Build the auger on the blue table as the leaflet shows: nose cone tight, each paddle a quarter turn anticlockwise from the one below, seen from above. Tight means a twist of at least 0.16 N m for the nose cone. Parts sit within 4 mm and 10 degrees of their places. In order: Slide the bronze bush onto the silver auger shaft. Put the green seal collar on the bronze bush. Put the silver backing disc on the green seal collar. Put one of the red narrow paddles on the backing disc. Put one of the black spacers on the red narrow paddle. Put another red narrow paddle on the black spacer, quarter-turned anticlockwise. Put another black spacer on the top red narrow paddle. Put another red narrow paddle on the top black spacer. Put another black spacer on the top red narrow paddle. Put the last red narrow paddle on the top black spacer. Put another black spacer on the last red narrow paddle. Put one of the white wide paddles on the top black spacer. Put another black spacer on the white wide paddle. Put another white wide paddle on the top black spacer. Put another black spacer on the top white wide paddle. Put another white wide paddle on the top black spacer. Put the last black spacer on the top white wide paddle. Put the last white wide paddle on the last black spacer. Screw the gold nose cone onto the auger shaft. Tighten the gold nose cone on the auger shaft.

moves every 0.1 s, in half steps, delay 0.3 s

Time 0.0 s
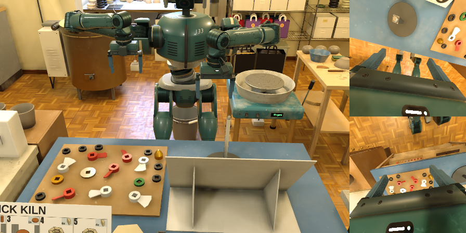C531 R444629555500600499600500498110e384588599 L533635504500600500400500501110e589590552

hold
B504500506
B513499520
B526498539
B536497554
B541497560
B539498558
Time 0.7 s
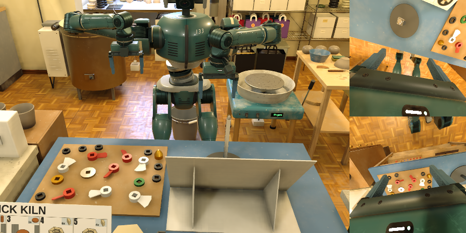C531 R447629550500600499600500502110e384588594 L537634502500600500400500498110e591590552

B532498548
B520499532
hold
hold
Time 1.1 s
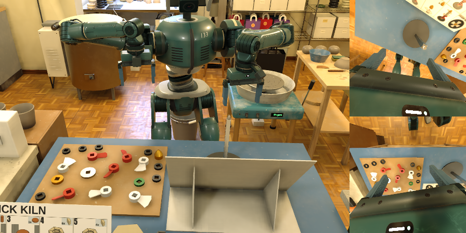C531 R461629524500600499598500518110e392588558 L559635492500600500402500481110e603590551

hold
hold
hold
hold
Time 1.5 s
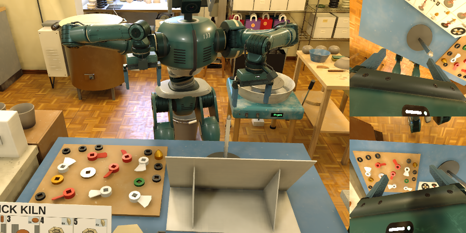C531 R465629519500600499598500522110e396588547 L564634491500600500403500478110e607590551

hold
R493504496503508500460 L512498516
R485512490506518500460 L528496532
R472520482508530500460 L547490552
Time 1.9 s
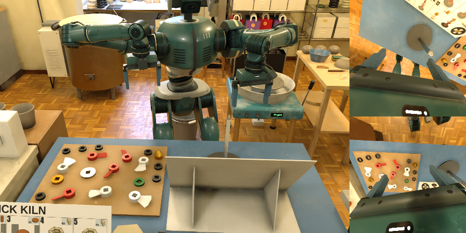C531 R465629519500600499598500522110e396588547 L564635491500600500403500478110e607590551

R464526477510540502460 L559486568
R454532469514550500466 L568486577
R449536463516558499500 L569488578
R443540460517562498500 L570488579
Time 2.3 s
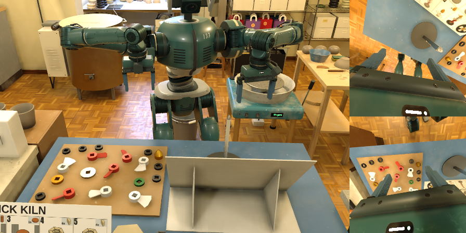C531 R461632517500600504600499506085e395590548 L570633499500600500403500478110e614589556

R443540460516562496500 L569486581
R444540459514560495500e484522518 L569486581e553506585
R444540459513560493500e485518519 L570486579
R444538459512562492500 L570486579
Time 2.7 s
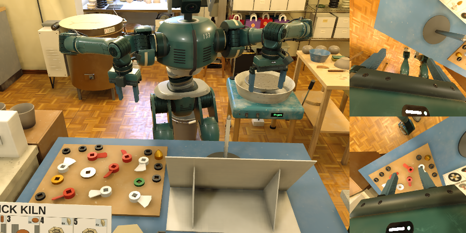C531 R450640509506599515594500466056e392596550 L584631515500600500403500478110e629591571

R443540458512562489500 L570486579
R440540458510560488500 L569486578
R440540458509560486500 L565488574
R442540459506562486500 L551490559
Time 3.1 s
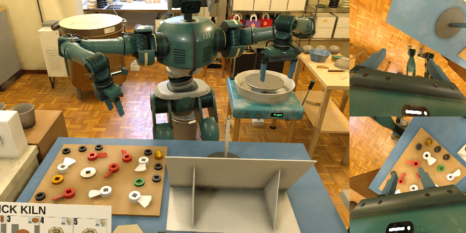C531 R438648500519596519570500428056e389601553 L599628532500600500403500478110e639593589

R440540458506562486500 L536494540
R440540458503562486500 L516496520
R440540455502562484500
R439540456499562484500
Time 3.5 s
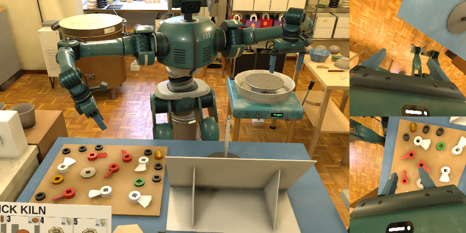C531 R426656491537592512532500405056e386606557 L610626546500600500403500478110e644599605

R437540457499560484500
R437540457496562484500
R437540457493562484500
R436538459492562486500
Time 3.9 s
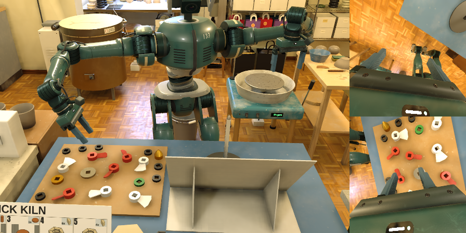C531 R413665482549587494488500401056e385610560 L612625547500600500403500478110e645600608

R436538459490562487500
R436540459489562488500
R437540460488560490500
R444534465489554491500
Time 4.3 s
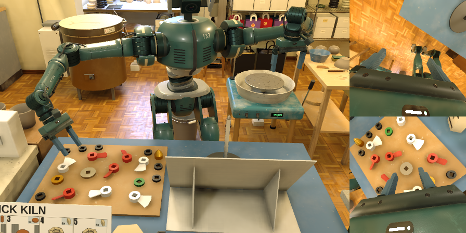C531 R400673473551580469447501416056e383612563 L612625547500600500403500478110e645600608

R454528472490546493500
R467520479492534497500
R478514485493522498500
R490508493496512498500
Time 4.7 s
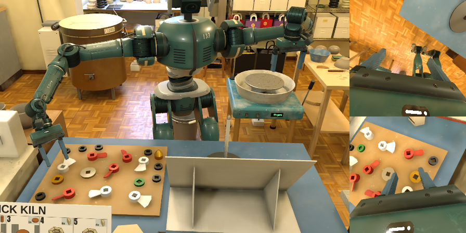C531 R388681466539573444417501444056e383614565 L612625547500600500403500478110e645600608

hold
hold
hold
hold
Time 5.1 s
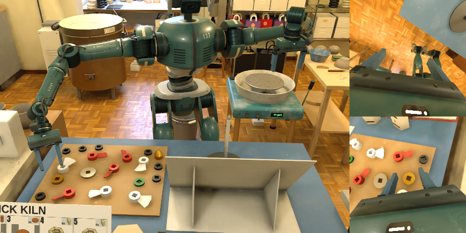C531 R384683463531570436410500456056e383615565 L612625547500600500403500478110e645600608

R504518496
R509538495501498501500
R509552495
R506552497
R503548500
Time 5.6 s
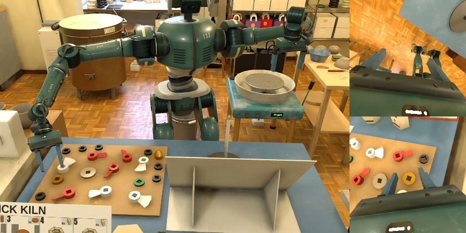C531 R384686463531571436410500456056e383615565 L612625547500600500403500478110e645600608

R501538499
R501520499
R500508500
hold
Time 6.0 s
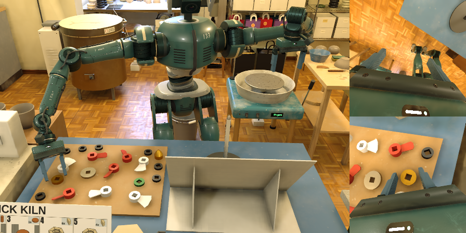C531 R386696462531571437411500455056e385616559 L612625547500600500403500478110e645600608

hold
R500500500500500500460
R500498500500500500460
R500498500500500500460
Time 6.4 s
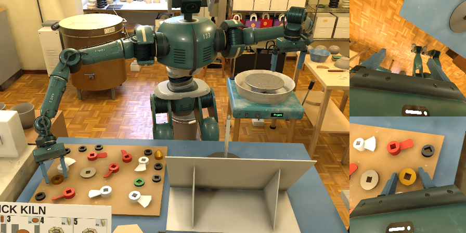C531 R386698462531571437410500455056e386617557 L612625547500600500403500478110e645600608

R500500500500500500460
R500500500500500500490
R500500500500500500490
R500500500500500500490
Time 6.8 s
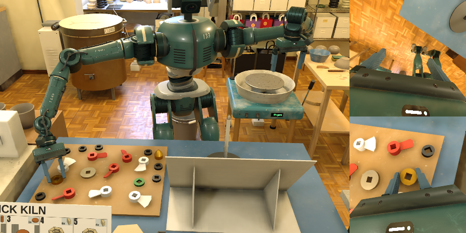C531 R386698462531571437411500455042e386617557 L612625547500600500403500478110e645600608

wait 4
R500490500
R500480500
R506468500
R510460502
R520458503
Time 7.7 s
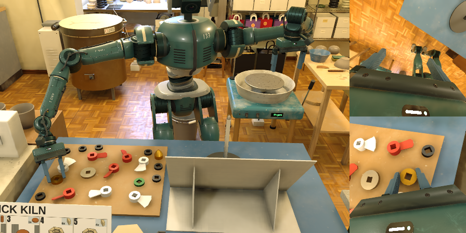C531 R386697462531571437411500455042e386617558 L612625547500600500403500478110e645600608

R531462506
R548468510
R559470513
R570470516
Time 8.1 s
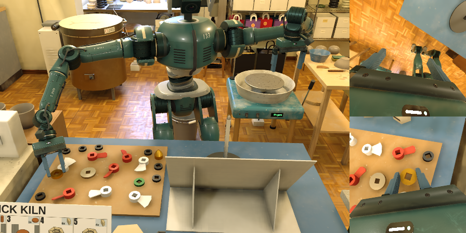C531 R387690462531571437410500456042e384615562 L612625547500600500403500478110e645600608

R577468517
R587464519
R594462521
R604458522
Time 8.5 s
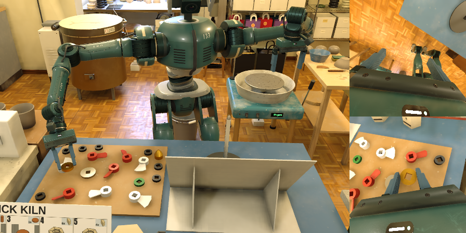C531 R399683465531571437410500456042e382615569 L612625547500600500403500478110e645600608

R613456525
R615454525
R615454525
R615454525499502499500
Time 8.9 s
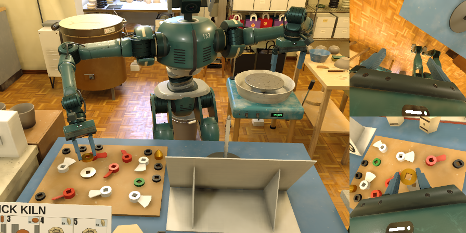C531 R419676469531571437410500456042e381615573 L612625547500600500403500478110e645600608

R615454525
R615454525
R614454524501500499500e526480428 Le500502500
R615454525
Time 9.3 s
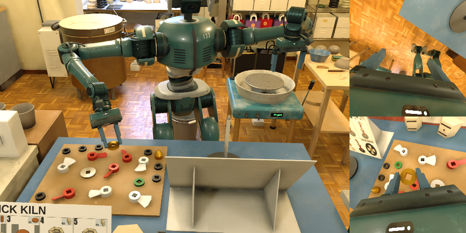C531 R442666475531571436410499456042e382614570 L612625547500600500403500478110e645600608

R615452525
R615456525
R615454523500502500500e569460404
R614454524e583452407
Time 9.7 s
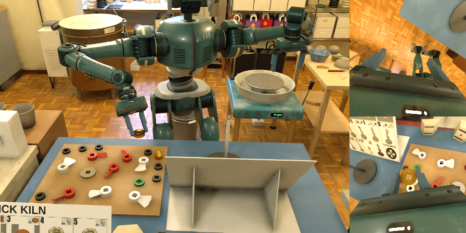C531 R466656480531571436410500457042e387610556 L612625547500600500403500478110e645600607

R615454525e594452413
R613456525e601456423
R608456524e605456436
R601458522e602458450
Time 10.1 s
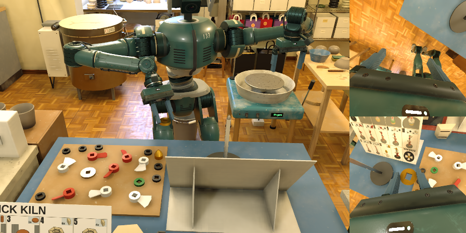C531 R491647485530571436410500457042e401602536 L612625547500600500403500478110e645600607

R594462521
R586468518
R579478516
R569490514500502500500
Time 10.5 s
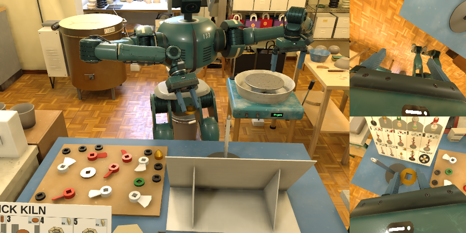C531 R513638491530571436409500458042e422593522 L612625547500600500403500478110e645600607

R560498514
R549504511e554492493
R539508509e543494495
R528508506
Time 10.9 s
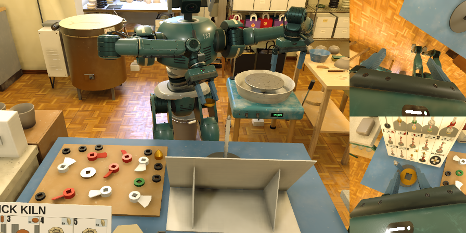C531 R530633494529571436409500458042e440589517 L612625547500600500403500478110e645600607

R521508505
hold
hold
hold
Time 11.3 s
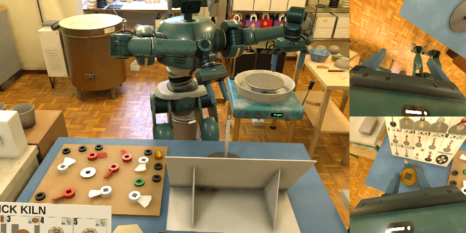C531 R539634496529571436409500458042e449588516 L612625547500600500403500478110e645600607

hold
hold
hold
hold
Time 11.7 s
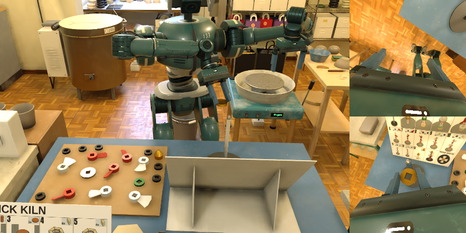C531 R540635497529571436409500458042e451588516 L612625547500600500403500478110e645600607

R503500494
R506502486500502500500
R510504476
R512504469500502500500
R512504466
R512504464499502499500
R511504465499504499500
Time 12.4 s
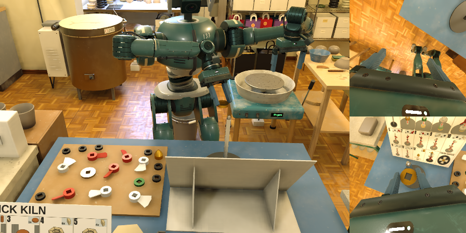C531 R541635494529571436409500459042e452589515 L612625547500600500403500478110e645600607

R509504469
R509502478
R506500483
R503500492
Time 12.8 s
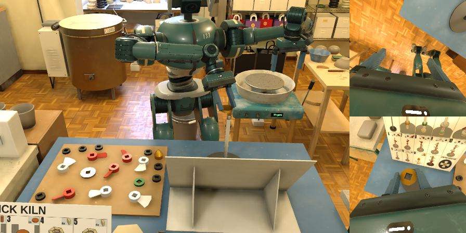C531 R544636486528571435408500461042e454591515 L612625547500600500403500478110e645600607

hold
hold
hold
hold
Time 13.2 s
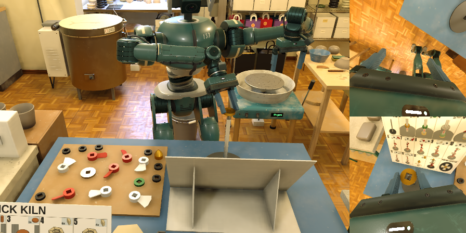C531 R545637483527571435408500461042e455592514 L612625547500600500403500478110e645600607

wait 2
R501508499
R501518499
R503526500
R501530501e504506499
R500532500e503510497
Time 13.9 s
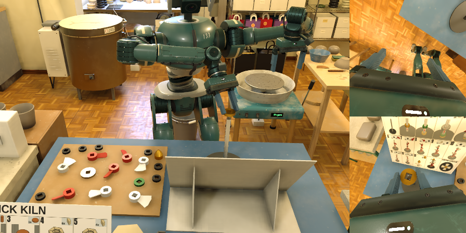C531 R545638483528571435408500461042e455592514 L612625547500600500403500478110e645600607

R500538500e504518496
R500558503e504532493
R500578503e507538493
R499594501
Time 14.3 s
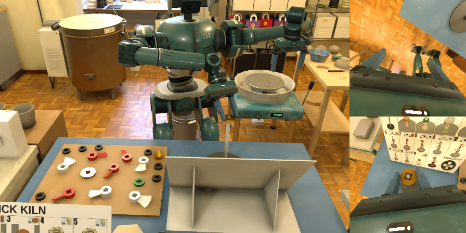C531 R546644482527571435408500461042e456595514 L612625547500600500403500478110e645600607

R500602503
R500604503
R500606503e513558496
R500604503
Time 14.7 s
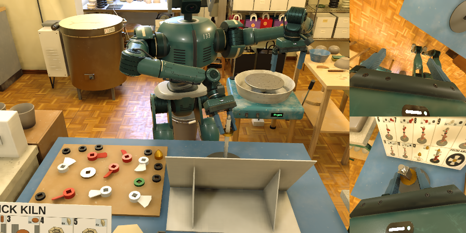C531 R545661482527570434408500461042e457602512 L612625547500600500403500478110e645600607

R500600503
R498586504
R501566504
R501544504e510524504
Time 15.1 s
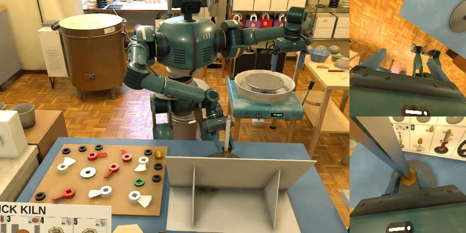C531 R546683482527570434408500462042e460615512 L612625547500600500403500478110e645600607

R500530506e508512503
hold
R500506506
hold
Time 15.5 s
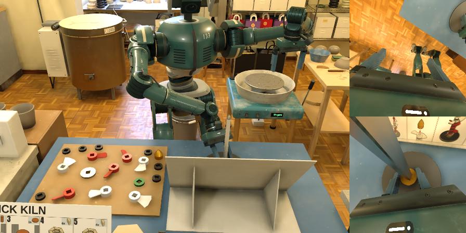C531 R545696482527570434408500462042e463625513 L612625547500600500403500478110e645600607

hold
R500506506504498502514
hold
R500502500
hold
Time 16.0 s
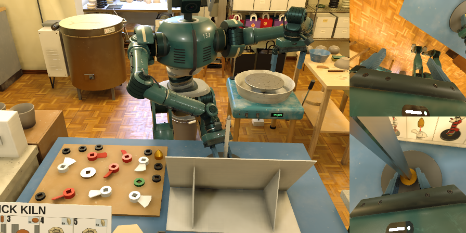C531 R545696482527570434408500462042e463625513 L612625547500600500403500478110e645600607

hold
hold
R491492511
R485480525
R476468545 L500500500
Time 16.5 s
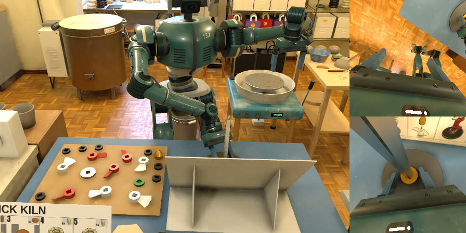C531 R546697483528571435408500460056e463625513 L612625547500600500403500478110e645600608

R468466556500502500496
R452472540e462482498
R436480511e443476499
R416490478500502500500e424476504
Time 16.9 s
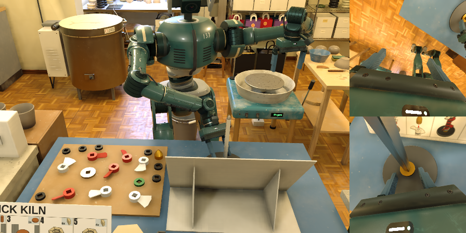C531 R542693490528571435408500461056e460623512 L612625547500600500403500478110e645600607

R402494458e404480512
R394496447500502500500e395480520
R391496446500502500500e396474527
R390494445500502500500
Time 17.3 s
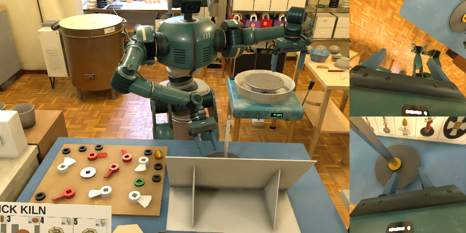C531 R527689490527571435408500462052e448619512 L612625547500600500403500478110e645600607

R390496445500502500500
R391498446500502500500
R390496445
R391494444500502500500e419500558
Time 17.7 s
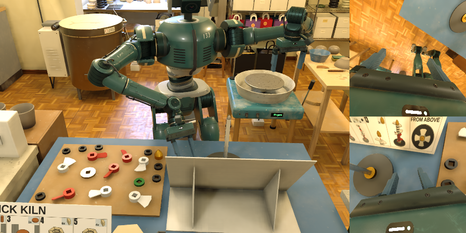C531 R505688479526571434407500463052e426614518 L612625547500600500403500478110e645600608

R392494445500504500500e432508556 Le500498503
R399496450
R409496454
R431498466
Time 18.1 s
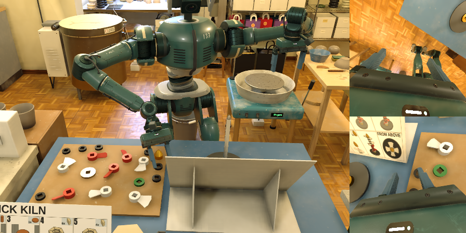C531 R482687467525571434407500464052e408613529 L612625547500600500403500478110e645600608

R455498476499502501500e484502518
R478498488e491506511
Re497504503
hold
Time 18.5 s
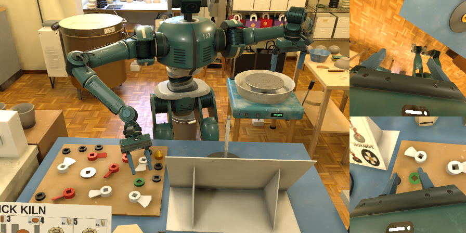C531 R465686459525571434406500465052e399613537 L612625547500600500403500478110e645600608

R501502501
hold
hold
hold
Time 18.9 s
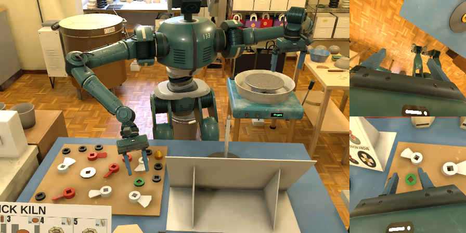C531 R463686458524571433406500466052e398614538 L612625547500600500403500478110e645600608

R499516499
R497532500
R497540500501498499500
R497538500
R497536500
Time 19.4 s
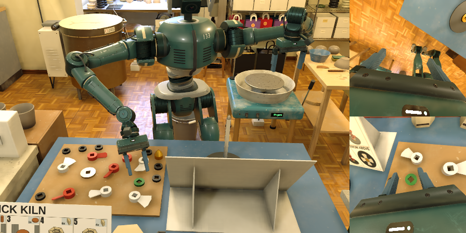C531 R463687458524571433406499466052e398614538 L612625547500600500403500478110e645600608

R499530501
R500518500
hold
hold
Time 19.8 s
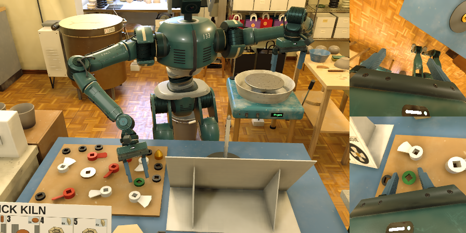C531 R463695458525571434406500465052e400618537 L612625547500600500403500478110e645600608

hold
R500500500500500500460
R500500500500500500460
R500500500500500500460
R500500500500500500460
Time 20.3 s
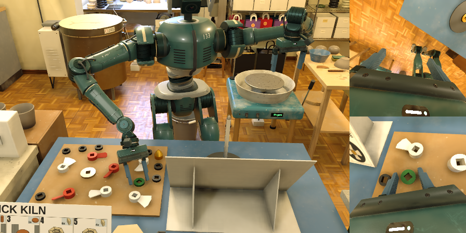C531 R463697458525571434406500465052e400620536 L612625547500600500403500478110e645600608

hold
hold
hold
hold
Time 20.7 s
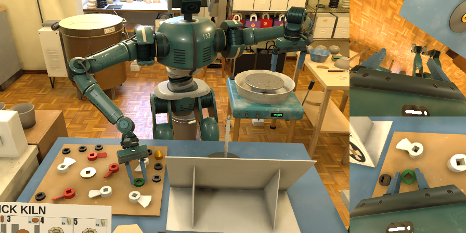C531 R463697458525571434406500465038e400620536 L612625547500600500403500478110e645600608

R500490500
R500478500
R503466500
R508460503
R518456505500496500500e497474500
R530454508500494500500
R544454511500490500500
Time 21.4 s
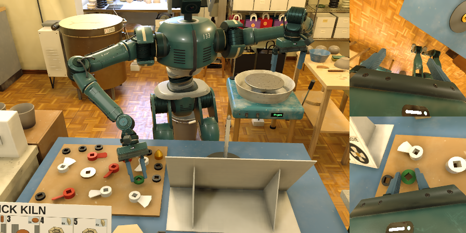C531 R463694458525571434406500465038e399618537 L612625547500600500403500478110e645600608

R553454515500490500500
R563450520500488500500
R572446520500486500500
R580440523500482500500e523468478
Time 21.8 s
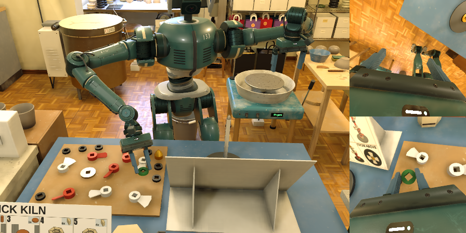C531 R469684460528571435408500461038e399613537 L612625547500600500403500478110e645600607

R587434525500482500500e532462472
R593428528500480500500e536462471
R596428528500480500500e543462470
R598424528500480500500e549458470
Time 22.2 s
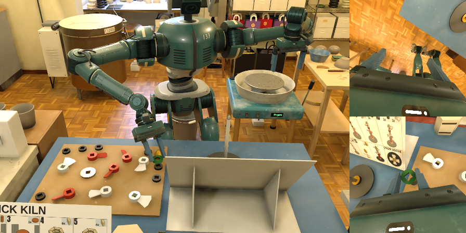C531 R483673464534571438412500452038e403609533 L612625547500600500403500478110e645600608

R598424528500480500500e553456472
R594426529500480500500e551456476
R590430528500482500500e556458477
R581438525500484500500e551464481
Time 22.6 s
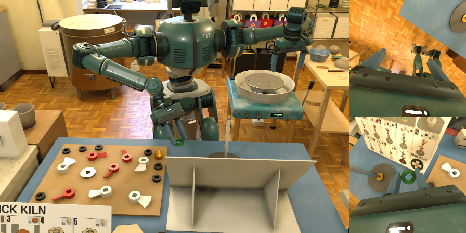C531 R503658470542571443420500440038e412600527 L612625547500600500403500478110e645600608

R576444522500484500500e551468484
R567452519500486497500e544474488
R565462519500488497500
R559476518500490500500
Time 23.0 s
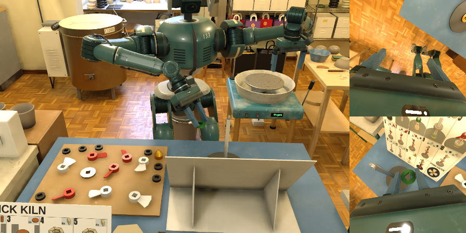C531 R522643476549571449428500430038e423592522 L612625547500600500403500478110e645599608

R556490515500490500500
R549500514500492500500
R539506512500494500500
R528506509
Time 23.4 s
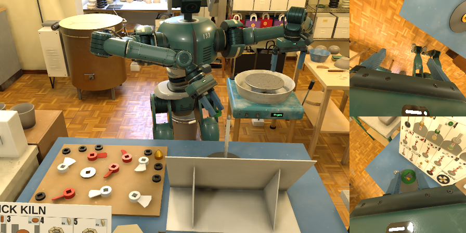C531 R535635480553571454435500424038e432587520 L612625547500600500403500478110e645599608

R520508506499498499500
R511506503
hold
hold
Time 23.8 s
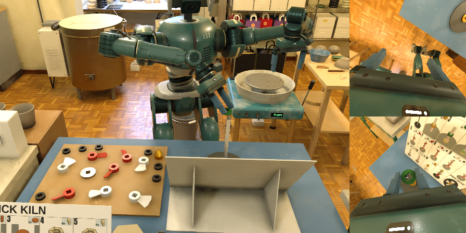C531 R544636483555571457438500421038e440587518 L612625547500600500403500478110e645599608

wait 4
R503506500503500503500
R507516499506498506500e517496498
R507524499506498506500
R504528499
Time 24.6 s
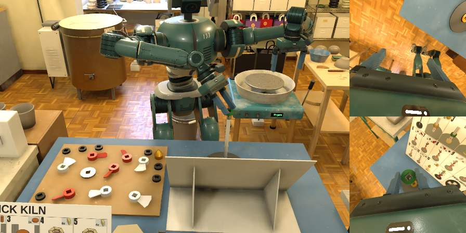C531 R545637483556571456439500421038e441588517 L612625547500600500403500478110e645599608

R500534500
R499538501
R499552501
R500570500
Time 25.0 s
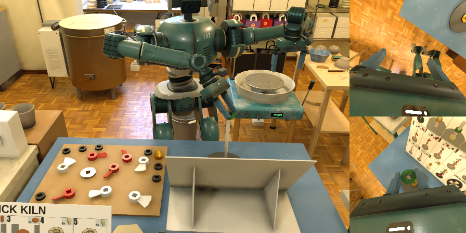C531 R546641483554574459439500421038e443588517 L612625547500600500403500478110e645599608

R500590500e513544488
R500600503e513550488
R500604503e516560488
R500604503e510566490
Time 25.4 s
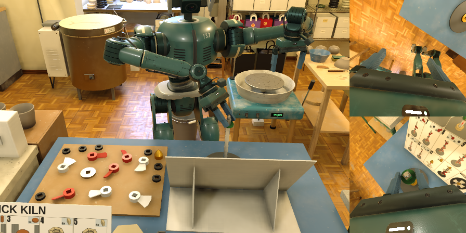C531 R546652483554574459439500421038e444594515 L612625547500600500403500478110e645599608

R500604503e510572493
R500598503e511570497 Le500502500
R500582503e513560499
R498564504
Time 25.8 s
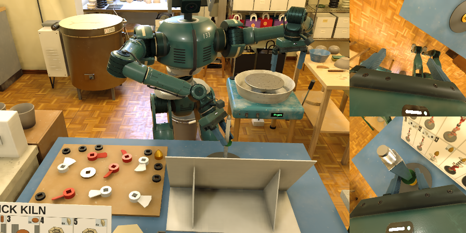C531 R546673483554574459439500421038e447606512 L612625547500600500403500478110e645599608

R500544503
R500528503
R500514503
hold
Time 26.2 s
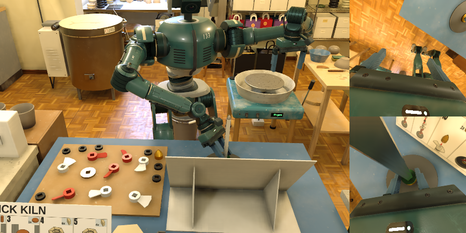C531 R546690483554573458439499421038e449619512 L612625547500600500403500478110e645600608

hold
R500502503501500501514
hold
hold
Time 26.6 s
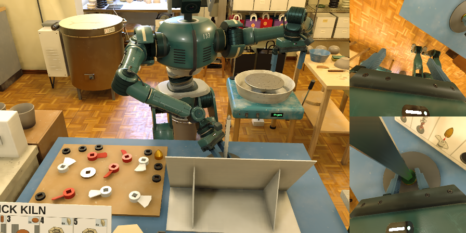C531 R546694483554573458439500421038e449622512 L612625547500600500403500478110e645600608

hold
hold
hold
R487488510
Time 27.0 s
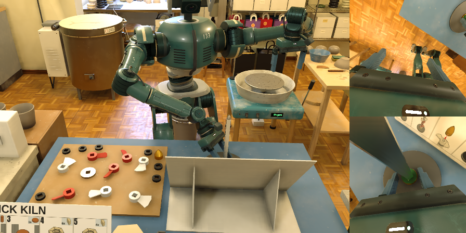C531 R546694483554574459439500421052e449622512 L612625547500600500403500478110e645600608

R471476519500500500517
R450470523e448474506
R433474520500498500500
R408484508500496500500
R388494493500492500500e396474533
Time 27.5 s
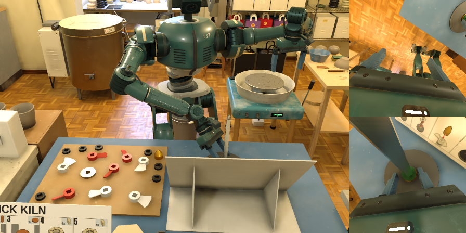C531 R544692485554574459439500421052e446620513 L612625547500600500403500478110e645600608

R376498486500492497500
R374498484500492497500
R372498484500492500500e398482564
R376496483500492500500e408488569 Le500496500
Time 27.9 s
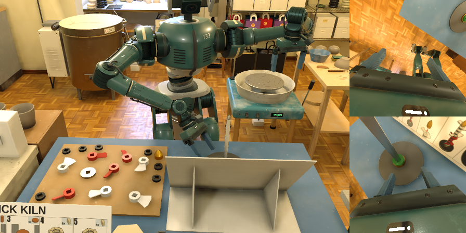C531 R525688487555574460441500419069e428615517 L612625547500600500403500478110e645600608

R390498486499492499500e428490563
R403500488499494499500e448486553
R411498488499494499500e449496554
R410496487500494500500e448520561
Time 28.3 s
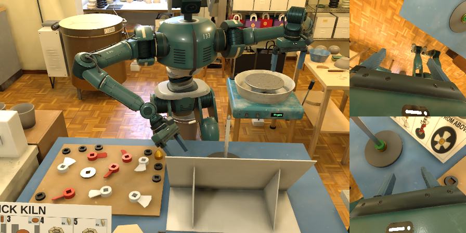C531 R499687483558573463446500416069e407611530 L612625547500600500403500478110e645600608

R406500488499492501500e450534567 Le500500500
R398502489499492501500
R387498486500492500500
R377498484500492500500
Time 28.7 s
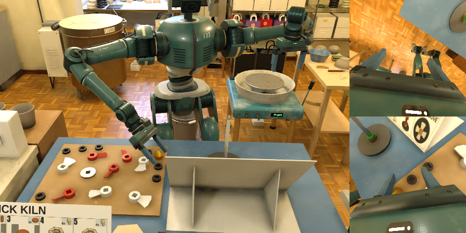C531 R479687481560572465449500414069e395611542 L612625547500600500403500478110e645599608

R372498484499490499500
R372498484499490499500
R373498483499490499500
R376498483499492499500
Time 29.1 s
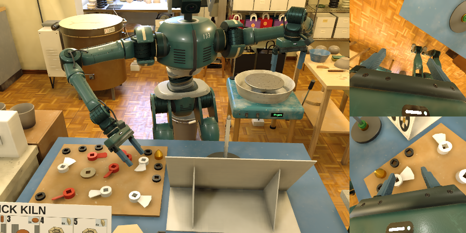C531 R456687478562572468454500411069e387616554 L612625547500600500403500478110e645600608

R384498486499492499500
R403498488500494500500
R431500491500496500500
R458500493
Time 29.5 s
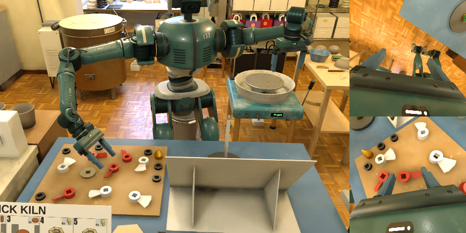C531 R429686475565571472460500408069e385617558 L612625547500600500403500478110e645600608

hold
R496500498
hold
R500500500
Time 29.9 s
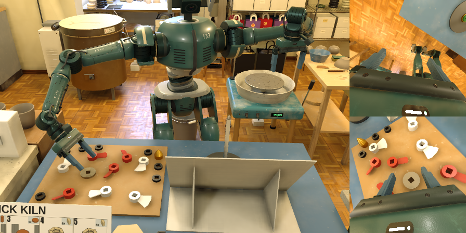C531 R414686473566570474463500407069e387618556 L612625547500600500403500478110e645600608

hold
hold
R500516500500498500500
R501532499
R503542500501498501500
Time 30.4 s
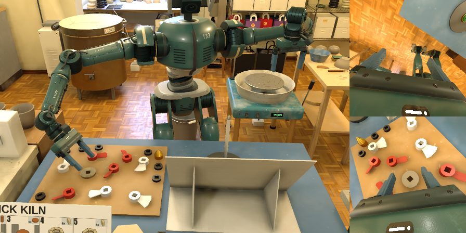C531 R413686473566570474463500407069e387618556 L612625547500600500403500478110e645600608

R503542500e510510482
R500538500e512504480
R500530500e509506486
R499516499
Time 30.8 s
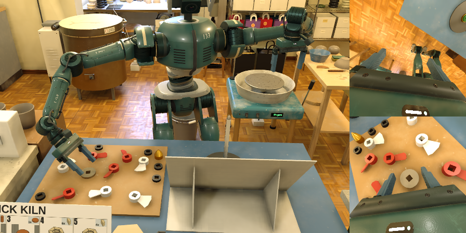C531 R413692473566571475464501407069e388620553 L612625547500600500403500478110e645600608

R500506500
R500500500
hold
hold
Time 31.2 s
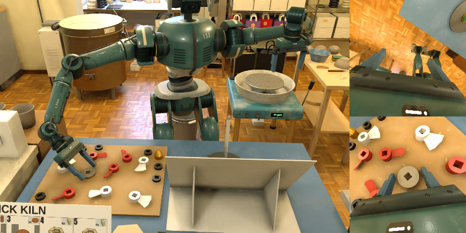C531 R413697472566571475464500407069e390621550 L612625547500600500403500478110e645600608

hold
R500500500500500500460
R500500500500500500460
R500500500500500500460
R500500500500500500460
R500500500500500500490
R500500500500500500490
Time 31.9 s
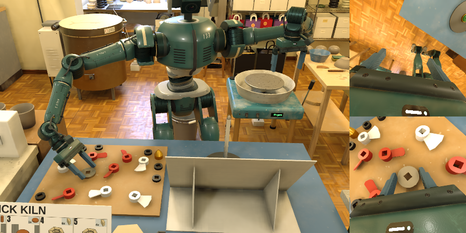C531 R413698473566571475464500407056e390621550 L612625547500600500403500478110e645600608

R500500500500500500490
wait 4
R500490500
R500478500
R504466499
R511460500
R521456502
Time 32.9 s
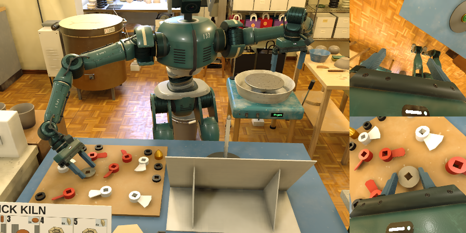C531 R413696472566571475464500407056e390621551 L612625547500600500403500478110e645600608

R532458502499502499500
R547464503499504499500
R559468504500504500500
R572466506500504500500
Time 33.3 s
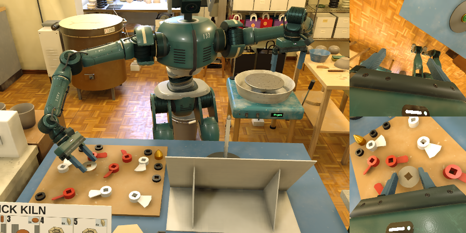C531 R416688473566571475464500407056e388618554 L612625547500600500403500478110e645600608

R580462506500504500500
R589458506499506499500
R597452507499506499500
R606450510501506499500
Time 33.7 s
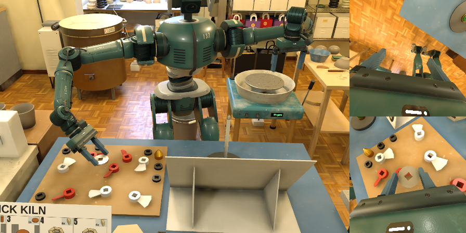C531 R429682474565571473461500408056e385616558 L612625547500600500403500478110e645600608

R612446510501508499500
R616446508500508500500
R617446510500508500500e516482462 Le500502500
R616446508501508499500
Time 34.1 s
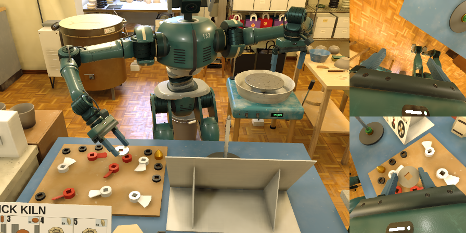C531 R450672475564571470457500410056e385614559 L612625547500600500403500478110e645600608

R614444510500508497500
R614446510501508499500
R614446510500508500500
R616446508500508500500
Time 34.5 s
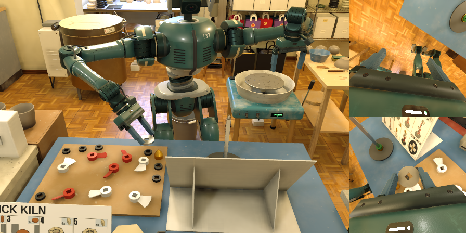C531 R474661477562571466452500412056e388611552 L612625547500600500403500478110e645600608

R614446510500508500500e567458431
R613448508501508499500e575454434
R609450510501508499500
R602452508499508499500
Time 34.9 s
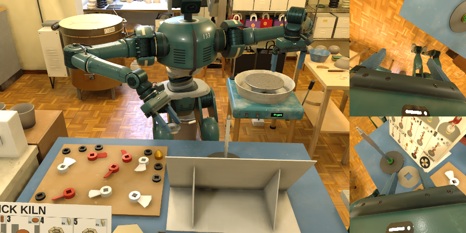C531 R498649479560571462447500415056e398606539 L612625547500600500403500478110e645600608

R593454508499506499500
R585462505500506500500
R578474506500506500500e574470471
R571484504e567476478
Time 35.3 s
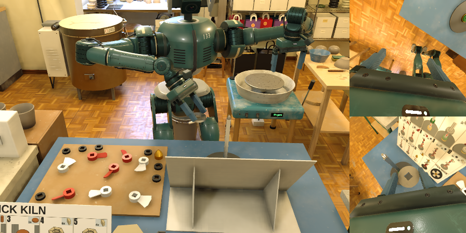C531 R521639481558571459442500418056e415597526 L612625547500600500403500478110e645600608

R561494506499502499500
R551504504501502499500
R542508504500502500500
R530508502500502500500
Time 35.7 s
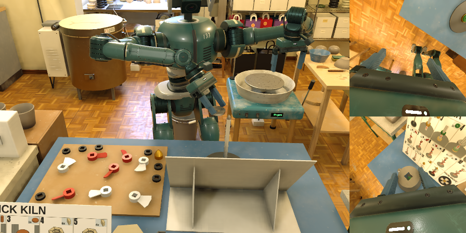C531 R537634482556571457440500420056e430591519 L612625547500600500403500478110e645600608

R520506503
R510504502
hold
hold
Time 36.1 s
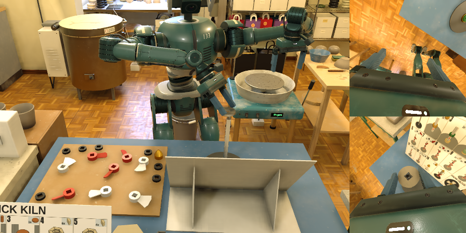C531 R545636483556571457438500421056e439591517 L612625547500600500403500478110e645600608

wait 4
R503506500
R504516499
R504526499
R501528499
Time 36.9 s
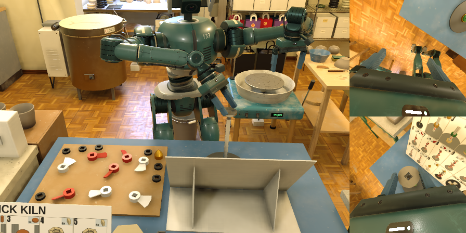C531 R545636483556571457439500421056e440591516 L612625547500600500403500478110e645600608

R500530503
R500534503e504512496
R501548501e506518494
R500564500e504528493
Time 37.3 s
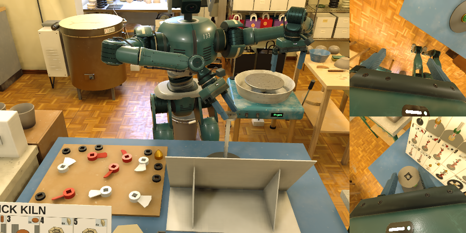C531 R546641483556571457439500421056e441594516 L612625547500600500403500478110e645600608

R499584501
R499594501
R500600503
R500602503e513566493
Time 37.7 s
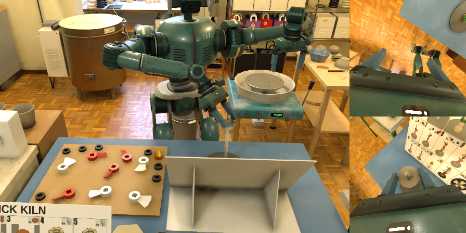C531 R546651483556571457438500421056e442598514 L612625547500600500403500478110e645600608

R500600503e511560497
R500594503e511562500
R498578504e510552502
R500556503
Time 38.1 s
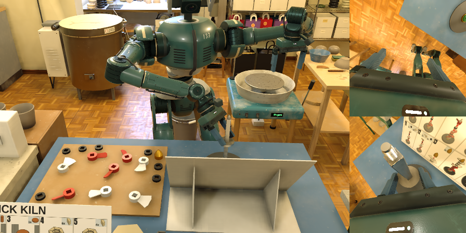C531 R546672483556571456438500421056e444611513 L612625547500600500403500478110e645600608

R500538503
R500526503
R500514503
hold
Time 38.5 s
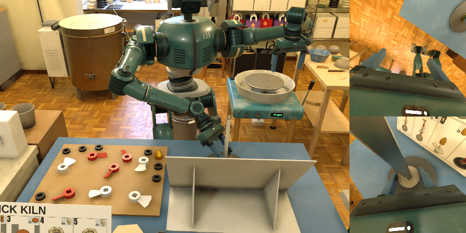C531 R546688483556571456438500421056e446622513 L612625547500600500403500478110e645600608

hold
R498502504501500501514
hold
R500502503
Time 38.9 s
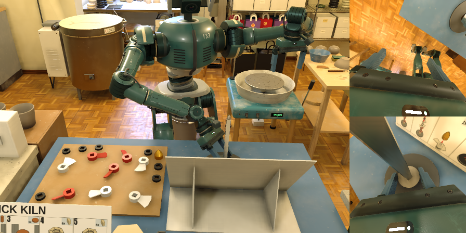C531 R546692483556570456438500421056e446625513 L612625547500600500403500478110e645600608

hold
hold
hold
R490488507
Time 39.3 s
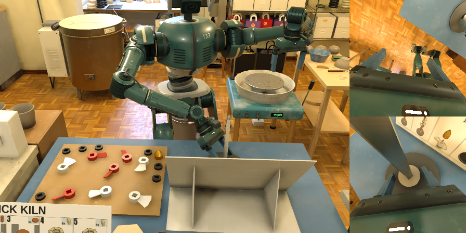C531 R546692483556571456438500421070e446625513 L612625547500600500403500478110e645600608

R477478516500500500482
R456472526
R437474530e437480513
R415482521e416478522
R396492510e404480533
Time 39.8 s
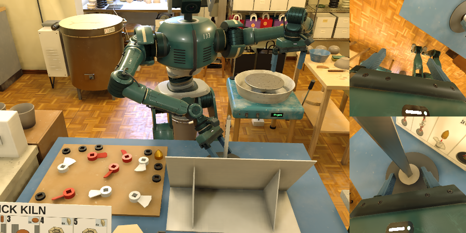C531 R544690485556571457438500421064e443624513 L612625547500600500403500478110e645600608

R385498507500498500500e394482546
R382498507e395480556
R381498506e397478565
R381498506e403484576
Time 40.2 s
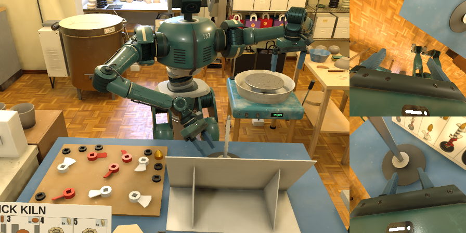C531 R527686489555571456438500421052e427620518 L612625547500600500403500478110e645600608

R382498507500498500500e407488586
R382500507e414490593
R382498504e424492597
R382498504e434496602
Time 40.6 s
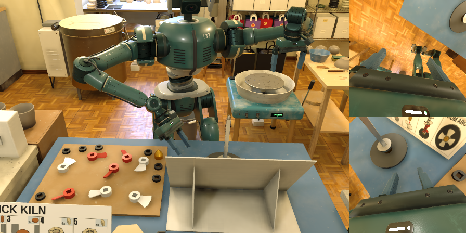C531 R502686490556571457439500421052e405616531 L612625547500600500403500478110e645600608

R381498506500498500500e445502605
R384498506e455504601
R391498504
R404498503
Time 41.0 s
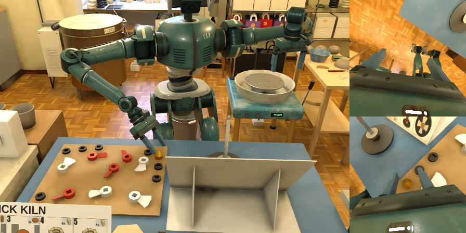C531 R477685492556571457440500420052e389614552 L612625547500600500403500478110e645600608

R429500504
R453500503
R479500501
R493500501
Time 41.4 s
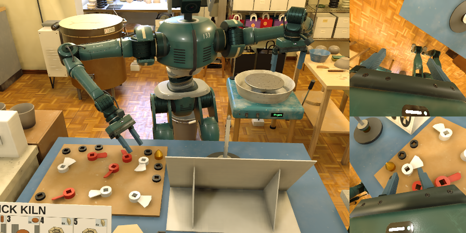C531 R455685493557571458440500420052e381615570 L612625547500600500403500478110e645600608

R500500500500498500500
hold
hold
hold
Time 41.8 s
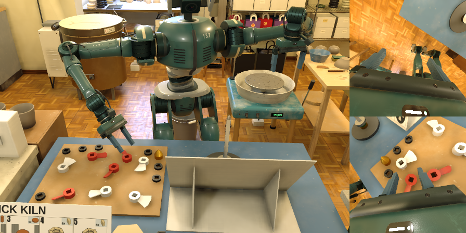C531 R448685493557571458441500420052e380615575 L612625547500600500403500478110e645600608

R499516499
R496532498
R496544498
R497544500501498501500
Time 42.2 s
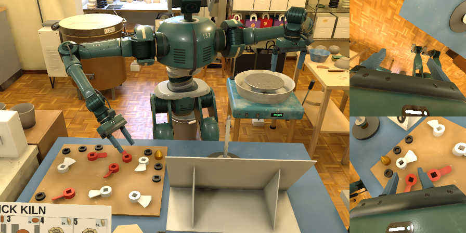C531 R448685493557571459441500419052e380615575 L612625547500600500403500478110e645600608

R499538499
R499532499
R499520501
hold
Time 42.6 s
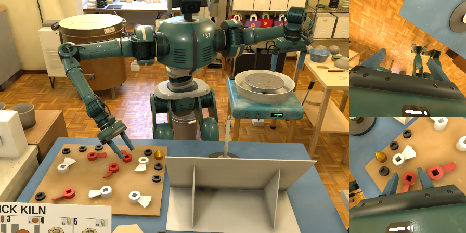C531 R448692493558571459442500419052e381615570 L612625547500600500403500478110e645600608

hold
hold
hold
hold
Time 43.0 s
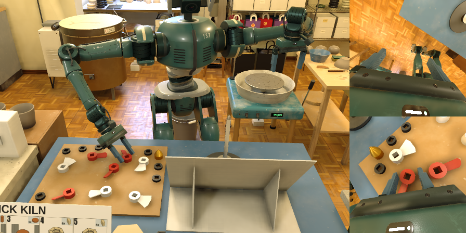C531 R448697493557571459442500419052e382616568 L612625547500600500403500478110e645600608

R500500500500500500460
R500500500500500500460
R500500500500500500460
R500500500500500500461
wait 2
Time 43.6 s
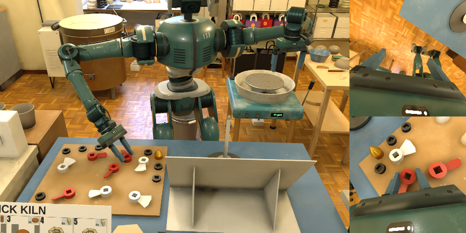C531 R448697493557571459442500419039e382616568 L612625547500600500403500478110e645600608

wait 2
R501490499
R501478499
R504466499
R507458499499502499500
R518454496499504499500
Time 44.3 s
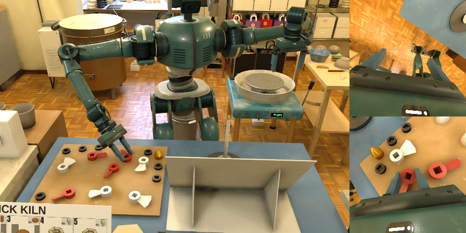C531 R448696493557571460442500418039e382616568 L612625547500600500403500478110e645600608

R530456496500506500500
R545458495500508500500
R555460494500508500500
R565456493500510500500
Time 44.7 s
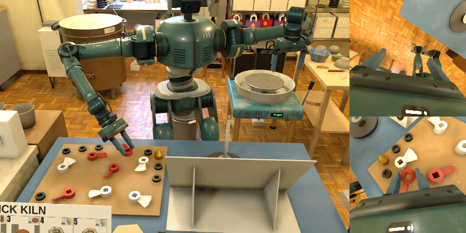C531 R450687493557571458440500420039e381615571 L612625547500600500403500478110e645600608

R574452493500512500500
R581446492500516500500
R588442491499516499500
R596438488499518499500
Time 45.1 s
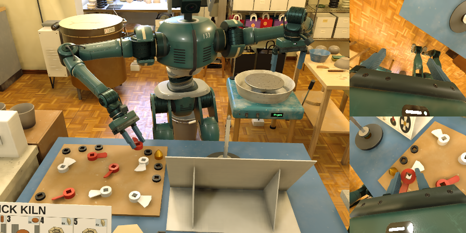C531 R462679491553571455435500424039e382615568 L612625547500600500403500478110e645600608

R601434490501518499500e553478402 Le500500500
R605432488501520499500e568470394
R602432488500520500500e579466397
R604434490500518500500e594466402
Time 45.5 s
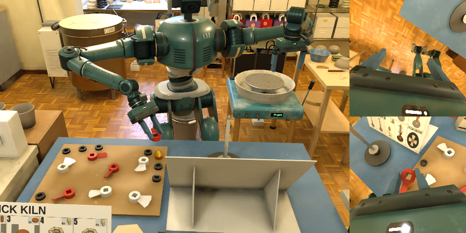C531 R481666489548571448427500432039e387614554 L612625547500600500403500478110e645600608

R602432488500518500500e603462410
R599434488500518500500e609458423
R595436490499518499500e610454439
R588444491499516499500
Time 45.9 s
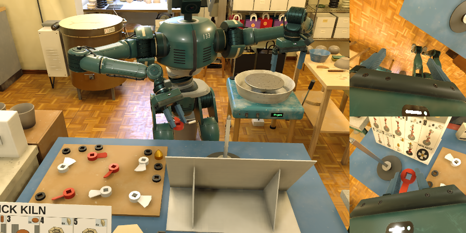C531 R503652487541571442418500442039e404607533 L612625547500600500403500478110e645600607

R581448492500514500500
R572456492500512500500
R568464493499510499500
R562480493499508499500
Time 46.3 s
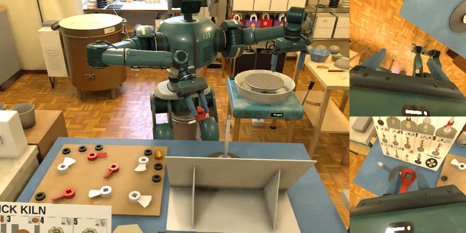C531 R522640485533571437412500453039e426598519 L612625547500600500403500478110e645600608

R558492494500508500500
R548502495500506500500
R541506497500504500500
R530508496500504500500
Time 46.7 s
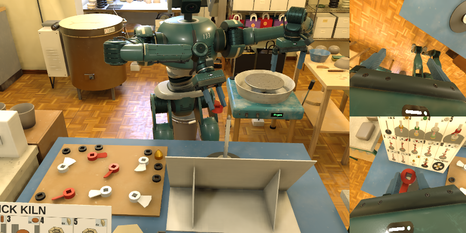C531 R536634484529571435409500460039e443594515 L612625547500600500403500478110e645600608

R520508498e524498499
R510504499e513492502
Re504494502
hold
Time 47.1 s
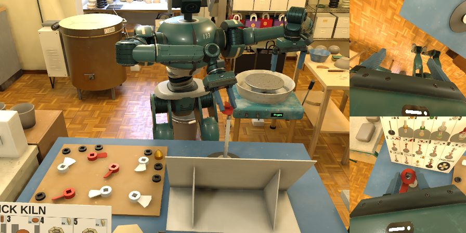C531 R544635483526571435407500463039e454594514 L612625547500600500403500478110e645600608

hold
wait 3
R501508499
R503516497
R503524497
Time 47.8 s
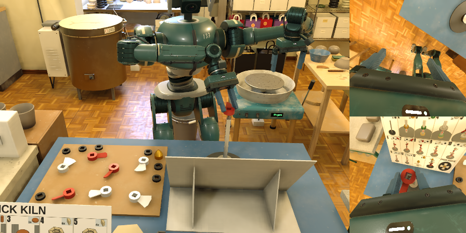C531 R545635483526571435407500463039e455593514 L612625547500600500403500478110e645600608

R501528501
R501530501
R501532501
R500544500
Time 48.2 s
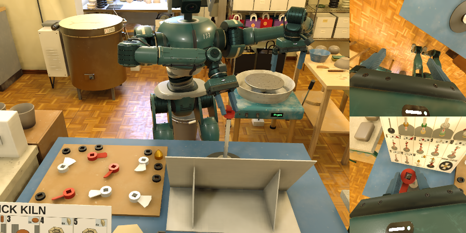C531 R545639483526571434407500463039e456595514 L612625547500600500403500478110e645600608

R499562501
R499578501
R500592503e509544495
R501598501
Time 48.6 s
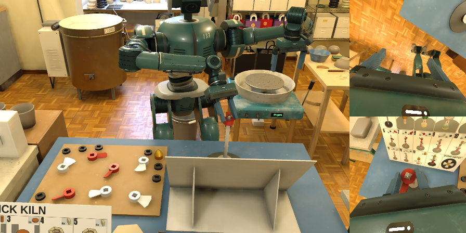C531 R545647483526571434407500463039e456599513 L612625547500600500403500478110e645600608

R500598500
R499598501
R499592501e513552502
R500574503e511540503
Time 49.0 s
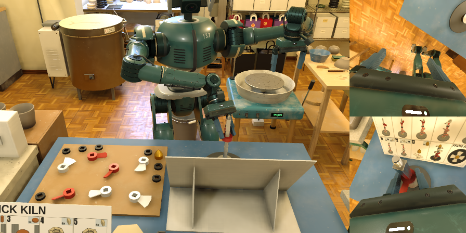C531 R545667483526571434407500463039e458608512 L612625547500600500403500478110e645600608

R500554503e508532503
R500538503e506524503
R500526503e504514502
R500512503
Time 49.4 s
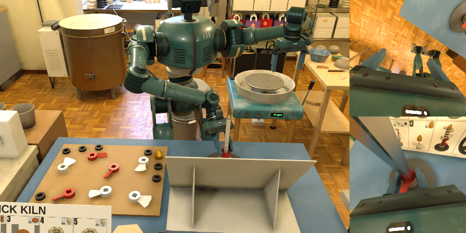C531 R545684482526570434407500463039e460619512 L612625547500600500403500478110e645600608

R500504503
hold
hold
R500504503503500500513
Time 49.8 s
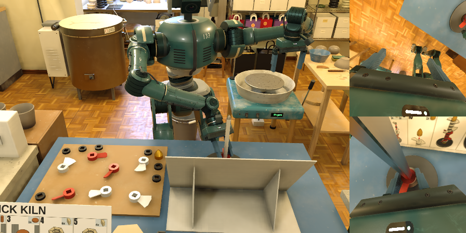C531 R545689482526570434407500463039e461623512 L612625547500600500403500478110e645600608

hold
R499502501501500501500
hold
hold
R500500500
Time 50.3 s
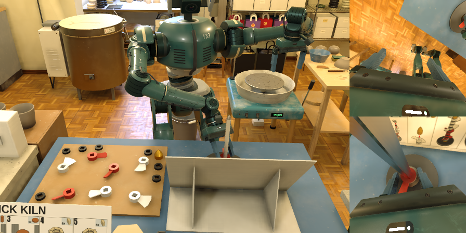C531 R545689483526571435407500463052e461623512 L612625547500600500403500478110e645600608

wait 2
R497486511
R491470522
R486442535
R479424542500500500495
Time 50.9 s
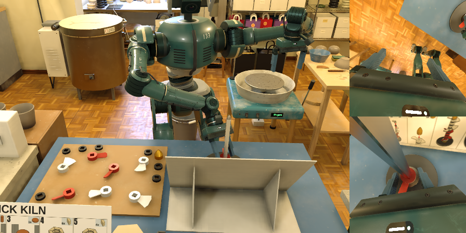C531 R545689483526571435407500463052e461623512 L612625547500600500403500478110e645600608

R468424545500494500500e462450498
R451440538500486500500e439452503
R430468528500474500500e399466510
R410494522500464500500e365480524
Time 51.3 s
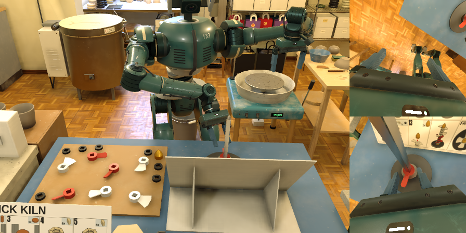C531 R542676491527571435407500462047e458617512 L612625547500600500403500478110e645600608

R395510520500458500500e343490544
R388514521500454500500e330488568
R385518521503452500500e334494592
R388514521501452499500e350500610
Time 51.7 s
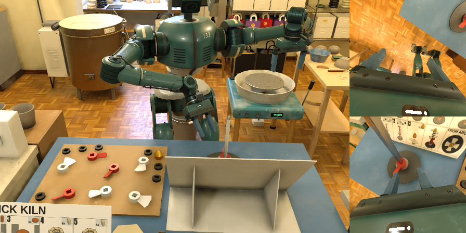C531 R526671496539571441417500444047e438610514 L612625547500600500403500478110e645600608

R403512518500458500500
R419510514500466500500
R432510510500470500500
R439508508500472500500
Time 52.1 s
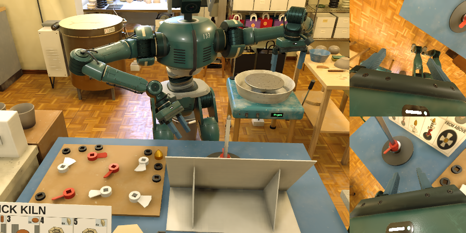C531 R502675501556571458440500420047e405609531 L612625547500600500403500478110e645600608

R445506509500476500500
R450506506500480500500
R452508507499480501500e472528549
R452508507499478501500
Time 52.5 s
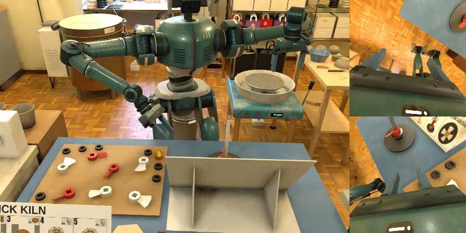C531 R488676503564571471458500409047e392605546 L612625547500600500403500478110e645600608

R439510511500472500500
R420512515500464500500
R403514518500458500500
R391514519500454500500
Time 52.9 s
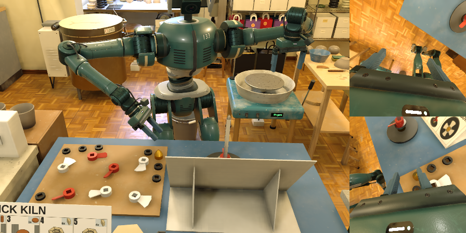C531 R478678504567571480472500404047e386609557 L612625547500600500403500478110e645600607

R382516521500450500500
R378518523500448500500
R376518521500448500500
R378516520500448500500
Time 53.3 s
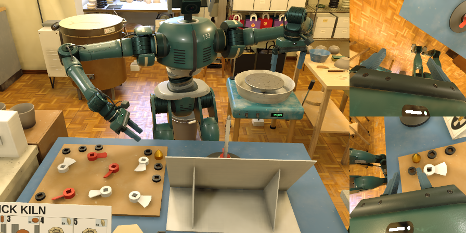C531 R457680508571571501501500400047e382615568 L612625547500600500403500478110e645600607

R384516520501450501500
R398516517500456503500
R416514514500464503500e511500471 Le501500499
R439510511500474503500
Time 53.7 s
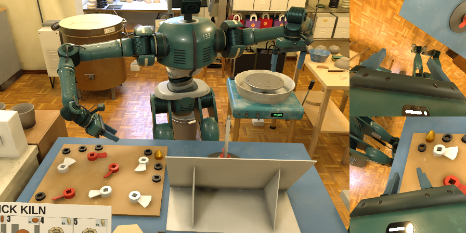C531 R432683512567570525536499407047e382615567 L612625547500600500403500478110e645600607

R462508506501482501500
R482504501
hold
hold
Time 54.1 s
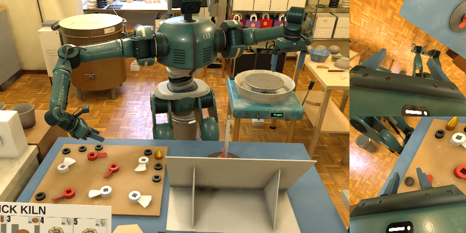C531 R416686515559570539556499417047e384615562 L612625547500600500403500478110e645600607

hold
hold
R500516500
R501532501
R500542503
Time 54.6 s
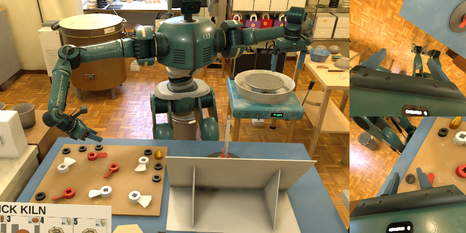C531 R415686515558570541558500419047e385614560 L612625547500600500403500478110e645600607

R500542500
R500538500499500501500
R500532500e507512490
R500518500e503512494
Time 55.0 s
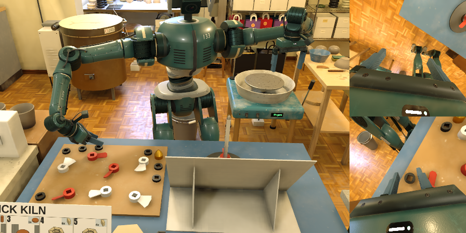C531 R415693515558570541558500419047e386615558 L612625547500600500403500478110e645600607

hold
R500500500
hold
R499500501501500501460
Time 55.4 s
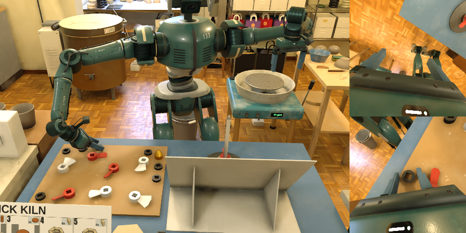C531 R415698515558571541558500419047e387617555 L612625547500600500403500478110e645600607

R500500500500500500460
R500500500500500500460
R500500500500500500464
hold
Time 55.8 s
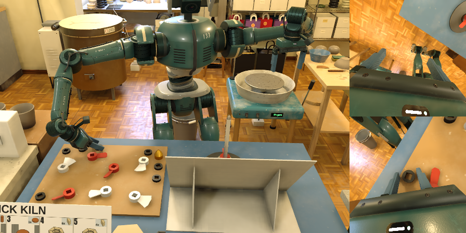C531 R415698515557571541558500419040e387617555 L612625547500600500403500478110e645600608

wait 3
R501480499
R507460499
R528442492
R554438487500502500500
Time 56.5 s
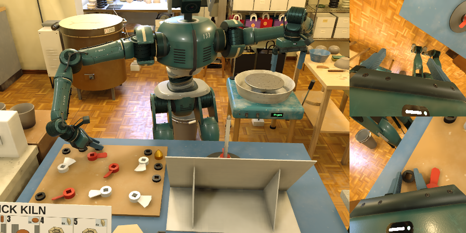C531 R415698515557571541558500419032e387617555 L612625547500600500403500478110e645600608

R584438478500504500500
R604442476501506499500
R615444473501508499500
R617446472500508500500
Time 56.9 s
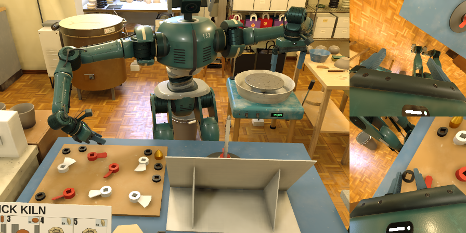C531 R421688514557571540558500418032e385615559 L612625547500600500403500478110e645600608

R615446470499506499500
R615446470500506497500e525482454 Le500500500
R617446472501508499500
R614446472500508500500
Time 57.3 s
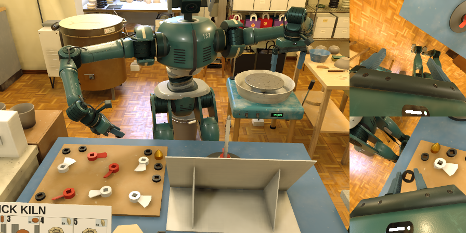C531 R443676509559571538554501416032e387614555 L612625547500600500403500478110e645600608

R615446473499508499500
R614446472499506499500
R614446472500506500500e557474438
R614446472500508500500e562466441
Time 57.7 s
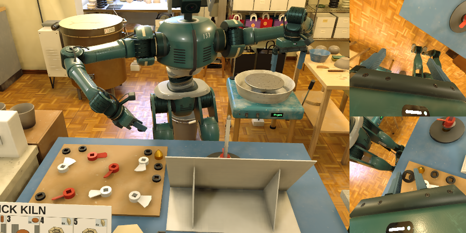C531 R467665503561571536550501413032e393610545 L612625547500600500403500478110e645600607

R615446470499508499500
R614446472499508499500
R614446472500506500500
R614448472500506500500
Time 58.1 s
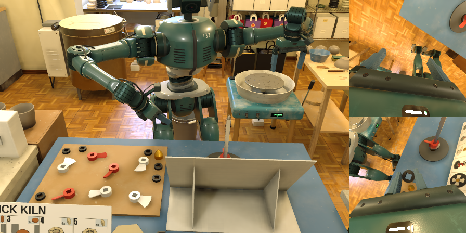C531 R491653497562571533546501411032e404605532 L612625547500600500403500478110e645600607

R617448472499508499500e593466458
R614452472499508499500
R611468472499506499500
R602488474500506500500
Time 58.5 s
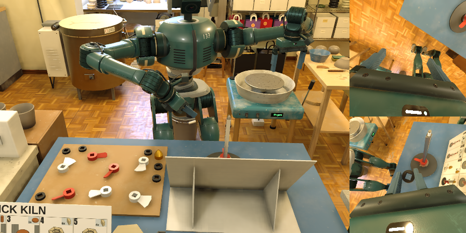C531 R515642491564571530542501409032e421599521 L612625547500600500403500478110e645600607

R578506481
R550512486
R523510492499502499500
hold
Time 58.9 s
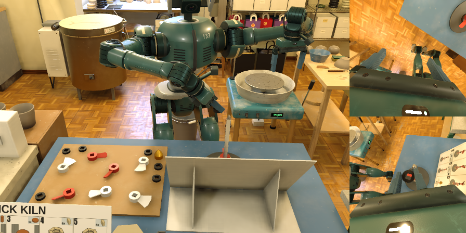C531 R539635486565571527538501407032e441595515 L612625547500600500403500478110e645600607

hold
hold
hold
hold
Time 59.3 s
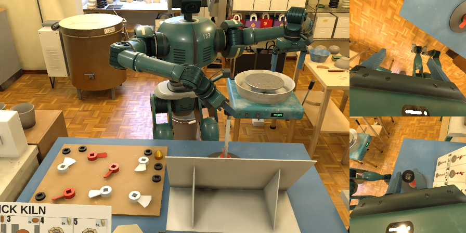C531 R546636484566571526536500407032e448596514 L612625547500600500403500478110e645600607

hold
R503508503
R506518506500502500500
R506526506
R503530503
R501534501
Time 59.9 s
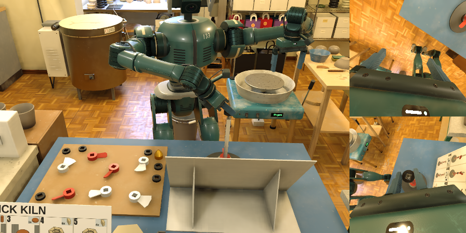C531 R546637485566571525536500407032e448597514 L612625547500600500403500478110e645600607

R500540500
R500556500e502524496
R499576501e503532494
R501592501e506544494
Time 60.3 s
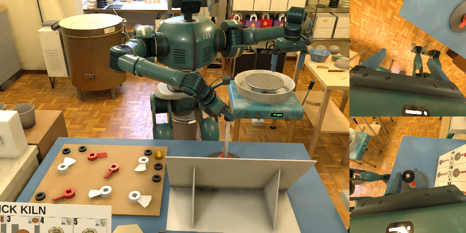C531 R546644485566571525536500407032e448599513 L612625547500600500403500478110e645600607

R500604500e509554495
R499608501e513556496
R499606501
R499590501
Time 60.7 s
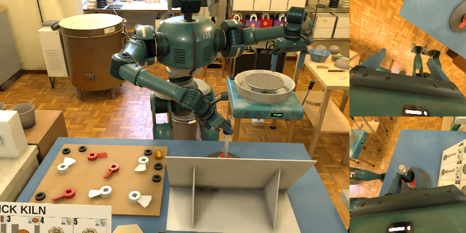C531 R547660485566571525536500407032e448606512 L612625547500600500403500478110e645600608

R499570501
R499546501
R500532503
R500516503
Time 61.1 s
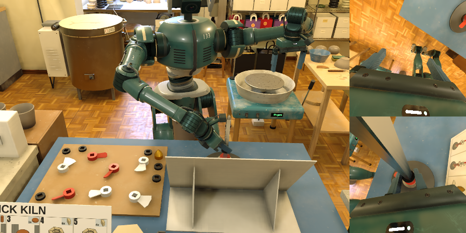C531 R546680485566571525535499406032e450618512 L612625547500600500403500478110e645600607

hold
hold
R499504501501500501514
hold
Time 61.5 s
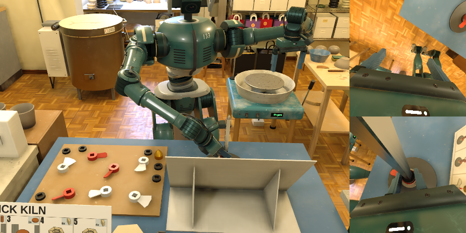C531 R546686485566571525535499406032e452622512 L612625547500600500403500478110e645600607

hold
hold
hold
hold
hold
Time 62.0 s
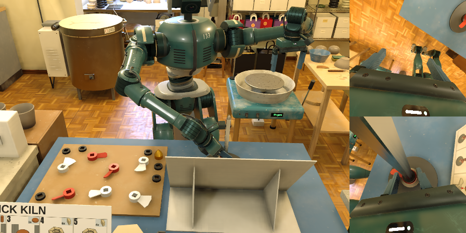C531 R546687485566571525535500406046e452623512 L612625547500600500403500478110e645600607

R487486495
R469476488500500500506
R442472483500498500500
R417478485500496500500
R393490489500494500500
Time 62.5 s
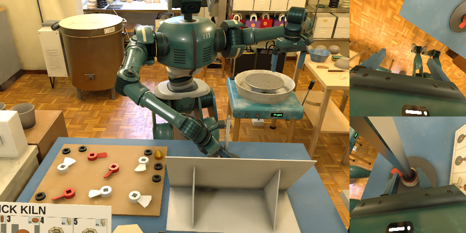C531 R545685485566571525535500406046e451622512 L612625547500600500403500478110e645600607

R378500494501492499500e417496521
R373506497501492499500e417498526
R371506498500492500500e423496529 Le500496503
R371506498500492500500e431500529
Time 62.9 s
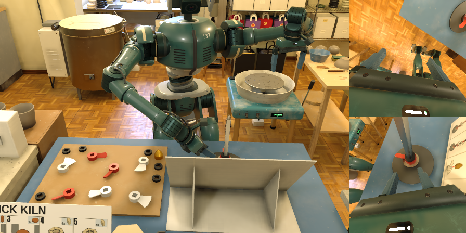C531 R526681482565571527538500408052e438620514 L612625547500600500403500478110e645600607

R373504497500490500500e438500534
R371508498501490501500e445500533
R371506498501492501500
R373506497500492500500
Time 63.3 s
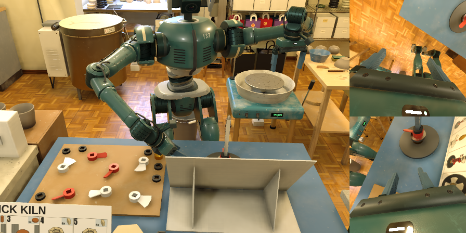C531 R499682481564571530543499410052e422619520 L612625547500600500403500478110e645599608

R371506496500490500500
R373508497501490501500
R374506498501492501500
R380506499500492500500e490500510
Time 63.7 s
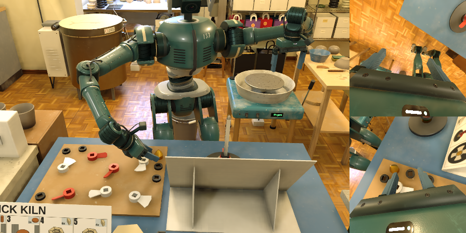C531 R472683481562571534549499413052e411619527 L612625547500600500403500478110e645600608

R393504497500492500500
R419502497
R446504499501496501500
R475502499
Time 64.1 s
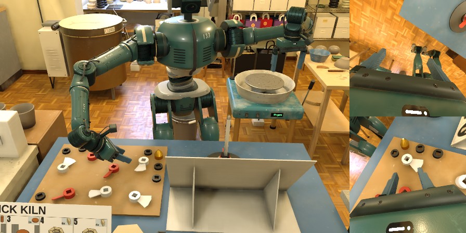C531 R447685480560571538554500416052e407621530 L612625547500600500403500478110e645599608

hold
hold
hold
hold
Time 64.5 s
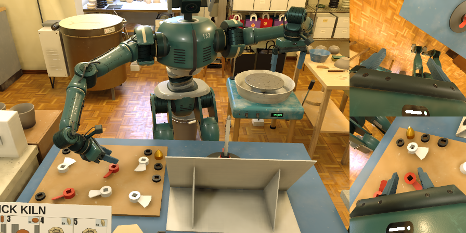C531 R437685480559571540556500417052e408622529 L612625547500600500403500478110e645600608

R501516501
R503532503500498500500
R504542502
R503540500500498500500
R500536500
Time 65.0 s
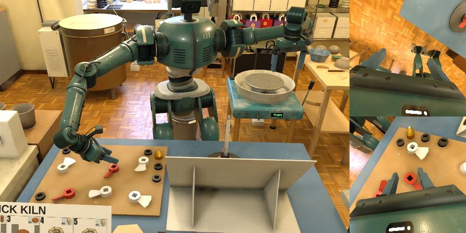C531 R437686480559571540556500417052e408622529 L612625547500600500403500478110e645599608

R500530500
R500520500
hold
hold
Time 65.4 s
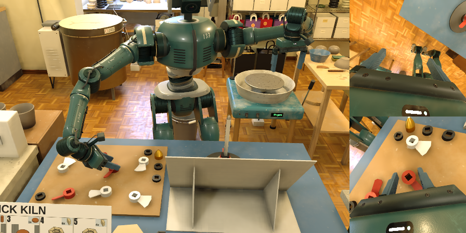C531 R438694480558570541557500418052e412627527 L612625547500600500403500478110e645600608

hold
R500500500499500501460
R500500500500500500460
R500498500500500500460
R500500500500500500461
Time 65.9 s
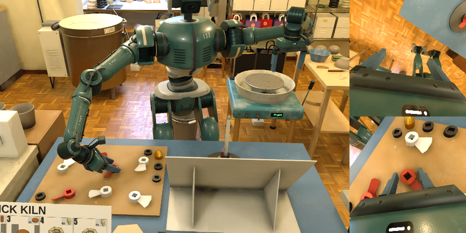C531 R438697480558571541557500418052e413629527 L612625547500600500403500478110e645600608

hold
hold
hold
hold
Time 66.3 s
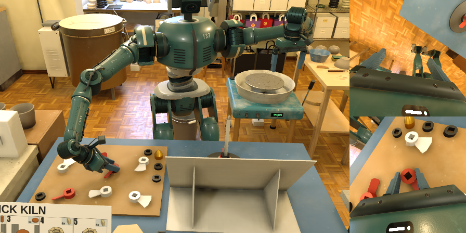C531 R438697480558571540557500418039e413628527 L612625547500600500403500478110e645600608

R500490500
R501478501
R506464500
R508458500499502499500
R518456499499506499500
R528460501500510500500
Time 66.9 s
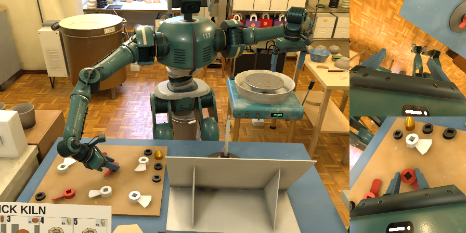C531 R438694480558571540557500418039e411627528 L612625547500600500403500478110e645600608

R541462500501516499500
R551466501501518499500
R562464501500522500500e474474522
R569460503500524500500e475474521
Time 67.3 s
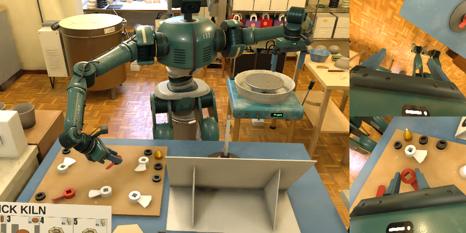C531 R442686481560571537553500415039e406622531 L612625547500600500403500478110e645600608

R578454503500528500500e477474522
R583450501500530500500e481474518
R592444501499532499500
R600442504500536500500
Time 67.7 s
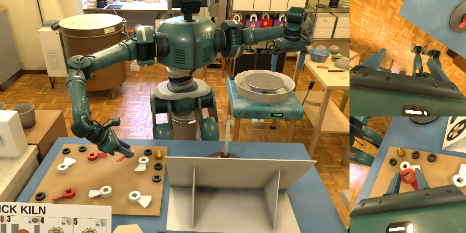C531 R456678481565571527538500408039e401617535 L612625547500600500403500478110e645600608

R606438504500538500500
R607436503501538499500
R610434503500540497500
R612434501499540499500e527452477
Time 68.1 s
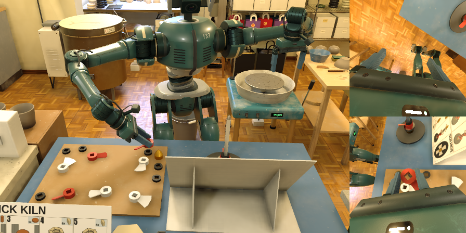C531 R475666482569571510515500401039e398612538 L612625547500600500403500478110e645600608

R610436503500540500500
R607438503500538500500
R602442502501538499500
R596444502501536499500
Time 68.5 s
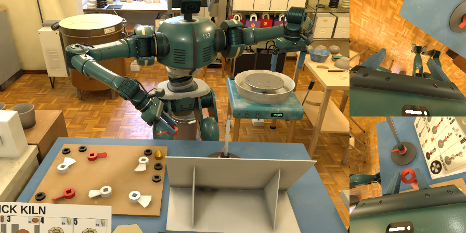C531 R498653482570571490486500401039e401605536 L612625547500600500403500478110e645600608

R586448503500532500500e583410479
R579454502500530500500e585414488
R571462502501526499500e582428493
R565472502501524499500e579444496
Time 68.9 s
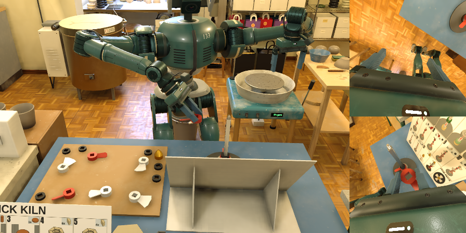C531 R519641483565571473462500408039e414590529 L612625547500600500403500478110e645600608

R561482503500520500500
R557494501500518500500
R548504501500514500500
R537508501500510500500
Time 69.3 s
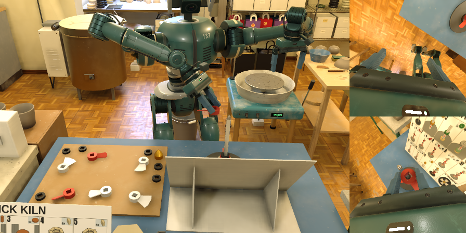C531 R534634483560571462446500416039e431574527 L612625547500600500403500478110e645599608

R527508502500506500500
R520506500
R511502500500502500500
hold
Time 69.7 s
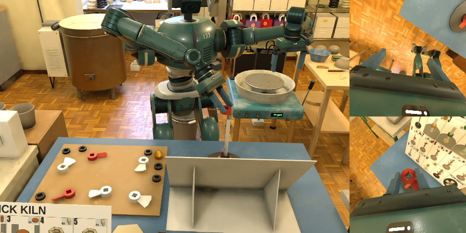C531 R543635484556571456438500421039e444570526 L612625547500600500403500478110e645600608

hold
R499500501
hold
hold
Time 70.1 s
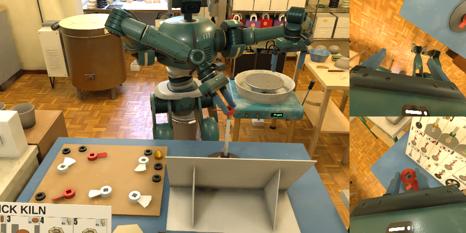C531 R546635484555571456437500422039e447570525 L612625547500600500403500478110e645600608

hold
R503508497
R504516496500502500500
R504524496
R501528499e510508493
R500532500e509510492
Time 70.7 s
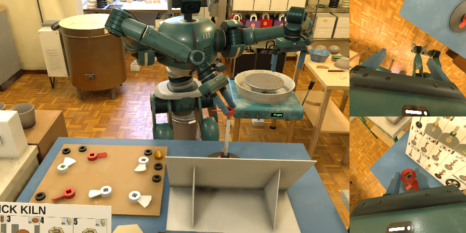C531 R546637484555571456437500422039e447570525 L612625547500600500403500478110e645600608

R499538501e507516490
R499554501e508530482
R500572500e509546475
R500588500e509562469
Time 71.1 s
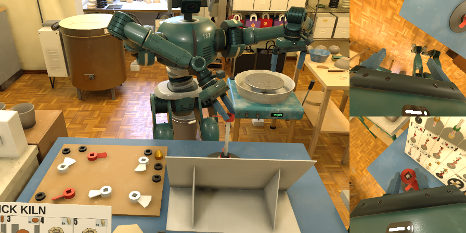C531 R546643483555571455437500422039e449572523 L612625547500600500403500478110e645599608

R499600501e506580466
R499602501e506586469
R499596501e505580476
R500580503
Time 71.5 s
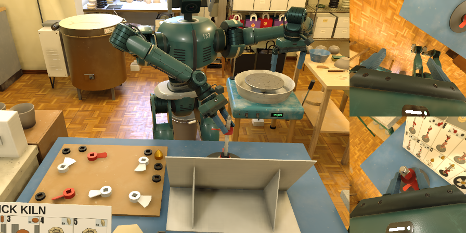C531 R546659483555571455437500422039e451581518 L612625547500600500403500478110e645600608

R500562503
R500542503e493550493
R500526503e490540496
R499512501
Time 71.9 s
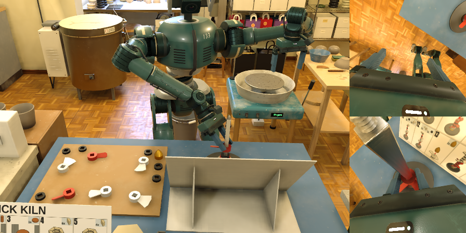C531 R546678483555571455437499423039e452598513 L612625547500600500403500478110e645600608

R500504503
hold
hold
R500504503503500500513
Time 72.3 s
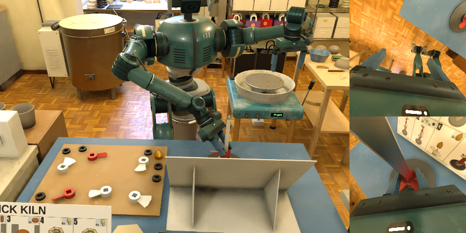C531 R546682483555570455437500423039e451606512 L612625547500600500403500478110e645599608

hold
hold
hold
hold
hold
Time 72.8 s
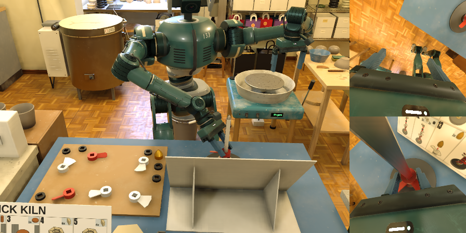C531 R546683483555571455437500423048e451607512 L612625547500600500403500478110e645599608

R490484507
R478466515
R468438525
R458422529500500500495e451436519
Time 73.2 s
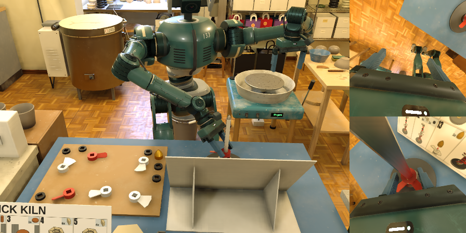C531 R546683483555571456437500423052e451607512 L612625547500600500403500478110e645599608

R443424521500506500500e443436524
R428444508500512500500e433452528
R407476489501518501500
R392502473501524501500e409520529
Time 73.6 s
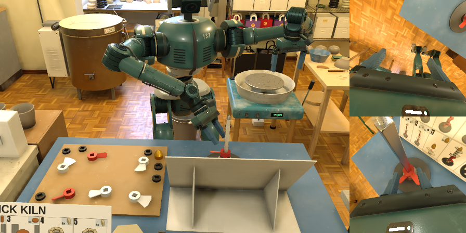C531 R538670488555571455436500423047e443598514 L612625547500600500403500478110e645599608

R382514463500528500500e400540534
R376518460500530500500
R376518460499530501500e413542547
R376518460499532501500
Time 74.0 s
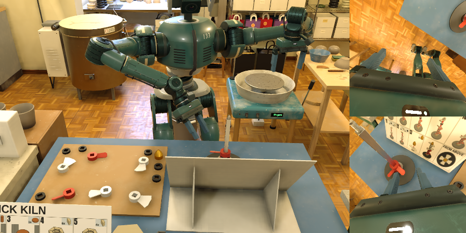C531 R518665485548571448426500433047e427594520 L612625547500600500403500478110e645600608

R376520463500532500500
R378520462500530500500
R376518460501530501500
R376518460501530501500
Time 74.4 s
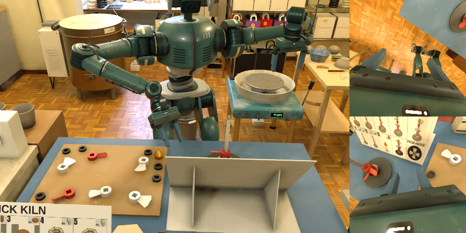C531 R492669477535570438413500451047e408603530 L612625547500600500403500478110e645599608

R376518463500532500500
R376518463499530501500
R376516460499530501500
R376518460500530500500
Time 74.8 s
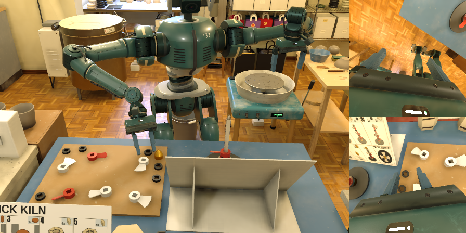C531 R467673469521571433404500471047e396608541 L612625547500600500403500478110e645599608

R378518462500530500500
R375518465501532501500
R376518463499532501500e496500510 Le500502500
R376518463499530501500e499498501
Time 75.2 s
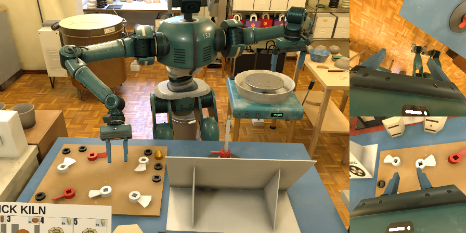C531 R441677461506571430400500492047e389611550 L612625547500600500403500478110e645599608

R375516462500530500500
R375518465501530501500
R376518463499530501500
R379518463499530501500
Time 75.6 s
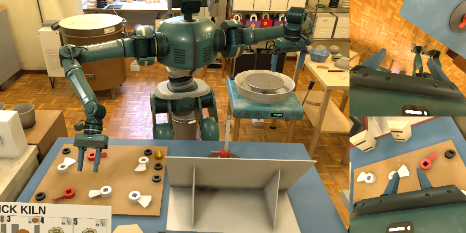C531 R415680453490571430401500514047e388612553 L612625547500600500403500478110e645600608

R388516466500528500500
R403514471500526500500
R427510478500520500500
R452506485501512501500
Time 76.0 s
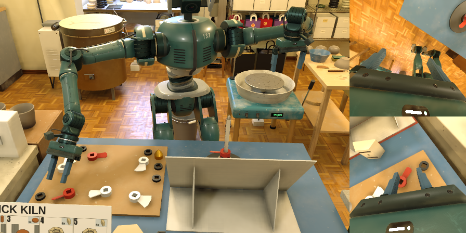C531 R389684445476571434406500535047e390613550 L612625547500600500403500478110e645599608

R476502492
R493500498499502501500
hold
hold
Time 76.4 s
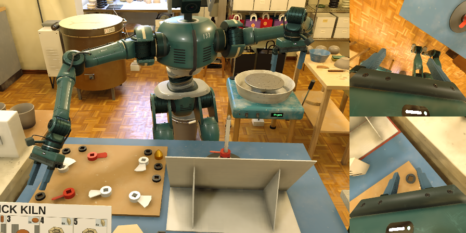C531 R375686441468571437411500546047e393615544 L612625547500600500403500478110e645599608

hold
R501516499
R501532499500498500500
R501540499
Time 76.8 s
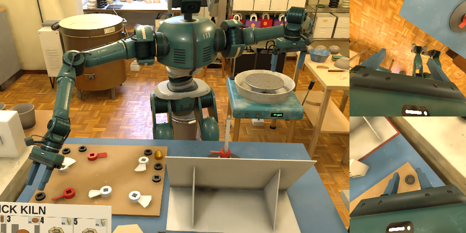C531 R375686441467570437411500546047e393615544 L612625547500600500403500478110e645599608

R500538500
R501534501
R501530501501500499500
R499518501
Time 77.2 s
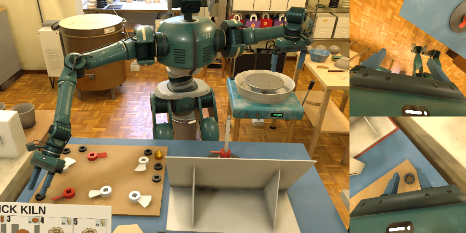C531 R375692441468570437411500546047e395617542 L612625547500600500403500478110e645599608

R500506500
hold
hold
R500500500500500500460
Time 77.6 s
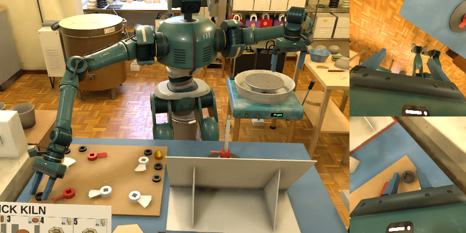C531 R375697441468571437411500545047e397620540 L612625547500600500403500478110e645599608

R500500500500500500460
R500500500500500500460
R500500500500500500466
hold
hold
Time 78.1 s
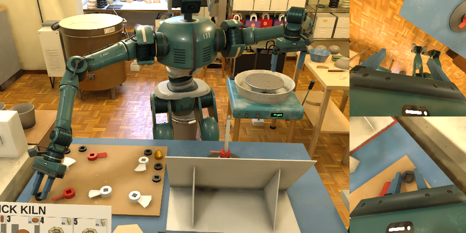C531 R375697441468571437411500545033e397620540 L612625547500600500403500478110e645599608

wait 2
R500480500
R506460500
R527446505500496500500
R552444511500492500500
R582448519500488500500e477476531
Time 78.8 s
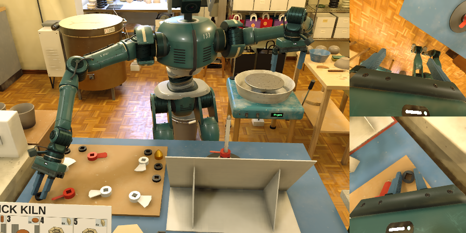C531 R375696441468571437411500545032e396619541 L612625547500600500403500478110e645599608

R606454524500484500500e480478528
R617460527500482500500e487488521
R618462528500482500500e493492515
R620460530500482500500e498490507
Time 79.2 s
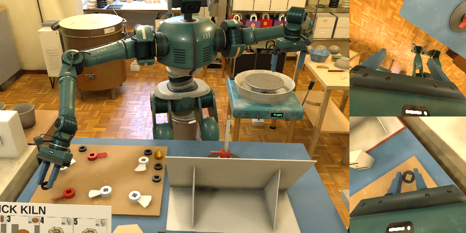C531 R385685444471571436409500541032e392614547 L612625547500600500403500478110e645599608

R621458528500482500500
R621460528501482499500
R622460527501482499500
R620462527501482499500
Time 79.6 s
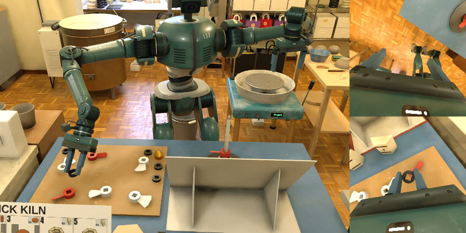C531 R409676450479571432404500529032e389612550 L612625547500600500403500478110e645599608

R618460528500484500500e522482468
R618458528500484500500e529474461
R621458528500482500500
R620460527500482500500
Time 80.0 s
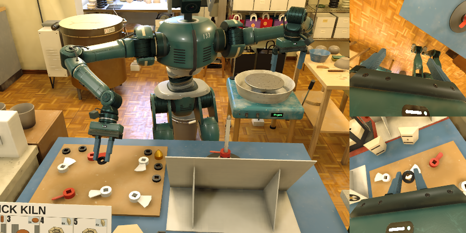C531 R435668456488571430401500517032e391610547 L612625547500600500403500478110e645599608

R618460528501482499500
R618460528501482499500e552472450
R620460530500482500500e558466450
R620458527500482500500
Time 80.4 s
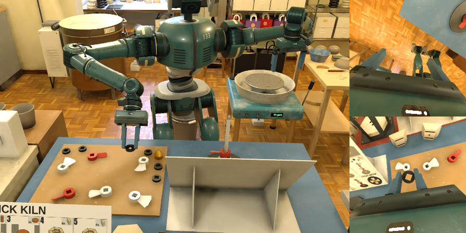C531 R459659462496571429400500505032e398605539 L612625547500600500403500478110e645600608

R618458528500482500500
R618458528500482500500
R618460528500482500500e582468461
R620458527500482497500e584466467
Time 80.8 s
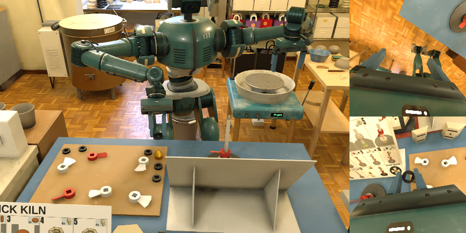C531 R484651468505571430400500492032e410599528 L612625547500600500403500478110e645600608

R618458528500484497500e587468472
R618460528500484500500e591472477
R618464528500482500500e594476482
R611478527500484500500
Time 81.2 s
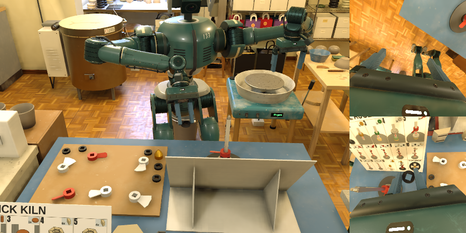C531 R509642474514571431402500479032e427593520 L612625547500600500403500478110e645599608

R601494525499486499500
R576508519
R551512513499494499500
R524508505
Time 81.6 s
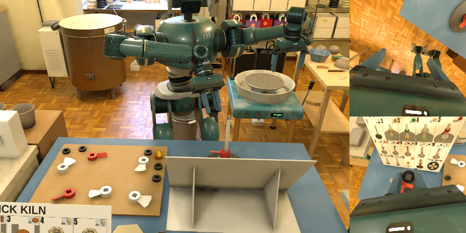C531 R533635480522571433405500468032e446588516 L612625547500600500403500478110e645599608

hold
hold
hold
hold
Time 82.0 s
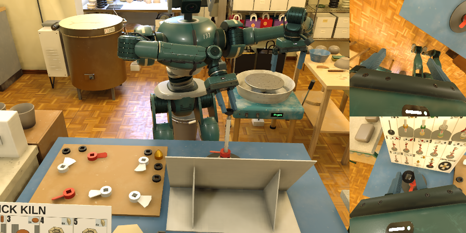C531 R545637483526570434407500464032e456590515 L612625547500600500403500478110e645599608

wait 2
R501508499
R503518497500502500500
R503526497
R501528499
R500528500
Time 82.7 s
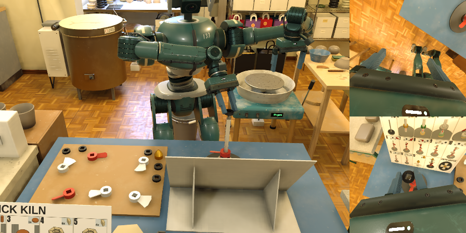C531 R545638483526571434407500464032e456590515 L612625547500600500403500478110e645599608

R499534501e503510497
R499548501
R501564501
R501582501
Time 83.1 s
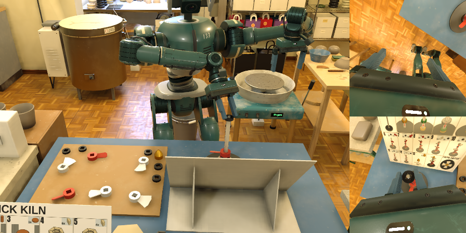C531 R545644482525570434406500465032e457593514 L612625547500600500403500478110e645599608

R500592500
R499596501e510550493
R500592503e516546496
R500574503
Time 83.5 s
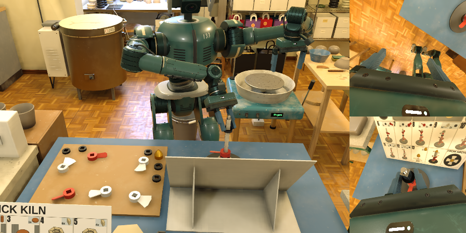C531 R545658482525570434406500465032e459599513 L612625547500600500403500478110e645599608

R500556503
R500538503
R500526503
R500514503503500500500
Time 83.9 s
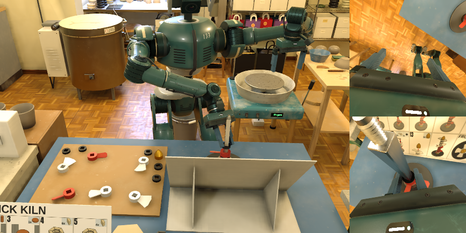C531 R545675482525570433406500465032e462609512 L612625547500600500403500478110e645600608

hold
hold
R500504503503500500514
hold
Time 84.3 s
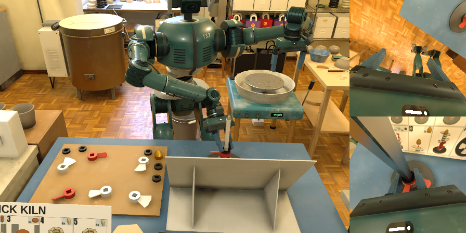C531 R545679482525570433406500465032e462613512 L612625547500600500403500478110e645599608

R500500500500500500500
hold
hold
hold
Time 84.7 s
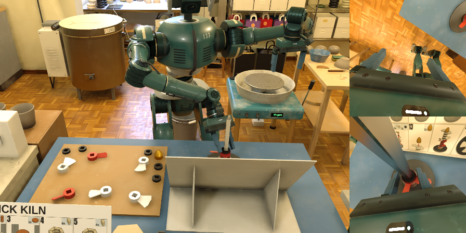C531 R545680483525571434406500465046e462613512 L612625547500600500403500478110e645600608

hold
R495488513
R488478528
R479470548
R469470560500502500506e480474500
R454478544500506500500
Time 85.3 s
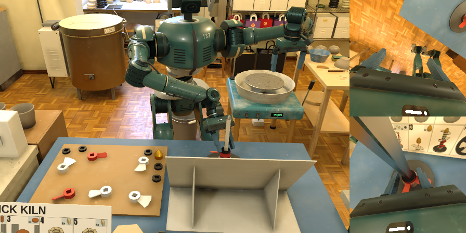C531 R545679483525571434406500465046e462613512 L612625547500600500403500478110e645599608

R439488517501510501500
R415502487501514501500
R399506469500518500500e416494508
R389510459500522500500e413494514
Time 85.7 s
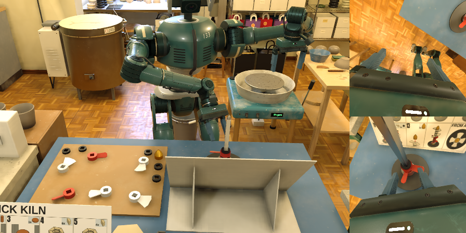C531 R539673494524570433406500466052e457608512 L612625547500600500403500478110e645599608

R386510456500522500500e412498521
R385512455501522501500e413500525
R384512456500522503500e414498529
R385510458499522501500e421500534
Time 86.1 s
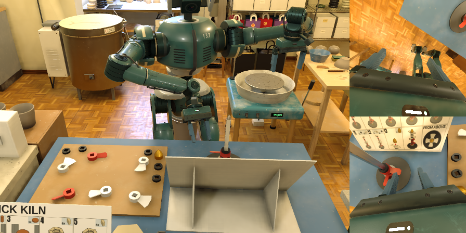C531 R519674489516571431403501478052e442607513 L612625547500600500403500478110e645600608

R384512456500522500500e417504540
R384510456500522500500e423504543
R384510456500522500500e430502545
R385510458500522500500e438506545
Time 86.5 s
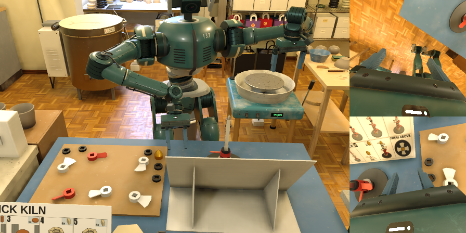C531 R495677479505571429400500493052e424607519 L612625547500600500403500478110e645600608

R385510458500522500500e445502544
R385510458499524501500
R384510456499522501500
R384512456501522501500
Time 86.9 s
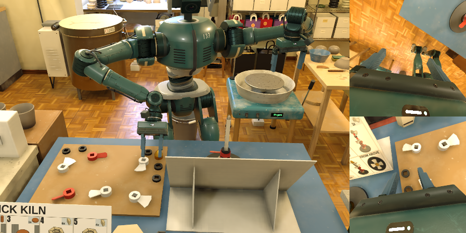C531 R471679470494571430400500509052e408608528 L612625547500600500403500478110e645600608

R384510456500522500500e471504530
R386510459500522500500e481500524
R385510458500522500500e487504515
R384510456500522500500e491506511
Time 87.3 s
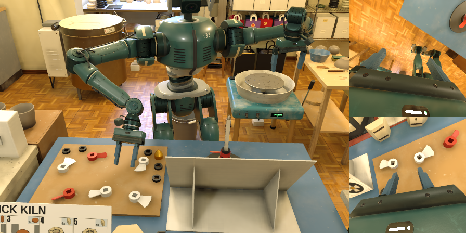C531 R446681461482571432403500525052e399610537 L612625547500600500403500478110e645599608

R388508458499522501500e494510506
R395510462499520501500e496518501
R407508467500518500500
R430504476500514500500
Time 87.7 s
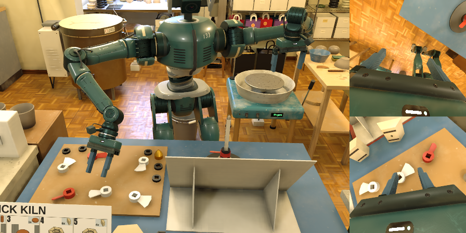C531 R422683452472571435408500540052e396610541 L612625547500600500403500478110e645599608

R457502483500508500500
R479502492
hold
hold
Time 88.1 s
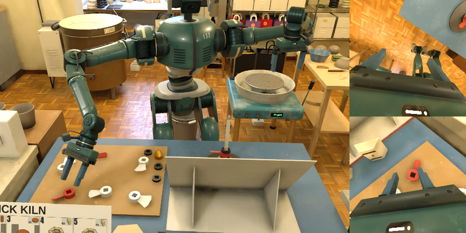C531 R403685445464571440414500551052e396613541 L612625547500600500403500478110e645599608

hold
hold
R500516500
R500530500
R500540500
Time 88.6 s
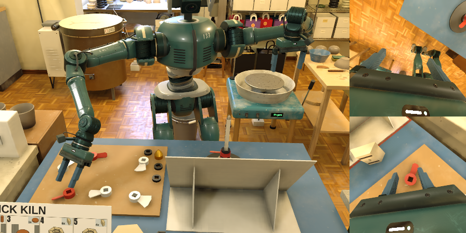C531 R400685444463571440415500553052e396613540 L612625547500600500403500478110e645599608

R499540501
R500536503
R501528501499500501500
R501516501
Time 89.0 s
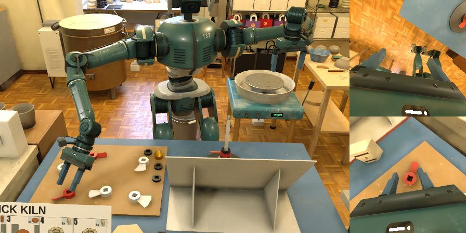C531 R400690444463571440415500553052e397615539 L612625547500600500403500478110e645599608

R500506500
hold
hold
R500500500500500500460
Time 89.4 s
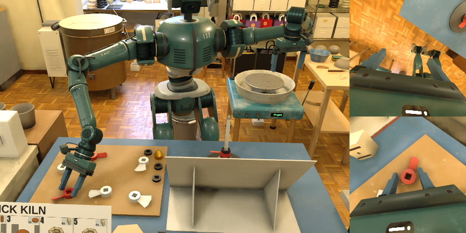C531 R400696444463570440415500552052e399618538 L612625547500600500403500478110e645599608

R500500500500500500460
R500500500500500500460
R500500500500500500461
hold
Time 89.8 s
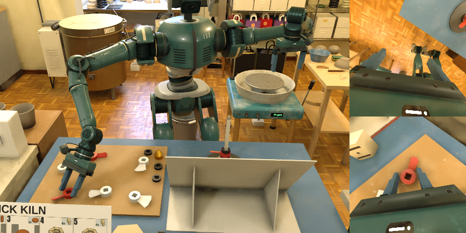C531 R400696444463570440415500553043e399618537 L612625547500600500403500478110e645599608

hold
R500490500
R500478500
R503464500500498500500e491478508
R510458502e491478508
R521458505500496500500
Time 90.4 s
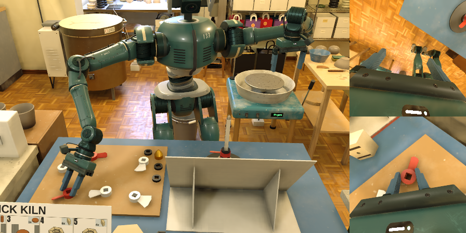C531 R400696444463571440415500552039e399618538 L612625547500600500403500478110e645599608

R532464508500494500500
R546468511500492500500
R558470514500490500500
R569470517500486500500
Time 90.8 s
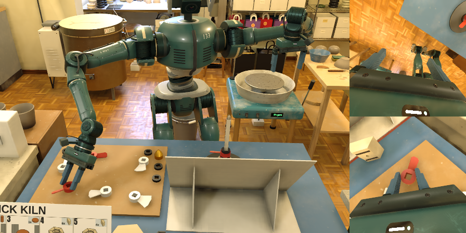C531 R402688445464571439414500551039e397614540 L612625547500600500403500478110e645600608

R577468520500486500500
R589464523500484500500e504484496
R598458525500482500500
R607456528500480500500
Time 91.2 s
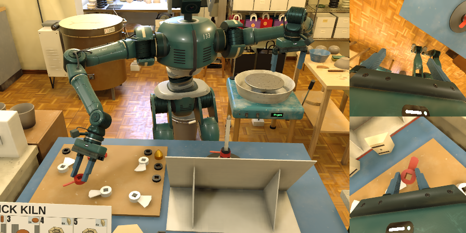C531 R414682448468571437410500545039e395612541 L612625547500600500403500478110e645600608

R613454528500478500500
R617452530500478500500e523478475
R617450530500478500500e526476472
R618452531501478499500e535476467
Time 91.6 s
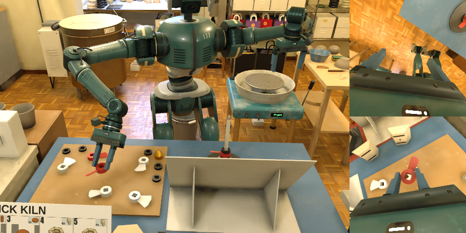C531 R433673453476571433406500533039e396609540 L612625547500600500403500478110e645599608

R618452531501478499500e540474464
R618450531500478500500e545472463
R618450531500478500500e552472462
R618450531499476499500e555468465
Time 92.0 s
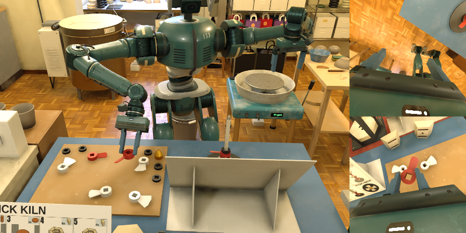C531 R458663460487571431402500518039e402605535 L612625547500600500403500478110e645599608

R617452530500478500500e560468465
R617452530500478500500e567468466
R618452531500478500500e570466469
R615452531500478500500
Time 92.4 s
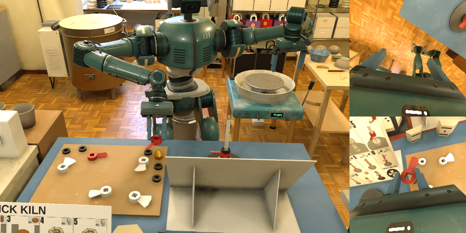C531 R482653466499571429400500501039e413599527 L612625547500600500403500478110e645599608

R610452528499478499500
R601456528499480499500
R593460525500482500500e564474489
R586468523500484500500e562476493
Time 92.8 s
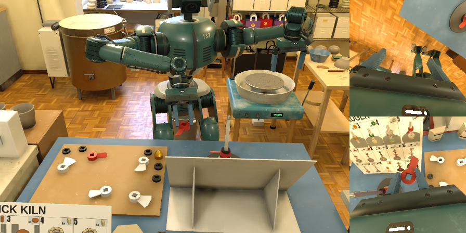C531 R507643473510571430401499486039e428592520 L612625547500600500403500478110e645599608

R577474520500486500500e558484494
R569488520500488500500e552492494
R562496516500490497500
R552506514500492497500
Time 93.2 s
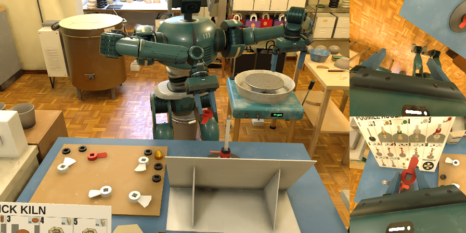C531 R527635478519571432404499473039e442587517 L612625547500600500403500478110e645599608

R541508511
R530508508500496500500
R520506506
R510502504
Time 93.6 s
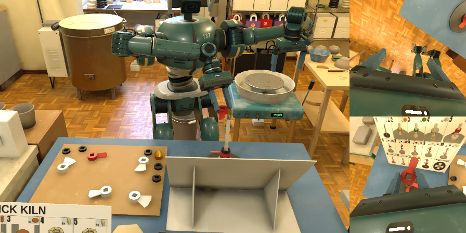C531 R540634482524571434406500466039e452587516 L612625547500600500403500478110e645599608

R504500502
hold
hold
hold
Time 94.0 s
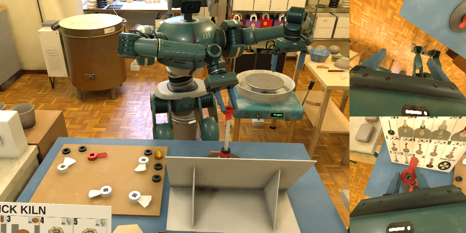C531 R545635483525571434407500464039e456587516 L612625547500600500403500478110e645599608

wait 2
R501508499
R504518496
R503528497500502500500
R501532499
R500536500
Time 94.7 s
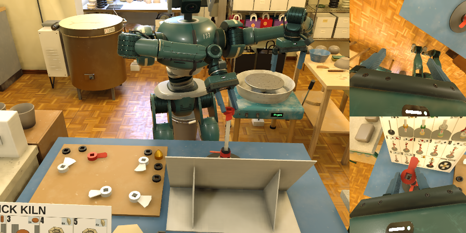C531 R545636483525571434407500464039e456588516 L612625547500600500403500478110e645599608

R500542500
R499562501e507526493
R499586501e512536492
R500600503
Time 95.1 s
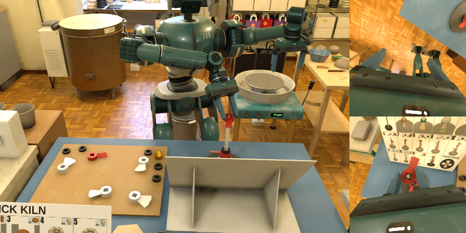C531 R545644483525571434406500465039e458591515 L612625547500600500403500478110e645599608

R500602503
R500590503
R500572503
R500550503
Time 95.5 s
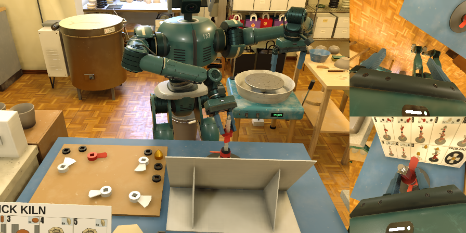C531 R545662482525571434406500465039e460599513 L612625547500600500403500478110e645600608

R500530503e508510500
R500514503e503502500
R500504503
hold
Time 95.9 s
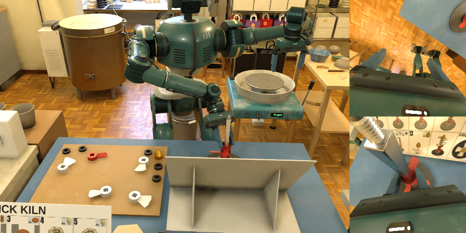C531 R545675482525571434406500465039e462609512 L612625547500600500403500478110e645600608

hold
R500504503503500500513
hold
hold
hold
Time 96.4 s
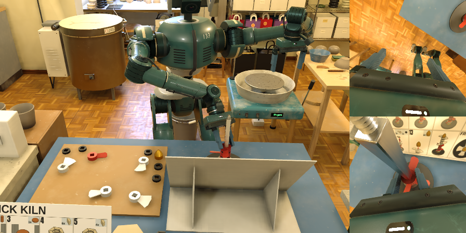C531 R545676482525570433406500465039e462609512 L612625547500600500403500478110e645600608

hold
hold
hold
R495488513
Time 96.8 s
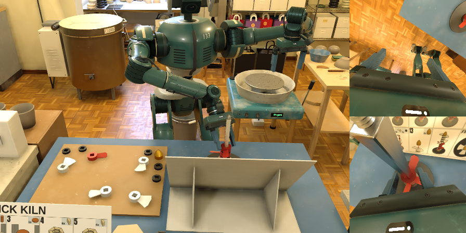C531 R545677483525571434406500465052e462610512 L612625547500600500403500478110e645600608

R488478528500500500495
R478474540500498500500
R465480542500494500500
R444494534500486500500e439482503
R422510525500478500500
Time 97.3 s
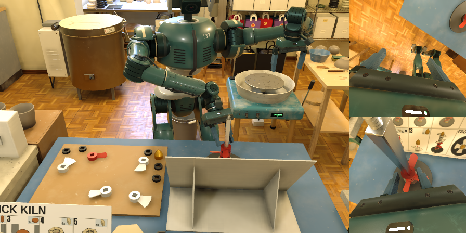C531 R544674486525571434406500465047e461608512 L612625547500600500403500478110e645600608

R402518519500470500500
R389522520500466500500e353500535
R386522523500464500500e345506554
R386524526500464500500e335534580
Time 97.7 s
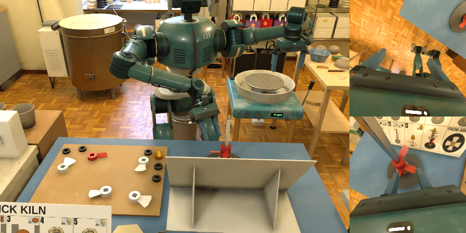C531 R531673493533571437411500454047e448605512 L612625547500600500403500478110e645600608

R385524524501464499500e335550608
R385524521501466499500e353540624
R395520517500468500500e387522622
R405518516499470501500
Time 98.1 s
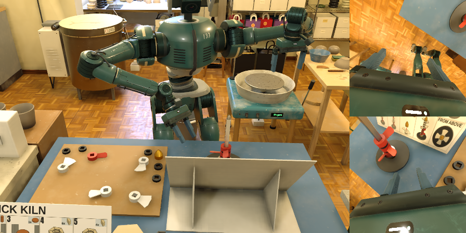C531 R507678498547571448426500433047e416608523 L612626547500600500403500478110e645600608

R416516514499474501500
R428514511499478499500
R438512510499480499500
R446512510500482500500
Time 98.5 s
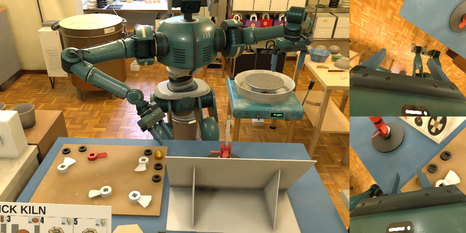C531 R485683501558571460443500418047e391613547 L612625547500600500403500478110e645599608

R456510509499486501500
R467508506500490500500
R483502502500494500500
hold
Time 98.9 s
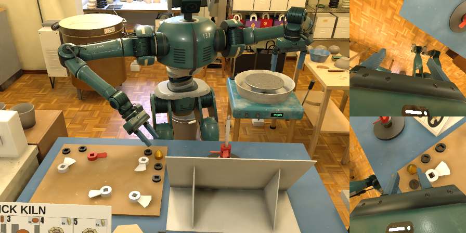C531 R472685504563571468454501411047e384613561 L612625547500600500403500478110e645599608

hold
hold
hold
R499518499
R497534497500498500500e506504483
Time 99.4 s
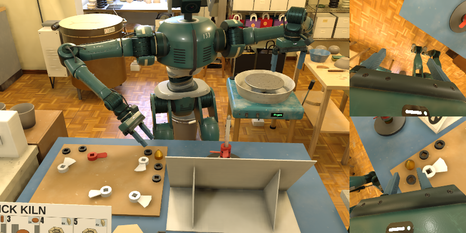C531 R469686504564571470457500410047e383614565 L612625547500600500403500478110e645599608

R496544498e506510480 Le500504497
R496544498e508512482 Le500502497
R497540500e509508483
R500532500e507510487
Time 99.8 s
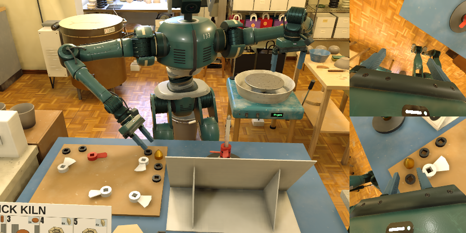C531 R469690504564571470458500409047e383614563 L612625547500600500403500478110e645600608

R500518500
hold
hold
R500500500
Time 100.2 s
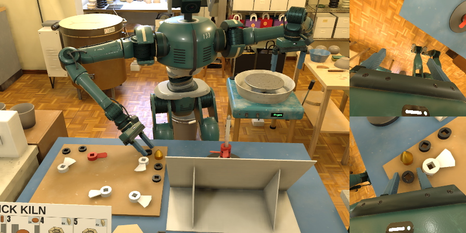C531 R469697504565571471458500409047e385617560 L612625547500600500403500478110e645600608

R500500500500500500460
R500500500500500500460
R500500500500500500460
R500500500500500500465
hold
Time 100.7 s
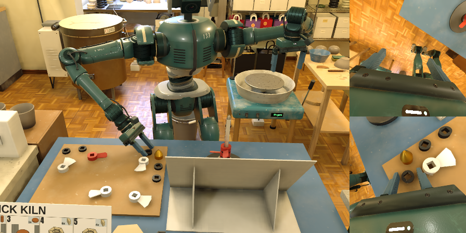C531 R469698504564571471458500409044e385617560 L612625547500600500403500478110e645600608

hold
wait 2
R500482500
R504462499
R521438493500502500500
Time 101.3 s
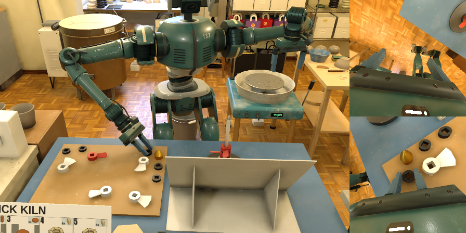C531 R469698504564571471458500409032e385617560 L612625547500600500403500478110e645600608

R544426488500504500500
R567420480501506501500
R583422476500508500500
R591422474500510500500
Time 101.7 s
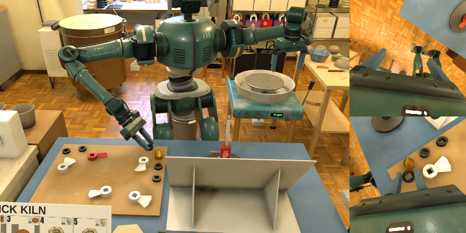C531 R471689503564571470457500410032e384616562 L612625547500600500403500478110e645600608

R593422475500510500500
R591422477500510500500e556476419
R590424475499510499500e558470422
R591422474499510499500
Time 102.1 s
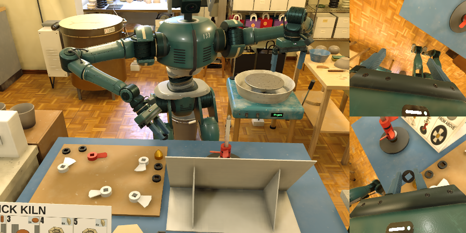C531 R489672498562571466452500412032e389614552 L612625547500600500403500478110e645600608

R591422474501510499500
R593422475501508499500
R591424474500508500500e585454441
R594424474500510500500
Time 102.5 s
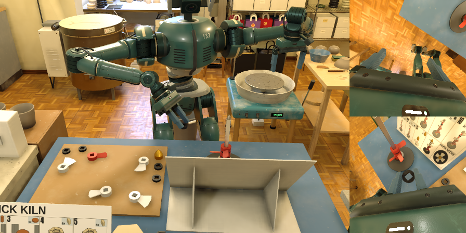C531 R508656493560571462446500416032e401609535 L612625547500600500403500478110e645600608

R594430474500510500500
R593452475500508500500
R588476477499506499500
R570498480499504499500e571490479
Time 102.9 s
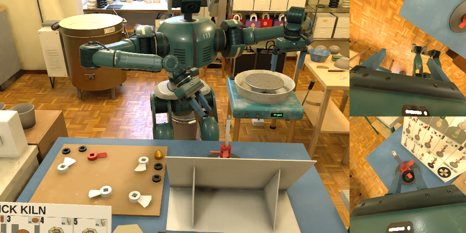C531 R527640488557571459441501419032e419600523 L612625547500600500403500478110e645600608

R546508487
R521508493500502500500
hold
hold
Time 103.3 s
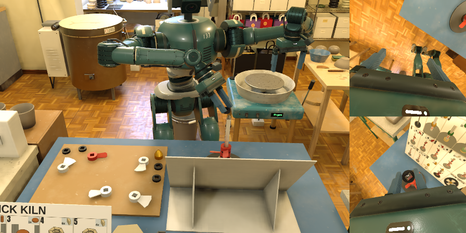C531 R544636484555571456438500422032e437595516 L612625547500600500403500478110e645600608

hold
hold
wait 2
R501508499500502500500
R504518499
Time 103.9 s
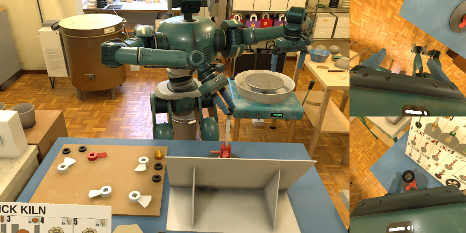C531 R545636483555571456437501422032e440595515 L612625547500600500403500478110e645600608

R504526499499502501500
R501530501
R499534501
R500540500
R500556500
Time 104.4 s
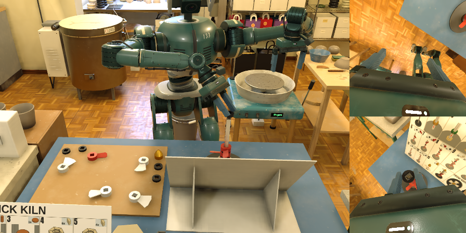C531 R546639483554571455436500423032e441597515 L612625547500600500403500478110e645600608

R500574500
R499590501e503546494
R499594501e509550495
R500582503e504548496
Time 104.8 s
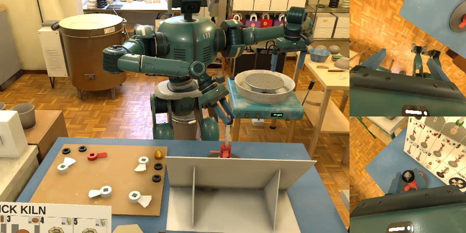C531 R546648483554571455436500423032e442602514 L612625547500600500403500478110e645600608

R499564501e507538499
R499546501501500499500
R499528501
R499514501
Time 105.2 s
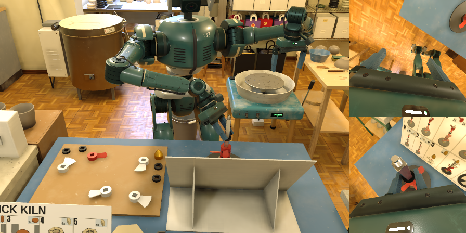C531 R546666483554571454436499423032e443612513 L612625547500600500403500478110e645599608

hold
hold
R499502501501500501514
hold
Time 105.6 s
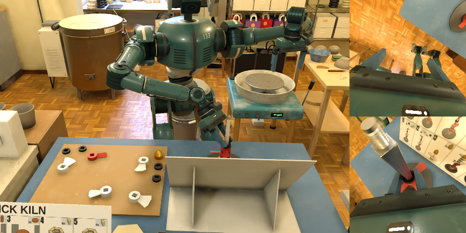C531 R546673483555570454436500423032e443616513 L612625547500600500403500478110e645600608

hold
hold
hold
hold
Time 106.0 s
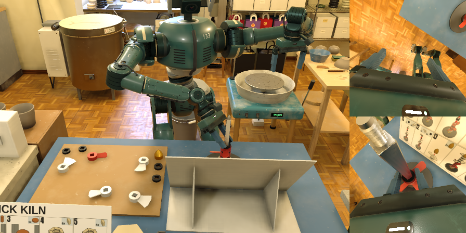C531 R546674483554571455436500423042e443616513 L612625547500600500403500478110e645600608

R491488508
R478476518500500500506
R458472526500498500500
R440478530500496500500
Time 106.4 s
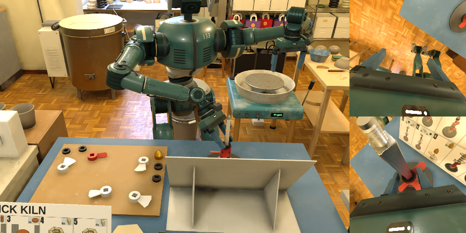C531 R546673483554571455436500423046e443616513 L612625547500600500403500478110e645600608

R420492524501488501500e417480526 Le500498500
R405506513503482503500e404478539
R391514507503478503500e397478551
R384518509503478503500e398480561
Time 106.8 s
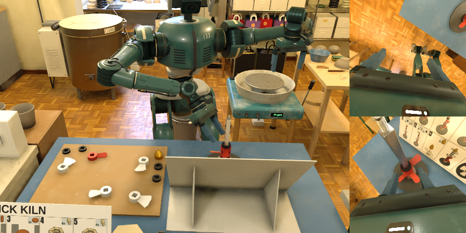C531 R536669489555571456438500422052e434613515 L612625547500600500403500478110e645600608

R382516510503478503500
R382516510501476504500
R381518509503476506500
R380518507503476506500
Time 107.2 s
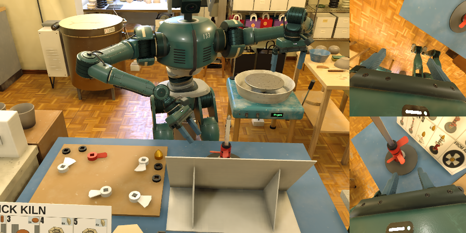C531 R513671491559573466450500413052e413609525 L612625547500600500403500478110e645600608

R380518507501476504500
R380518507501476504500
R381516509501476504500
R380516510501474507500
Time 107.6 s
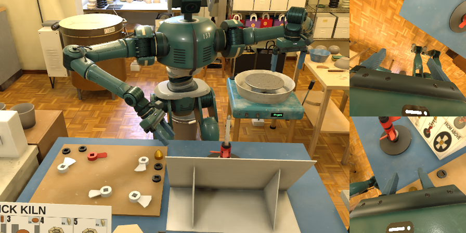C531 R488675492562575477465500406052e396608541 L612625547500600500403500478110e645600608

R380518510501474507500
R380518507500476506500
R378518508501476504500
R378518508500476506500
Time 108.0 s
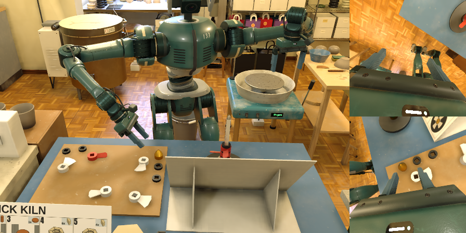C531 R463678494562578489482500402052e386613557 L612625547500600500403500478110e645600608

R380518510500476506500
R381518509500476506500
R391516507500476506500
R406514506500480506500
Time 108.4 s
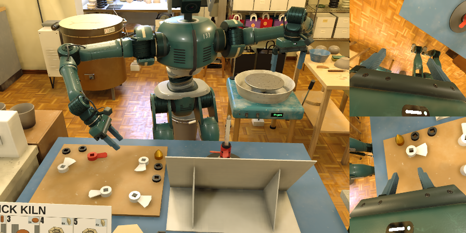C531 R437682496561579499498500400052e383614564 L612625547500600500403500478110e645600608

R431512505501486504500
R453508503501490504500
R476504501
hold
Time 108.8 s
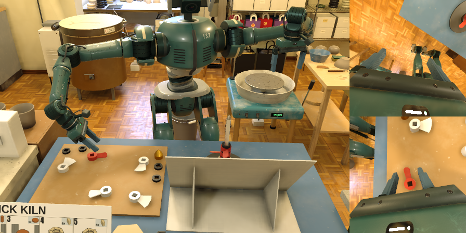C531 R416685498558581507513500401052e383614565 L612625547500600500403500478110e645600608

hold
hold
hold
R503516500
R503532500
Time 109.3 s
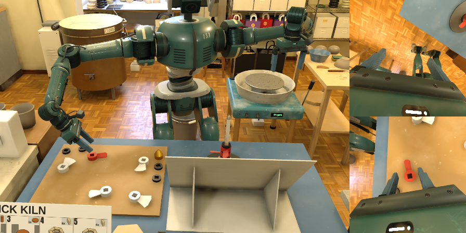C531 R412685498557582510516500401052e383615563 L612625547500600500403500478110e645600608

R503542500
R501542501
R501538501
R500530500
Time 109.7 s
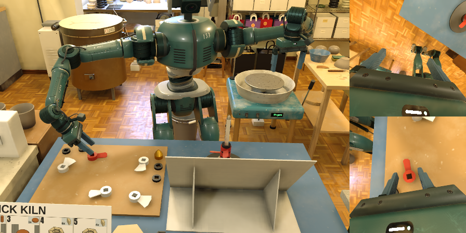C531 R412690498556582510516500401052e384615562 L612625547500600500403500478110e645600608

R500518500
hold
hold
hold
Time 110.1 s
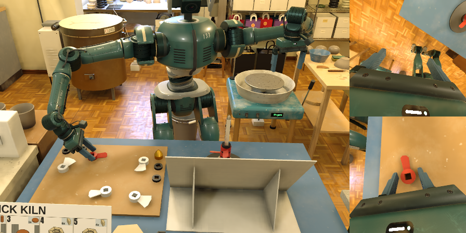C531 R412697498556582510516500401052e385616559 L612625547500600500403500478110e645600608

R499500499500500500460
R500500500500500500460
R500500500500500500460
R500500500500500500460
R500500500500500500490
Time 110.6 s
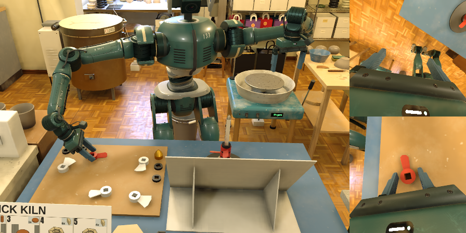C531 R412697498556582510516500401048e385616559 L612625547500600500403500478110e645600608

R500500500500500500490
R500500500500500500490
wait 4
R500490500
R500478500
R504466499
R511460497
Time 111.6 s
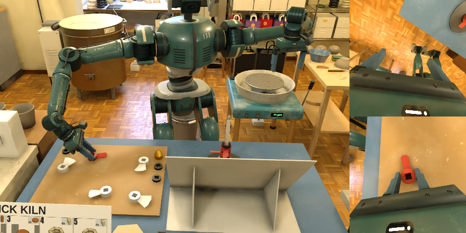C531 R412697498556582510516500401038e385616559 L612625547500600500403500478110e645600608

R521458496
R533460497500502500500
R548464495499504499500
R561466494499504499500
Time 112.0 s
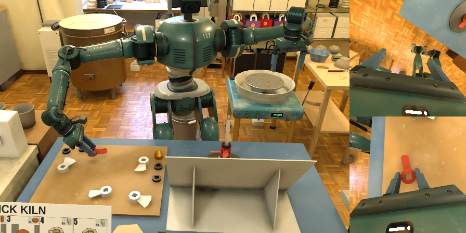C531 R414690498556582510516500401038e384615561 L612625547500600500403500478110e645600608

R574464490500504500500
R581462489500506500500
R592458489501506499500
R598454490501508499500
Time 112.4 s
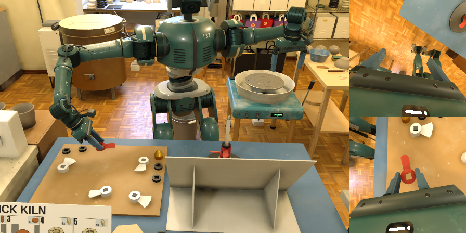C531 R424683497557582508514500401038e383614564 L612625547500600500403500478110e645600608

R608450488499508499500
R615448487499508499500e516486462 Le500502500
R615446487500508500500e522480451
R616444486500508500500
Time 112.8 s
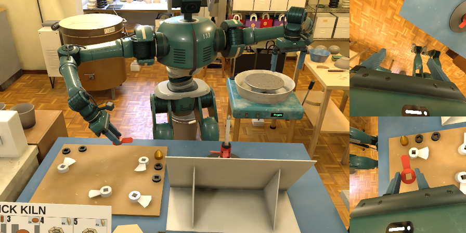C531 R444674494557582505509501400038e384614561 L612625547500600500403500478110e645600608

R616448489501508499500
R618446487500508497500
R618446487500508500500
R618446487500510500500e558464433
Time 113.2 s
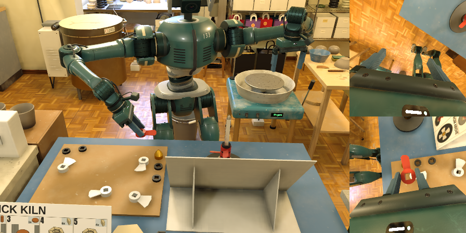C531 R468663492557582502503500400038e389610551 L612625547500600500403500478110e645600608

R616446486499510499500e564460436
R614446486499508499500e574460438
R612446487500508500500e576460444
R612448487500508500500e583460448
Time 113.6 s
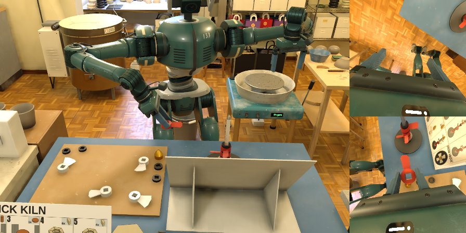C531 R493652489557582498497500400038e399605537 L612625547500600500403500478110e645600608

R605452488499508499500e582462458
R595456490499508499500
R585464491500506500500
R579470491500506500500
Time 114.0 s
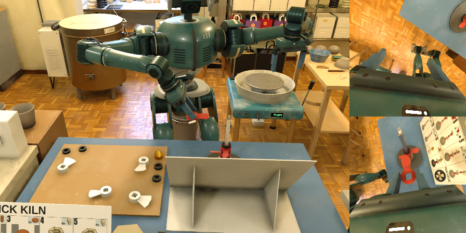C531 R516641487557582495491500400038e416597525 L612625547500600500403500478110e645600607

R571484490
R561494492499504499500
R551504496
R541508497
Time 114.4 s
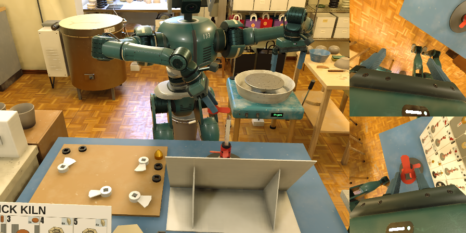C531 R534634485556582493486500401038e432591519 L612625547500600500403500478110e645600607

R530508496500502500500
R521506496
R511504497
hold
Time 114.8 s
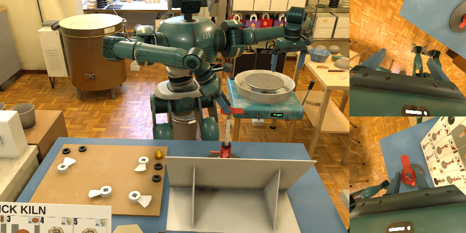C531 R544635484557582492485500401038e442590516 L612625547500600500403500478110e645600607

hold
hold
hold
hold
hold
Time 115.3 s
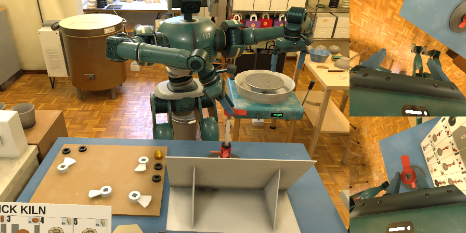C531 R546636484556582491484500401038e445590516 L612625547500600500403500478110e645600607

R500506503
R500516506
R500526506
R500528503
R501530501
R500534500e503508497
R501550501
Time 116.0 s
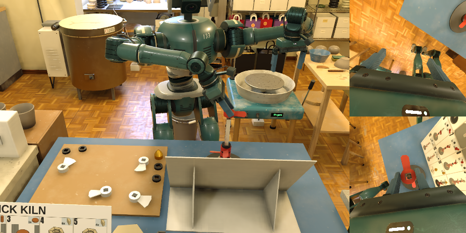C531 R546639484556582491485500401038e445591515 L612625547500600500403500478110e645600607

R500566503
R499584501
R499590501
R500580503
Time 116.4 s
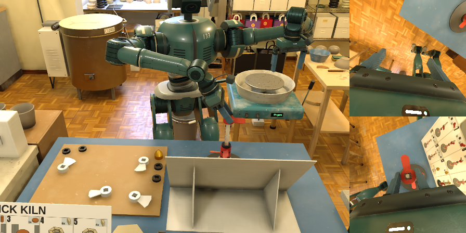C531 R547647484557582491484500401038e445594515 L612625547500600500403500478110e645600607

R500560503
R500540503
R500528503
R500514503
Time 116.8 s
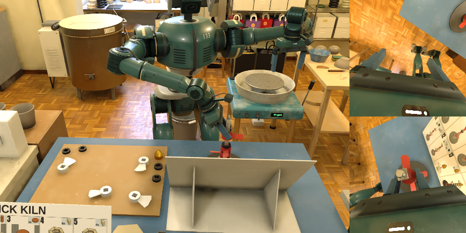C531 R547664484557582491484500401038e446602513 L612625547500600500403500478110e645600607

hold
hold
R500504503501500501514
hold
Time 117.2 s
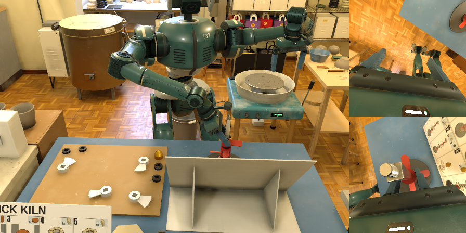C531 R547670484557582491484500401038e447605513 L612625547500600500403500478110e645600607

hold
hold
hold
hold
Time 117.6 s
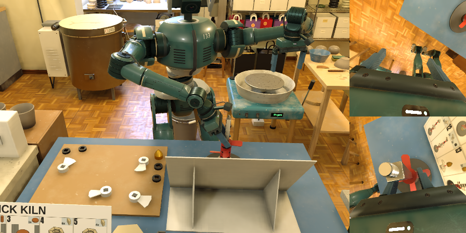C531 R547671484556582491484500401052e447606512 L612625547500600500403500478110e645600607

R484486501
R466476505500500500494
R442478506e443482513
R424490504e429488518
R404512498e417506524
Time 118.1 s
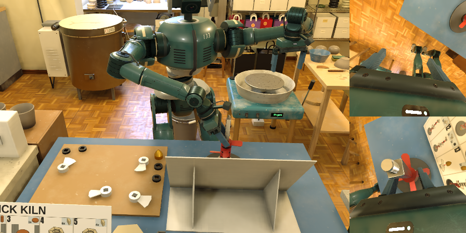C531 R545669485556582491484500401052e446605513 L612625547500600500403500478110e645600607

R391532493500498500500e406522532
R381544492e404532539
R379546491e411534543
R379546491e417528549
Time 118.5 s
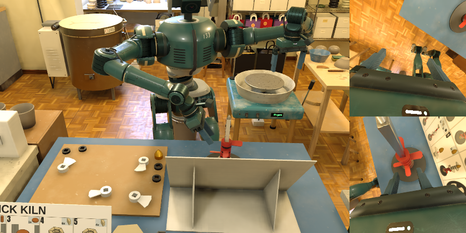C531 R531668485556582491484500401046e432603516 L612625547500600500403500478110e645600608

R379546491
R386544493
R398540492500498500500
R422530494
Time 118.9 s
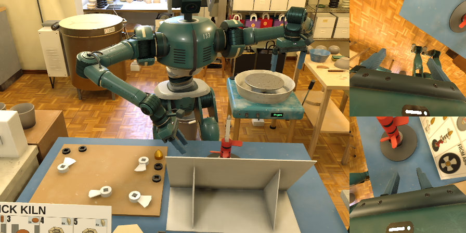C531 R502679483557582491485500401046e413609525 L612625547500600500403500478110e645600608

R448520495
R475510497
hold
R500500500
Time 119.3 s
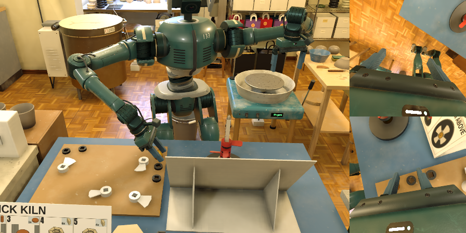C531 R483686481557582492486500401046e402615534 L612625547500600500403500478110e645600607

hold
hold
R500516500
R499530501
R499540501500498500500
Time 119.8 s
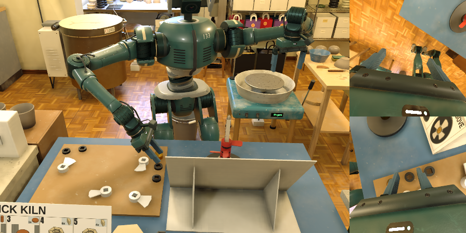C531 R481687481557582492486500401046e400615536 L612625547500600500403500478110e645600607

R499540501
R499538501
R500530500
R501518501
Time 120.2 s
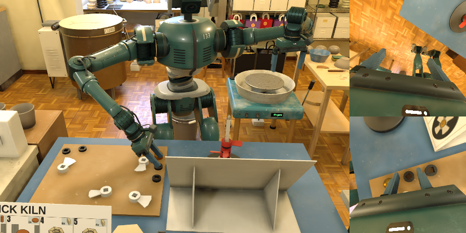C531 R481693481557582493487500401046e401617535 L612625547500600500403500478110e645600607

hold
R500500500
hold
hold
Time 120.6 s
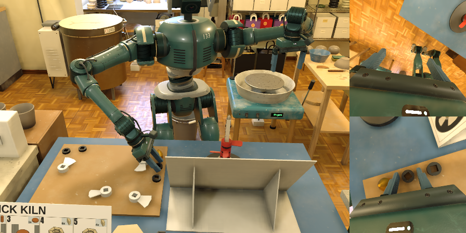C531 R481698481557582493487500401046e402620534 L612625547500600500403500478110e645600607

hold
R500500500500500500460
R500500500500500500460
R500500500500500500460
R500500500500500500467
hold
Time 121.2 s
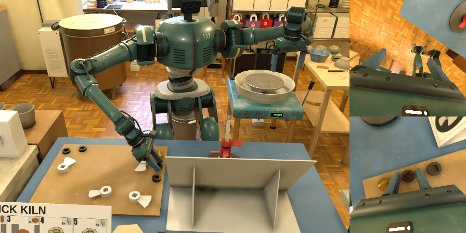C531 R481698481557582492487500401038e402620534 L612625547500600500403500478110e645600607

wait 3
R500482500e497488503
R504460499e496474501
R521434499500506500500
R542420501501512499500
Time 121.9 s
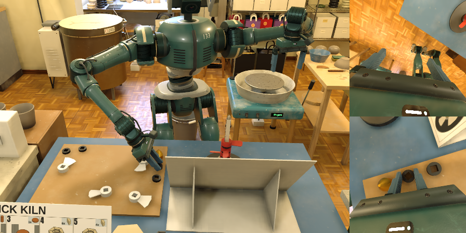C531 R481698481557582493487500401032e402620534 L612625547500600500403500478110e645600607

R566408500500516500500
R582410502500520500500
R588410502500522500500
R588412502500522500500
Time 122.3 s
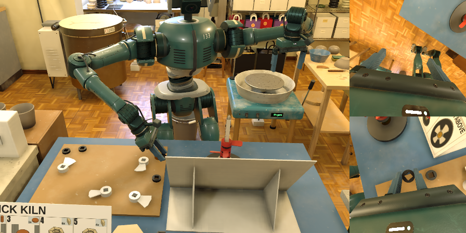C531 R487684481557582489481500402032e402614534 L612625547500600500403500478110e645600607

R589410501500522500500
R589410501501524499500e562436469
R588410502501524499500
R588410502500524500500
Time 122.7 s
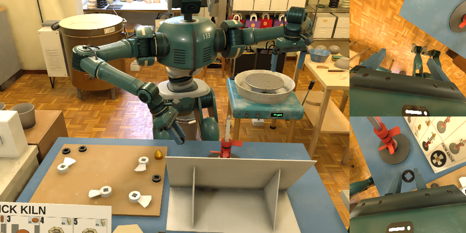C531 R505665482554582480467499406032e409604528 L612625547500600500403500478110e645600607

R589414501500524500500
R591418499500522500500
R590442502500520500500
R588470502500518500500e594462491
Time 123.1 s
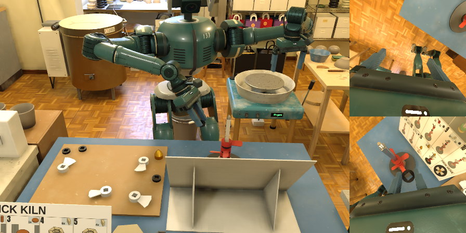C531 R523646482550582472451500413032e423591522 L612625547500600500403500478110e645600608

R571494502500514500500
R548506501499508499500
R523508501499504499500
hold
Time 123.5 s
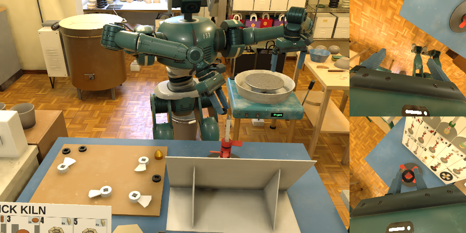C531 R540636483546582466440500420032e442581520 L612625547500600500403500478110e645600608

hold
hold
hold
hold
hold
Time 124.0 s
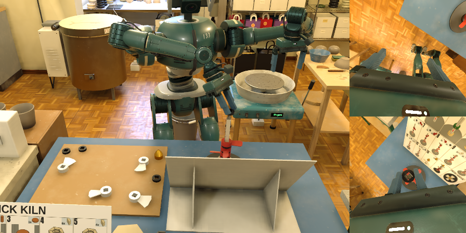C531 R546637483545582464437500422032e449580519 L612625547500600500403500478110e645600608

R499508501
R499516501500502500500
R500524500
R501528501
R500530500
R499532501
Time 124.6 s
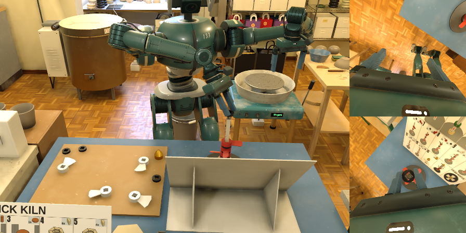C531 R546639483545582463437500423032e449581519 L612625547500600500403500478110e645600608

R499542501
R500556500
R500572500
R499582501e516532488
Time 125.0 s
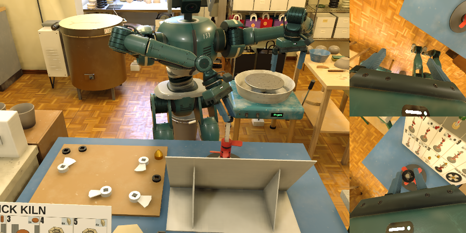C531 R546645483545582463437500423032e449583518 L612625547500600500403500478110e645600608

R500572503e516526490
R500552503
R500536503
R500526503
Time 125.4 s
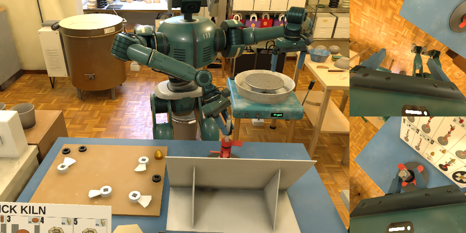C531 R546661483545582463437500423032e451589515 L612625547500600500403500478110e645600608

R500514503
hold
hold
R500504503501500501514
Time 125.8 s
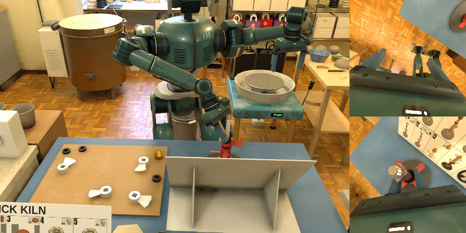C531 R546667483545581463437500423032e453593514 L612625547500600500403500478110e645600608

hold
R500500500
hold
hold
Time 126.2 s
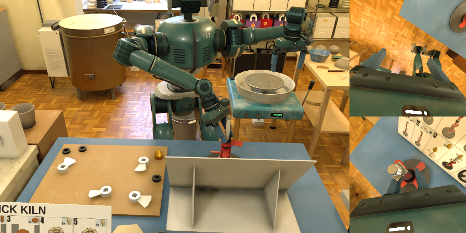C531 R546668484544582463437500423041e453593514 L612625547500600500403500478110e645600608

hold
R488488508
R474476519500502500506
R453472526
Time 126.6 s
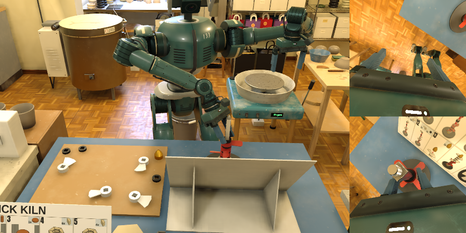C531 R546668483544582463437500423046e453593514 L612625547500600500403500478110e645600608

R434480524500504500500
R409498512500508500500e419490519
R392512500501512499500e407500525
R380518493501514499500e396508533
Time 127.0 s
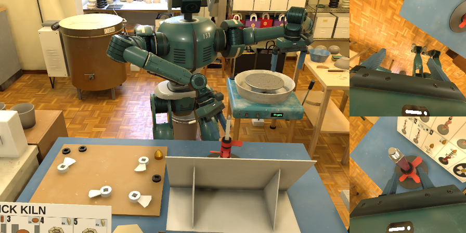C531 R539664487544582463436500423052e448590515 L612625547500600500403500478110e645600608

R376520491500514500500e392520540
R370520491501514501500e383540551
R370520491501516501500e384554561
R370520491500516500500e391552574
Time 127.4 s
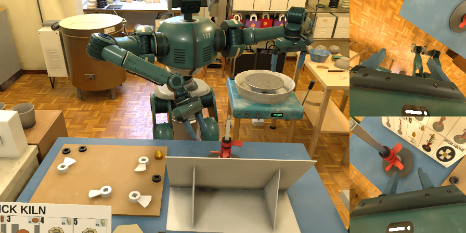C531 R516666487541581459429500429052e429590520 L612625547500600500403500478110e645600608

R373520491499514501500e402552583
R373520491499514501500e412548590
R372520490501516501500e429544590
R370520488501516501500e438536592
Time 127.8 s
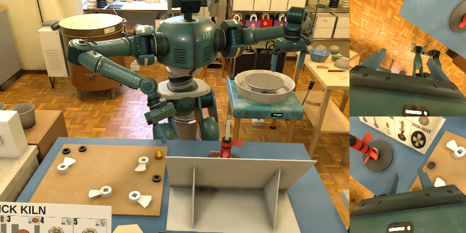C531 R489670485537581455422500437052e405600533 L612625547500600500403500478110e645600608

R372520490500516500500
R372518490500516500500
R370520491500516500500
R372520490499516501500
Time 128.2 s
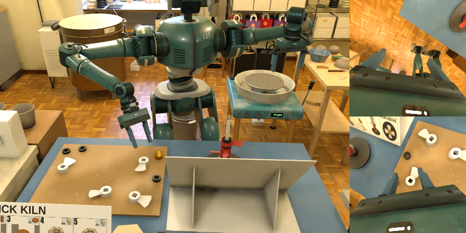C531 R462674483531582452416500446052e389609552 L612625547500600500403500478110e645600608

R369522490500516503500
R369520490501514501500
R370518491500514500500
R370520491500516500500e496514537
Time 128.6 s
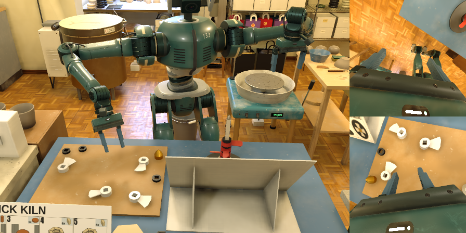C531 R435678481526582448410500456052e382614570 L612625547500600500403500478110e645600608

R372518490499516501500e498516524
R380518490499514501500
R391518493501512501500
R418514495501510501500
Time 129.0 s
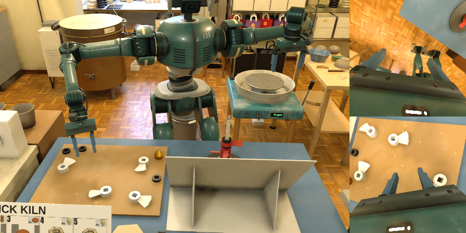C531 R408682479520582446406501466052e380617579 L612625547500600500403500478110e645600608

R446508496
R473504498499504501500
hold
hold
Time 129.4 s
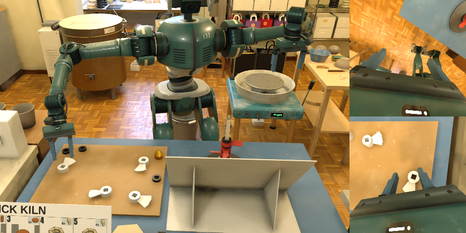C531 R388685478516582445404500473052e380618580 L612625547500600500403500478110e645600608

hold
hold
R500516500
R500532500
R500540500
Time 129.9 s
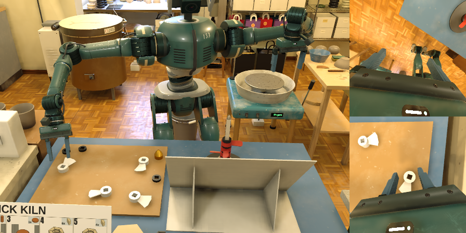C531 R386686478515582444403500474052e380618580 L612625547500600500403500478110e645600608

R500538500
R500534500
R500530500
R500518500
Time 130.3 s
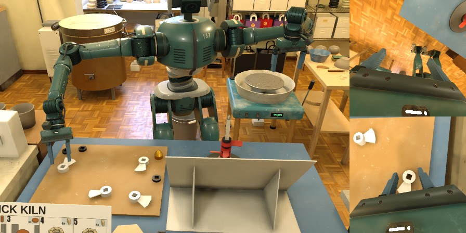C531 R386691478515582444403500474052e380617578 L612625547500600500403500478110e645600608

hold
R500500500501500499500
hold
hold
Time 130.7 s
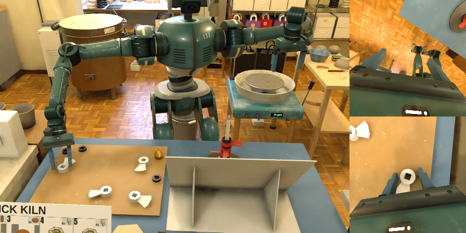C531 R385697478515582444403500474052e380616575 L612625547500600500403500478110e645600608

R500500500500500500460
R500500500500500500460
R500500500500500500460
R500500500501500501462
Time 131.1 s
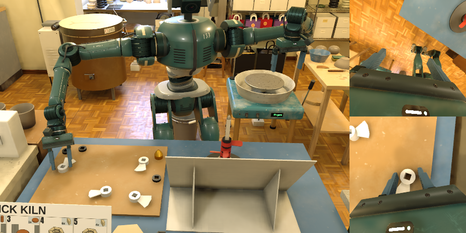C531 R386697478515582445403500474052e380616575 L612625547500600500403500478110e645600608

hold
hold
hold
hold
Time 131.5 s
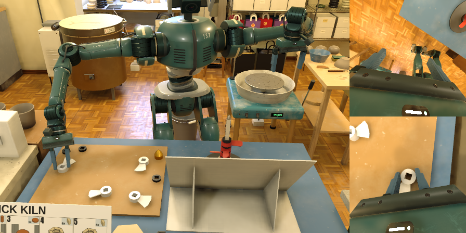C531 R386697478515582445403500474039e380616575 L612625547500600500403500478110e645600608

hold
R501502501
hold
R500502503500500500500
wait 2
R500492500
R500480500
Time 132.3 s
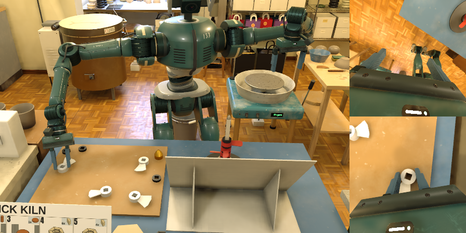C531 R386697478515582445403500474039e380616575 L612625547500600500403500478110e645600608

R503464497e495496515
R510458499e497494517
R521460499
R533462499
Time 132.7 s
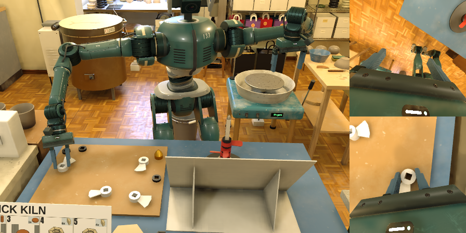C531 R386695478515582445403500474039e380617576 L612625547500600500403500478110e645600608

R548468501
R559472501499498499500
R571472502
R579468502500498500500
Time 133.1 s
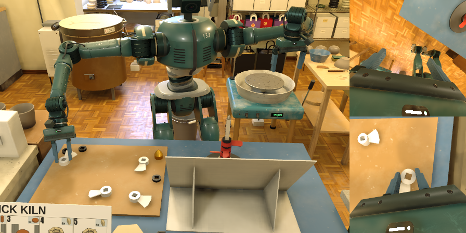C531 R390687478514582445403500474039e380616579 L612625547500600500403500478110e645600608

R590464502500498500500
R600462501
R610460503500496500500
R614458504
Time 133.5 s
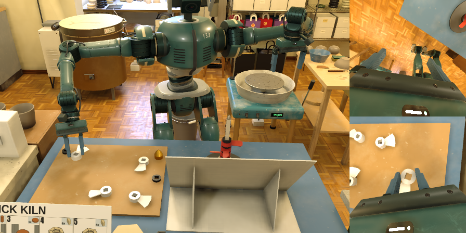C531 R404681478515582445404500474039e380615580 L612625547500600500403500478110e645600608

R619454503
R619454503501498499500
R619456503501496499500
R619456503
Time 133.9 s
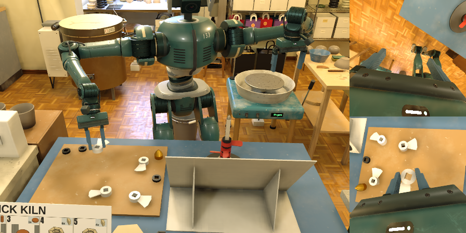C531 R426673479516582445404499472039e380614574 L612625547500600500403500478110e645600608

R619454503499498499500e537476415 Le500502500
R619454503499498499500
R619454503500496500500
R620456504
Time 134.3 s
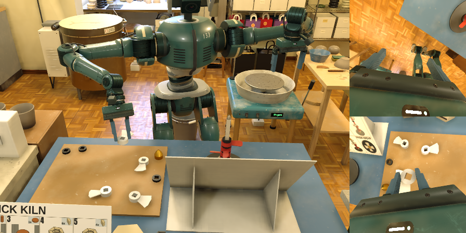C531 R450664480517582446405500470039e385612559 L612625547500600500403500478110e645600608

R619456503500498500500e578464411
R619454503500498500500e585458419
R619454503500496500500e594456427
R619454503
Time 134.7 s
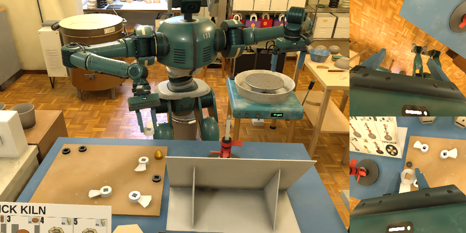C531 R475654481518582446405500468039e396606540 L612625547500600500403500478110e645600607

R616456503499498499500
R613456503499498499500
R605460502
R596462502500496500500e591470477
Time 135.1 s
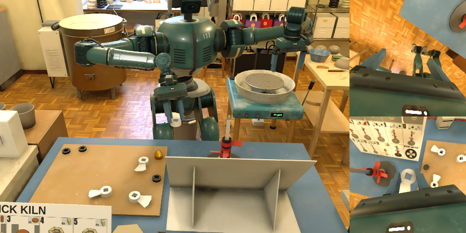C531 R500645481519582446406500467039e416597525 L612625547500600500403500478110e645600607

R588470502
R579476502
R571490502
R562498501499498499500
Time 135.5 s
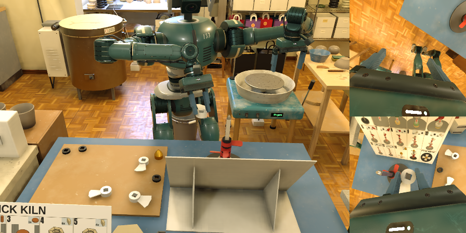C531 R523637482520582446406500466039e436592517 L612625547500600500403500478110e645600607

R551504501
R541506502
R531508501
R521508499
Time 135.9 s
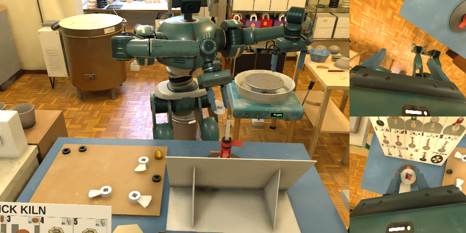C531 R538634483520582446407500465039e451590515 L612625547500600500403500478110e645600607

R511504500
hold
hold
hold
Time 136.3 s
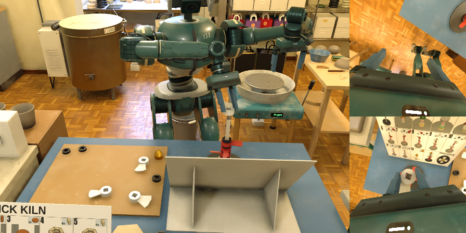C531 R545636483521582446407500464039e458591515 L612625547500600500403500478110e645600607

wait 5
R499498499
hold
hold
hold
R500508500
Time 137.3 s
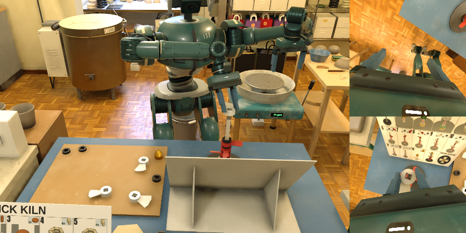C531 R545636483521582446407500464039e458591515 L612625547500600500403500478110e645600608

R500518500
R500528500
R500532500
R500536503
R500540503
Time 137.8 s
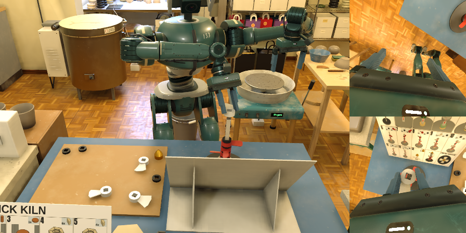C531 R545637482521582446407500464039e458591514 L612625547500600500403500478110e645600608

R499560501e502520496
R499578499
R499578501
R499566501
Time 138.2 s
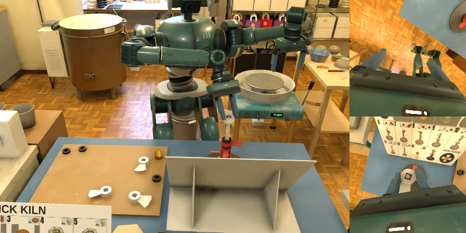C531 R545645483521582446407500464039e459595514 L612625547500600500403500478110e645600608

R499546501
R499530501
R499514501
hold
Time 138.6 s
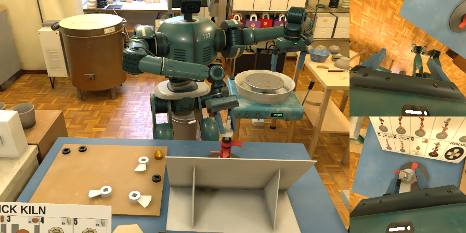C531 R545660482521581446407500464039e459602512 L612625547500600500403500478110e645600607

hold
R500502500501500501513
hold
hold
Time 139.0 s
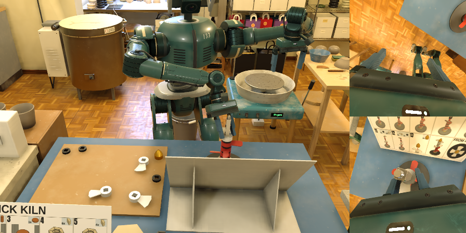C531 R545664482521581446407500464039e460604512 L612625547500600500403500478110e645600607

hold
R500500500
hold
hold
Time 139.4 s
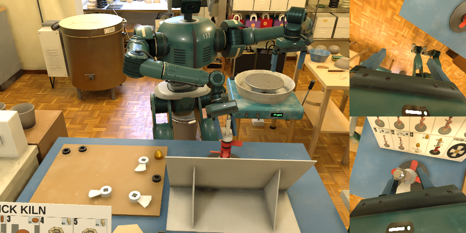C531 R545664482521582446407500464052e460604512 L612625547500600500403500478110e645600607

R494486511
R490468524
R485440536
R481422543500498500495
R465428542500494500500
R447450534500490500500e436466511
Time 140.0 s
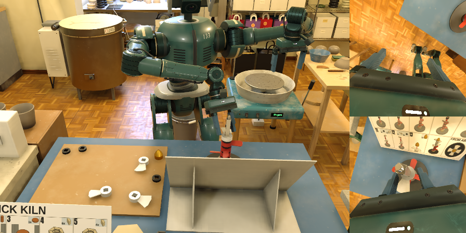C531 R544660486521582446407500464052e459602512 L612625547500600500403500478110e645600607

R422484522500484500500e406486515
R402510513500478500500e379508521
R387530506500474500500e359524535
R382536504503474500500
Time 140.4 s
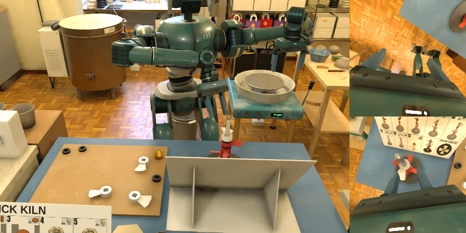C531 R535647494524581447409500459047e450595514 L612625547500600500403500478110e645600607

R381538506503472500500
R381536509500472500500
R381536509500472500500
R382536510500472500500
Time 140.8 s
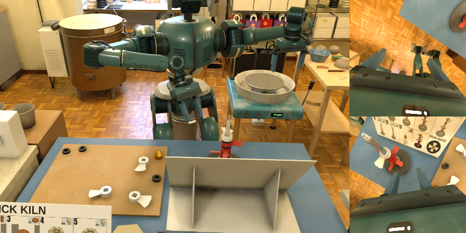C531 R512653495533582453418500443047e423598521 L612625547500600500403500478110e645600608

R381536511500472500500
R381534514500474500500
R379534516499474501500
R381536517499472501500
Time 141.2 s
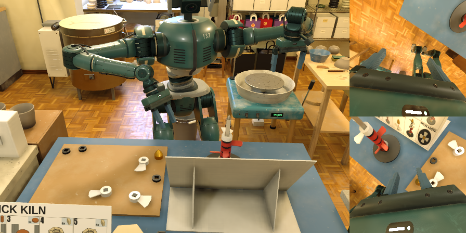C531 R487661497542582460431500428047e396607541 L612625547500600500403500478110e645600608

R381536520501472501500
R379534521501472501500e482518594
R381534523499472501500e488518580
R382534521499470501500e494516561
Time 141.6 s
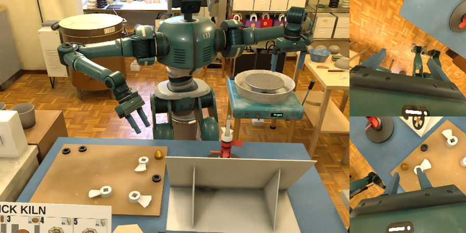C531 R462668500549582469446500416047e382613567 L612625547500600500403500478110e645600608

R379536521499470501500e499514542
R381536520500472500500
R378536523500472500500
R382536524501472501500
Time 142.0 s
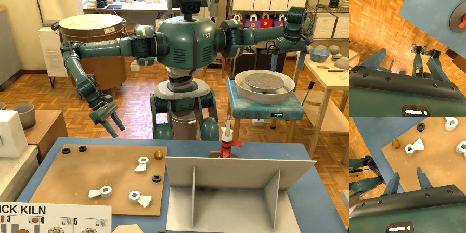C531 R437675505554582479464500407047e379617584 L612625547500600500403500478110e645600607

R391534521500474503500
R403530518499478501500
R428522514499482501500
R453514509501488501500
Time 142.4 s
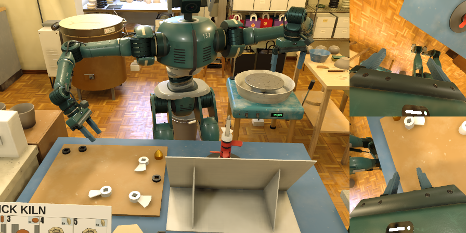C531 R412682509557581490482500402047e379618588 L612625547500600500403500478110e645600608

R477506502501494501500
hold
hold
hold
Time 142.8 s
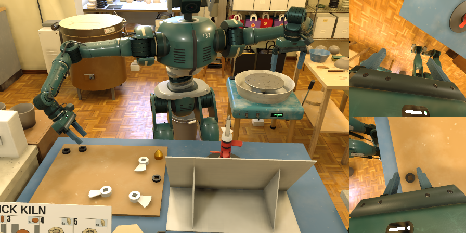C531 R398686512558582496493500400047e379617585 L612625547500600500403500478110e645600608

R500500500
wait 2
R500516500e501506499
R501534499
R500542497
R500542500
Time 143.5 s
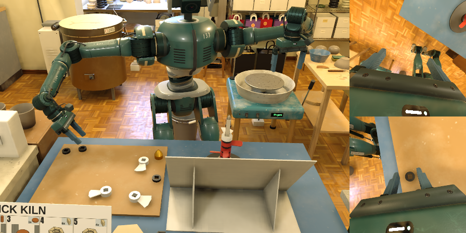C531 R398687512557582496494500400047e379617584 L612625547500600500403500478110e645600608

R500536500
R499530501e500492480
R500518500e500490486
R500508500
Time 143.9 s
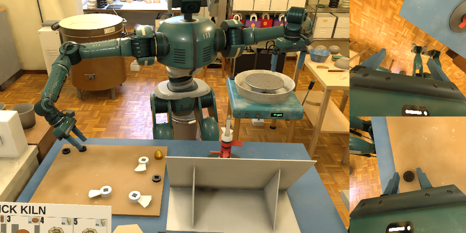C531 R398694511557582497494500400047e380617580 L612625547500600500403500478110e645600607

hold
hold
R500500500500500500460
R500500500500500500460
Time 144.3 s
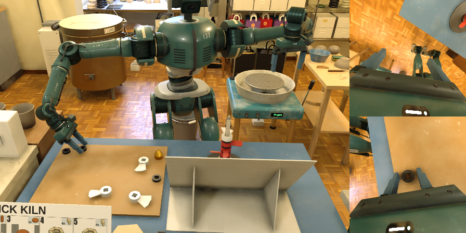C531 R398698512557582497494500400047e380616577 L612625547500600500403500478110e645600607

R500500500500500500460
R500500500500500500467
hold
hold
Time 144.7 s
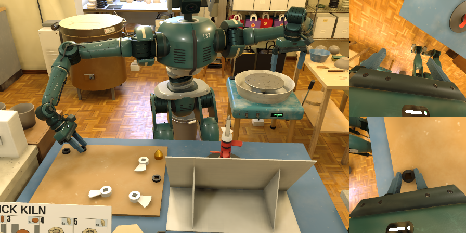C531 R398698511557582496494500400033e380616577 L612625547500600500403500478110e645600607

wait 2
R500482500
R504464499
R524448496
R547442491
R577444485500502500500
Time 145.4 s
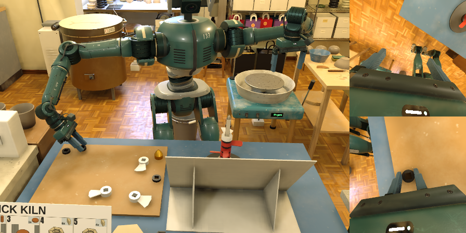C531 R398696511557582496494500400032e380616578 L612625547500600500403500478110e645600607

R598450481
R609454479500502500500
R612454479
R612454479499502499500
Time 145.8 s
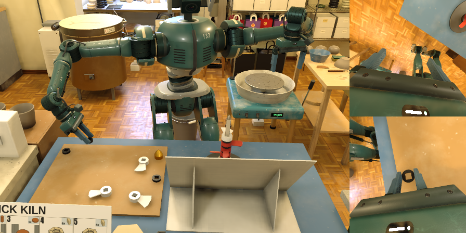C531 R410685509557582496493500400032e379616583 L612625547500600500403500478110e645600607

R612454479
R612454479501502499500
R611454477501502499500
R611454477
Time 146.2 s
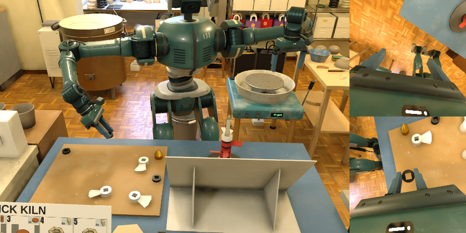C531 R433675505557582495492500400032e380615579 L612625547500600500403500478110e645600607

R612454479499502499500
R611454480500504500500e527480424 Le500502500
R612454479
R611452477
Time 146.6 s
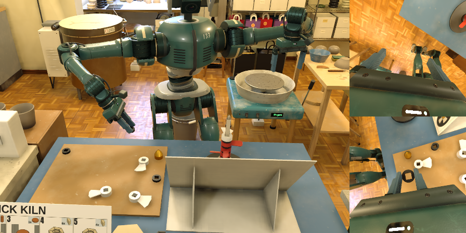C531 R456666500557582495491500400032e382613567 L612625547500600500403500478110e645600607

R611456480499502499500
R609454479499504499500
R611454477e570460420
R612454476
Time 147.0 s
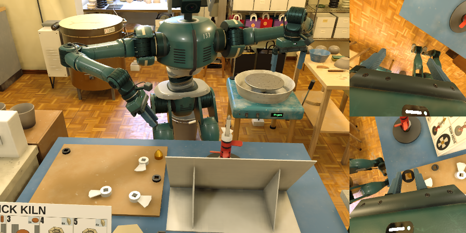C531 R480656496557582494489500401032e390609550 L612625547500600500403500478110e645600607

R611454477499502499500
R611454480
R609454479500504500500
R611456477
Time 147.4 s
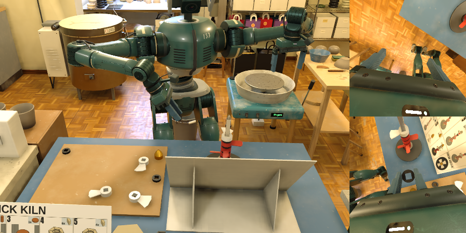C531 R503646492557582493487500401032e404601534 L612625547500600500403500478110e645600607

R611460477e600468460
R607476478499502499500e597476468
R595496481e591488474
R570508486
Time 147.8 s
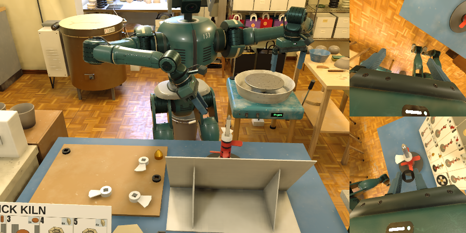C531 R526637487556582492486501401032e423595521 L612625547500600500403500478110e645600607

R546512490
R521508493
R506504497
hold
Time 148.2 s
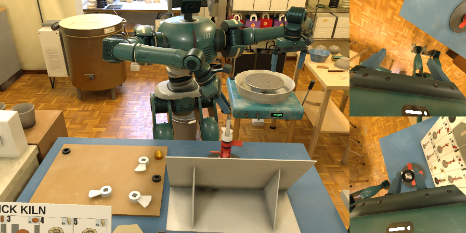C531 R544636484556582491485500401032e442592516 L612625547500600500403500478110e645600607

hold
hold
hold
hold
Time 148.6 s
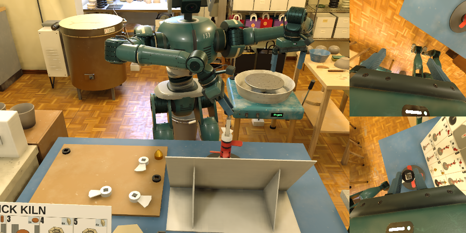C531 R546637484557582491485500401032e444592515 L612625547500600500403500478110e645600607

R501508501500502500500
R503516503500504500500
R504526504500504500500
R501528501
R500532500
R500536500
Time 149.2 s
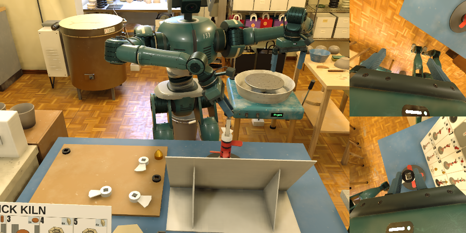C531 R546639484557582490483500401032e444593515 L612625547500600500403500478110e645600607

R501550501
R500564500
R500566500
R499558501
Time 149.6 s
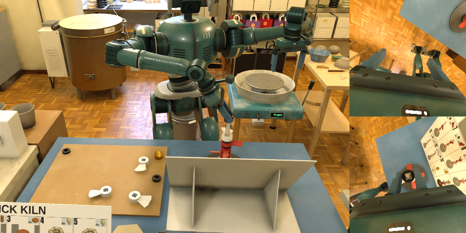C531 R546646484556582490482500402032e444595514 L612625547500600500403500478110e645600607

R499542501
R499528501
R499516501
hold
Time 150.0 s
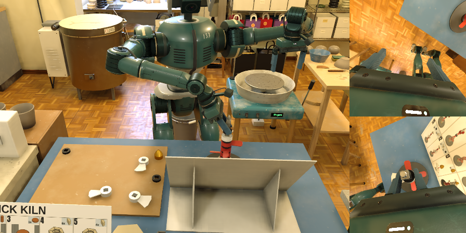C531 R546659484557582490482500402032e445601513 L612625547500600500403500478110e645600607

hold
R500502500501500501514
hold
hold
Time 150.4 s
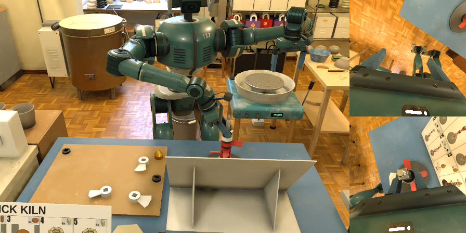C531 R546661484557582489482499402032e445603513 L612625547500600500403500478110e645600607

R500498500
hold
hold
hold
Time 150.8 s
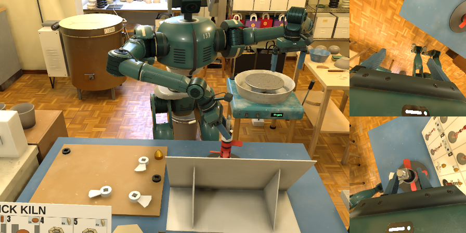C531 R546662484556582490483500402046e445603513 L612625547500600500403500478110e645600607

R486488502
R469478505500500500506
R450476509500496500500e447482514
R436486508500490500500
R423506507500480500500
R414526508500468500500
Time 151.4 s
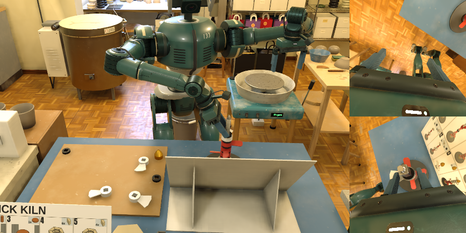C531 R544659485556582490482500402047e442602514 L612625547500600500403500478110e645600607

R399540508501458499500
R390546506501454499500
R382550507500452500500
R384548509500450500500
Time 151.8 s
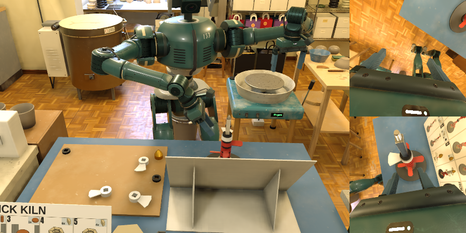C531 R528660486557582497496500400052e428604517 L612625547500600500403500478110e645600607

R382548507500450500500
R382548507500450500500e470518521
R382548507500450500500 Le500496503
R387546506499450501500
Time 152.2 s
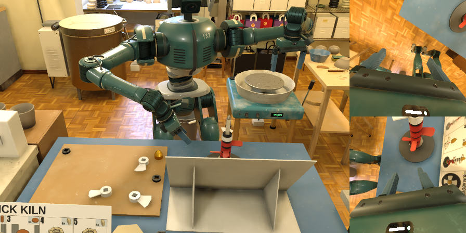C531 R504670488555582517529500404052e415614524 L612625547500600500403500478110e645600607

R395540506499456501500
R411538505500464500500
R438526501500474500500
R460518502499482501500
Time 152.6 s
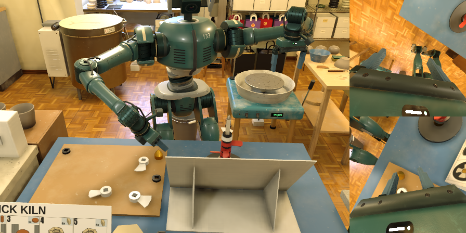C531 R480679489546582535561499421052e409617528 L612625547500600500403500478110e645600608

R480508502500490503500
hold
hold
hold
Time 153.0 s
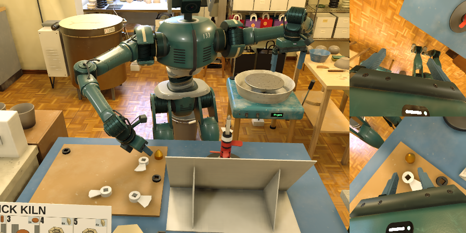C531 R466685490538582543575499434052e408620529 L612625547500600500403500478110e645600608

hold
R501516501
R501530501
R501540504
R500538503
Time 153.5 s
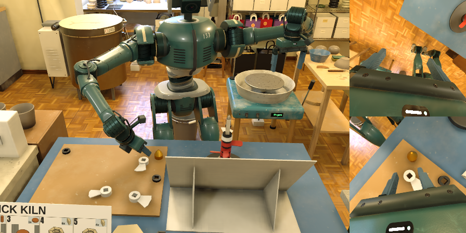C531 R465685490537582544576500436052e409620529 L612625547500600500403500478110e645600608

R501536501
R500530500
R500518500
hold
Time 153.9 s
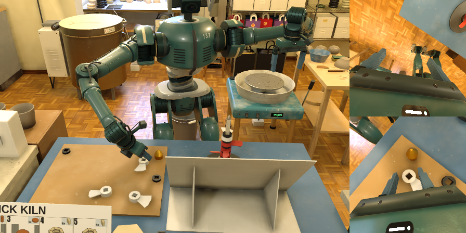C531 R465693491537582544576500436052e410623528 L612625547500600500403500478110e645600608

hold
hold
R500500500500500500460
R500500500500500500460
R500500500500500500460
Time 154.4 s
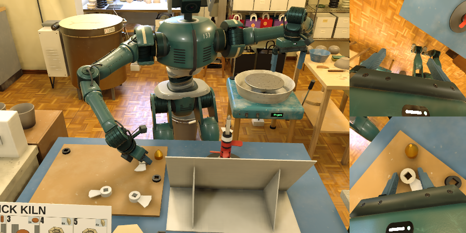C531 R465697491537582544576500436052e411625528 L612625547500600500403500478110e645600608

R500500500500500500461
hold
hold
hold
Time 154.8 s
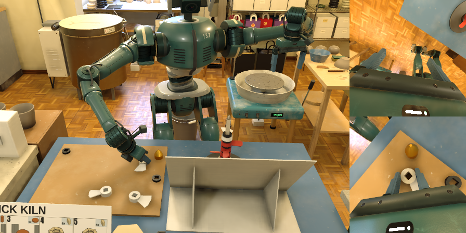C531 R465697491537582544576500436039e411625528 L612625547500600500403500478110e645600608

hold
R500490500
R500478500
R504464499499502499500
R507458499500504500500
R516454499500508500500
R526458498500514500500
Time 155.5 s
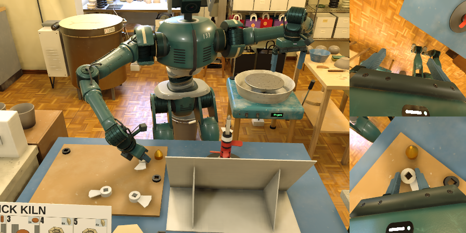C531 R465694491537582544576500436039e410624528 L612625547500600500403500478110e645600608

R535460497500520500500
R543460495501526499500
R552456494500530500500
R558454494500534500500
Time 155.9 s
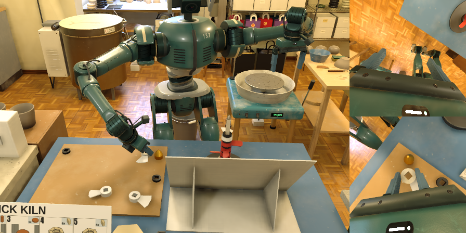C531 R469685490540582541571500430039e408621529 L612625547500600500403500478110e645600608

R565450493500536500500
R570444492500540500500
R578438492500544500500e504468493
R584432492500550500500
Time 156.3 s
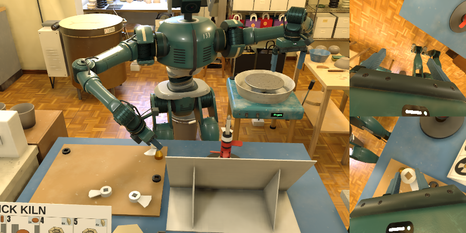C531 R481676489548582531554500416039e407618530 L612625547500600500403500478110e645600608

R589428492500552500500
R594426491499554499500
R594426491499554499500
R588428491501554499500
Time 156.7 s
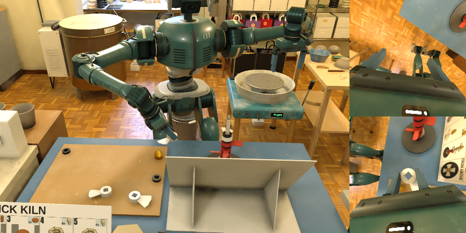C531 R497663488555582514524500403039e408612528 L612625547500600500403500478110e645600608

R581434492501550499500e551438479
R575440492500546500500
R568444493500542500500
R562450493500538500500
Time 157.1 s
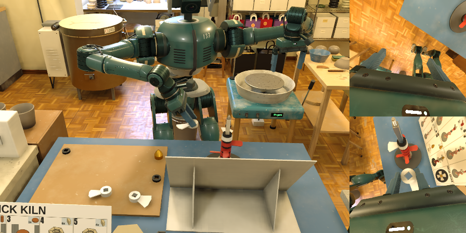C531 R516648486557582492486500401039e416603524 L612625547500600500403500478110e645600608

R557460493500534500500
R555468494500530500500
R551482496501526499500
R548494495500522500500
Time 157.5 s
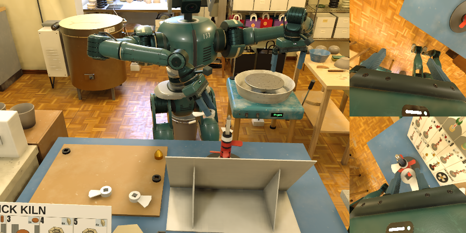C531 R530637485552582476458500409039e428590521 L612625547500600500403500478110e645600608

R543504495500518500500
R537506498500514500500
R526508498500510500500e533488499
R517506498500506500500
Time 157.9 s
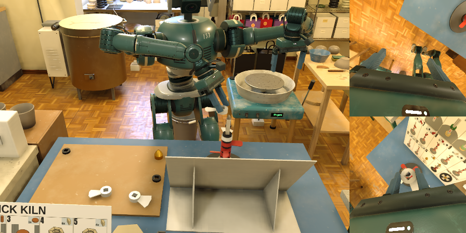C531 R541634484547582467443500418039e440584519 L612625547500600500403500478110e645600608

R508502500500504500500
hold
hold
R500500500
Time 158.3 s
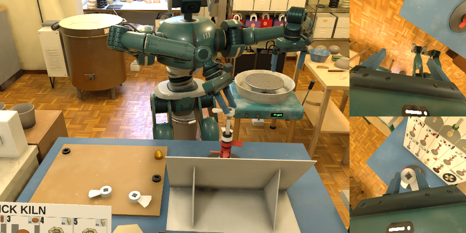C531 R546636483545582464437500422039e448582518 L612625547500600500403500478110e645600608

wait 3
R500506500
R501516501500498500500
R501524501
R500528503
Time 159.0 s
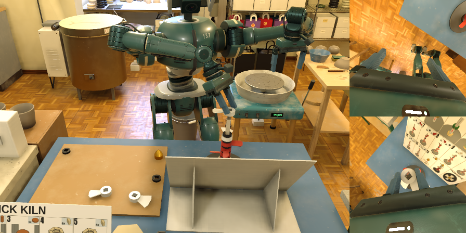C531 R546636483545582464437500422039e448582518 L612625547500600500403500478110e645600608

R499528501
R500532500
R499544499
R500556500
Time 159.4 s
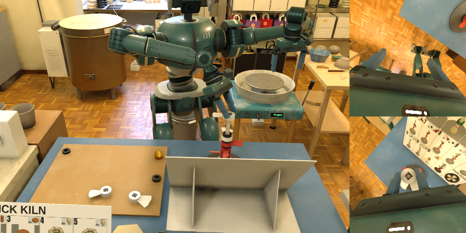C531 R546641484545582464438500422039e449584517 L612625547500600500403500478110e645600608

R499554501
R500546503
R500534503
R500524500
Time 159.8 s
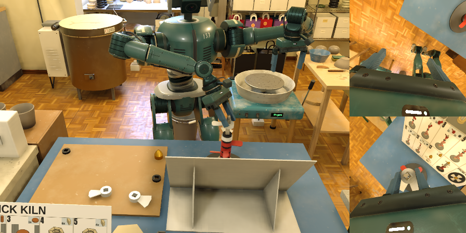C531 R546651483545582464438500422039e449588516 L612625547500600500403500478110e645600608

R500512500
hold
hold
R500504500500500500513
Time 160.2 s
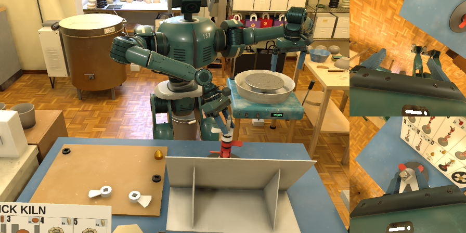C531 R546657483545582464438500422039e450592515 L612625547500600500403500478110e645600608

hold
hold
hold
hold
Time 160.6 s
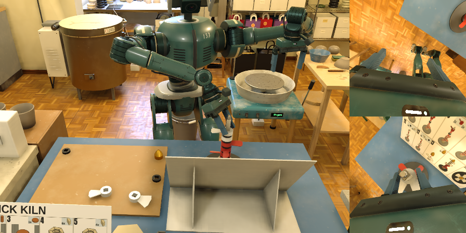C531 R546658483545582464438500422048e450592515 L612625547500600500403500478110e645600608

hold
R490486507e491484505
R480470516
R470444523
R464430526501500501495
R456434520500502500500
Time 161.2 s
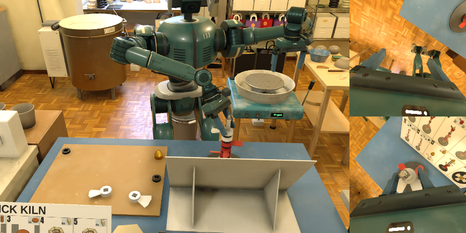C531 R546657484545582464438500422052e450591515 L612625547500600500403500478110e645600608

R447456511500506500500
R439494494500510500500
R433530479501512501500e450510512
R420558466501516501500e449524510
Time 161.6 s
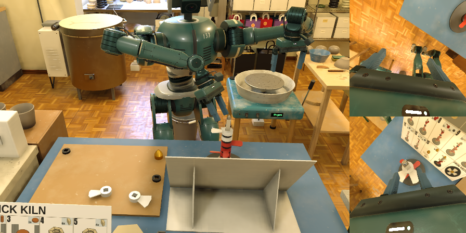C531 R538645489545582464437500422047e441584519 L612625547500600500403500478110e645600608

R415570460500518500500e446534510
R410576458500520500500e446542510
R412576457500520500500e452542510
R412576457500520500500e456542512
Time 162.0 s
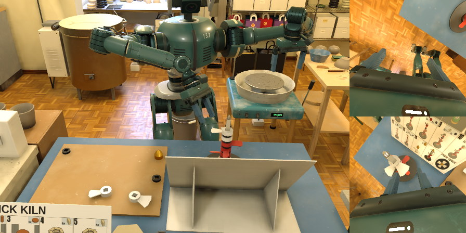C531 R524648485541582460431500428047e430586521 L612625547500600500403500478110e645600608

R412576457500520500500e457542513
R410574458500520500500e461542515
R412574460500520500500e463542516
R419568461500518500500e466550516
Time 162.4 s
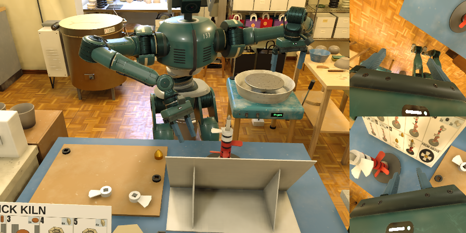C531 R506664476536582455421500438047e419594524 L612625547500600500403500478110e645600608

R427562464501516501500e470550515
R445544475499512501500e480532511
R465528484499508501500
R485514493
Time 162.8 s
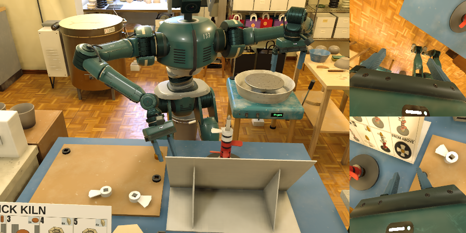C531 R488679467529582450413501450047e411604527 L612625547500600500403500478110e645600608

hold
hold
R500498500
hold
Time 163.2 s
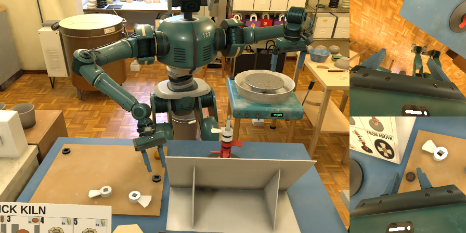C531 R479687463525582449411500455047e409609528 L612625547500600500403500478110e645599608

hold
R499514499
R497530497
R499540499
R500538500
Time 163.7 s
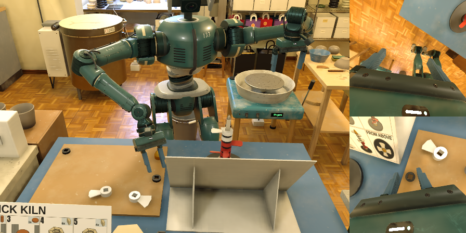C531 R479687463525582448411500455047e409609528 L612625547500600500403500478110e645599608

R499534501
R499528501
R500518500
R500508500
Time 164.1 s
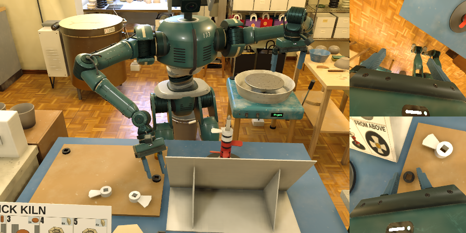C531 R479694463525582449411500455047e410612527 L612625547500600500403500478110e645599608

hold
hold
R500498500500500500460
R500498500500500500460
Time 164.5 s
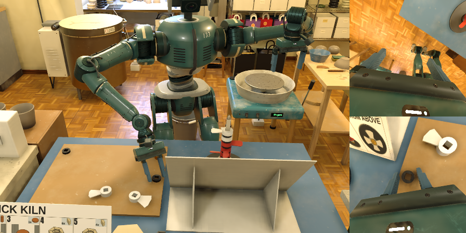C531 R479698463525582449410500455047e411615527 L612625547500600500403500478110e645599608

R500500500500500500460
R500500500500500500464
hold
hold
hold
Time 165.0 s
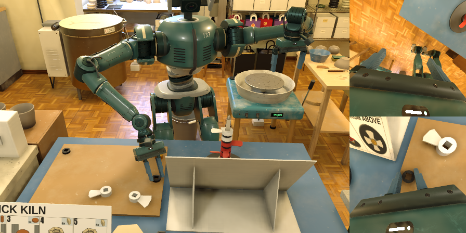C531 R479697463525582449411500455033e410615527 L612625547500600500403500478110e645599608

hold
R500482500
R506460500e496474504 Le499500499
R524432505e499462501
R545418512500502500500e509460495
R567410519e524458485 Le500502500
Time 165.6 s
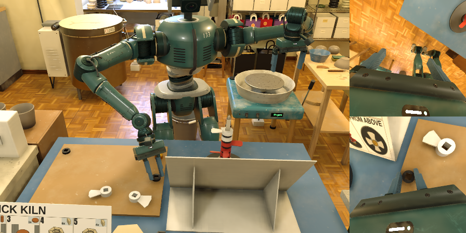C531 R479695463526582448411500455032e410614527 L612625547500600500403500478110e645599608

R583410523500504500500e543460476
R589414526501504501500e550456474
R590412525500504500500
R590412525500504500500
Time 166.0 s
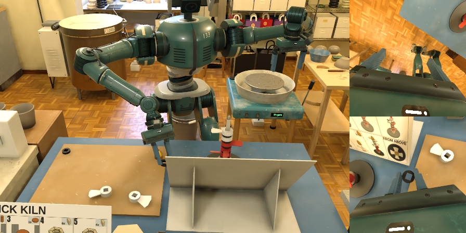C531 R489678466525582448410500456032e412606526 L612625547500600500403500478110e645599608

R590412525500504500500
R590412525500504500500e573450483
R589414523500504500500e577448488
R590414525500504500500e579448493
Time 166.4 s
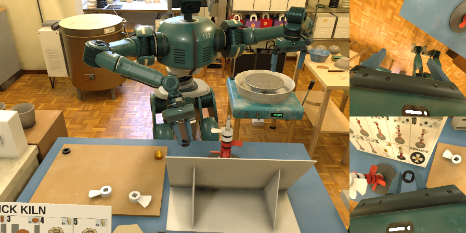C531 R506662471523582447409500459032e423597521 L612625547500600500403500478110e645600608

R591418523
R593440525500502500500
R590468525500504500500
R573492522
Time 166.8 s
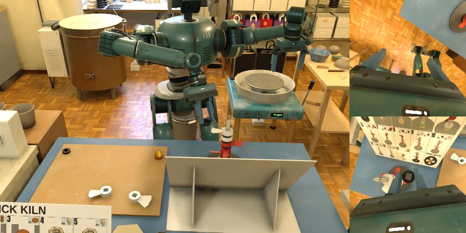C531 R527642477522582447407500462032e439587518 L612625547500600500403500478110e645599608

R549506514
R522508506
R507504502
hold
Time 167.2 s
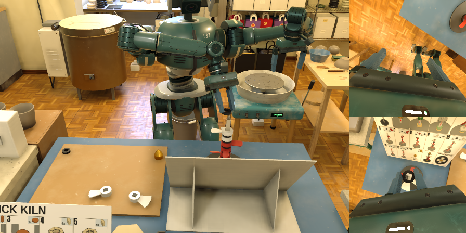C531 R544636482520582447407500464032e457582518 L612625547500600500403500478110e645600608

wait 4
R500508500
R501518501
R501528501
R500532500
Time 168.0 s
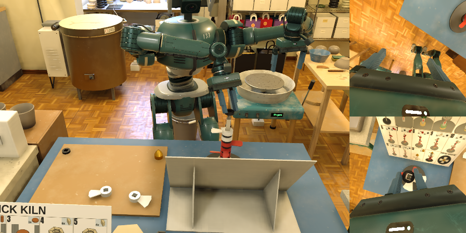C531 R545637482521582446407500464032e459583518 L612625547500600500403500478110e645600608

R499536501
R499540501e504510496
R500546500
R500548500
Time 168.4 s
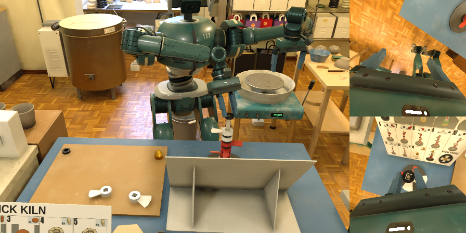C531 R545642482521582446407500464032e460585517 L612625547500600500403500478110e645600608

R501542501
R500530500
R500514500
hold
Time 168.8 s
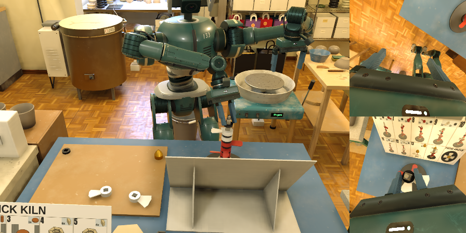C531 R545651482521582446407500464032e461588515 L612625547500600500403500478110e645599608

R499502501
hold
R500502500500500500514
hold
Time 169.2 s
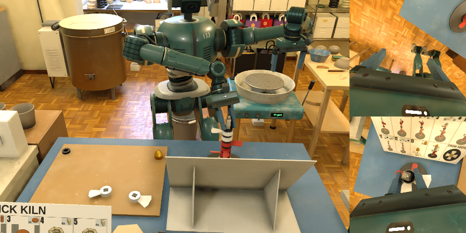C531 R545655482521582446407500464032e461590515 L612625547500600500403500478110e645599608

hold
hold
hold
hold
R494488514
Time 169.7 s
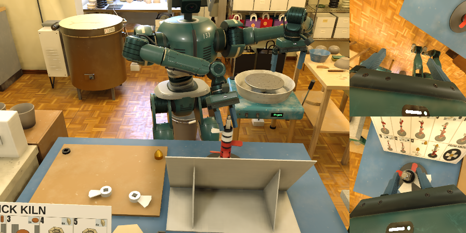C531 R545655482521582446407500464046e461591515 L612625547500600500403500478110e645599608

R488478531
R479470550500502500500
R467470559
R454480541500508500500e469474511
R442494514500514500500e462482509
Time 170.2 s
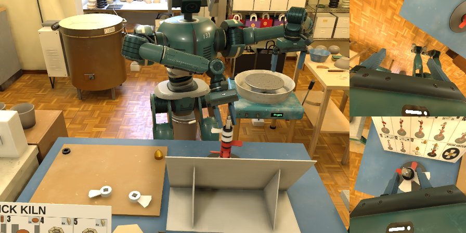C531 R544653485521582446407500464046e460589515 L612625547500600500403500478110e645599608

R424510481501524501500
R408520461501530501500
R395526451501534501500
R389528448500536500500e430512508
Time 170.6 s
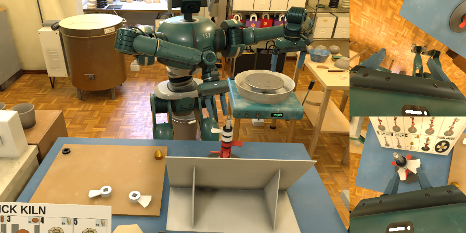C531 R535649494518581445405500469046e453584517 L612625547500600500403500478110e645600608

R387528448500536500500
R387528448500536500500
R388532446501536501500
R388534446501536501506e447520514
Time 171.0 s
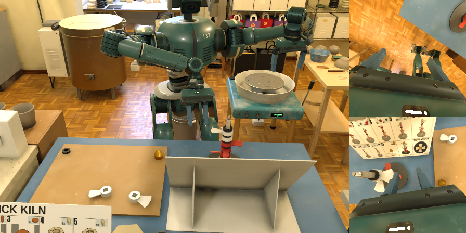C531 R514653484505582443400500492046e440587518 L612625547500600500403500478110e645600608

R391538449499536501500e457520513
R391538449499536501500e460522513
R391542449500536500500e462528512
R391544449500536500500e470526509
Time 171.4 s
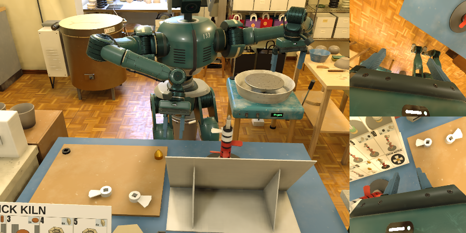C531 R491660473490582444402500518047e427591521 L612625547500600500403500478110e645600608

R394548452500534500500
R395548454499534501500
R394548452500534503500
R396548452500534500500e489546500
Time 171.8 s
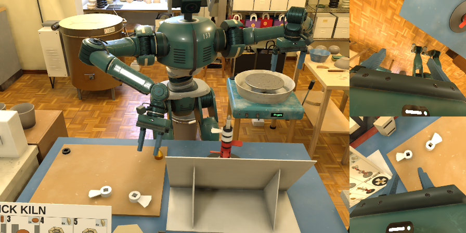C531 R468668462476582448409500543052e419596523 L612625547500600500403500478110e645599608

R406544457500530500500
R417538463499526501500
R443526472499518501500
R464516482500512500500
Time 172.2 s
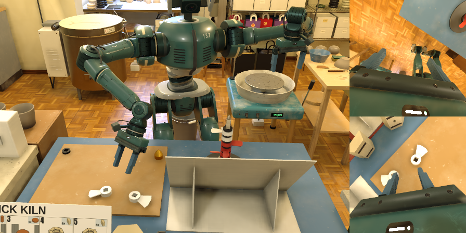C531 R446678452464582456423500563052e416604524 L612625547500600500403500478110e645600608

R483508491500506500500
R494502497
hold
hold
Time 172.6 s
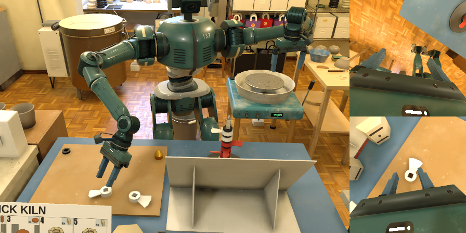C531 R433685446458582462433500574052e416609523 L612625547500600500403500478110e645600608

hold
R500514500
R500530503
R501540504
R500538503
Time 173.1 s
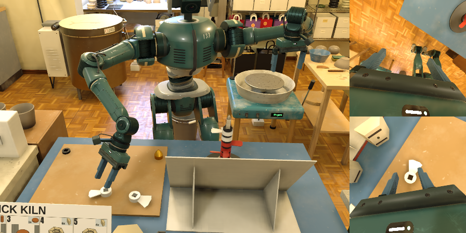C531 R432685446457582462433500575052e416610523 L612625547500600500403500478110e645600608

R500536500
R500530500
R501518501
hold
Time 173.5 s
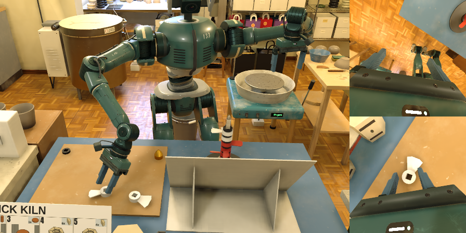C531 R432693446457582462433500575052e417613522 L612625547500600500403500478110e645600608

hold
hold
R500500500500502500460
R499500499500502500460
R500500500500500500460
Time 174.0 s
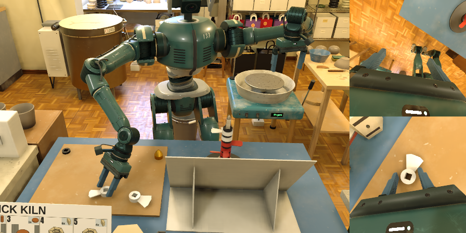C531 R432696446457582462433500575052e418615522 L612625547500600500403500478110e645600608

R500500500500498500460
hold
hold
hold
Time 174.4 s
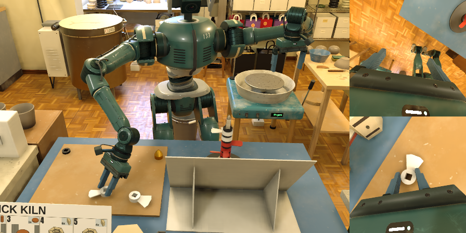C531 R432696446457582462434500575039e419615522 L612625547500600500403500478110e645600608

hold
R500490500
R500480500
R503468500
R507460502
R517458503500496500500
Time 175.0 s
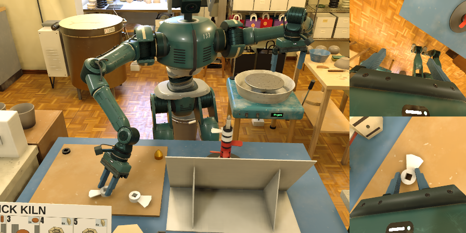C531 R432696446457582462433500575039e418615522 L612625547500600500403500478110e645600608

R527460508500492500500e496472504
R538464511500488500500
R546468514500484500500
R556468518500482500500
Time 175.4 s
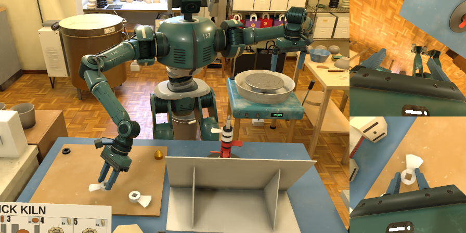C531 R434688447458582461433500574039e416611523 L612625547500600500403500478110e645600608

R563464520500480500500
R573460522500478500500
R580458523500474500500
R587452528500472500500e514474495
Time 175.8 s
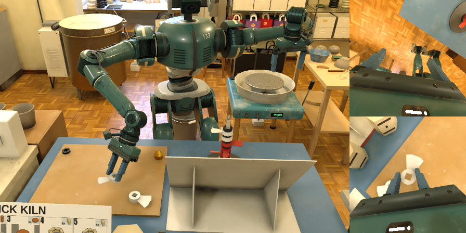C531 R443681450462582457425500566039e416607523 L612625547500600500403500478110e645600608

R594448529500470500500e519470493
R600446529500468500500e527466491
R603446532500466500500e530468491
R605442532501466499500e533468491
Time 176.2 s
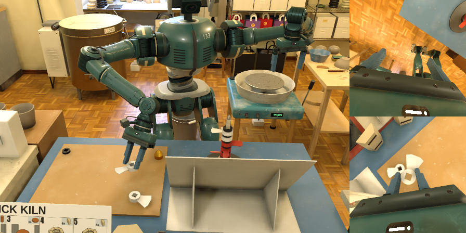C531 R459673455470582451414500552039e418603523 L612625547500600500403500478110e645600608

R607442534501466499500e537470490
R607440534500466500500e543470490
R607442534500466500500e546470490
R605442532500468500500e550470491
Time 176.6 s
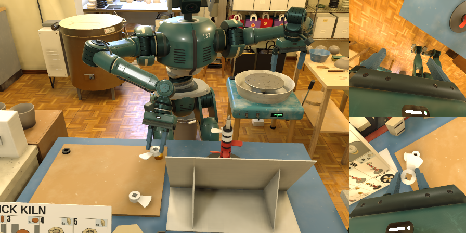C531 R481661461483582445405500530039e424596521 L612625547500600500403500478110e645600608

R603444532499468499500e550470494
R598446531499468499500
R591450529500470500500
R583452526500474500500
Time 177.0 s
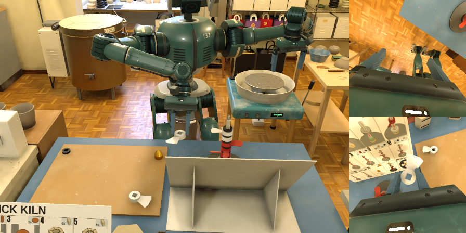C531 R503649469496582443400500506039e434589519 L612625547500600500403500478110e645599608

R577458526500476500500
R570468521500478497500
R566478520499480499500
R559488518500484500500e538492499
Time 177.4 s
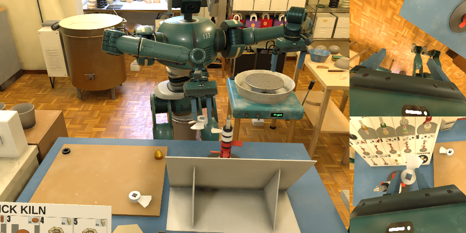C531 R522639475508582443401499485039e444585518 L612625547500600500403500478110e645600608

R553496518500486500500e538494499
R544504514500490500500e531500498
R536508512499492499500e526504498
R528508509
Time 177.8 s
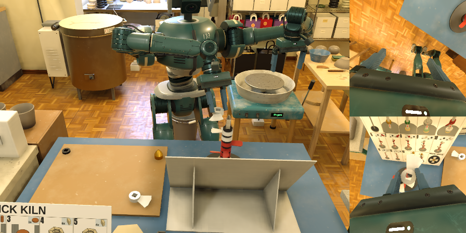C531 R536634479516582445404500471039e452583518 L612625547500600500403500478110e645600608

R517506506500496500500
R508502503
hold
hold
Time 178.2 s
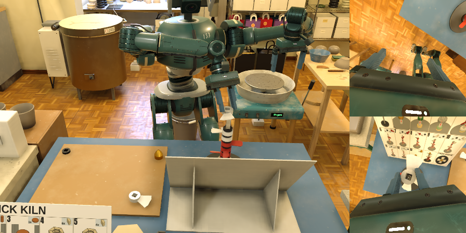C531 R544635482520582446406500465039e458583517 L612625547500600500403500478110e645600608

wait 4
R500508500
R503518500
R503526500
R503528500
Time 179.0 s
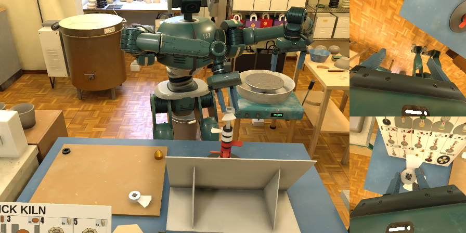C531 R545635482520582446407500464039e459584517 L612625547500600500403500478110e645600608

R500530500
R500534500
R499538501
R499542501
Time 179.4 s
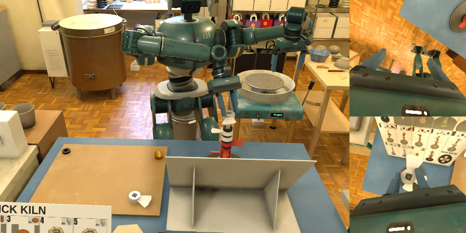C531 R545640482520582446407500464039e460586516 L612625547500600500403500478110e645600608

R500536500
R500526500
R500514500
hold
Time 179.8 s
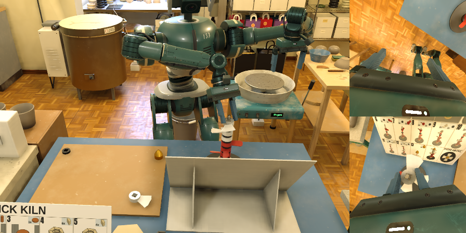C531 R545648482520582446407500464039e460590515 L612625547500600500403500478110e645600608

hold
R499504501501500499513
hold
R500504500
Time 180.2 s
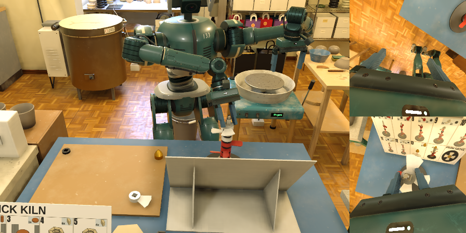C531 R545651482520582446407500464039e461591515 L612625547500600500403500478110e645599608

hold
hold
hold
R494488514
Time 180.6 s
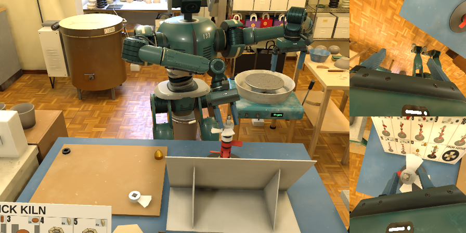C531 R545652482521582446407500464052e460592514 L612625547500600500403500478110e645600608

R488478528500500500495
R478474538e480472508
R465480539501498501500
R443496527501494501500
R420514512500492500500
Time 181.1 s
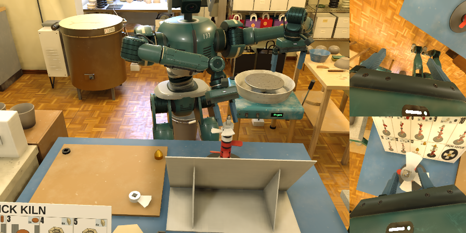C531 R544650485521582446407501464049e459590515 L612625547500600500403500478110e645600608

R400526502500490500500
R387530500500490500500e382516524
R380530501500490500500
R381528503500488500500
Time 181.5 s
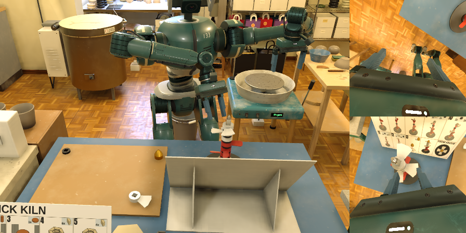C531 R533649491522582447408500461047e447588516 L612625547500600500403500478110e645599608

R381530503501488501500
R381530503501488501500e382538574
R382530504500488500500e388538588
R382530507500488500500e394542601
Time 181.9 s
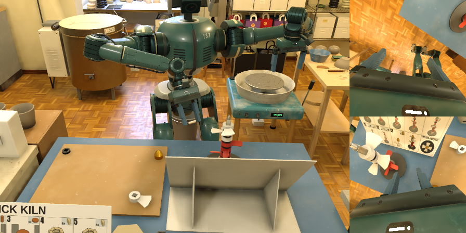C531 R509655491527582449411500454047e421593523 L612625547500600500403500478110e645600608

R381530509500490500500
R382528510500490500500
R381528511500488500500
R379530513500488500500
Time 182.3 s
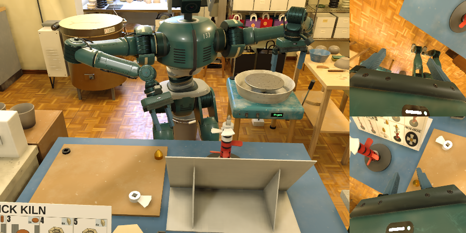C531 R484661491531582452416500446047e397601541 L612625547500600500403500478110e645599608

R382530516499488501500
R381528517500488503500e480554613
R382528518500488503500e491544600
R384528520500488500500e499540589
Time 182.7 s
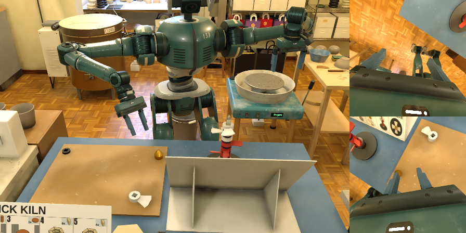C531 R459667494535582454420501440047e382613567 L612625547500600500403500478110e645599608

R382530521500488500500e504530576
R382528521499488501500e507526560
R382528521500488503500e507522545
R382528521500488503500e506516533
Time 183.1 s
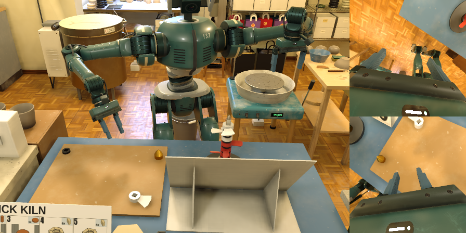C531 R435673498539582457426500433047e380623588 L612625547500600500403500478110e645600608

R382530521500488500500e505514517
R382530521500490500500e503512506
R392528520500490500500e502508496
R405524516500490503500e499504487
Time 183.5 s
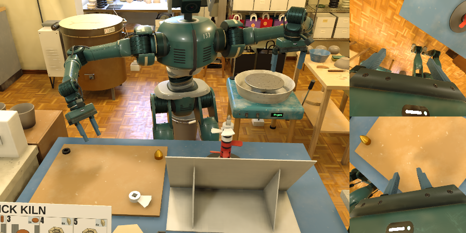C531 R410679502542582460431500427047e381627599 L612625547500600500403500478110e645599608

R428516511500492503500
R453512509
R476506504
hold
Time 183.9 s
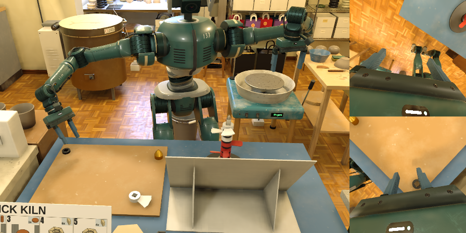C531 R387685506545581464437500422047e381629599 L612625547500600500403500478110e645599608

hold
hold
R500500500500498500500
hold
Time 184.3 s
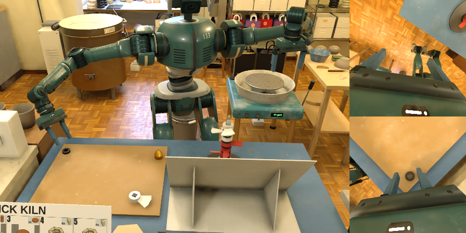C531 R381686507545582464438500421047e381629597 L612625547500600500403500478110e645600608

R500500500500500500500
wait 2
R501516499
R503534497500502500500
R502542496
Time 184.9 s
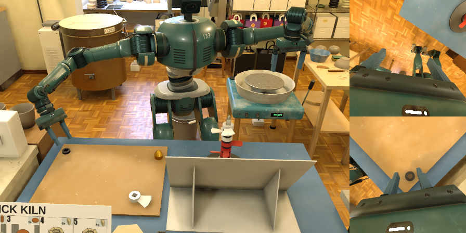C531 R381686507545582465439500421047e381629597 L612625547500600500403500478110e645600608

R500542497e502510490
R500538500
R500534500
R500520500
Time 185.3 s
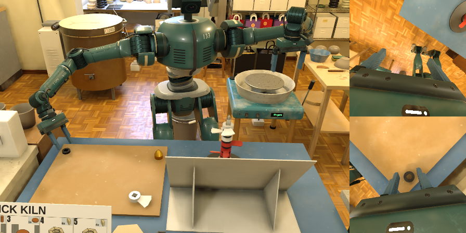C531 R381693507545582464438500422047e381629596 L612625547500600500403500478110e645600608

hold
hold
hold
R500500500500500500460
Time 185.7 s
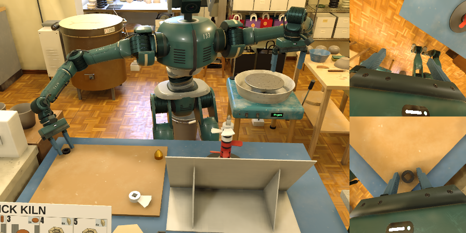C531 R381698507545582464438500421047e381631594 L612625547500600500403500478110e645600608

R500500500500500500460
R500500500500500500460
hold
hold
hold
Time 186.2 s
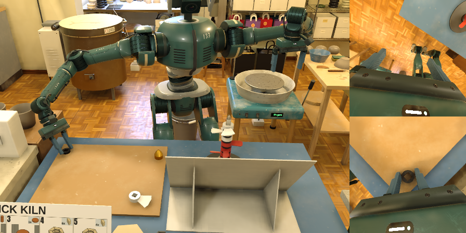C531 R381698507545582464438500422033e381631594 L612625547500600500403500478110e645600608

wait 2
R501482499
R506462500
R526448498
R548444493e501494518
R578446486e501496516
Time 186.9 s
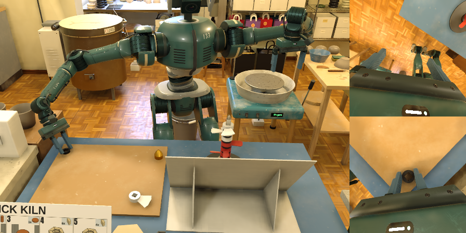C531 R381697507545582464438500422032e381631594 L612625547500600500403500478110e645600608

R601452484e500494511
R615458484e499492501
R615458484e497490491
R615456482e495484480
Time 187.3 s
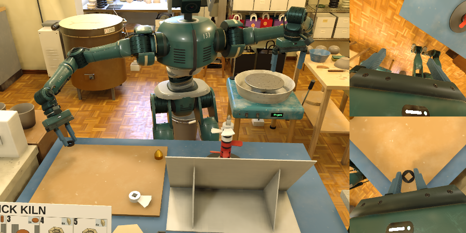C531 R391686505545582464438500422032e381629598 L612625547500600500403500478110e645599608

R616458483e494482467
R616458483e494482456
R615458484
R614458483
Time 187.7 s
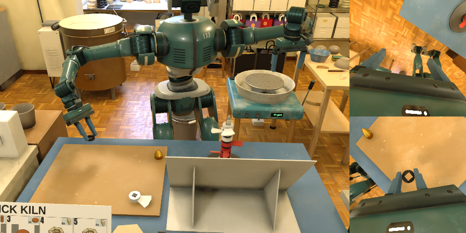C531 R414677502545582464438499422032e381626596 L612625547500600500403500478110e645599608

R614458483501502499500
R616458483
R615458484
R614458483
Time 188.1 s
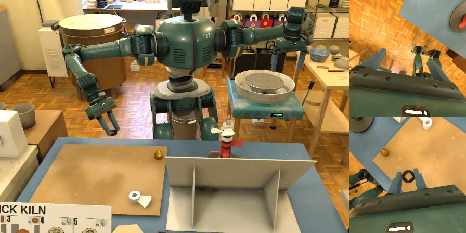C531 R438669498545582464438499422032e380621585 L612625547500600500403500478110e645600608

R614458483
R614458483e549438395
R614458483
R614456483
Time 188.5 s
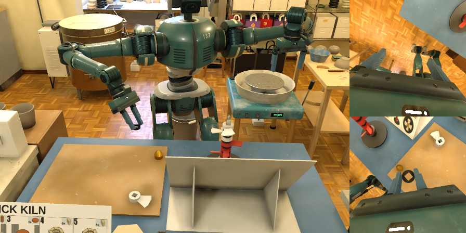C531 R463660495544582464437500422032e383612566 L612625547500600500403500478110e645600608

R614460483
R614458483
R614458483e595448429
R615456482e601448437
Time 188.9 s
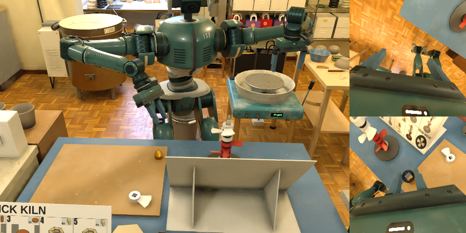C531 R487651491544582464437500422032e395599544 L612625547500600500403500478110e645599608

R615456482e603456446
R614460483e606464454
R614466483
R608480483
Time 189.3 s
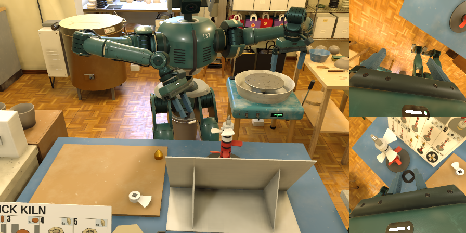C531 R511642488544582464437500422032e414589529 L612625547500600500403500478110e645600608

R598496484
R574506488
R547510491
R521508496
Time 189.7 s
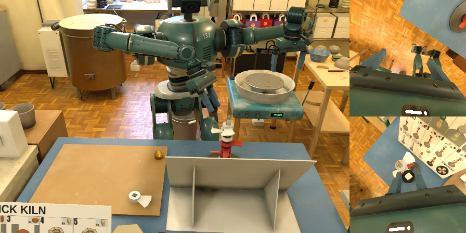C531 R534635485544582464437500422032e437583520 L612625547500600500403500478110e645599608

hold
hold
R499500499
hold
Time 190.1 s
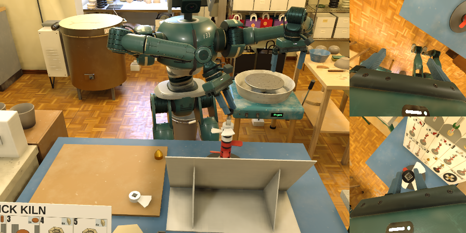C531 R546637483545582464437500422032e448584518 L612625547500600500403500478110e645599608

hold
hold
R501510501
R503520500
R503528500
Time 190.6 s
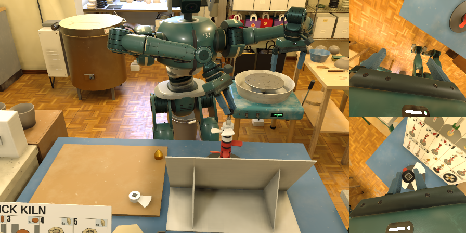C531 R546637483545582464437500422032e448584518 L612625547500600500403500478110e645599608

R501532499
R500534500e506506497
R501536501
R500532500
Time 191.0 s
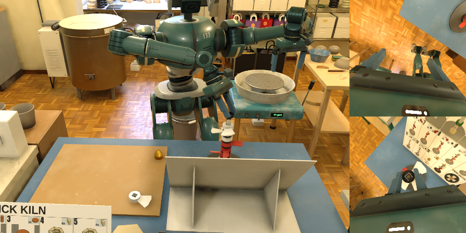C531 R546641483545582464437500422032e448585517 L612625547500600500403500478110e645599608

R500530500500502500500
hold
R500506500
hold
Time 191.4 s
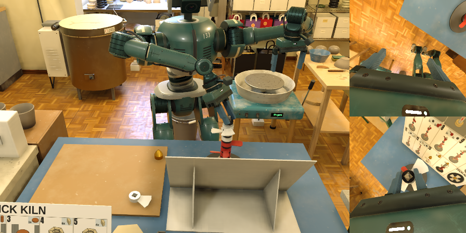C531 R546648483545582464437500422032e449587516 L612625547500600500403500478110e645599608

hold
R500502500500500500514
hold
hold
hold
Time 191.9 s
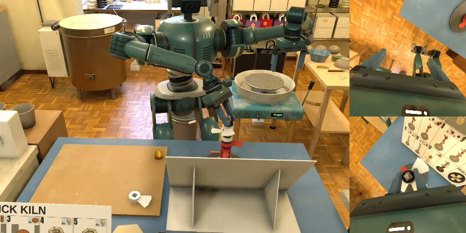C531 R546649483545582463437500423032e449588516 L612625547500600500403500478110e645599608

hold
hold
R488488508
R477478516500500500506
R463474522
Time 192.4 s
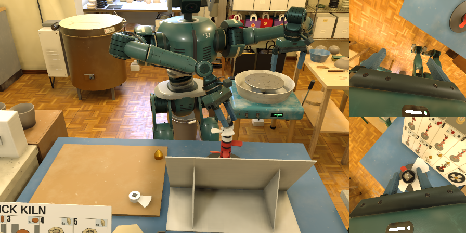C531 R546649483545582463437500423046e449588516 L612625547500600500403500478110e645599608

R454484519
R445504497501504501500
R436524473501506501500
R422540453500508500500e443522510
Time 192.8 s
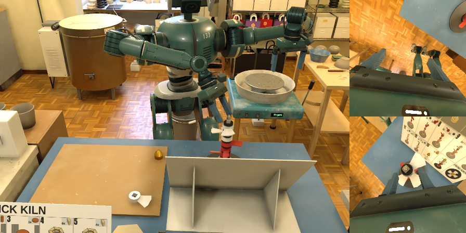C531 R541645486545582463437500423052e445586517 L612625547500600500403500478110e645599608

R411548444500510500500
R405550441500510500500
R405552441500510500500
R407552440500510500500
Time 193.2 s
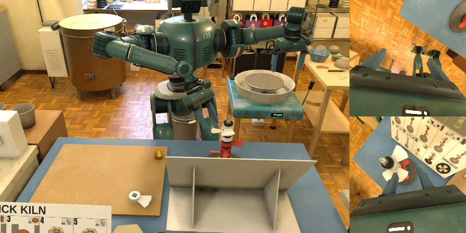C531 R526651480543582461433500426052e433588519 L612625547500600500403500478110e645599608

R407550440500510500500e456528517
R405550441500510500500
R405550441500512500500
R404550440500512500500
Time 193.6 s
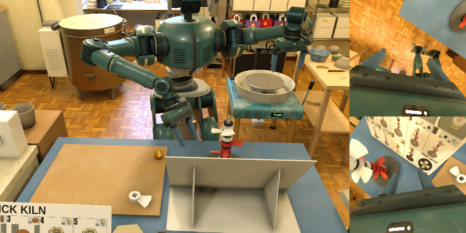C531 R507661467540582459428500431052e421596522 L612625547500600500403500478110e645600608

R404550440499510501500
R404550440499510501500
R408550441500510500500e491528503
R412546446500510500500
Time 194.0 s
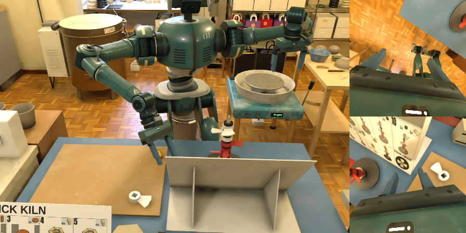C531 R487672455537582456423501437052e413602526 L612625547500600500403500478110e645600608

R423540452499510501500
R441530465
R462520475500504500500
R480510488
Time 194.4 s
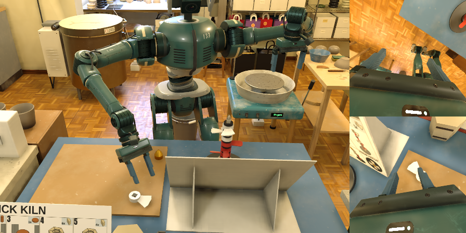C531 R468682443534582453419500442052e410609527 L612625547500600500403500478110e645600608

R494502494500502500500
hold
hold
hold
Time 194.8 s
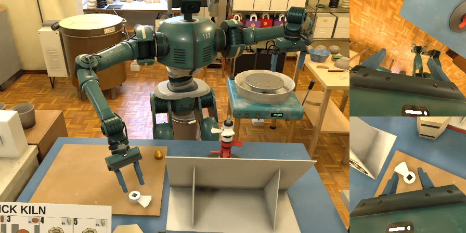C531 R461685439533582453417500444052e410613527 L612625547500600500403500478110e645600608

R501516501
R500530503
R500540503
R499538501
R500536503500498500500
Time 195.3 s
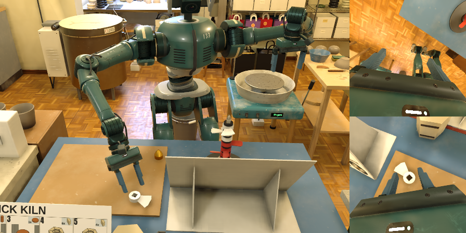C531 R461686438532582452417500444052e411613527 L612625547500600500403500478110e645600608

R499528501
R500516500
R500506500
hold
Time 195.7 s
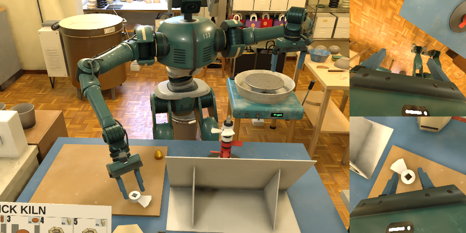C531 R461694439532582453417500444052e412617526 L612625547500600500403500478110e645600608

hold
R500500500500500500460
R500500500500500500460
R500500500500500500460
hold
R500500500500500500460
R500500500500500500460
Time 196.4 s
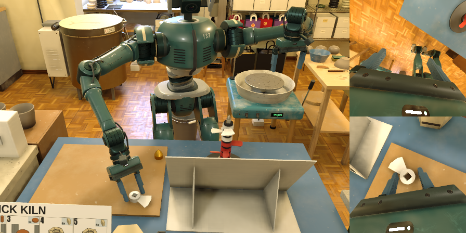C531 R461696439533582453417500444052e412619526 L612625547500600500403500478110e645600608

hold
hold
hold
hold
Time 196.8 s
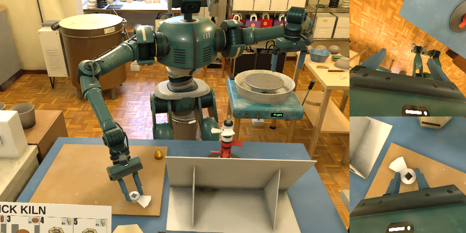C531 R461696439533582453417500444039e412619526 L612625547500600500403500478110e645600608

R500490500
R500480500
R501464499
R500456500
R503444500
R508440503
R517430506500498500500e493460507
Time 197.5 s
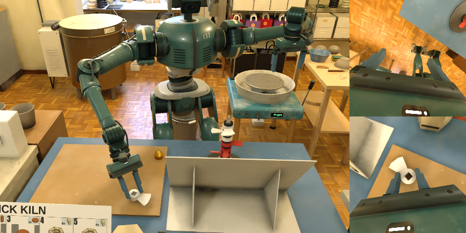C531 R461693439532582453417500444039e412617526 L612625547500600500403500478110e645600608

R525424512500496500500
R538418519500494500500
R549418525500494500500
R563416531500492500500
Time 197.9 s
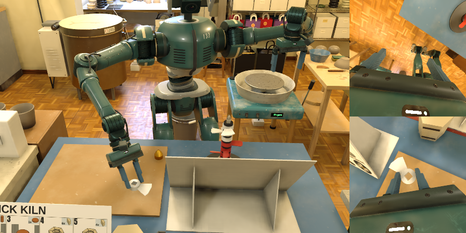C531 R463680440533582453418500443039e409611527 L612625547500600500403500478110e645599608

R573414536500490500500
R578414539500488500500
R583414540500488500500
R588418543501488499500e528454492
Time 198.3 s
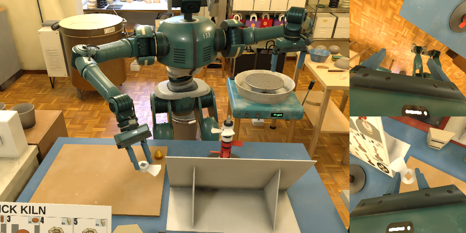C531 R472663445535582454420500440039e409603529 L612625547500600500403500478110e645599608

R592428547501488499500
R599440552500488500500
R602450552500490500500
R606462553499490499500
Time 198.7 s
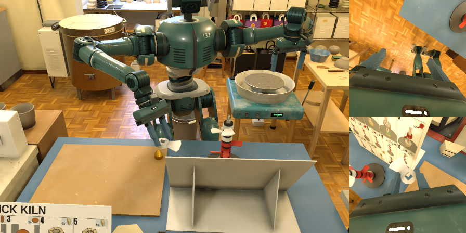C531 R489646453538582457425500433039e413594528 L612625547500600500403500478110e645599608

R603476553500492500500
R598486550500492500500e563468485
R591494546500494500500
R581502542500494497500
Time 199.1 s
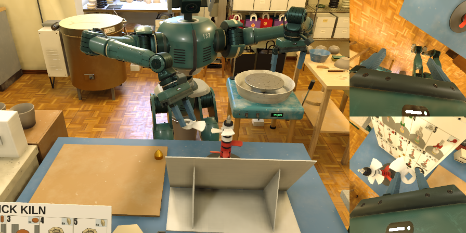C531 R510635464541582460431500428039e423587524 L612625547500600500403500478110e645600608

R573506538
R561506533500496500500
R555506528500496500500
R546504522
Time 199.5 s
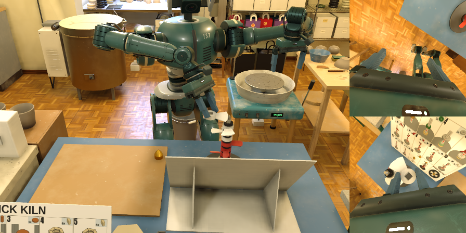C531 R530634474543582462434500425039e436582521 L612625547500600500403500478110e645599608

R538502519500498500500
R528500515500498500500
R518502510
R508502506
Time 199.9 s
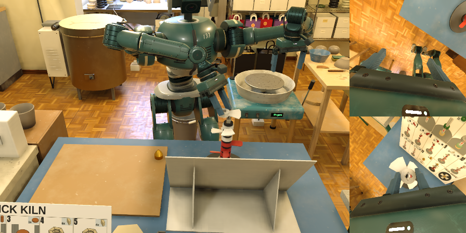C531 R541635480544582463436500423039e445581519 L612625547500600500403500478110e645600608

R503500503
hold
hold
hold
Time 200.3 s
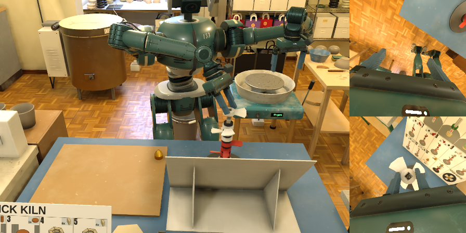C531 R546636483544582464437500423039e449581519 L612625547500600500403500478110e645600608

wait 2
R501506501
R503514503500502500500
R503522503
R501524501
R500526500
R500526500e503504497
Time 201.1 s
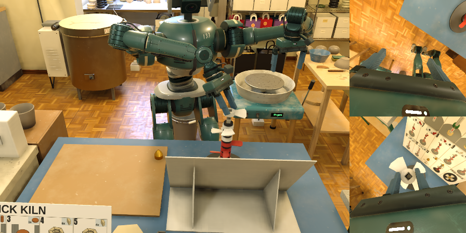C531 R546637483544582464436500423039e449581519 L612625547500600500403500478110e645600608

R500524500e504504499
R499520501e501504499
R499514501
R500504500
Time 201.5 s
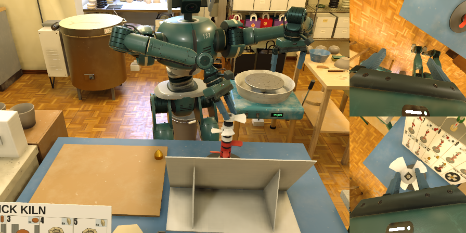C531 R546643483544582463436500423039e450583518 L612625547500600500403500478110e645599608

hold
hold
R500502500500500500513
hold
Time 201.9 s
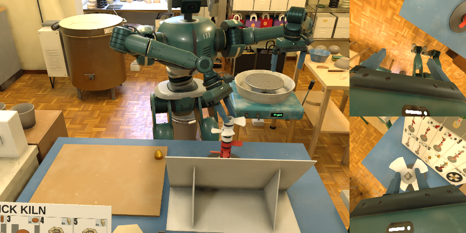C531 R546645483544582463436500423039e450583518 L612625547500600500403500478110e645600608

R500502500
hold
hold
hold
R488488511
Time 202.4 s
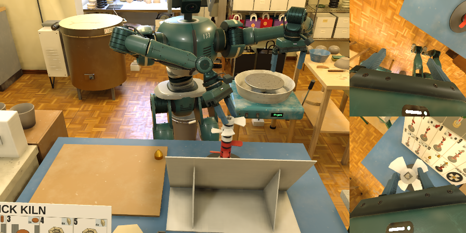C531 R546646483544582463436500423052e450583518 L612625547500600500403500478110e645600608

R475478521
R463474527501496501500
R454486527503490503500
R450508520505478509500
R446532513508464512500
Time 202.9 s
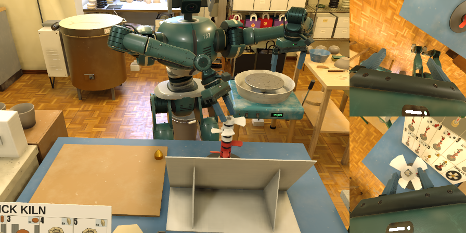C531 R544643485544582463436500423052e447582519 L612625547500600500403500478110e645600608

R435550510510452516500
R423560510511444520500
R418564512508438523500
R416564514505436526500
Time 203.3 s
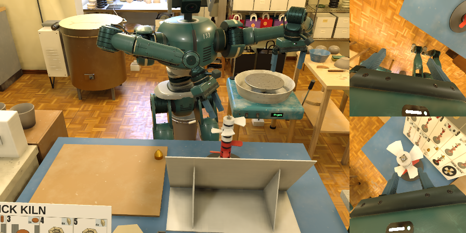C531 R534644490545585473448500414052e437584520 L612625547500600500403500478110e645600608

R415564515502436526500
R413564514499436525500e479524504
R413564514495436524500e479518507
R412564515494436525500e477516508
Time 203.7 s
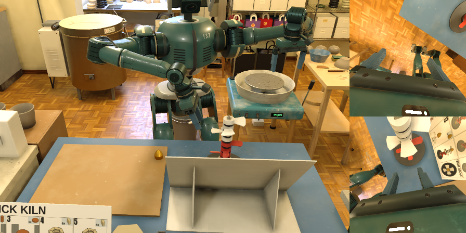C531 R517657492537593495488500401052e427594520 L612625547500600500403500478110e645600608

R412564515492438524500e476518509
R415562512490438521500e474516511
R423558512490446518500e471512513
R435546510490454515500
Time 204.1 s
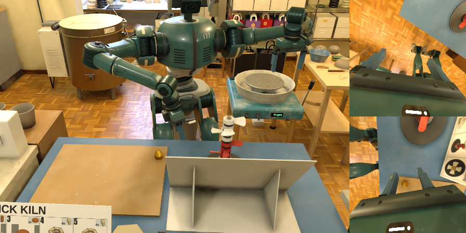C531 R499671495519598506533499406052e422599521 L612625547500600500403500478110e645600608

R453534506491466511500
R470520504493478507500
R486510502
hold
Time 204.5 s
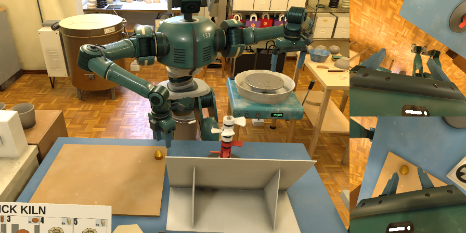C531 R483683497503600503567500425052e416602524 L612625547500600500403500478110e645599608

R500500500500500500500
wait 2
R500518503
R500538503
R500550503
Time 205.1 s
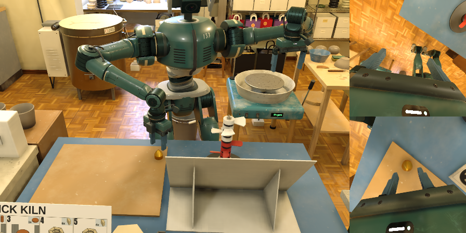C531 R479685497500600500574500433052e414603525 L612625547500600500403500478110e645599608

R500548500
R500546500
R499538501
R500522500
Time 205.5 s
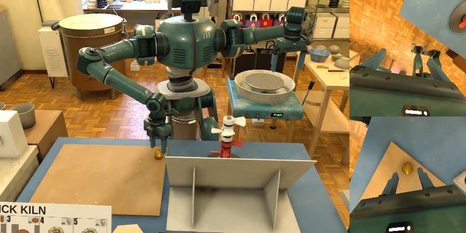C531 R479692498500600500574500433052e415606524 L612625547500600500403500478110e645599608

hold
hold
hold
R500500500500500500460
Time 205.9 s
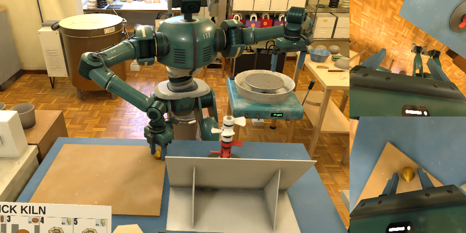C531 R479699498500600500574500432052e417610523 L612625547500600500403500478110e645599608

R500500500500500500460
R500500500500500500460
R500500500500500500461
hold
hold
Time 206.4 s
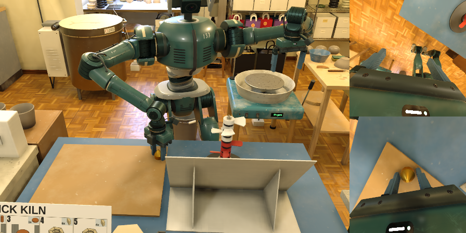C531 R479699498500600500574500432039e417610522 L612625547500600500403500478110e645599608

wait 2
R500490500
R500480500
R503466500500498500500
R506458497500496500500e501478501
R513452496500492500500e507474499
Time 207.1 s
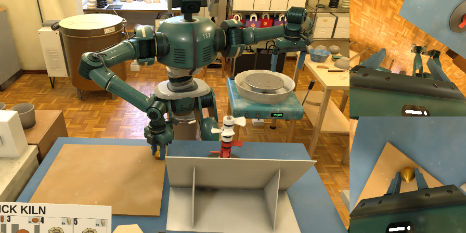C531 R479699498500600500574500432036e417609523 L612625547500600500403500478110e645599608

R520454495500486500500
R530458494500480500500
R537458492500476500500
R544456488500472500500
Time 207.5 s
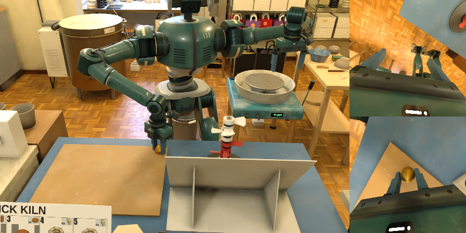C531 R480691497500600500576500435036e416605523 L612625547500600500403500478110e645599608

R548450487500468500500
R556446486500464500500
R560440484499460499500
R567436483499458499500
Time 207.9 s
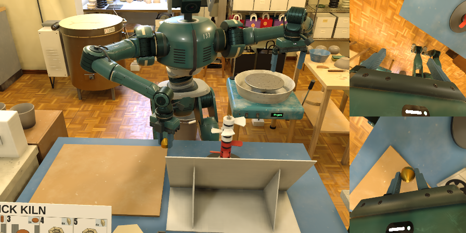C531 R487682496500600500586500448036e421602521 L612625547500600500403500478110e645600608

R571430482500454500500
R575426481500450500500e570468486
R578422478499448499500
R577422479499450499500
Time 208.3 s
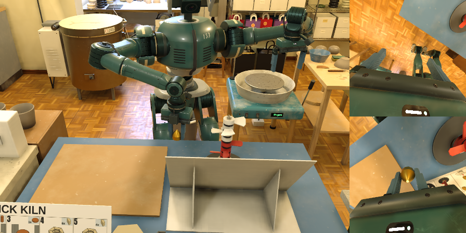C531 R500670493500600500597500474036e431597518 L612625547500600500403500478110e645599608

R574426479500452500500
R568432479500454500500
R563438482500458500500
R557444484499462499500
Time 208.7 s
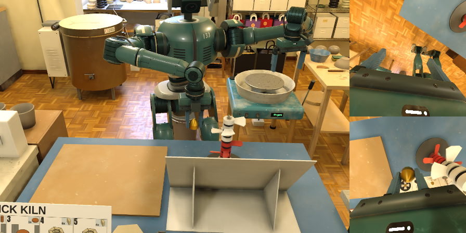C531 R516654489500600500599500510036e445592515 L612625547500600500403500478110e645599608

R553448486499466499500
R551458484500468500500
R548468484500472500500
R547484486499476499500
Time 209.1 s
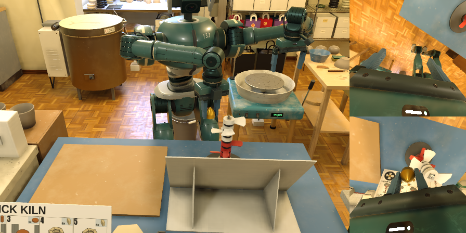C531 R529641485500600500592500540036e460589515 L612625547500600500403500478110e645599608

R546494487499480499500
R540504490499482501500
R533508491499486501500
R524508493499490499500
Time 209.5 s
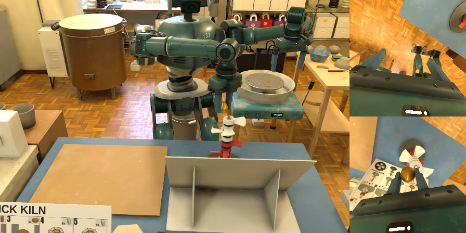C531 R539634482500600500581500558036e473588517 L612625547500600500403500478110e645599608

R517506495499494499500
hold
hold
R500498500
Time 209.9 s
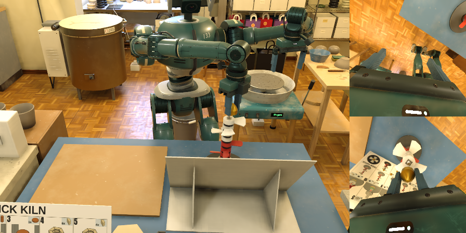C531 R546636481500600500575500566036e482591519 L612625547500600500403500478110e645599608

hold
hold
hold
hold
R491504511
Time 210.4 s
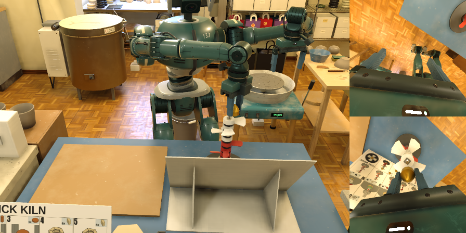C531 R548636480500600500574500567036e484591520 L612625547500600500403500478110e645599608

R485510522
R484514524
R488514520
R494514511
R498516504
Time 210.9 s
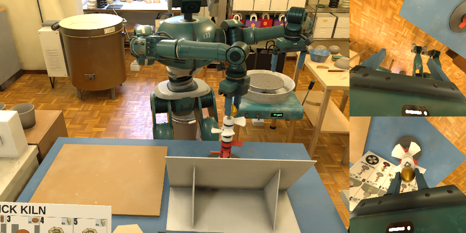C531 R546638483500600499574500567036e480591518 L612625547500600500403500478110e645599608

R500516500
R500514500
R500508500
hold
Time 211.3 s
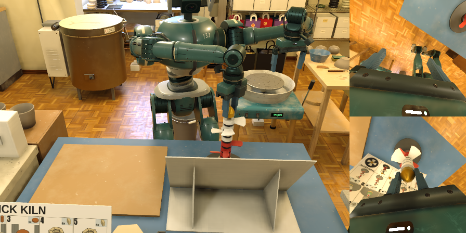C531 R545641485500600500574500567036e477591517 L612625547500600500403500478110e645599608

hold
R500504500501526499500
R500502500500556500500e500492503
R500502500501586501500
R500502500501606501500
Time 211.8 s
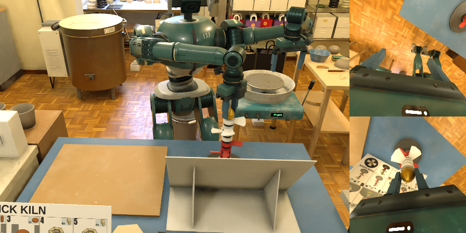C531 R545642485500600499574500567036e477592517 L612625547500600500403500478110e645599608

R500502500500618500500
R499502499500618500500e501484504
R499502499501618501500
R499502499500620503500
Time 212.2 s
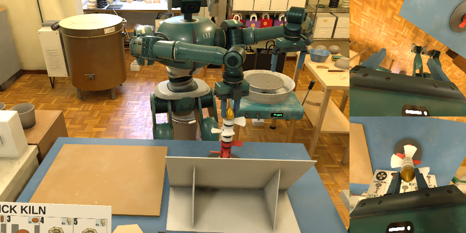C531 R545642485500600500598500518036e477591518 L612625547500600500403500478110e645600608

R499502499500620503500
R499502499500620503500
R499502499501620501500
R497502500501620501500e504484507
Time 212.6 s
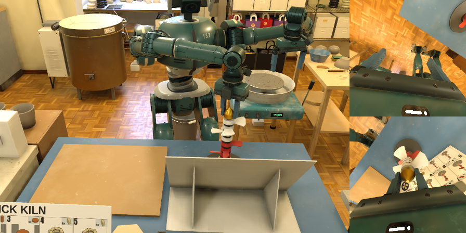C531 R545642485501600500578499438036e477588519 L612625547500600500403500478110e645600608

R497502500501620501500
R497502500501620501500
R497502500503620503500
R497502500503620503500
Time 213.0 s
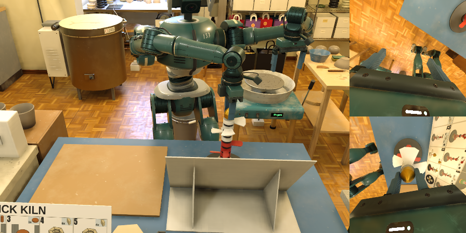C531 R545642485501600500504500400036e477585520 L612625547500600500403500478110e645600608

R497502500501620501500e510482510
R497502500500618503500
R497502500500618503500
R497502500501620501500
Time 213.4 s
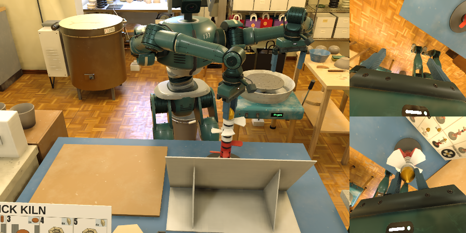C531 R545642485500600500427500431036e479582521 L612625547500600500403500478110e645600608

R497502500500620503500
R497502500500618503500
R499502501501618504500e508496506
R499502501503620503500e501504499
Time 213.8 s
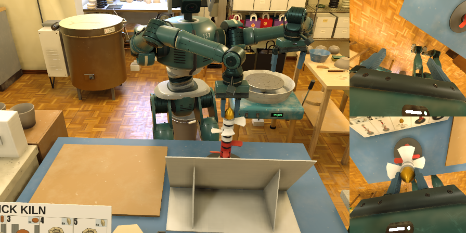C531 R545642485501600500400501510036e480579523 L612625547500600500403500478110e645600608

R499502501503620503500
R499502501503616503500
R499502501501598501500
R499502501501574501500
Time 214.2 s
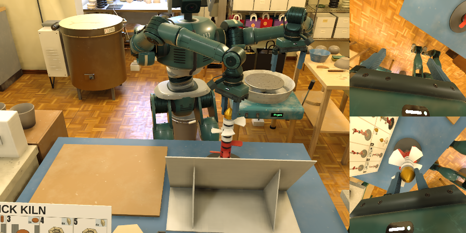C531 R545642485501600499442501581036e481577525 L612625547500600500403500478110e645599608

R499502501501542501500
R499502501501516501500
hold
hold
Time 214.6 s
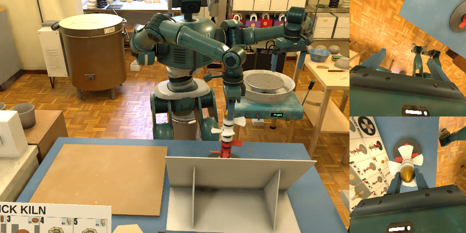C531 R545642485501600499508501600036e483575526 L612625547500600500403500478110e645599608

R499504501501500501514
hold
hold
R500498500
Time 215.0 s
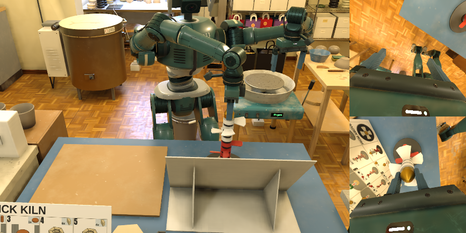C531 R545642485501600499515501599036e483575526 L612625547500600500403500478110e645599608

R500498500500484500500
R500498500500460500500
R500500500501430499500
R500502500501402499500
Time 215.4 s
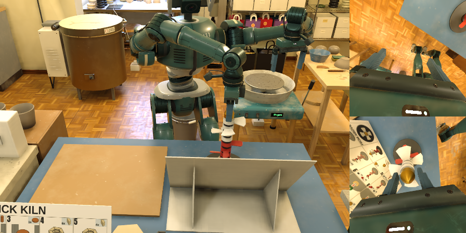C531 R545643485500600500516500599050e483575526 L612625547500600500403500478110e645599608

R500500500500386497500
R500500500499380499500
R500500500499380499500
R500500500500380500500
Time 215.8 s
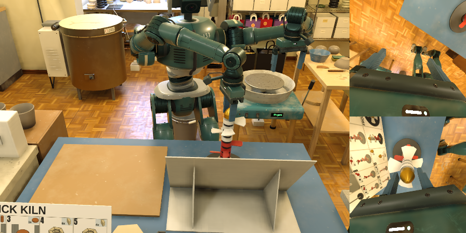C531 R545643485500600500470500595050e482578525 L612625547500600500403500478110e645599608

R499500499500378500500
R499500499500378497500
R499500499501378499500
R500500500500380500500e499510496
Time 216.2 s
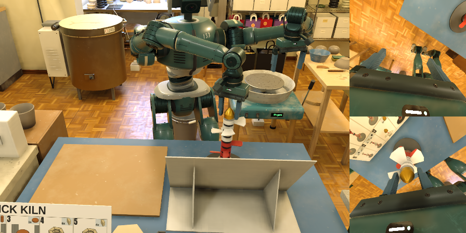C531 R544643485500600500408500540050e479581522 L612625547500600500403500478110e645599608

R500500500499380499500
R501500499500380497500
R500500497501380499500
R501502499500378500500
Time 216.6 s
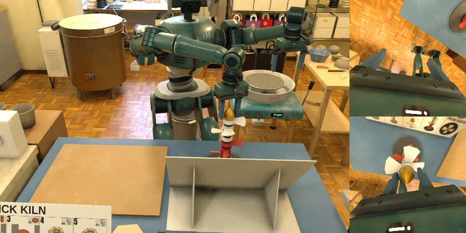C531 R544643485500600500411500455050e478584520 L612625547500600500403500478110e645600608

R500500500499380499500
R500500500500380497500
R500500500501380499500
R501500499500380500500e501506499
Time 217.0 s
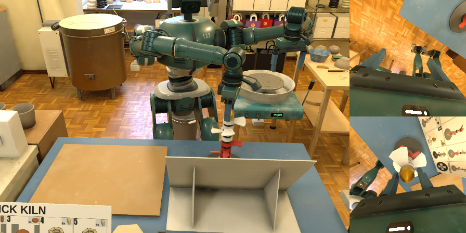C531 R544643485500600500476500403050e477587519 L612625547500600500403500478110e645600608

R501500501500378500500
R501500501499380499500
R500500500500380500500
R500500500500380500500
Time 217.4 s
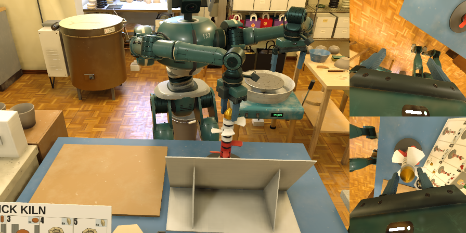C531 R544643485500600500558500419050e477590518 L612625547500600500403500478110e645599608

R501500501501390499500
R500500500501410499500
R500500500500442500460
R500500500500474500460
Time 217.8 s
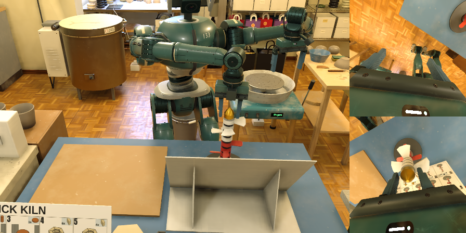C531 R545643485500600500600500491050e477592517 L612625547500600500403500478110e645599608

R501500501500492500460
R500500500500500500461
hold
hold
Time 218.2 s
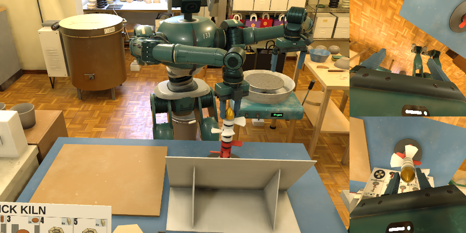C531 R545643485500600500593500536039e477593517 L612625547500600500403500478110e645599608

R500500500500514500500
R500500500500538500500
R500500500500566500500
R500500500500594500500e500490503
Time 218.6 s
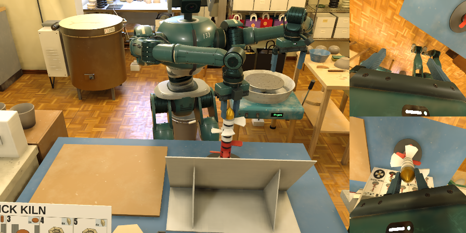C531 R545643485500600500593500536036e477593517 L612625547500600500403500478110e645599608

R500502500499610501500
R499502499500614503500
R499502499501614501500
R499502499501616501500e503484506
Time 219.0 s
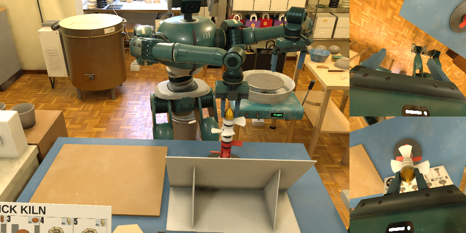C531 R545643485500600500599500483036e476592517 L612625547500600500403500478110e645599608

R499502499500616503500
R499502499500616503500
R499502499500616503500
R499502499501614501500
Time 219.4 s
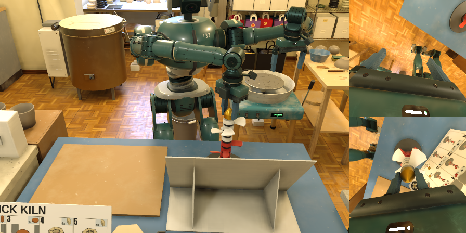C531 R545643485501600500555500416036e477590518 L612625547500600500403500478110e645600608

R499502499501616501500
R497502500501616501500
R497502500501616501500
R497502500501614501500
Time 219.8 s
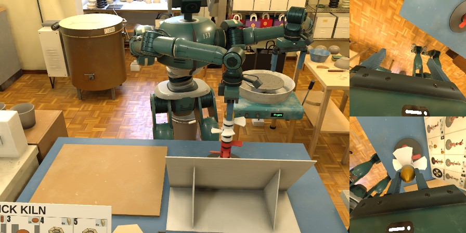C531 R545643485501600500476500403036e477587519 L612625547500600500403500478110e645600608

R497502500501616501500e510484507
R497502500501614501500
R497502500501616501500
R497502500501616501500
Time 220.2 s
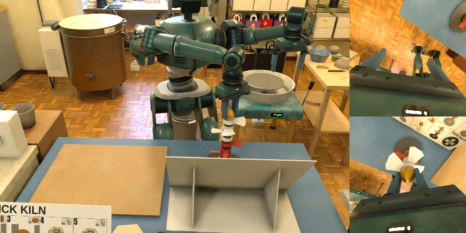C531 R545643485501600499412500452036e477585520 L612625547500600500403500478110e645600608

R497502500501616501500
R499502501501616501500
R499502501503616503500e514482514
R499502501503614503500
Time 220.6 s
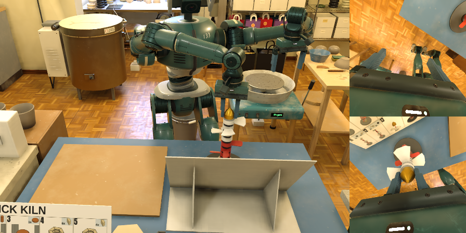C531 R545643485501600499405501532036e479582521 L612625547500600500403500478110e645600608

R499502501501614504500
R499502501501614504500
R499502501501604501500
R499502501501584501500
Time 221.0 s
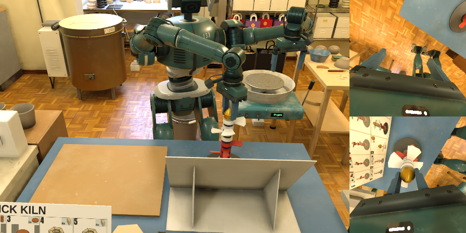C531 R545643485501600500459501591036e481578524 L612625547500600500403500478110e645599608

R499502501501556501500
R499502501501526501500
hold
hold
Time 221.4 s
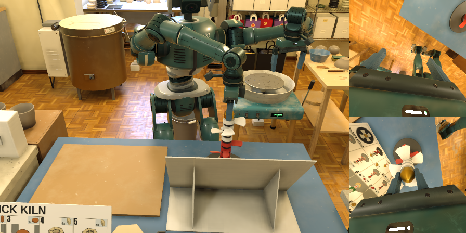C531 R545643485500600499526501597036e483576526 L612625547500600500403500478110e645599608

R499502501501500501514
hold
hold
hold
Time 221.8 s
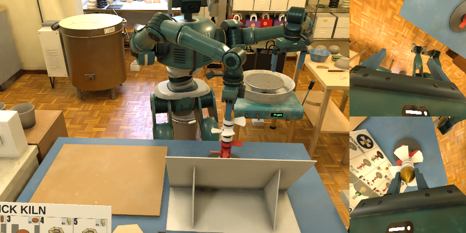C531 R545643485500600499532501595036e483575526 L612625547500600500403500478110e645599608

R500500500501494499500
R500500500501474499500
R500500500500450500500
R500500500499420499500
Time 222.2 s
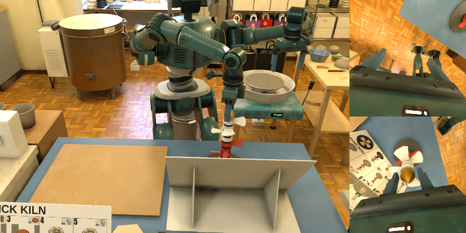C531 R545643485500600500532500595050e483576526 L612625547500600500403500478110e645599608

R500500500499398499500
R500500500501388499500
R500500500500386500500
R500500500499386499500
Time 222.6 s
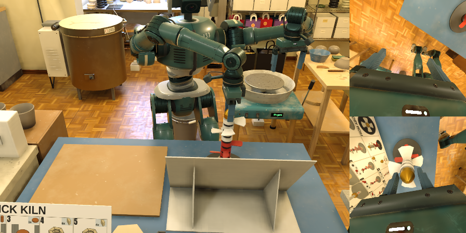C531 R545643485500600500489500599050e482577525 L612625547500600500403500478110e645599608

R500500500499388499500
R499500499501386499500e494512494
R499500499501386499500
R500500500500386500500
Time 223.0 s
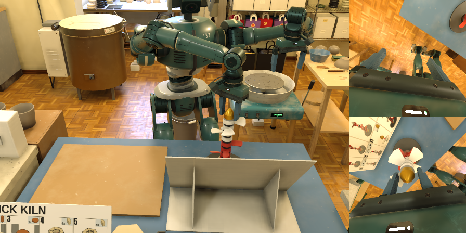C531 R545643485500600500420500560050e480580523 L612625547500600500403500478110e645599608

R500500500499386499500
R500500500499386499500
R500500500500386500500
R500500500500388500500
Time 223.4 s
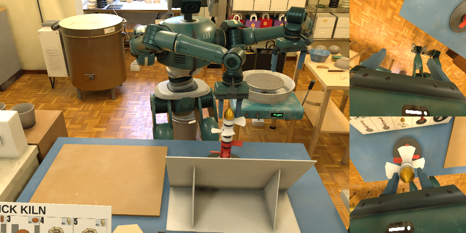C531 R544643485500600500401500483050e479583521 L612625547500600500403500478110e645600608

R501500499501386499500
R500500500501386499500
R501500499500386497500e496508496
R500500500499386499500
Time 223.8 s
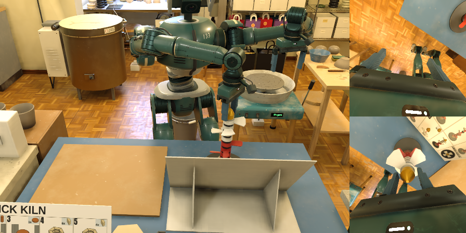C531 R544643485500600500444500417050e478586519 L612625547500600500403500478110e645600608

R500500500500386500500
R500500500500386500500
R501500499501388499500
R500500500500386500500
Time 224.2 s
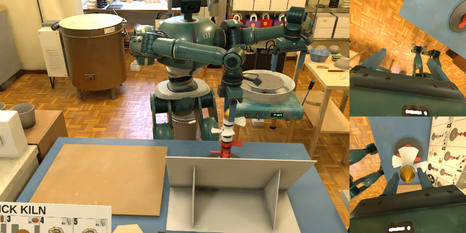C531 R544643485500600500523500403050e477588518 L612625547500600500403500478110e645599608

R500500500500386500500
R500500500499386499500
R500500500501386499500
R500500500501386499500e501504499
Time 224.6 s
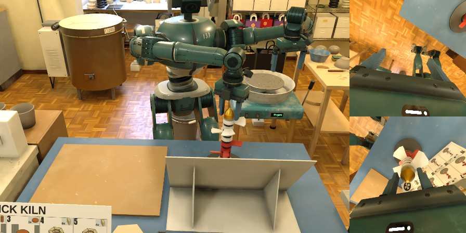C531 R545643485500600500587500450050e477591517 L612625547500600500403500478110e645599608

R501500501500390500500
R500500500499406499500
R500500500500430500460
R500500500500460500460
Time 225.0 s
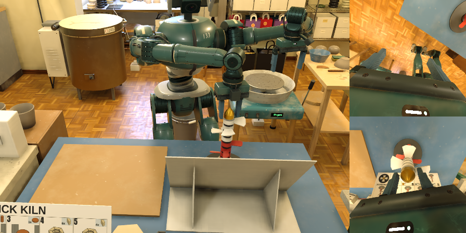C531 R545643485500600500596500528050e477593517 L612625547500600500403500478110e645599608

R501500501500484500460
R500500500500498500461
hold
hold
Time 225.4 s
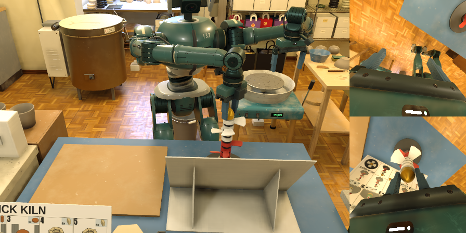C531 R545643485500600500575500566036e476594516 L612625547500600500403500478110e645599608

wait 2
R500500500500526500500
R500502500500554500500
R500502500500582500500
R500502500500602500500
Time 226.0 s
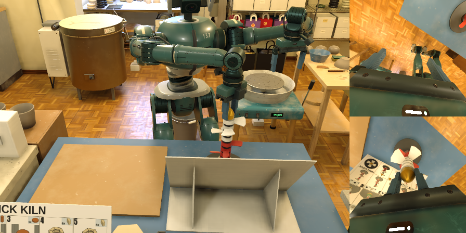C531 R545643485500600500576500565036e476594516 L612625547500600500403500478110e645599608

R500502500501612501500
R500502500501614501500
R499502499500614503500e503486506
R499502499500614503500
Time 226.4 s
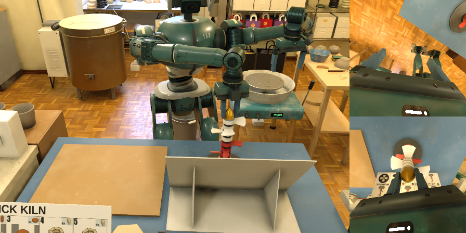C531 R545643485500600500600500508036e476593517 L612625547500600500403500478110e645599608

R499502499500614503500
R499502499501614501500
R499502499501612501500
R499502499501614501500
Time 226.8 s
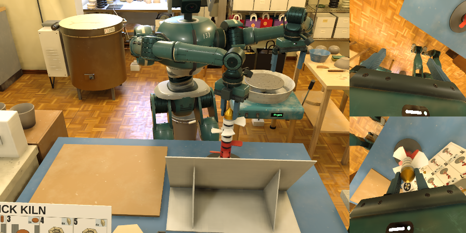C531 R545643485501600500574499433036e476591517 L612625547500600500403500478110e645599608

R497502500501614501500e506484506
R497502500501614501500
R497502500501614501500
R497502500503614503500
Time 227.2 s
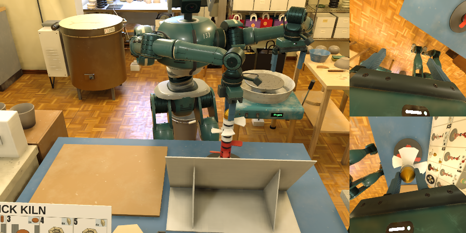C531 R545643485501600499503499400036e477589518 L612625547500600500403500478110e645599608

R497502500503616503500
R497502500501614501500
R497502500501614501500
R497502500501614501500
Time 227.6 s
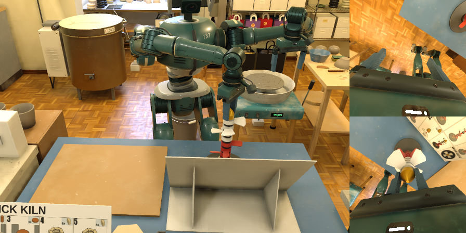C531 R545643485500600500429500430036e477586519 L612625547500600500403500478110e645600608

R499502501500616503500e505482511
R499502501500614503500
R499502501500614503500
R499502501500614503500
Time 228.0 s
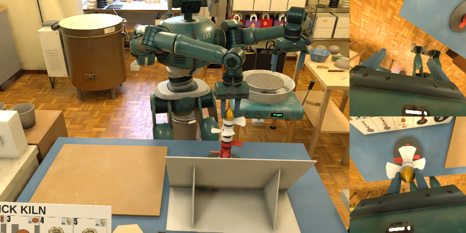C531 R545643485501600500400501504036e478584520 L612625547500600500403500478110e645600608

R499502501503614503500
R499502501503614503500e515484513
R499502501503614503500
R499502501501610501500
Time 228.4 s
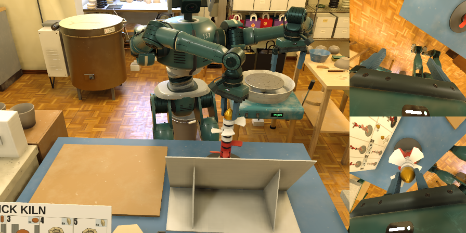C531 R545643485501600499435501576036e479580522 L612625547500600500403500478110e645600608

R499502501501592501500
R499502501501572501500
R499502501501540501500
R499502501501514501500
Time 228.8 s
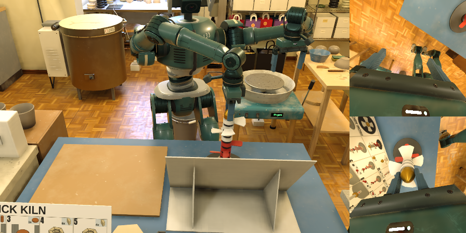C531 R545643485501600499508501600036e482577525 L612625547500600500403500478110e645599608

hold
hold
R499502501501500501514
hold
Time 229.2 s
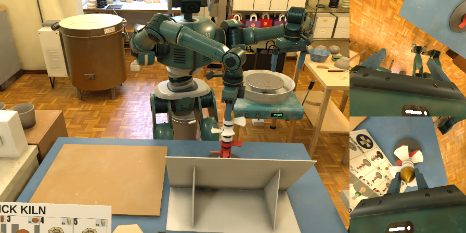C531 R545643485500600499532501595036e483576526 L612625547500600500403500478110e645599608

hold
hold
R500500500500486500500
R500500500500462500500
R500500500501432499500
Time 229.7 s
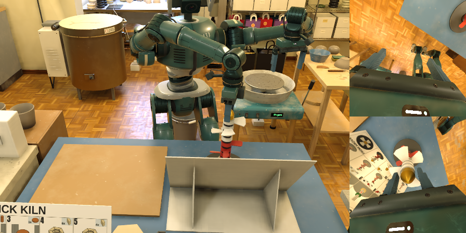C531 R544643485500600500533500594050e483576526 L612625547500600500403500478110e645599608

R500500500501408499500
R500500500500392497500
R500500500499388499500
R500500500500386500500
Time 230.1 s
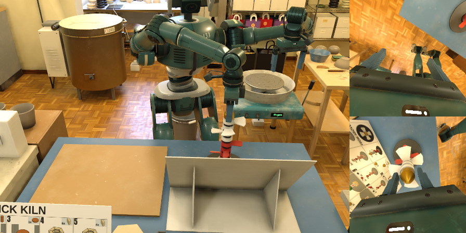C531 R545643485500600500507500600050e482577525 L612625547500600500403500478110e645599608

R500500500500386500500
R500500500500386500500e492512494
R500500500500386497500
R500500500500386497500
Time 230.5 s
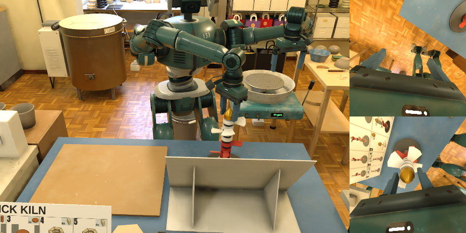C531 R545643485500600500434500576050e480580522 L612625547500600500403500478110e645599608

R499500499500386500500
R499500499500386500500
R500500500500386500500
R501500499500388497500e496508496
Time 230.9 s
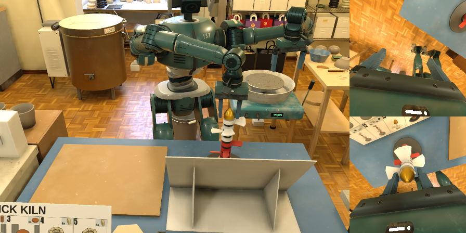C531 R544643485500600500400500504050e478583521 L612625547500600500403500478110e645600608

R500500500500386497500
R500500500500386500500
R500500500500386500500
R501500499501386499500
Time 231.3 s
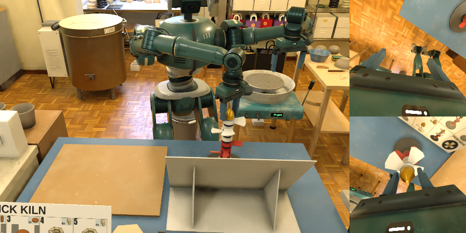C531 R544643485500600500429500430050e478586519 L612625547500600500403500478110e645599608

R501500499501386499500
R500500500499386499500
R501500501499386499500
R500500500500386500500
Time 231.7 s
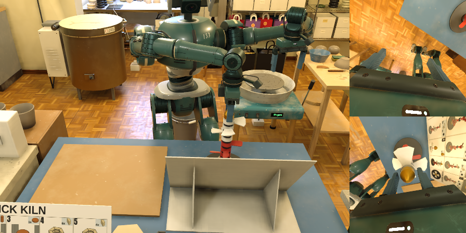C531 R544643485500600500502500400050e477589518 L612625547500600500403500478110e645599608

R501500499500386500500e501508499
R500502500501386499500
R500500500501386499500
R500500500500386500500
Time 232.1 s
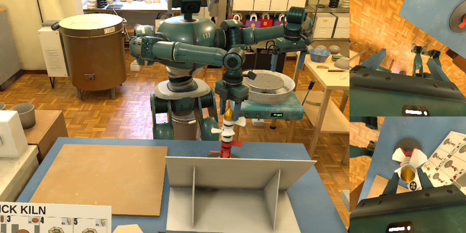C531 R544643485500600500575500433050e477592517 L612625547500600500403500478110e645599608

R501500501499386499500
R501500501500398500500
R500500500500418500500
R500500500500444500460
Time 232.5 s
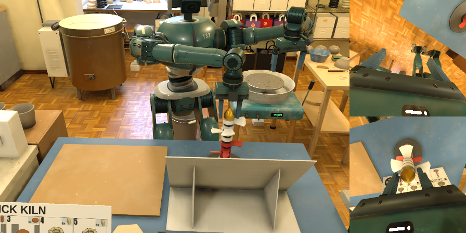C531 R545643485500600500600500509050e477593517 L612625547500600500403500478110e645600608

R500500500500474500460
R500500500500494500460
R500500500500500500463
hold
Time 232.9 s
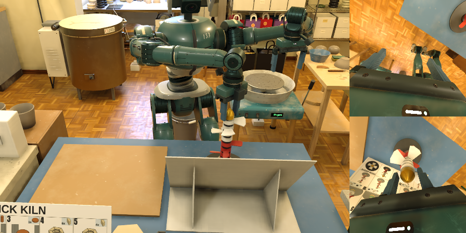C531 R545643485500600500577500564046e476595516 L612625547500600500403500478110e645600608

hold
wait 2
R500500500500526500500e500490503
R500500500500554500500
R500500500500582500500
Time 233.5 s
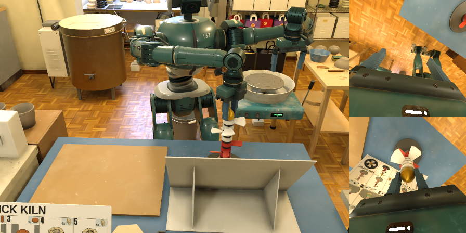C531 R545643485500600500575500566035e476595516 L612625547500600500403500478110e645600608

R500500500500602500500
R500500500501612501500
R500500500501614501500
R500500500500614503500
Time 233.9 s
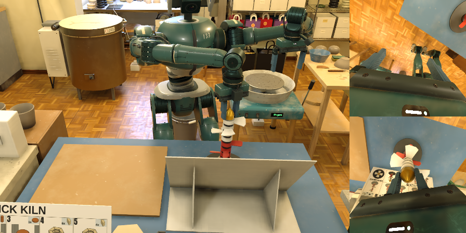C531 R545643485500600500596500529035e476593517 L612625547500600500403500478110e645600608

R499500499500614503500
R499500499500614503500
R499500499501614501500e503484506
R499500499501614501500
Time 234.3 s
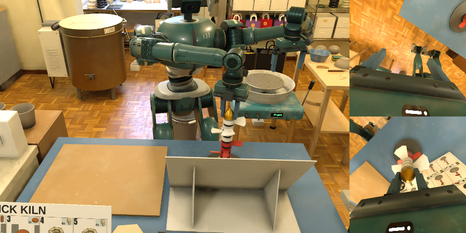C531 R545643485501600500586499450035e476592517 L612625547500600500403500478110e645600608

R499500499501614501500
R497500500501614501500
R497500500503614503500
R497500500503614503500
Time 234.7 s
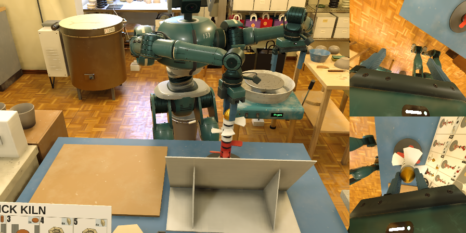C531 R545643485501600499523499403035e476589518 L612625547500600500403500478110e645599608

R497500500501614501500
R497502500500614500500
R497502500501614501500e505482509
R497502500501614501500
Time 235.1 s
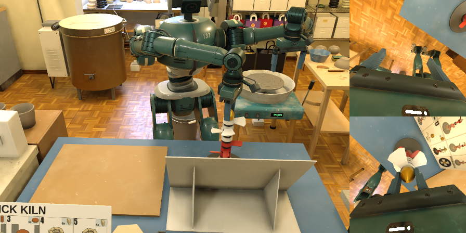C531 R545643485500600500445500417035e477587519 L612625547500600500403500478110e645600608

R499502501501614501500
R497502500501614501500
R499502501500614503500
R499502501500614503500
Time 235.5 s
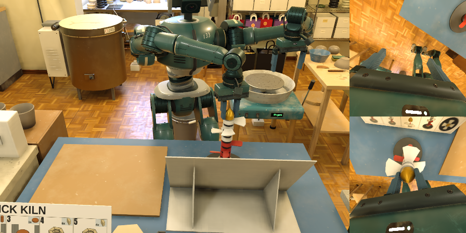C531 R545643485500600500401500483035e478584520 L612625547500600500403500478110e645599608

R499502501500614503500
R499502501500614503500
R499502501503616503500
R499502501503614503500
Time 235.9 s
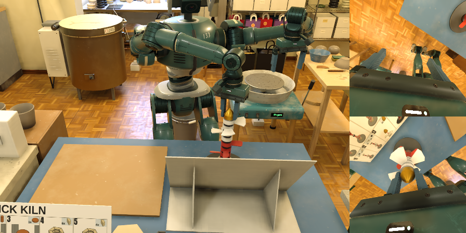C531 R545643485501600500420501560035e479581522 L612625547500600500403500478110e645599608

R499502501503610503500e515484516
R499502501501594501500
R499502501501572501500
R499502501501540501500
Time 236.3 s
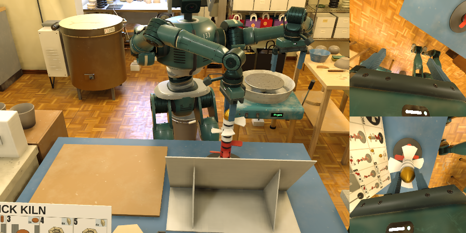C531 R545644485500600499489501599035e481579524 L612625547500600500403500478110e645599608

hold
hold
hold
R499502501503500500514
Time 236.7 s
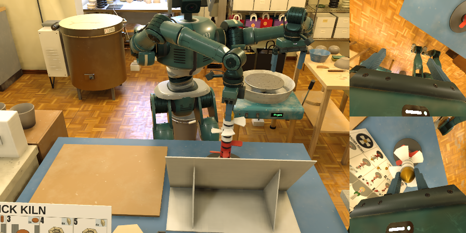C531 R545644485500600499532501595035e483576526 L612625547500600500403500478110e645599608

hold
R499502501500498500500
hold
R500498500500486500500
R501498499501464499500
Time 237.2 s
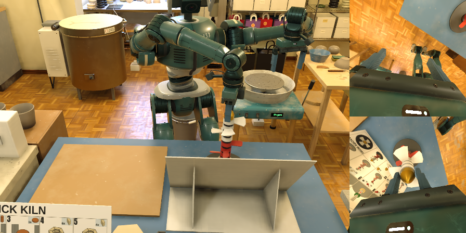C531 R545644485500600500532500595047e483576526 L612625547500600500403500478110e645599608

R500500500501438499500
R500500500500412500500
R500500500499398499500
R500500500499394499500
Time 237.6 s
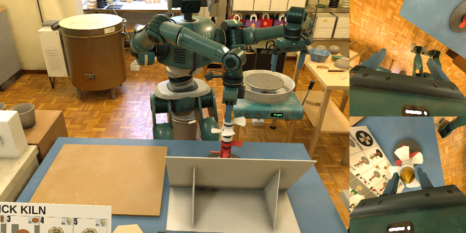C531 R545644485500600500521500598049e483577525 L612625547500600500403500478110e645599608

R499500501500392500500
R500500500500392500500
R500500500501392499500
R499500499500392497500
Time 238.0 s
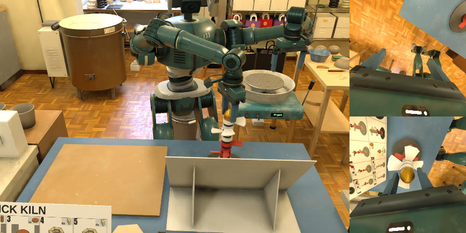C531 R544644485500600500455500589049e480579523 L612625547500600500403500478110e645599608

R500500500500392497500
R500500500500392500500
R501500499500392500500e500508497
R501500499500392500500
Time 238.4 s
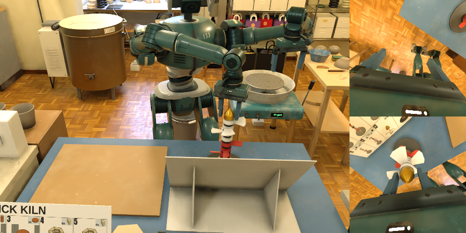C531 R544644485500600500405500531049e478583521 L612625547500600500403500478110e645599608

R500500500499392499500
R500500500500392497500
R499500499501402499500
R500500500500422500500
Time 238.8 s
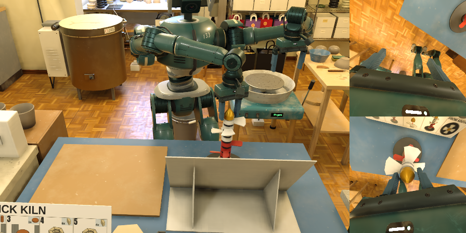C531 R544644485500600500410500456049e478585520 L612625547500600500403500478110e645599608

R500500500500448500460
R500500500500476500460
R500500500500494500460
R500500500500500500463
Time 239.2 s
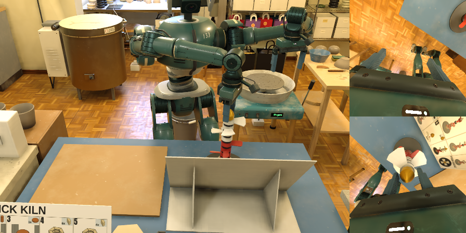C531 R544644485500600500458500409049e477588518 L612625547500600500403500478110e645599608

hold
hold
R500500500500514500500
R500502500500538500500
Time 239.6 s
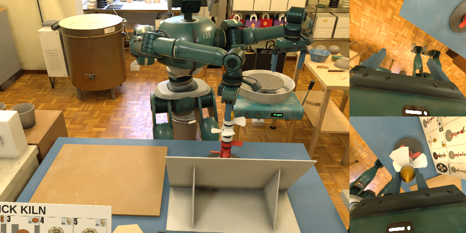C531 R544644485500600500469500405035e477588518 L612625547500600500403500478110e645599608

R500502500500568500500
R500502500500594500500
R500502500499608501500e505484509
R500502500500614503500
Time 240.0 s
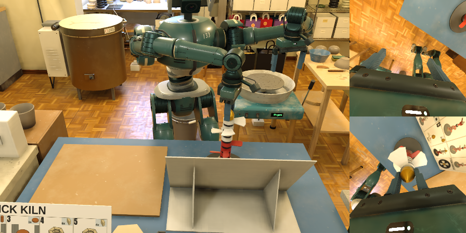C531 R544644485500600500452500412035e477588518 L612625547500600500403500478110e645599608

R499502499500616503500
R499502499500614503500
R497502500500614503500
R497502500500614503500
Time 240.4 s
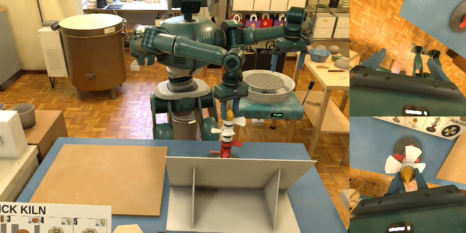C531 R545644485501600500405501470035e478585520 L612625547500600500403500478110e645600608

R497502500501616504500e512480513
R497502500501616504500
R497502500501616504500
R496502501503616503500
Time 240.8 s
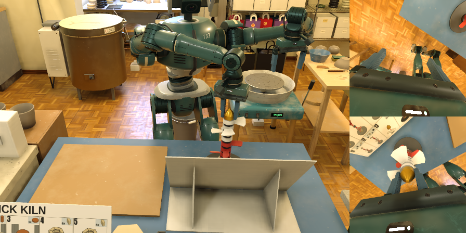C531 R545644485501600499413501549035e478582521 L612625547500600500403500478110e645600608

R496502501503604503500
R496502501503586503500
R499502501501558501500
R500502503500528500500
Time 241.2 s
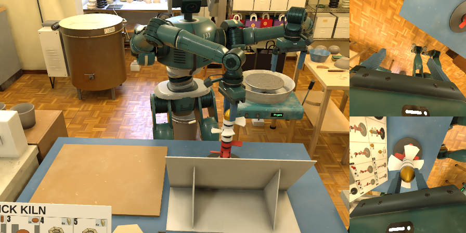C531 R545644485501600499477501597035e480578524 L612625547500600500403500478110e645599608

hold
hold
hold
R500502503503502500520
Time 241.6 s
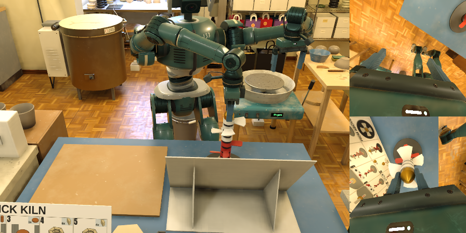C531 R545644485500600499509501600036e482577525 L612625547500600500403500478110e645599608

hold
hold
R501498499
hold
hold
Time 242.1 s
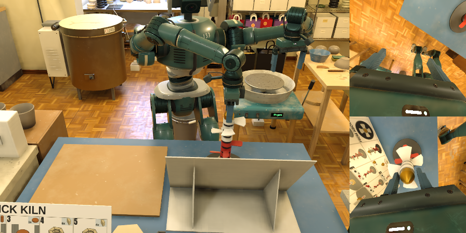C531 R544644485500600500510500599051e482577525 L612625547500600500403500478110e645599608

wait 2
R500486500500500506500
R500468500500500508500
R500444500501500513500
R496432501502498517534
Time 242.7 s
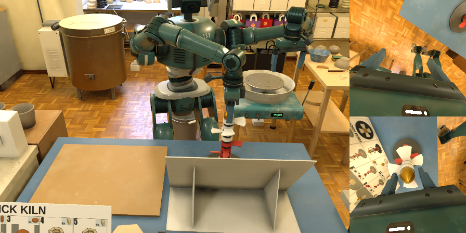C531 R545644485500600500510500599056e482578525 L612625547500600500403500478110e645599608

R481440507501492516500
R464458512500486508500
R439474520500478500500
R419484528500470494500
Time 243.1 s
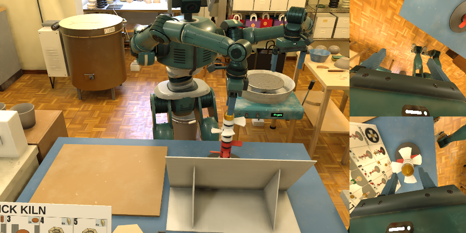C531 R544634485492600501510500599059e488577528 L612625547500600500403500478110e645599608

R403488534502464490500
R397488540502462490500e368456515
R394488540503460492500e368468521
R397490540503460492500e375484523
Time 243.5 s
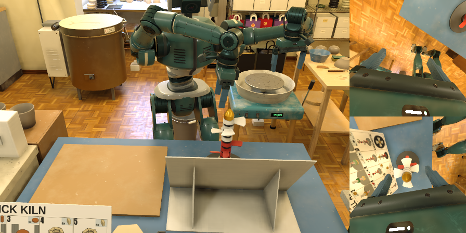C531 R533627489489599499495500600090e475567529 L612625547500600500403500478110e645599608

R409492535504464493500
R424494528504472496500
R446494519503480497500
R463496513503486497500
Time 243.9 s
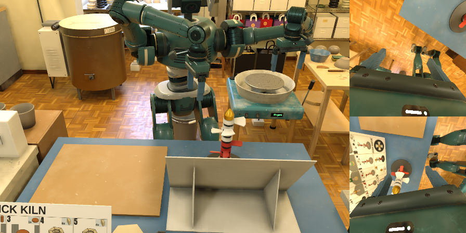C531 R511625497497600498467501594090e447560532 L612625547500600500403500478110e645599608

R481498507
hold
hold
hold
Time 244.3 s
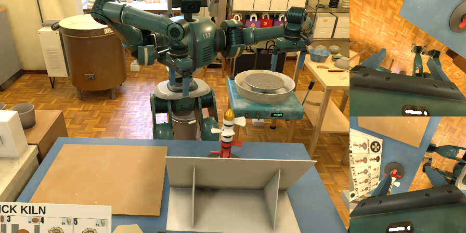C531 R499624501500600499452501588090e432562536 L612625547500600500403500478110e645600608

hold
hold
hold
hold
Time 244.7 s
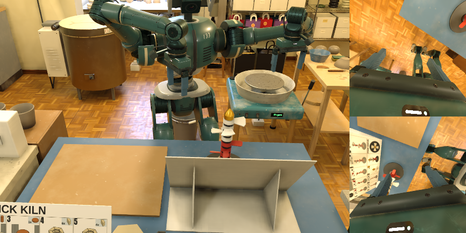C531 R498624502500600500451500587090e432562536 L612625547500600500403500478110e645600608

hold
hold
hold
hold
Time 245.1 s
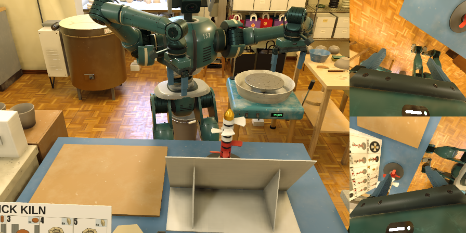C531 R498624502500600500452500588090e432562536 L612625547500600500403500478110e645600608

hold
hold
hold
hold
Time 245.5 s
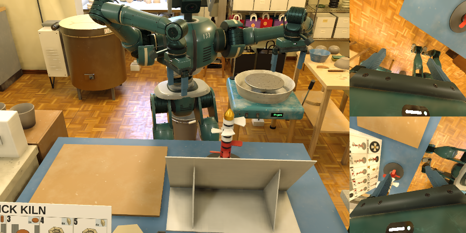C531 R498624502500600500452500588090e432562536 L612625547500600500403500478110e645600608

done
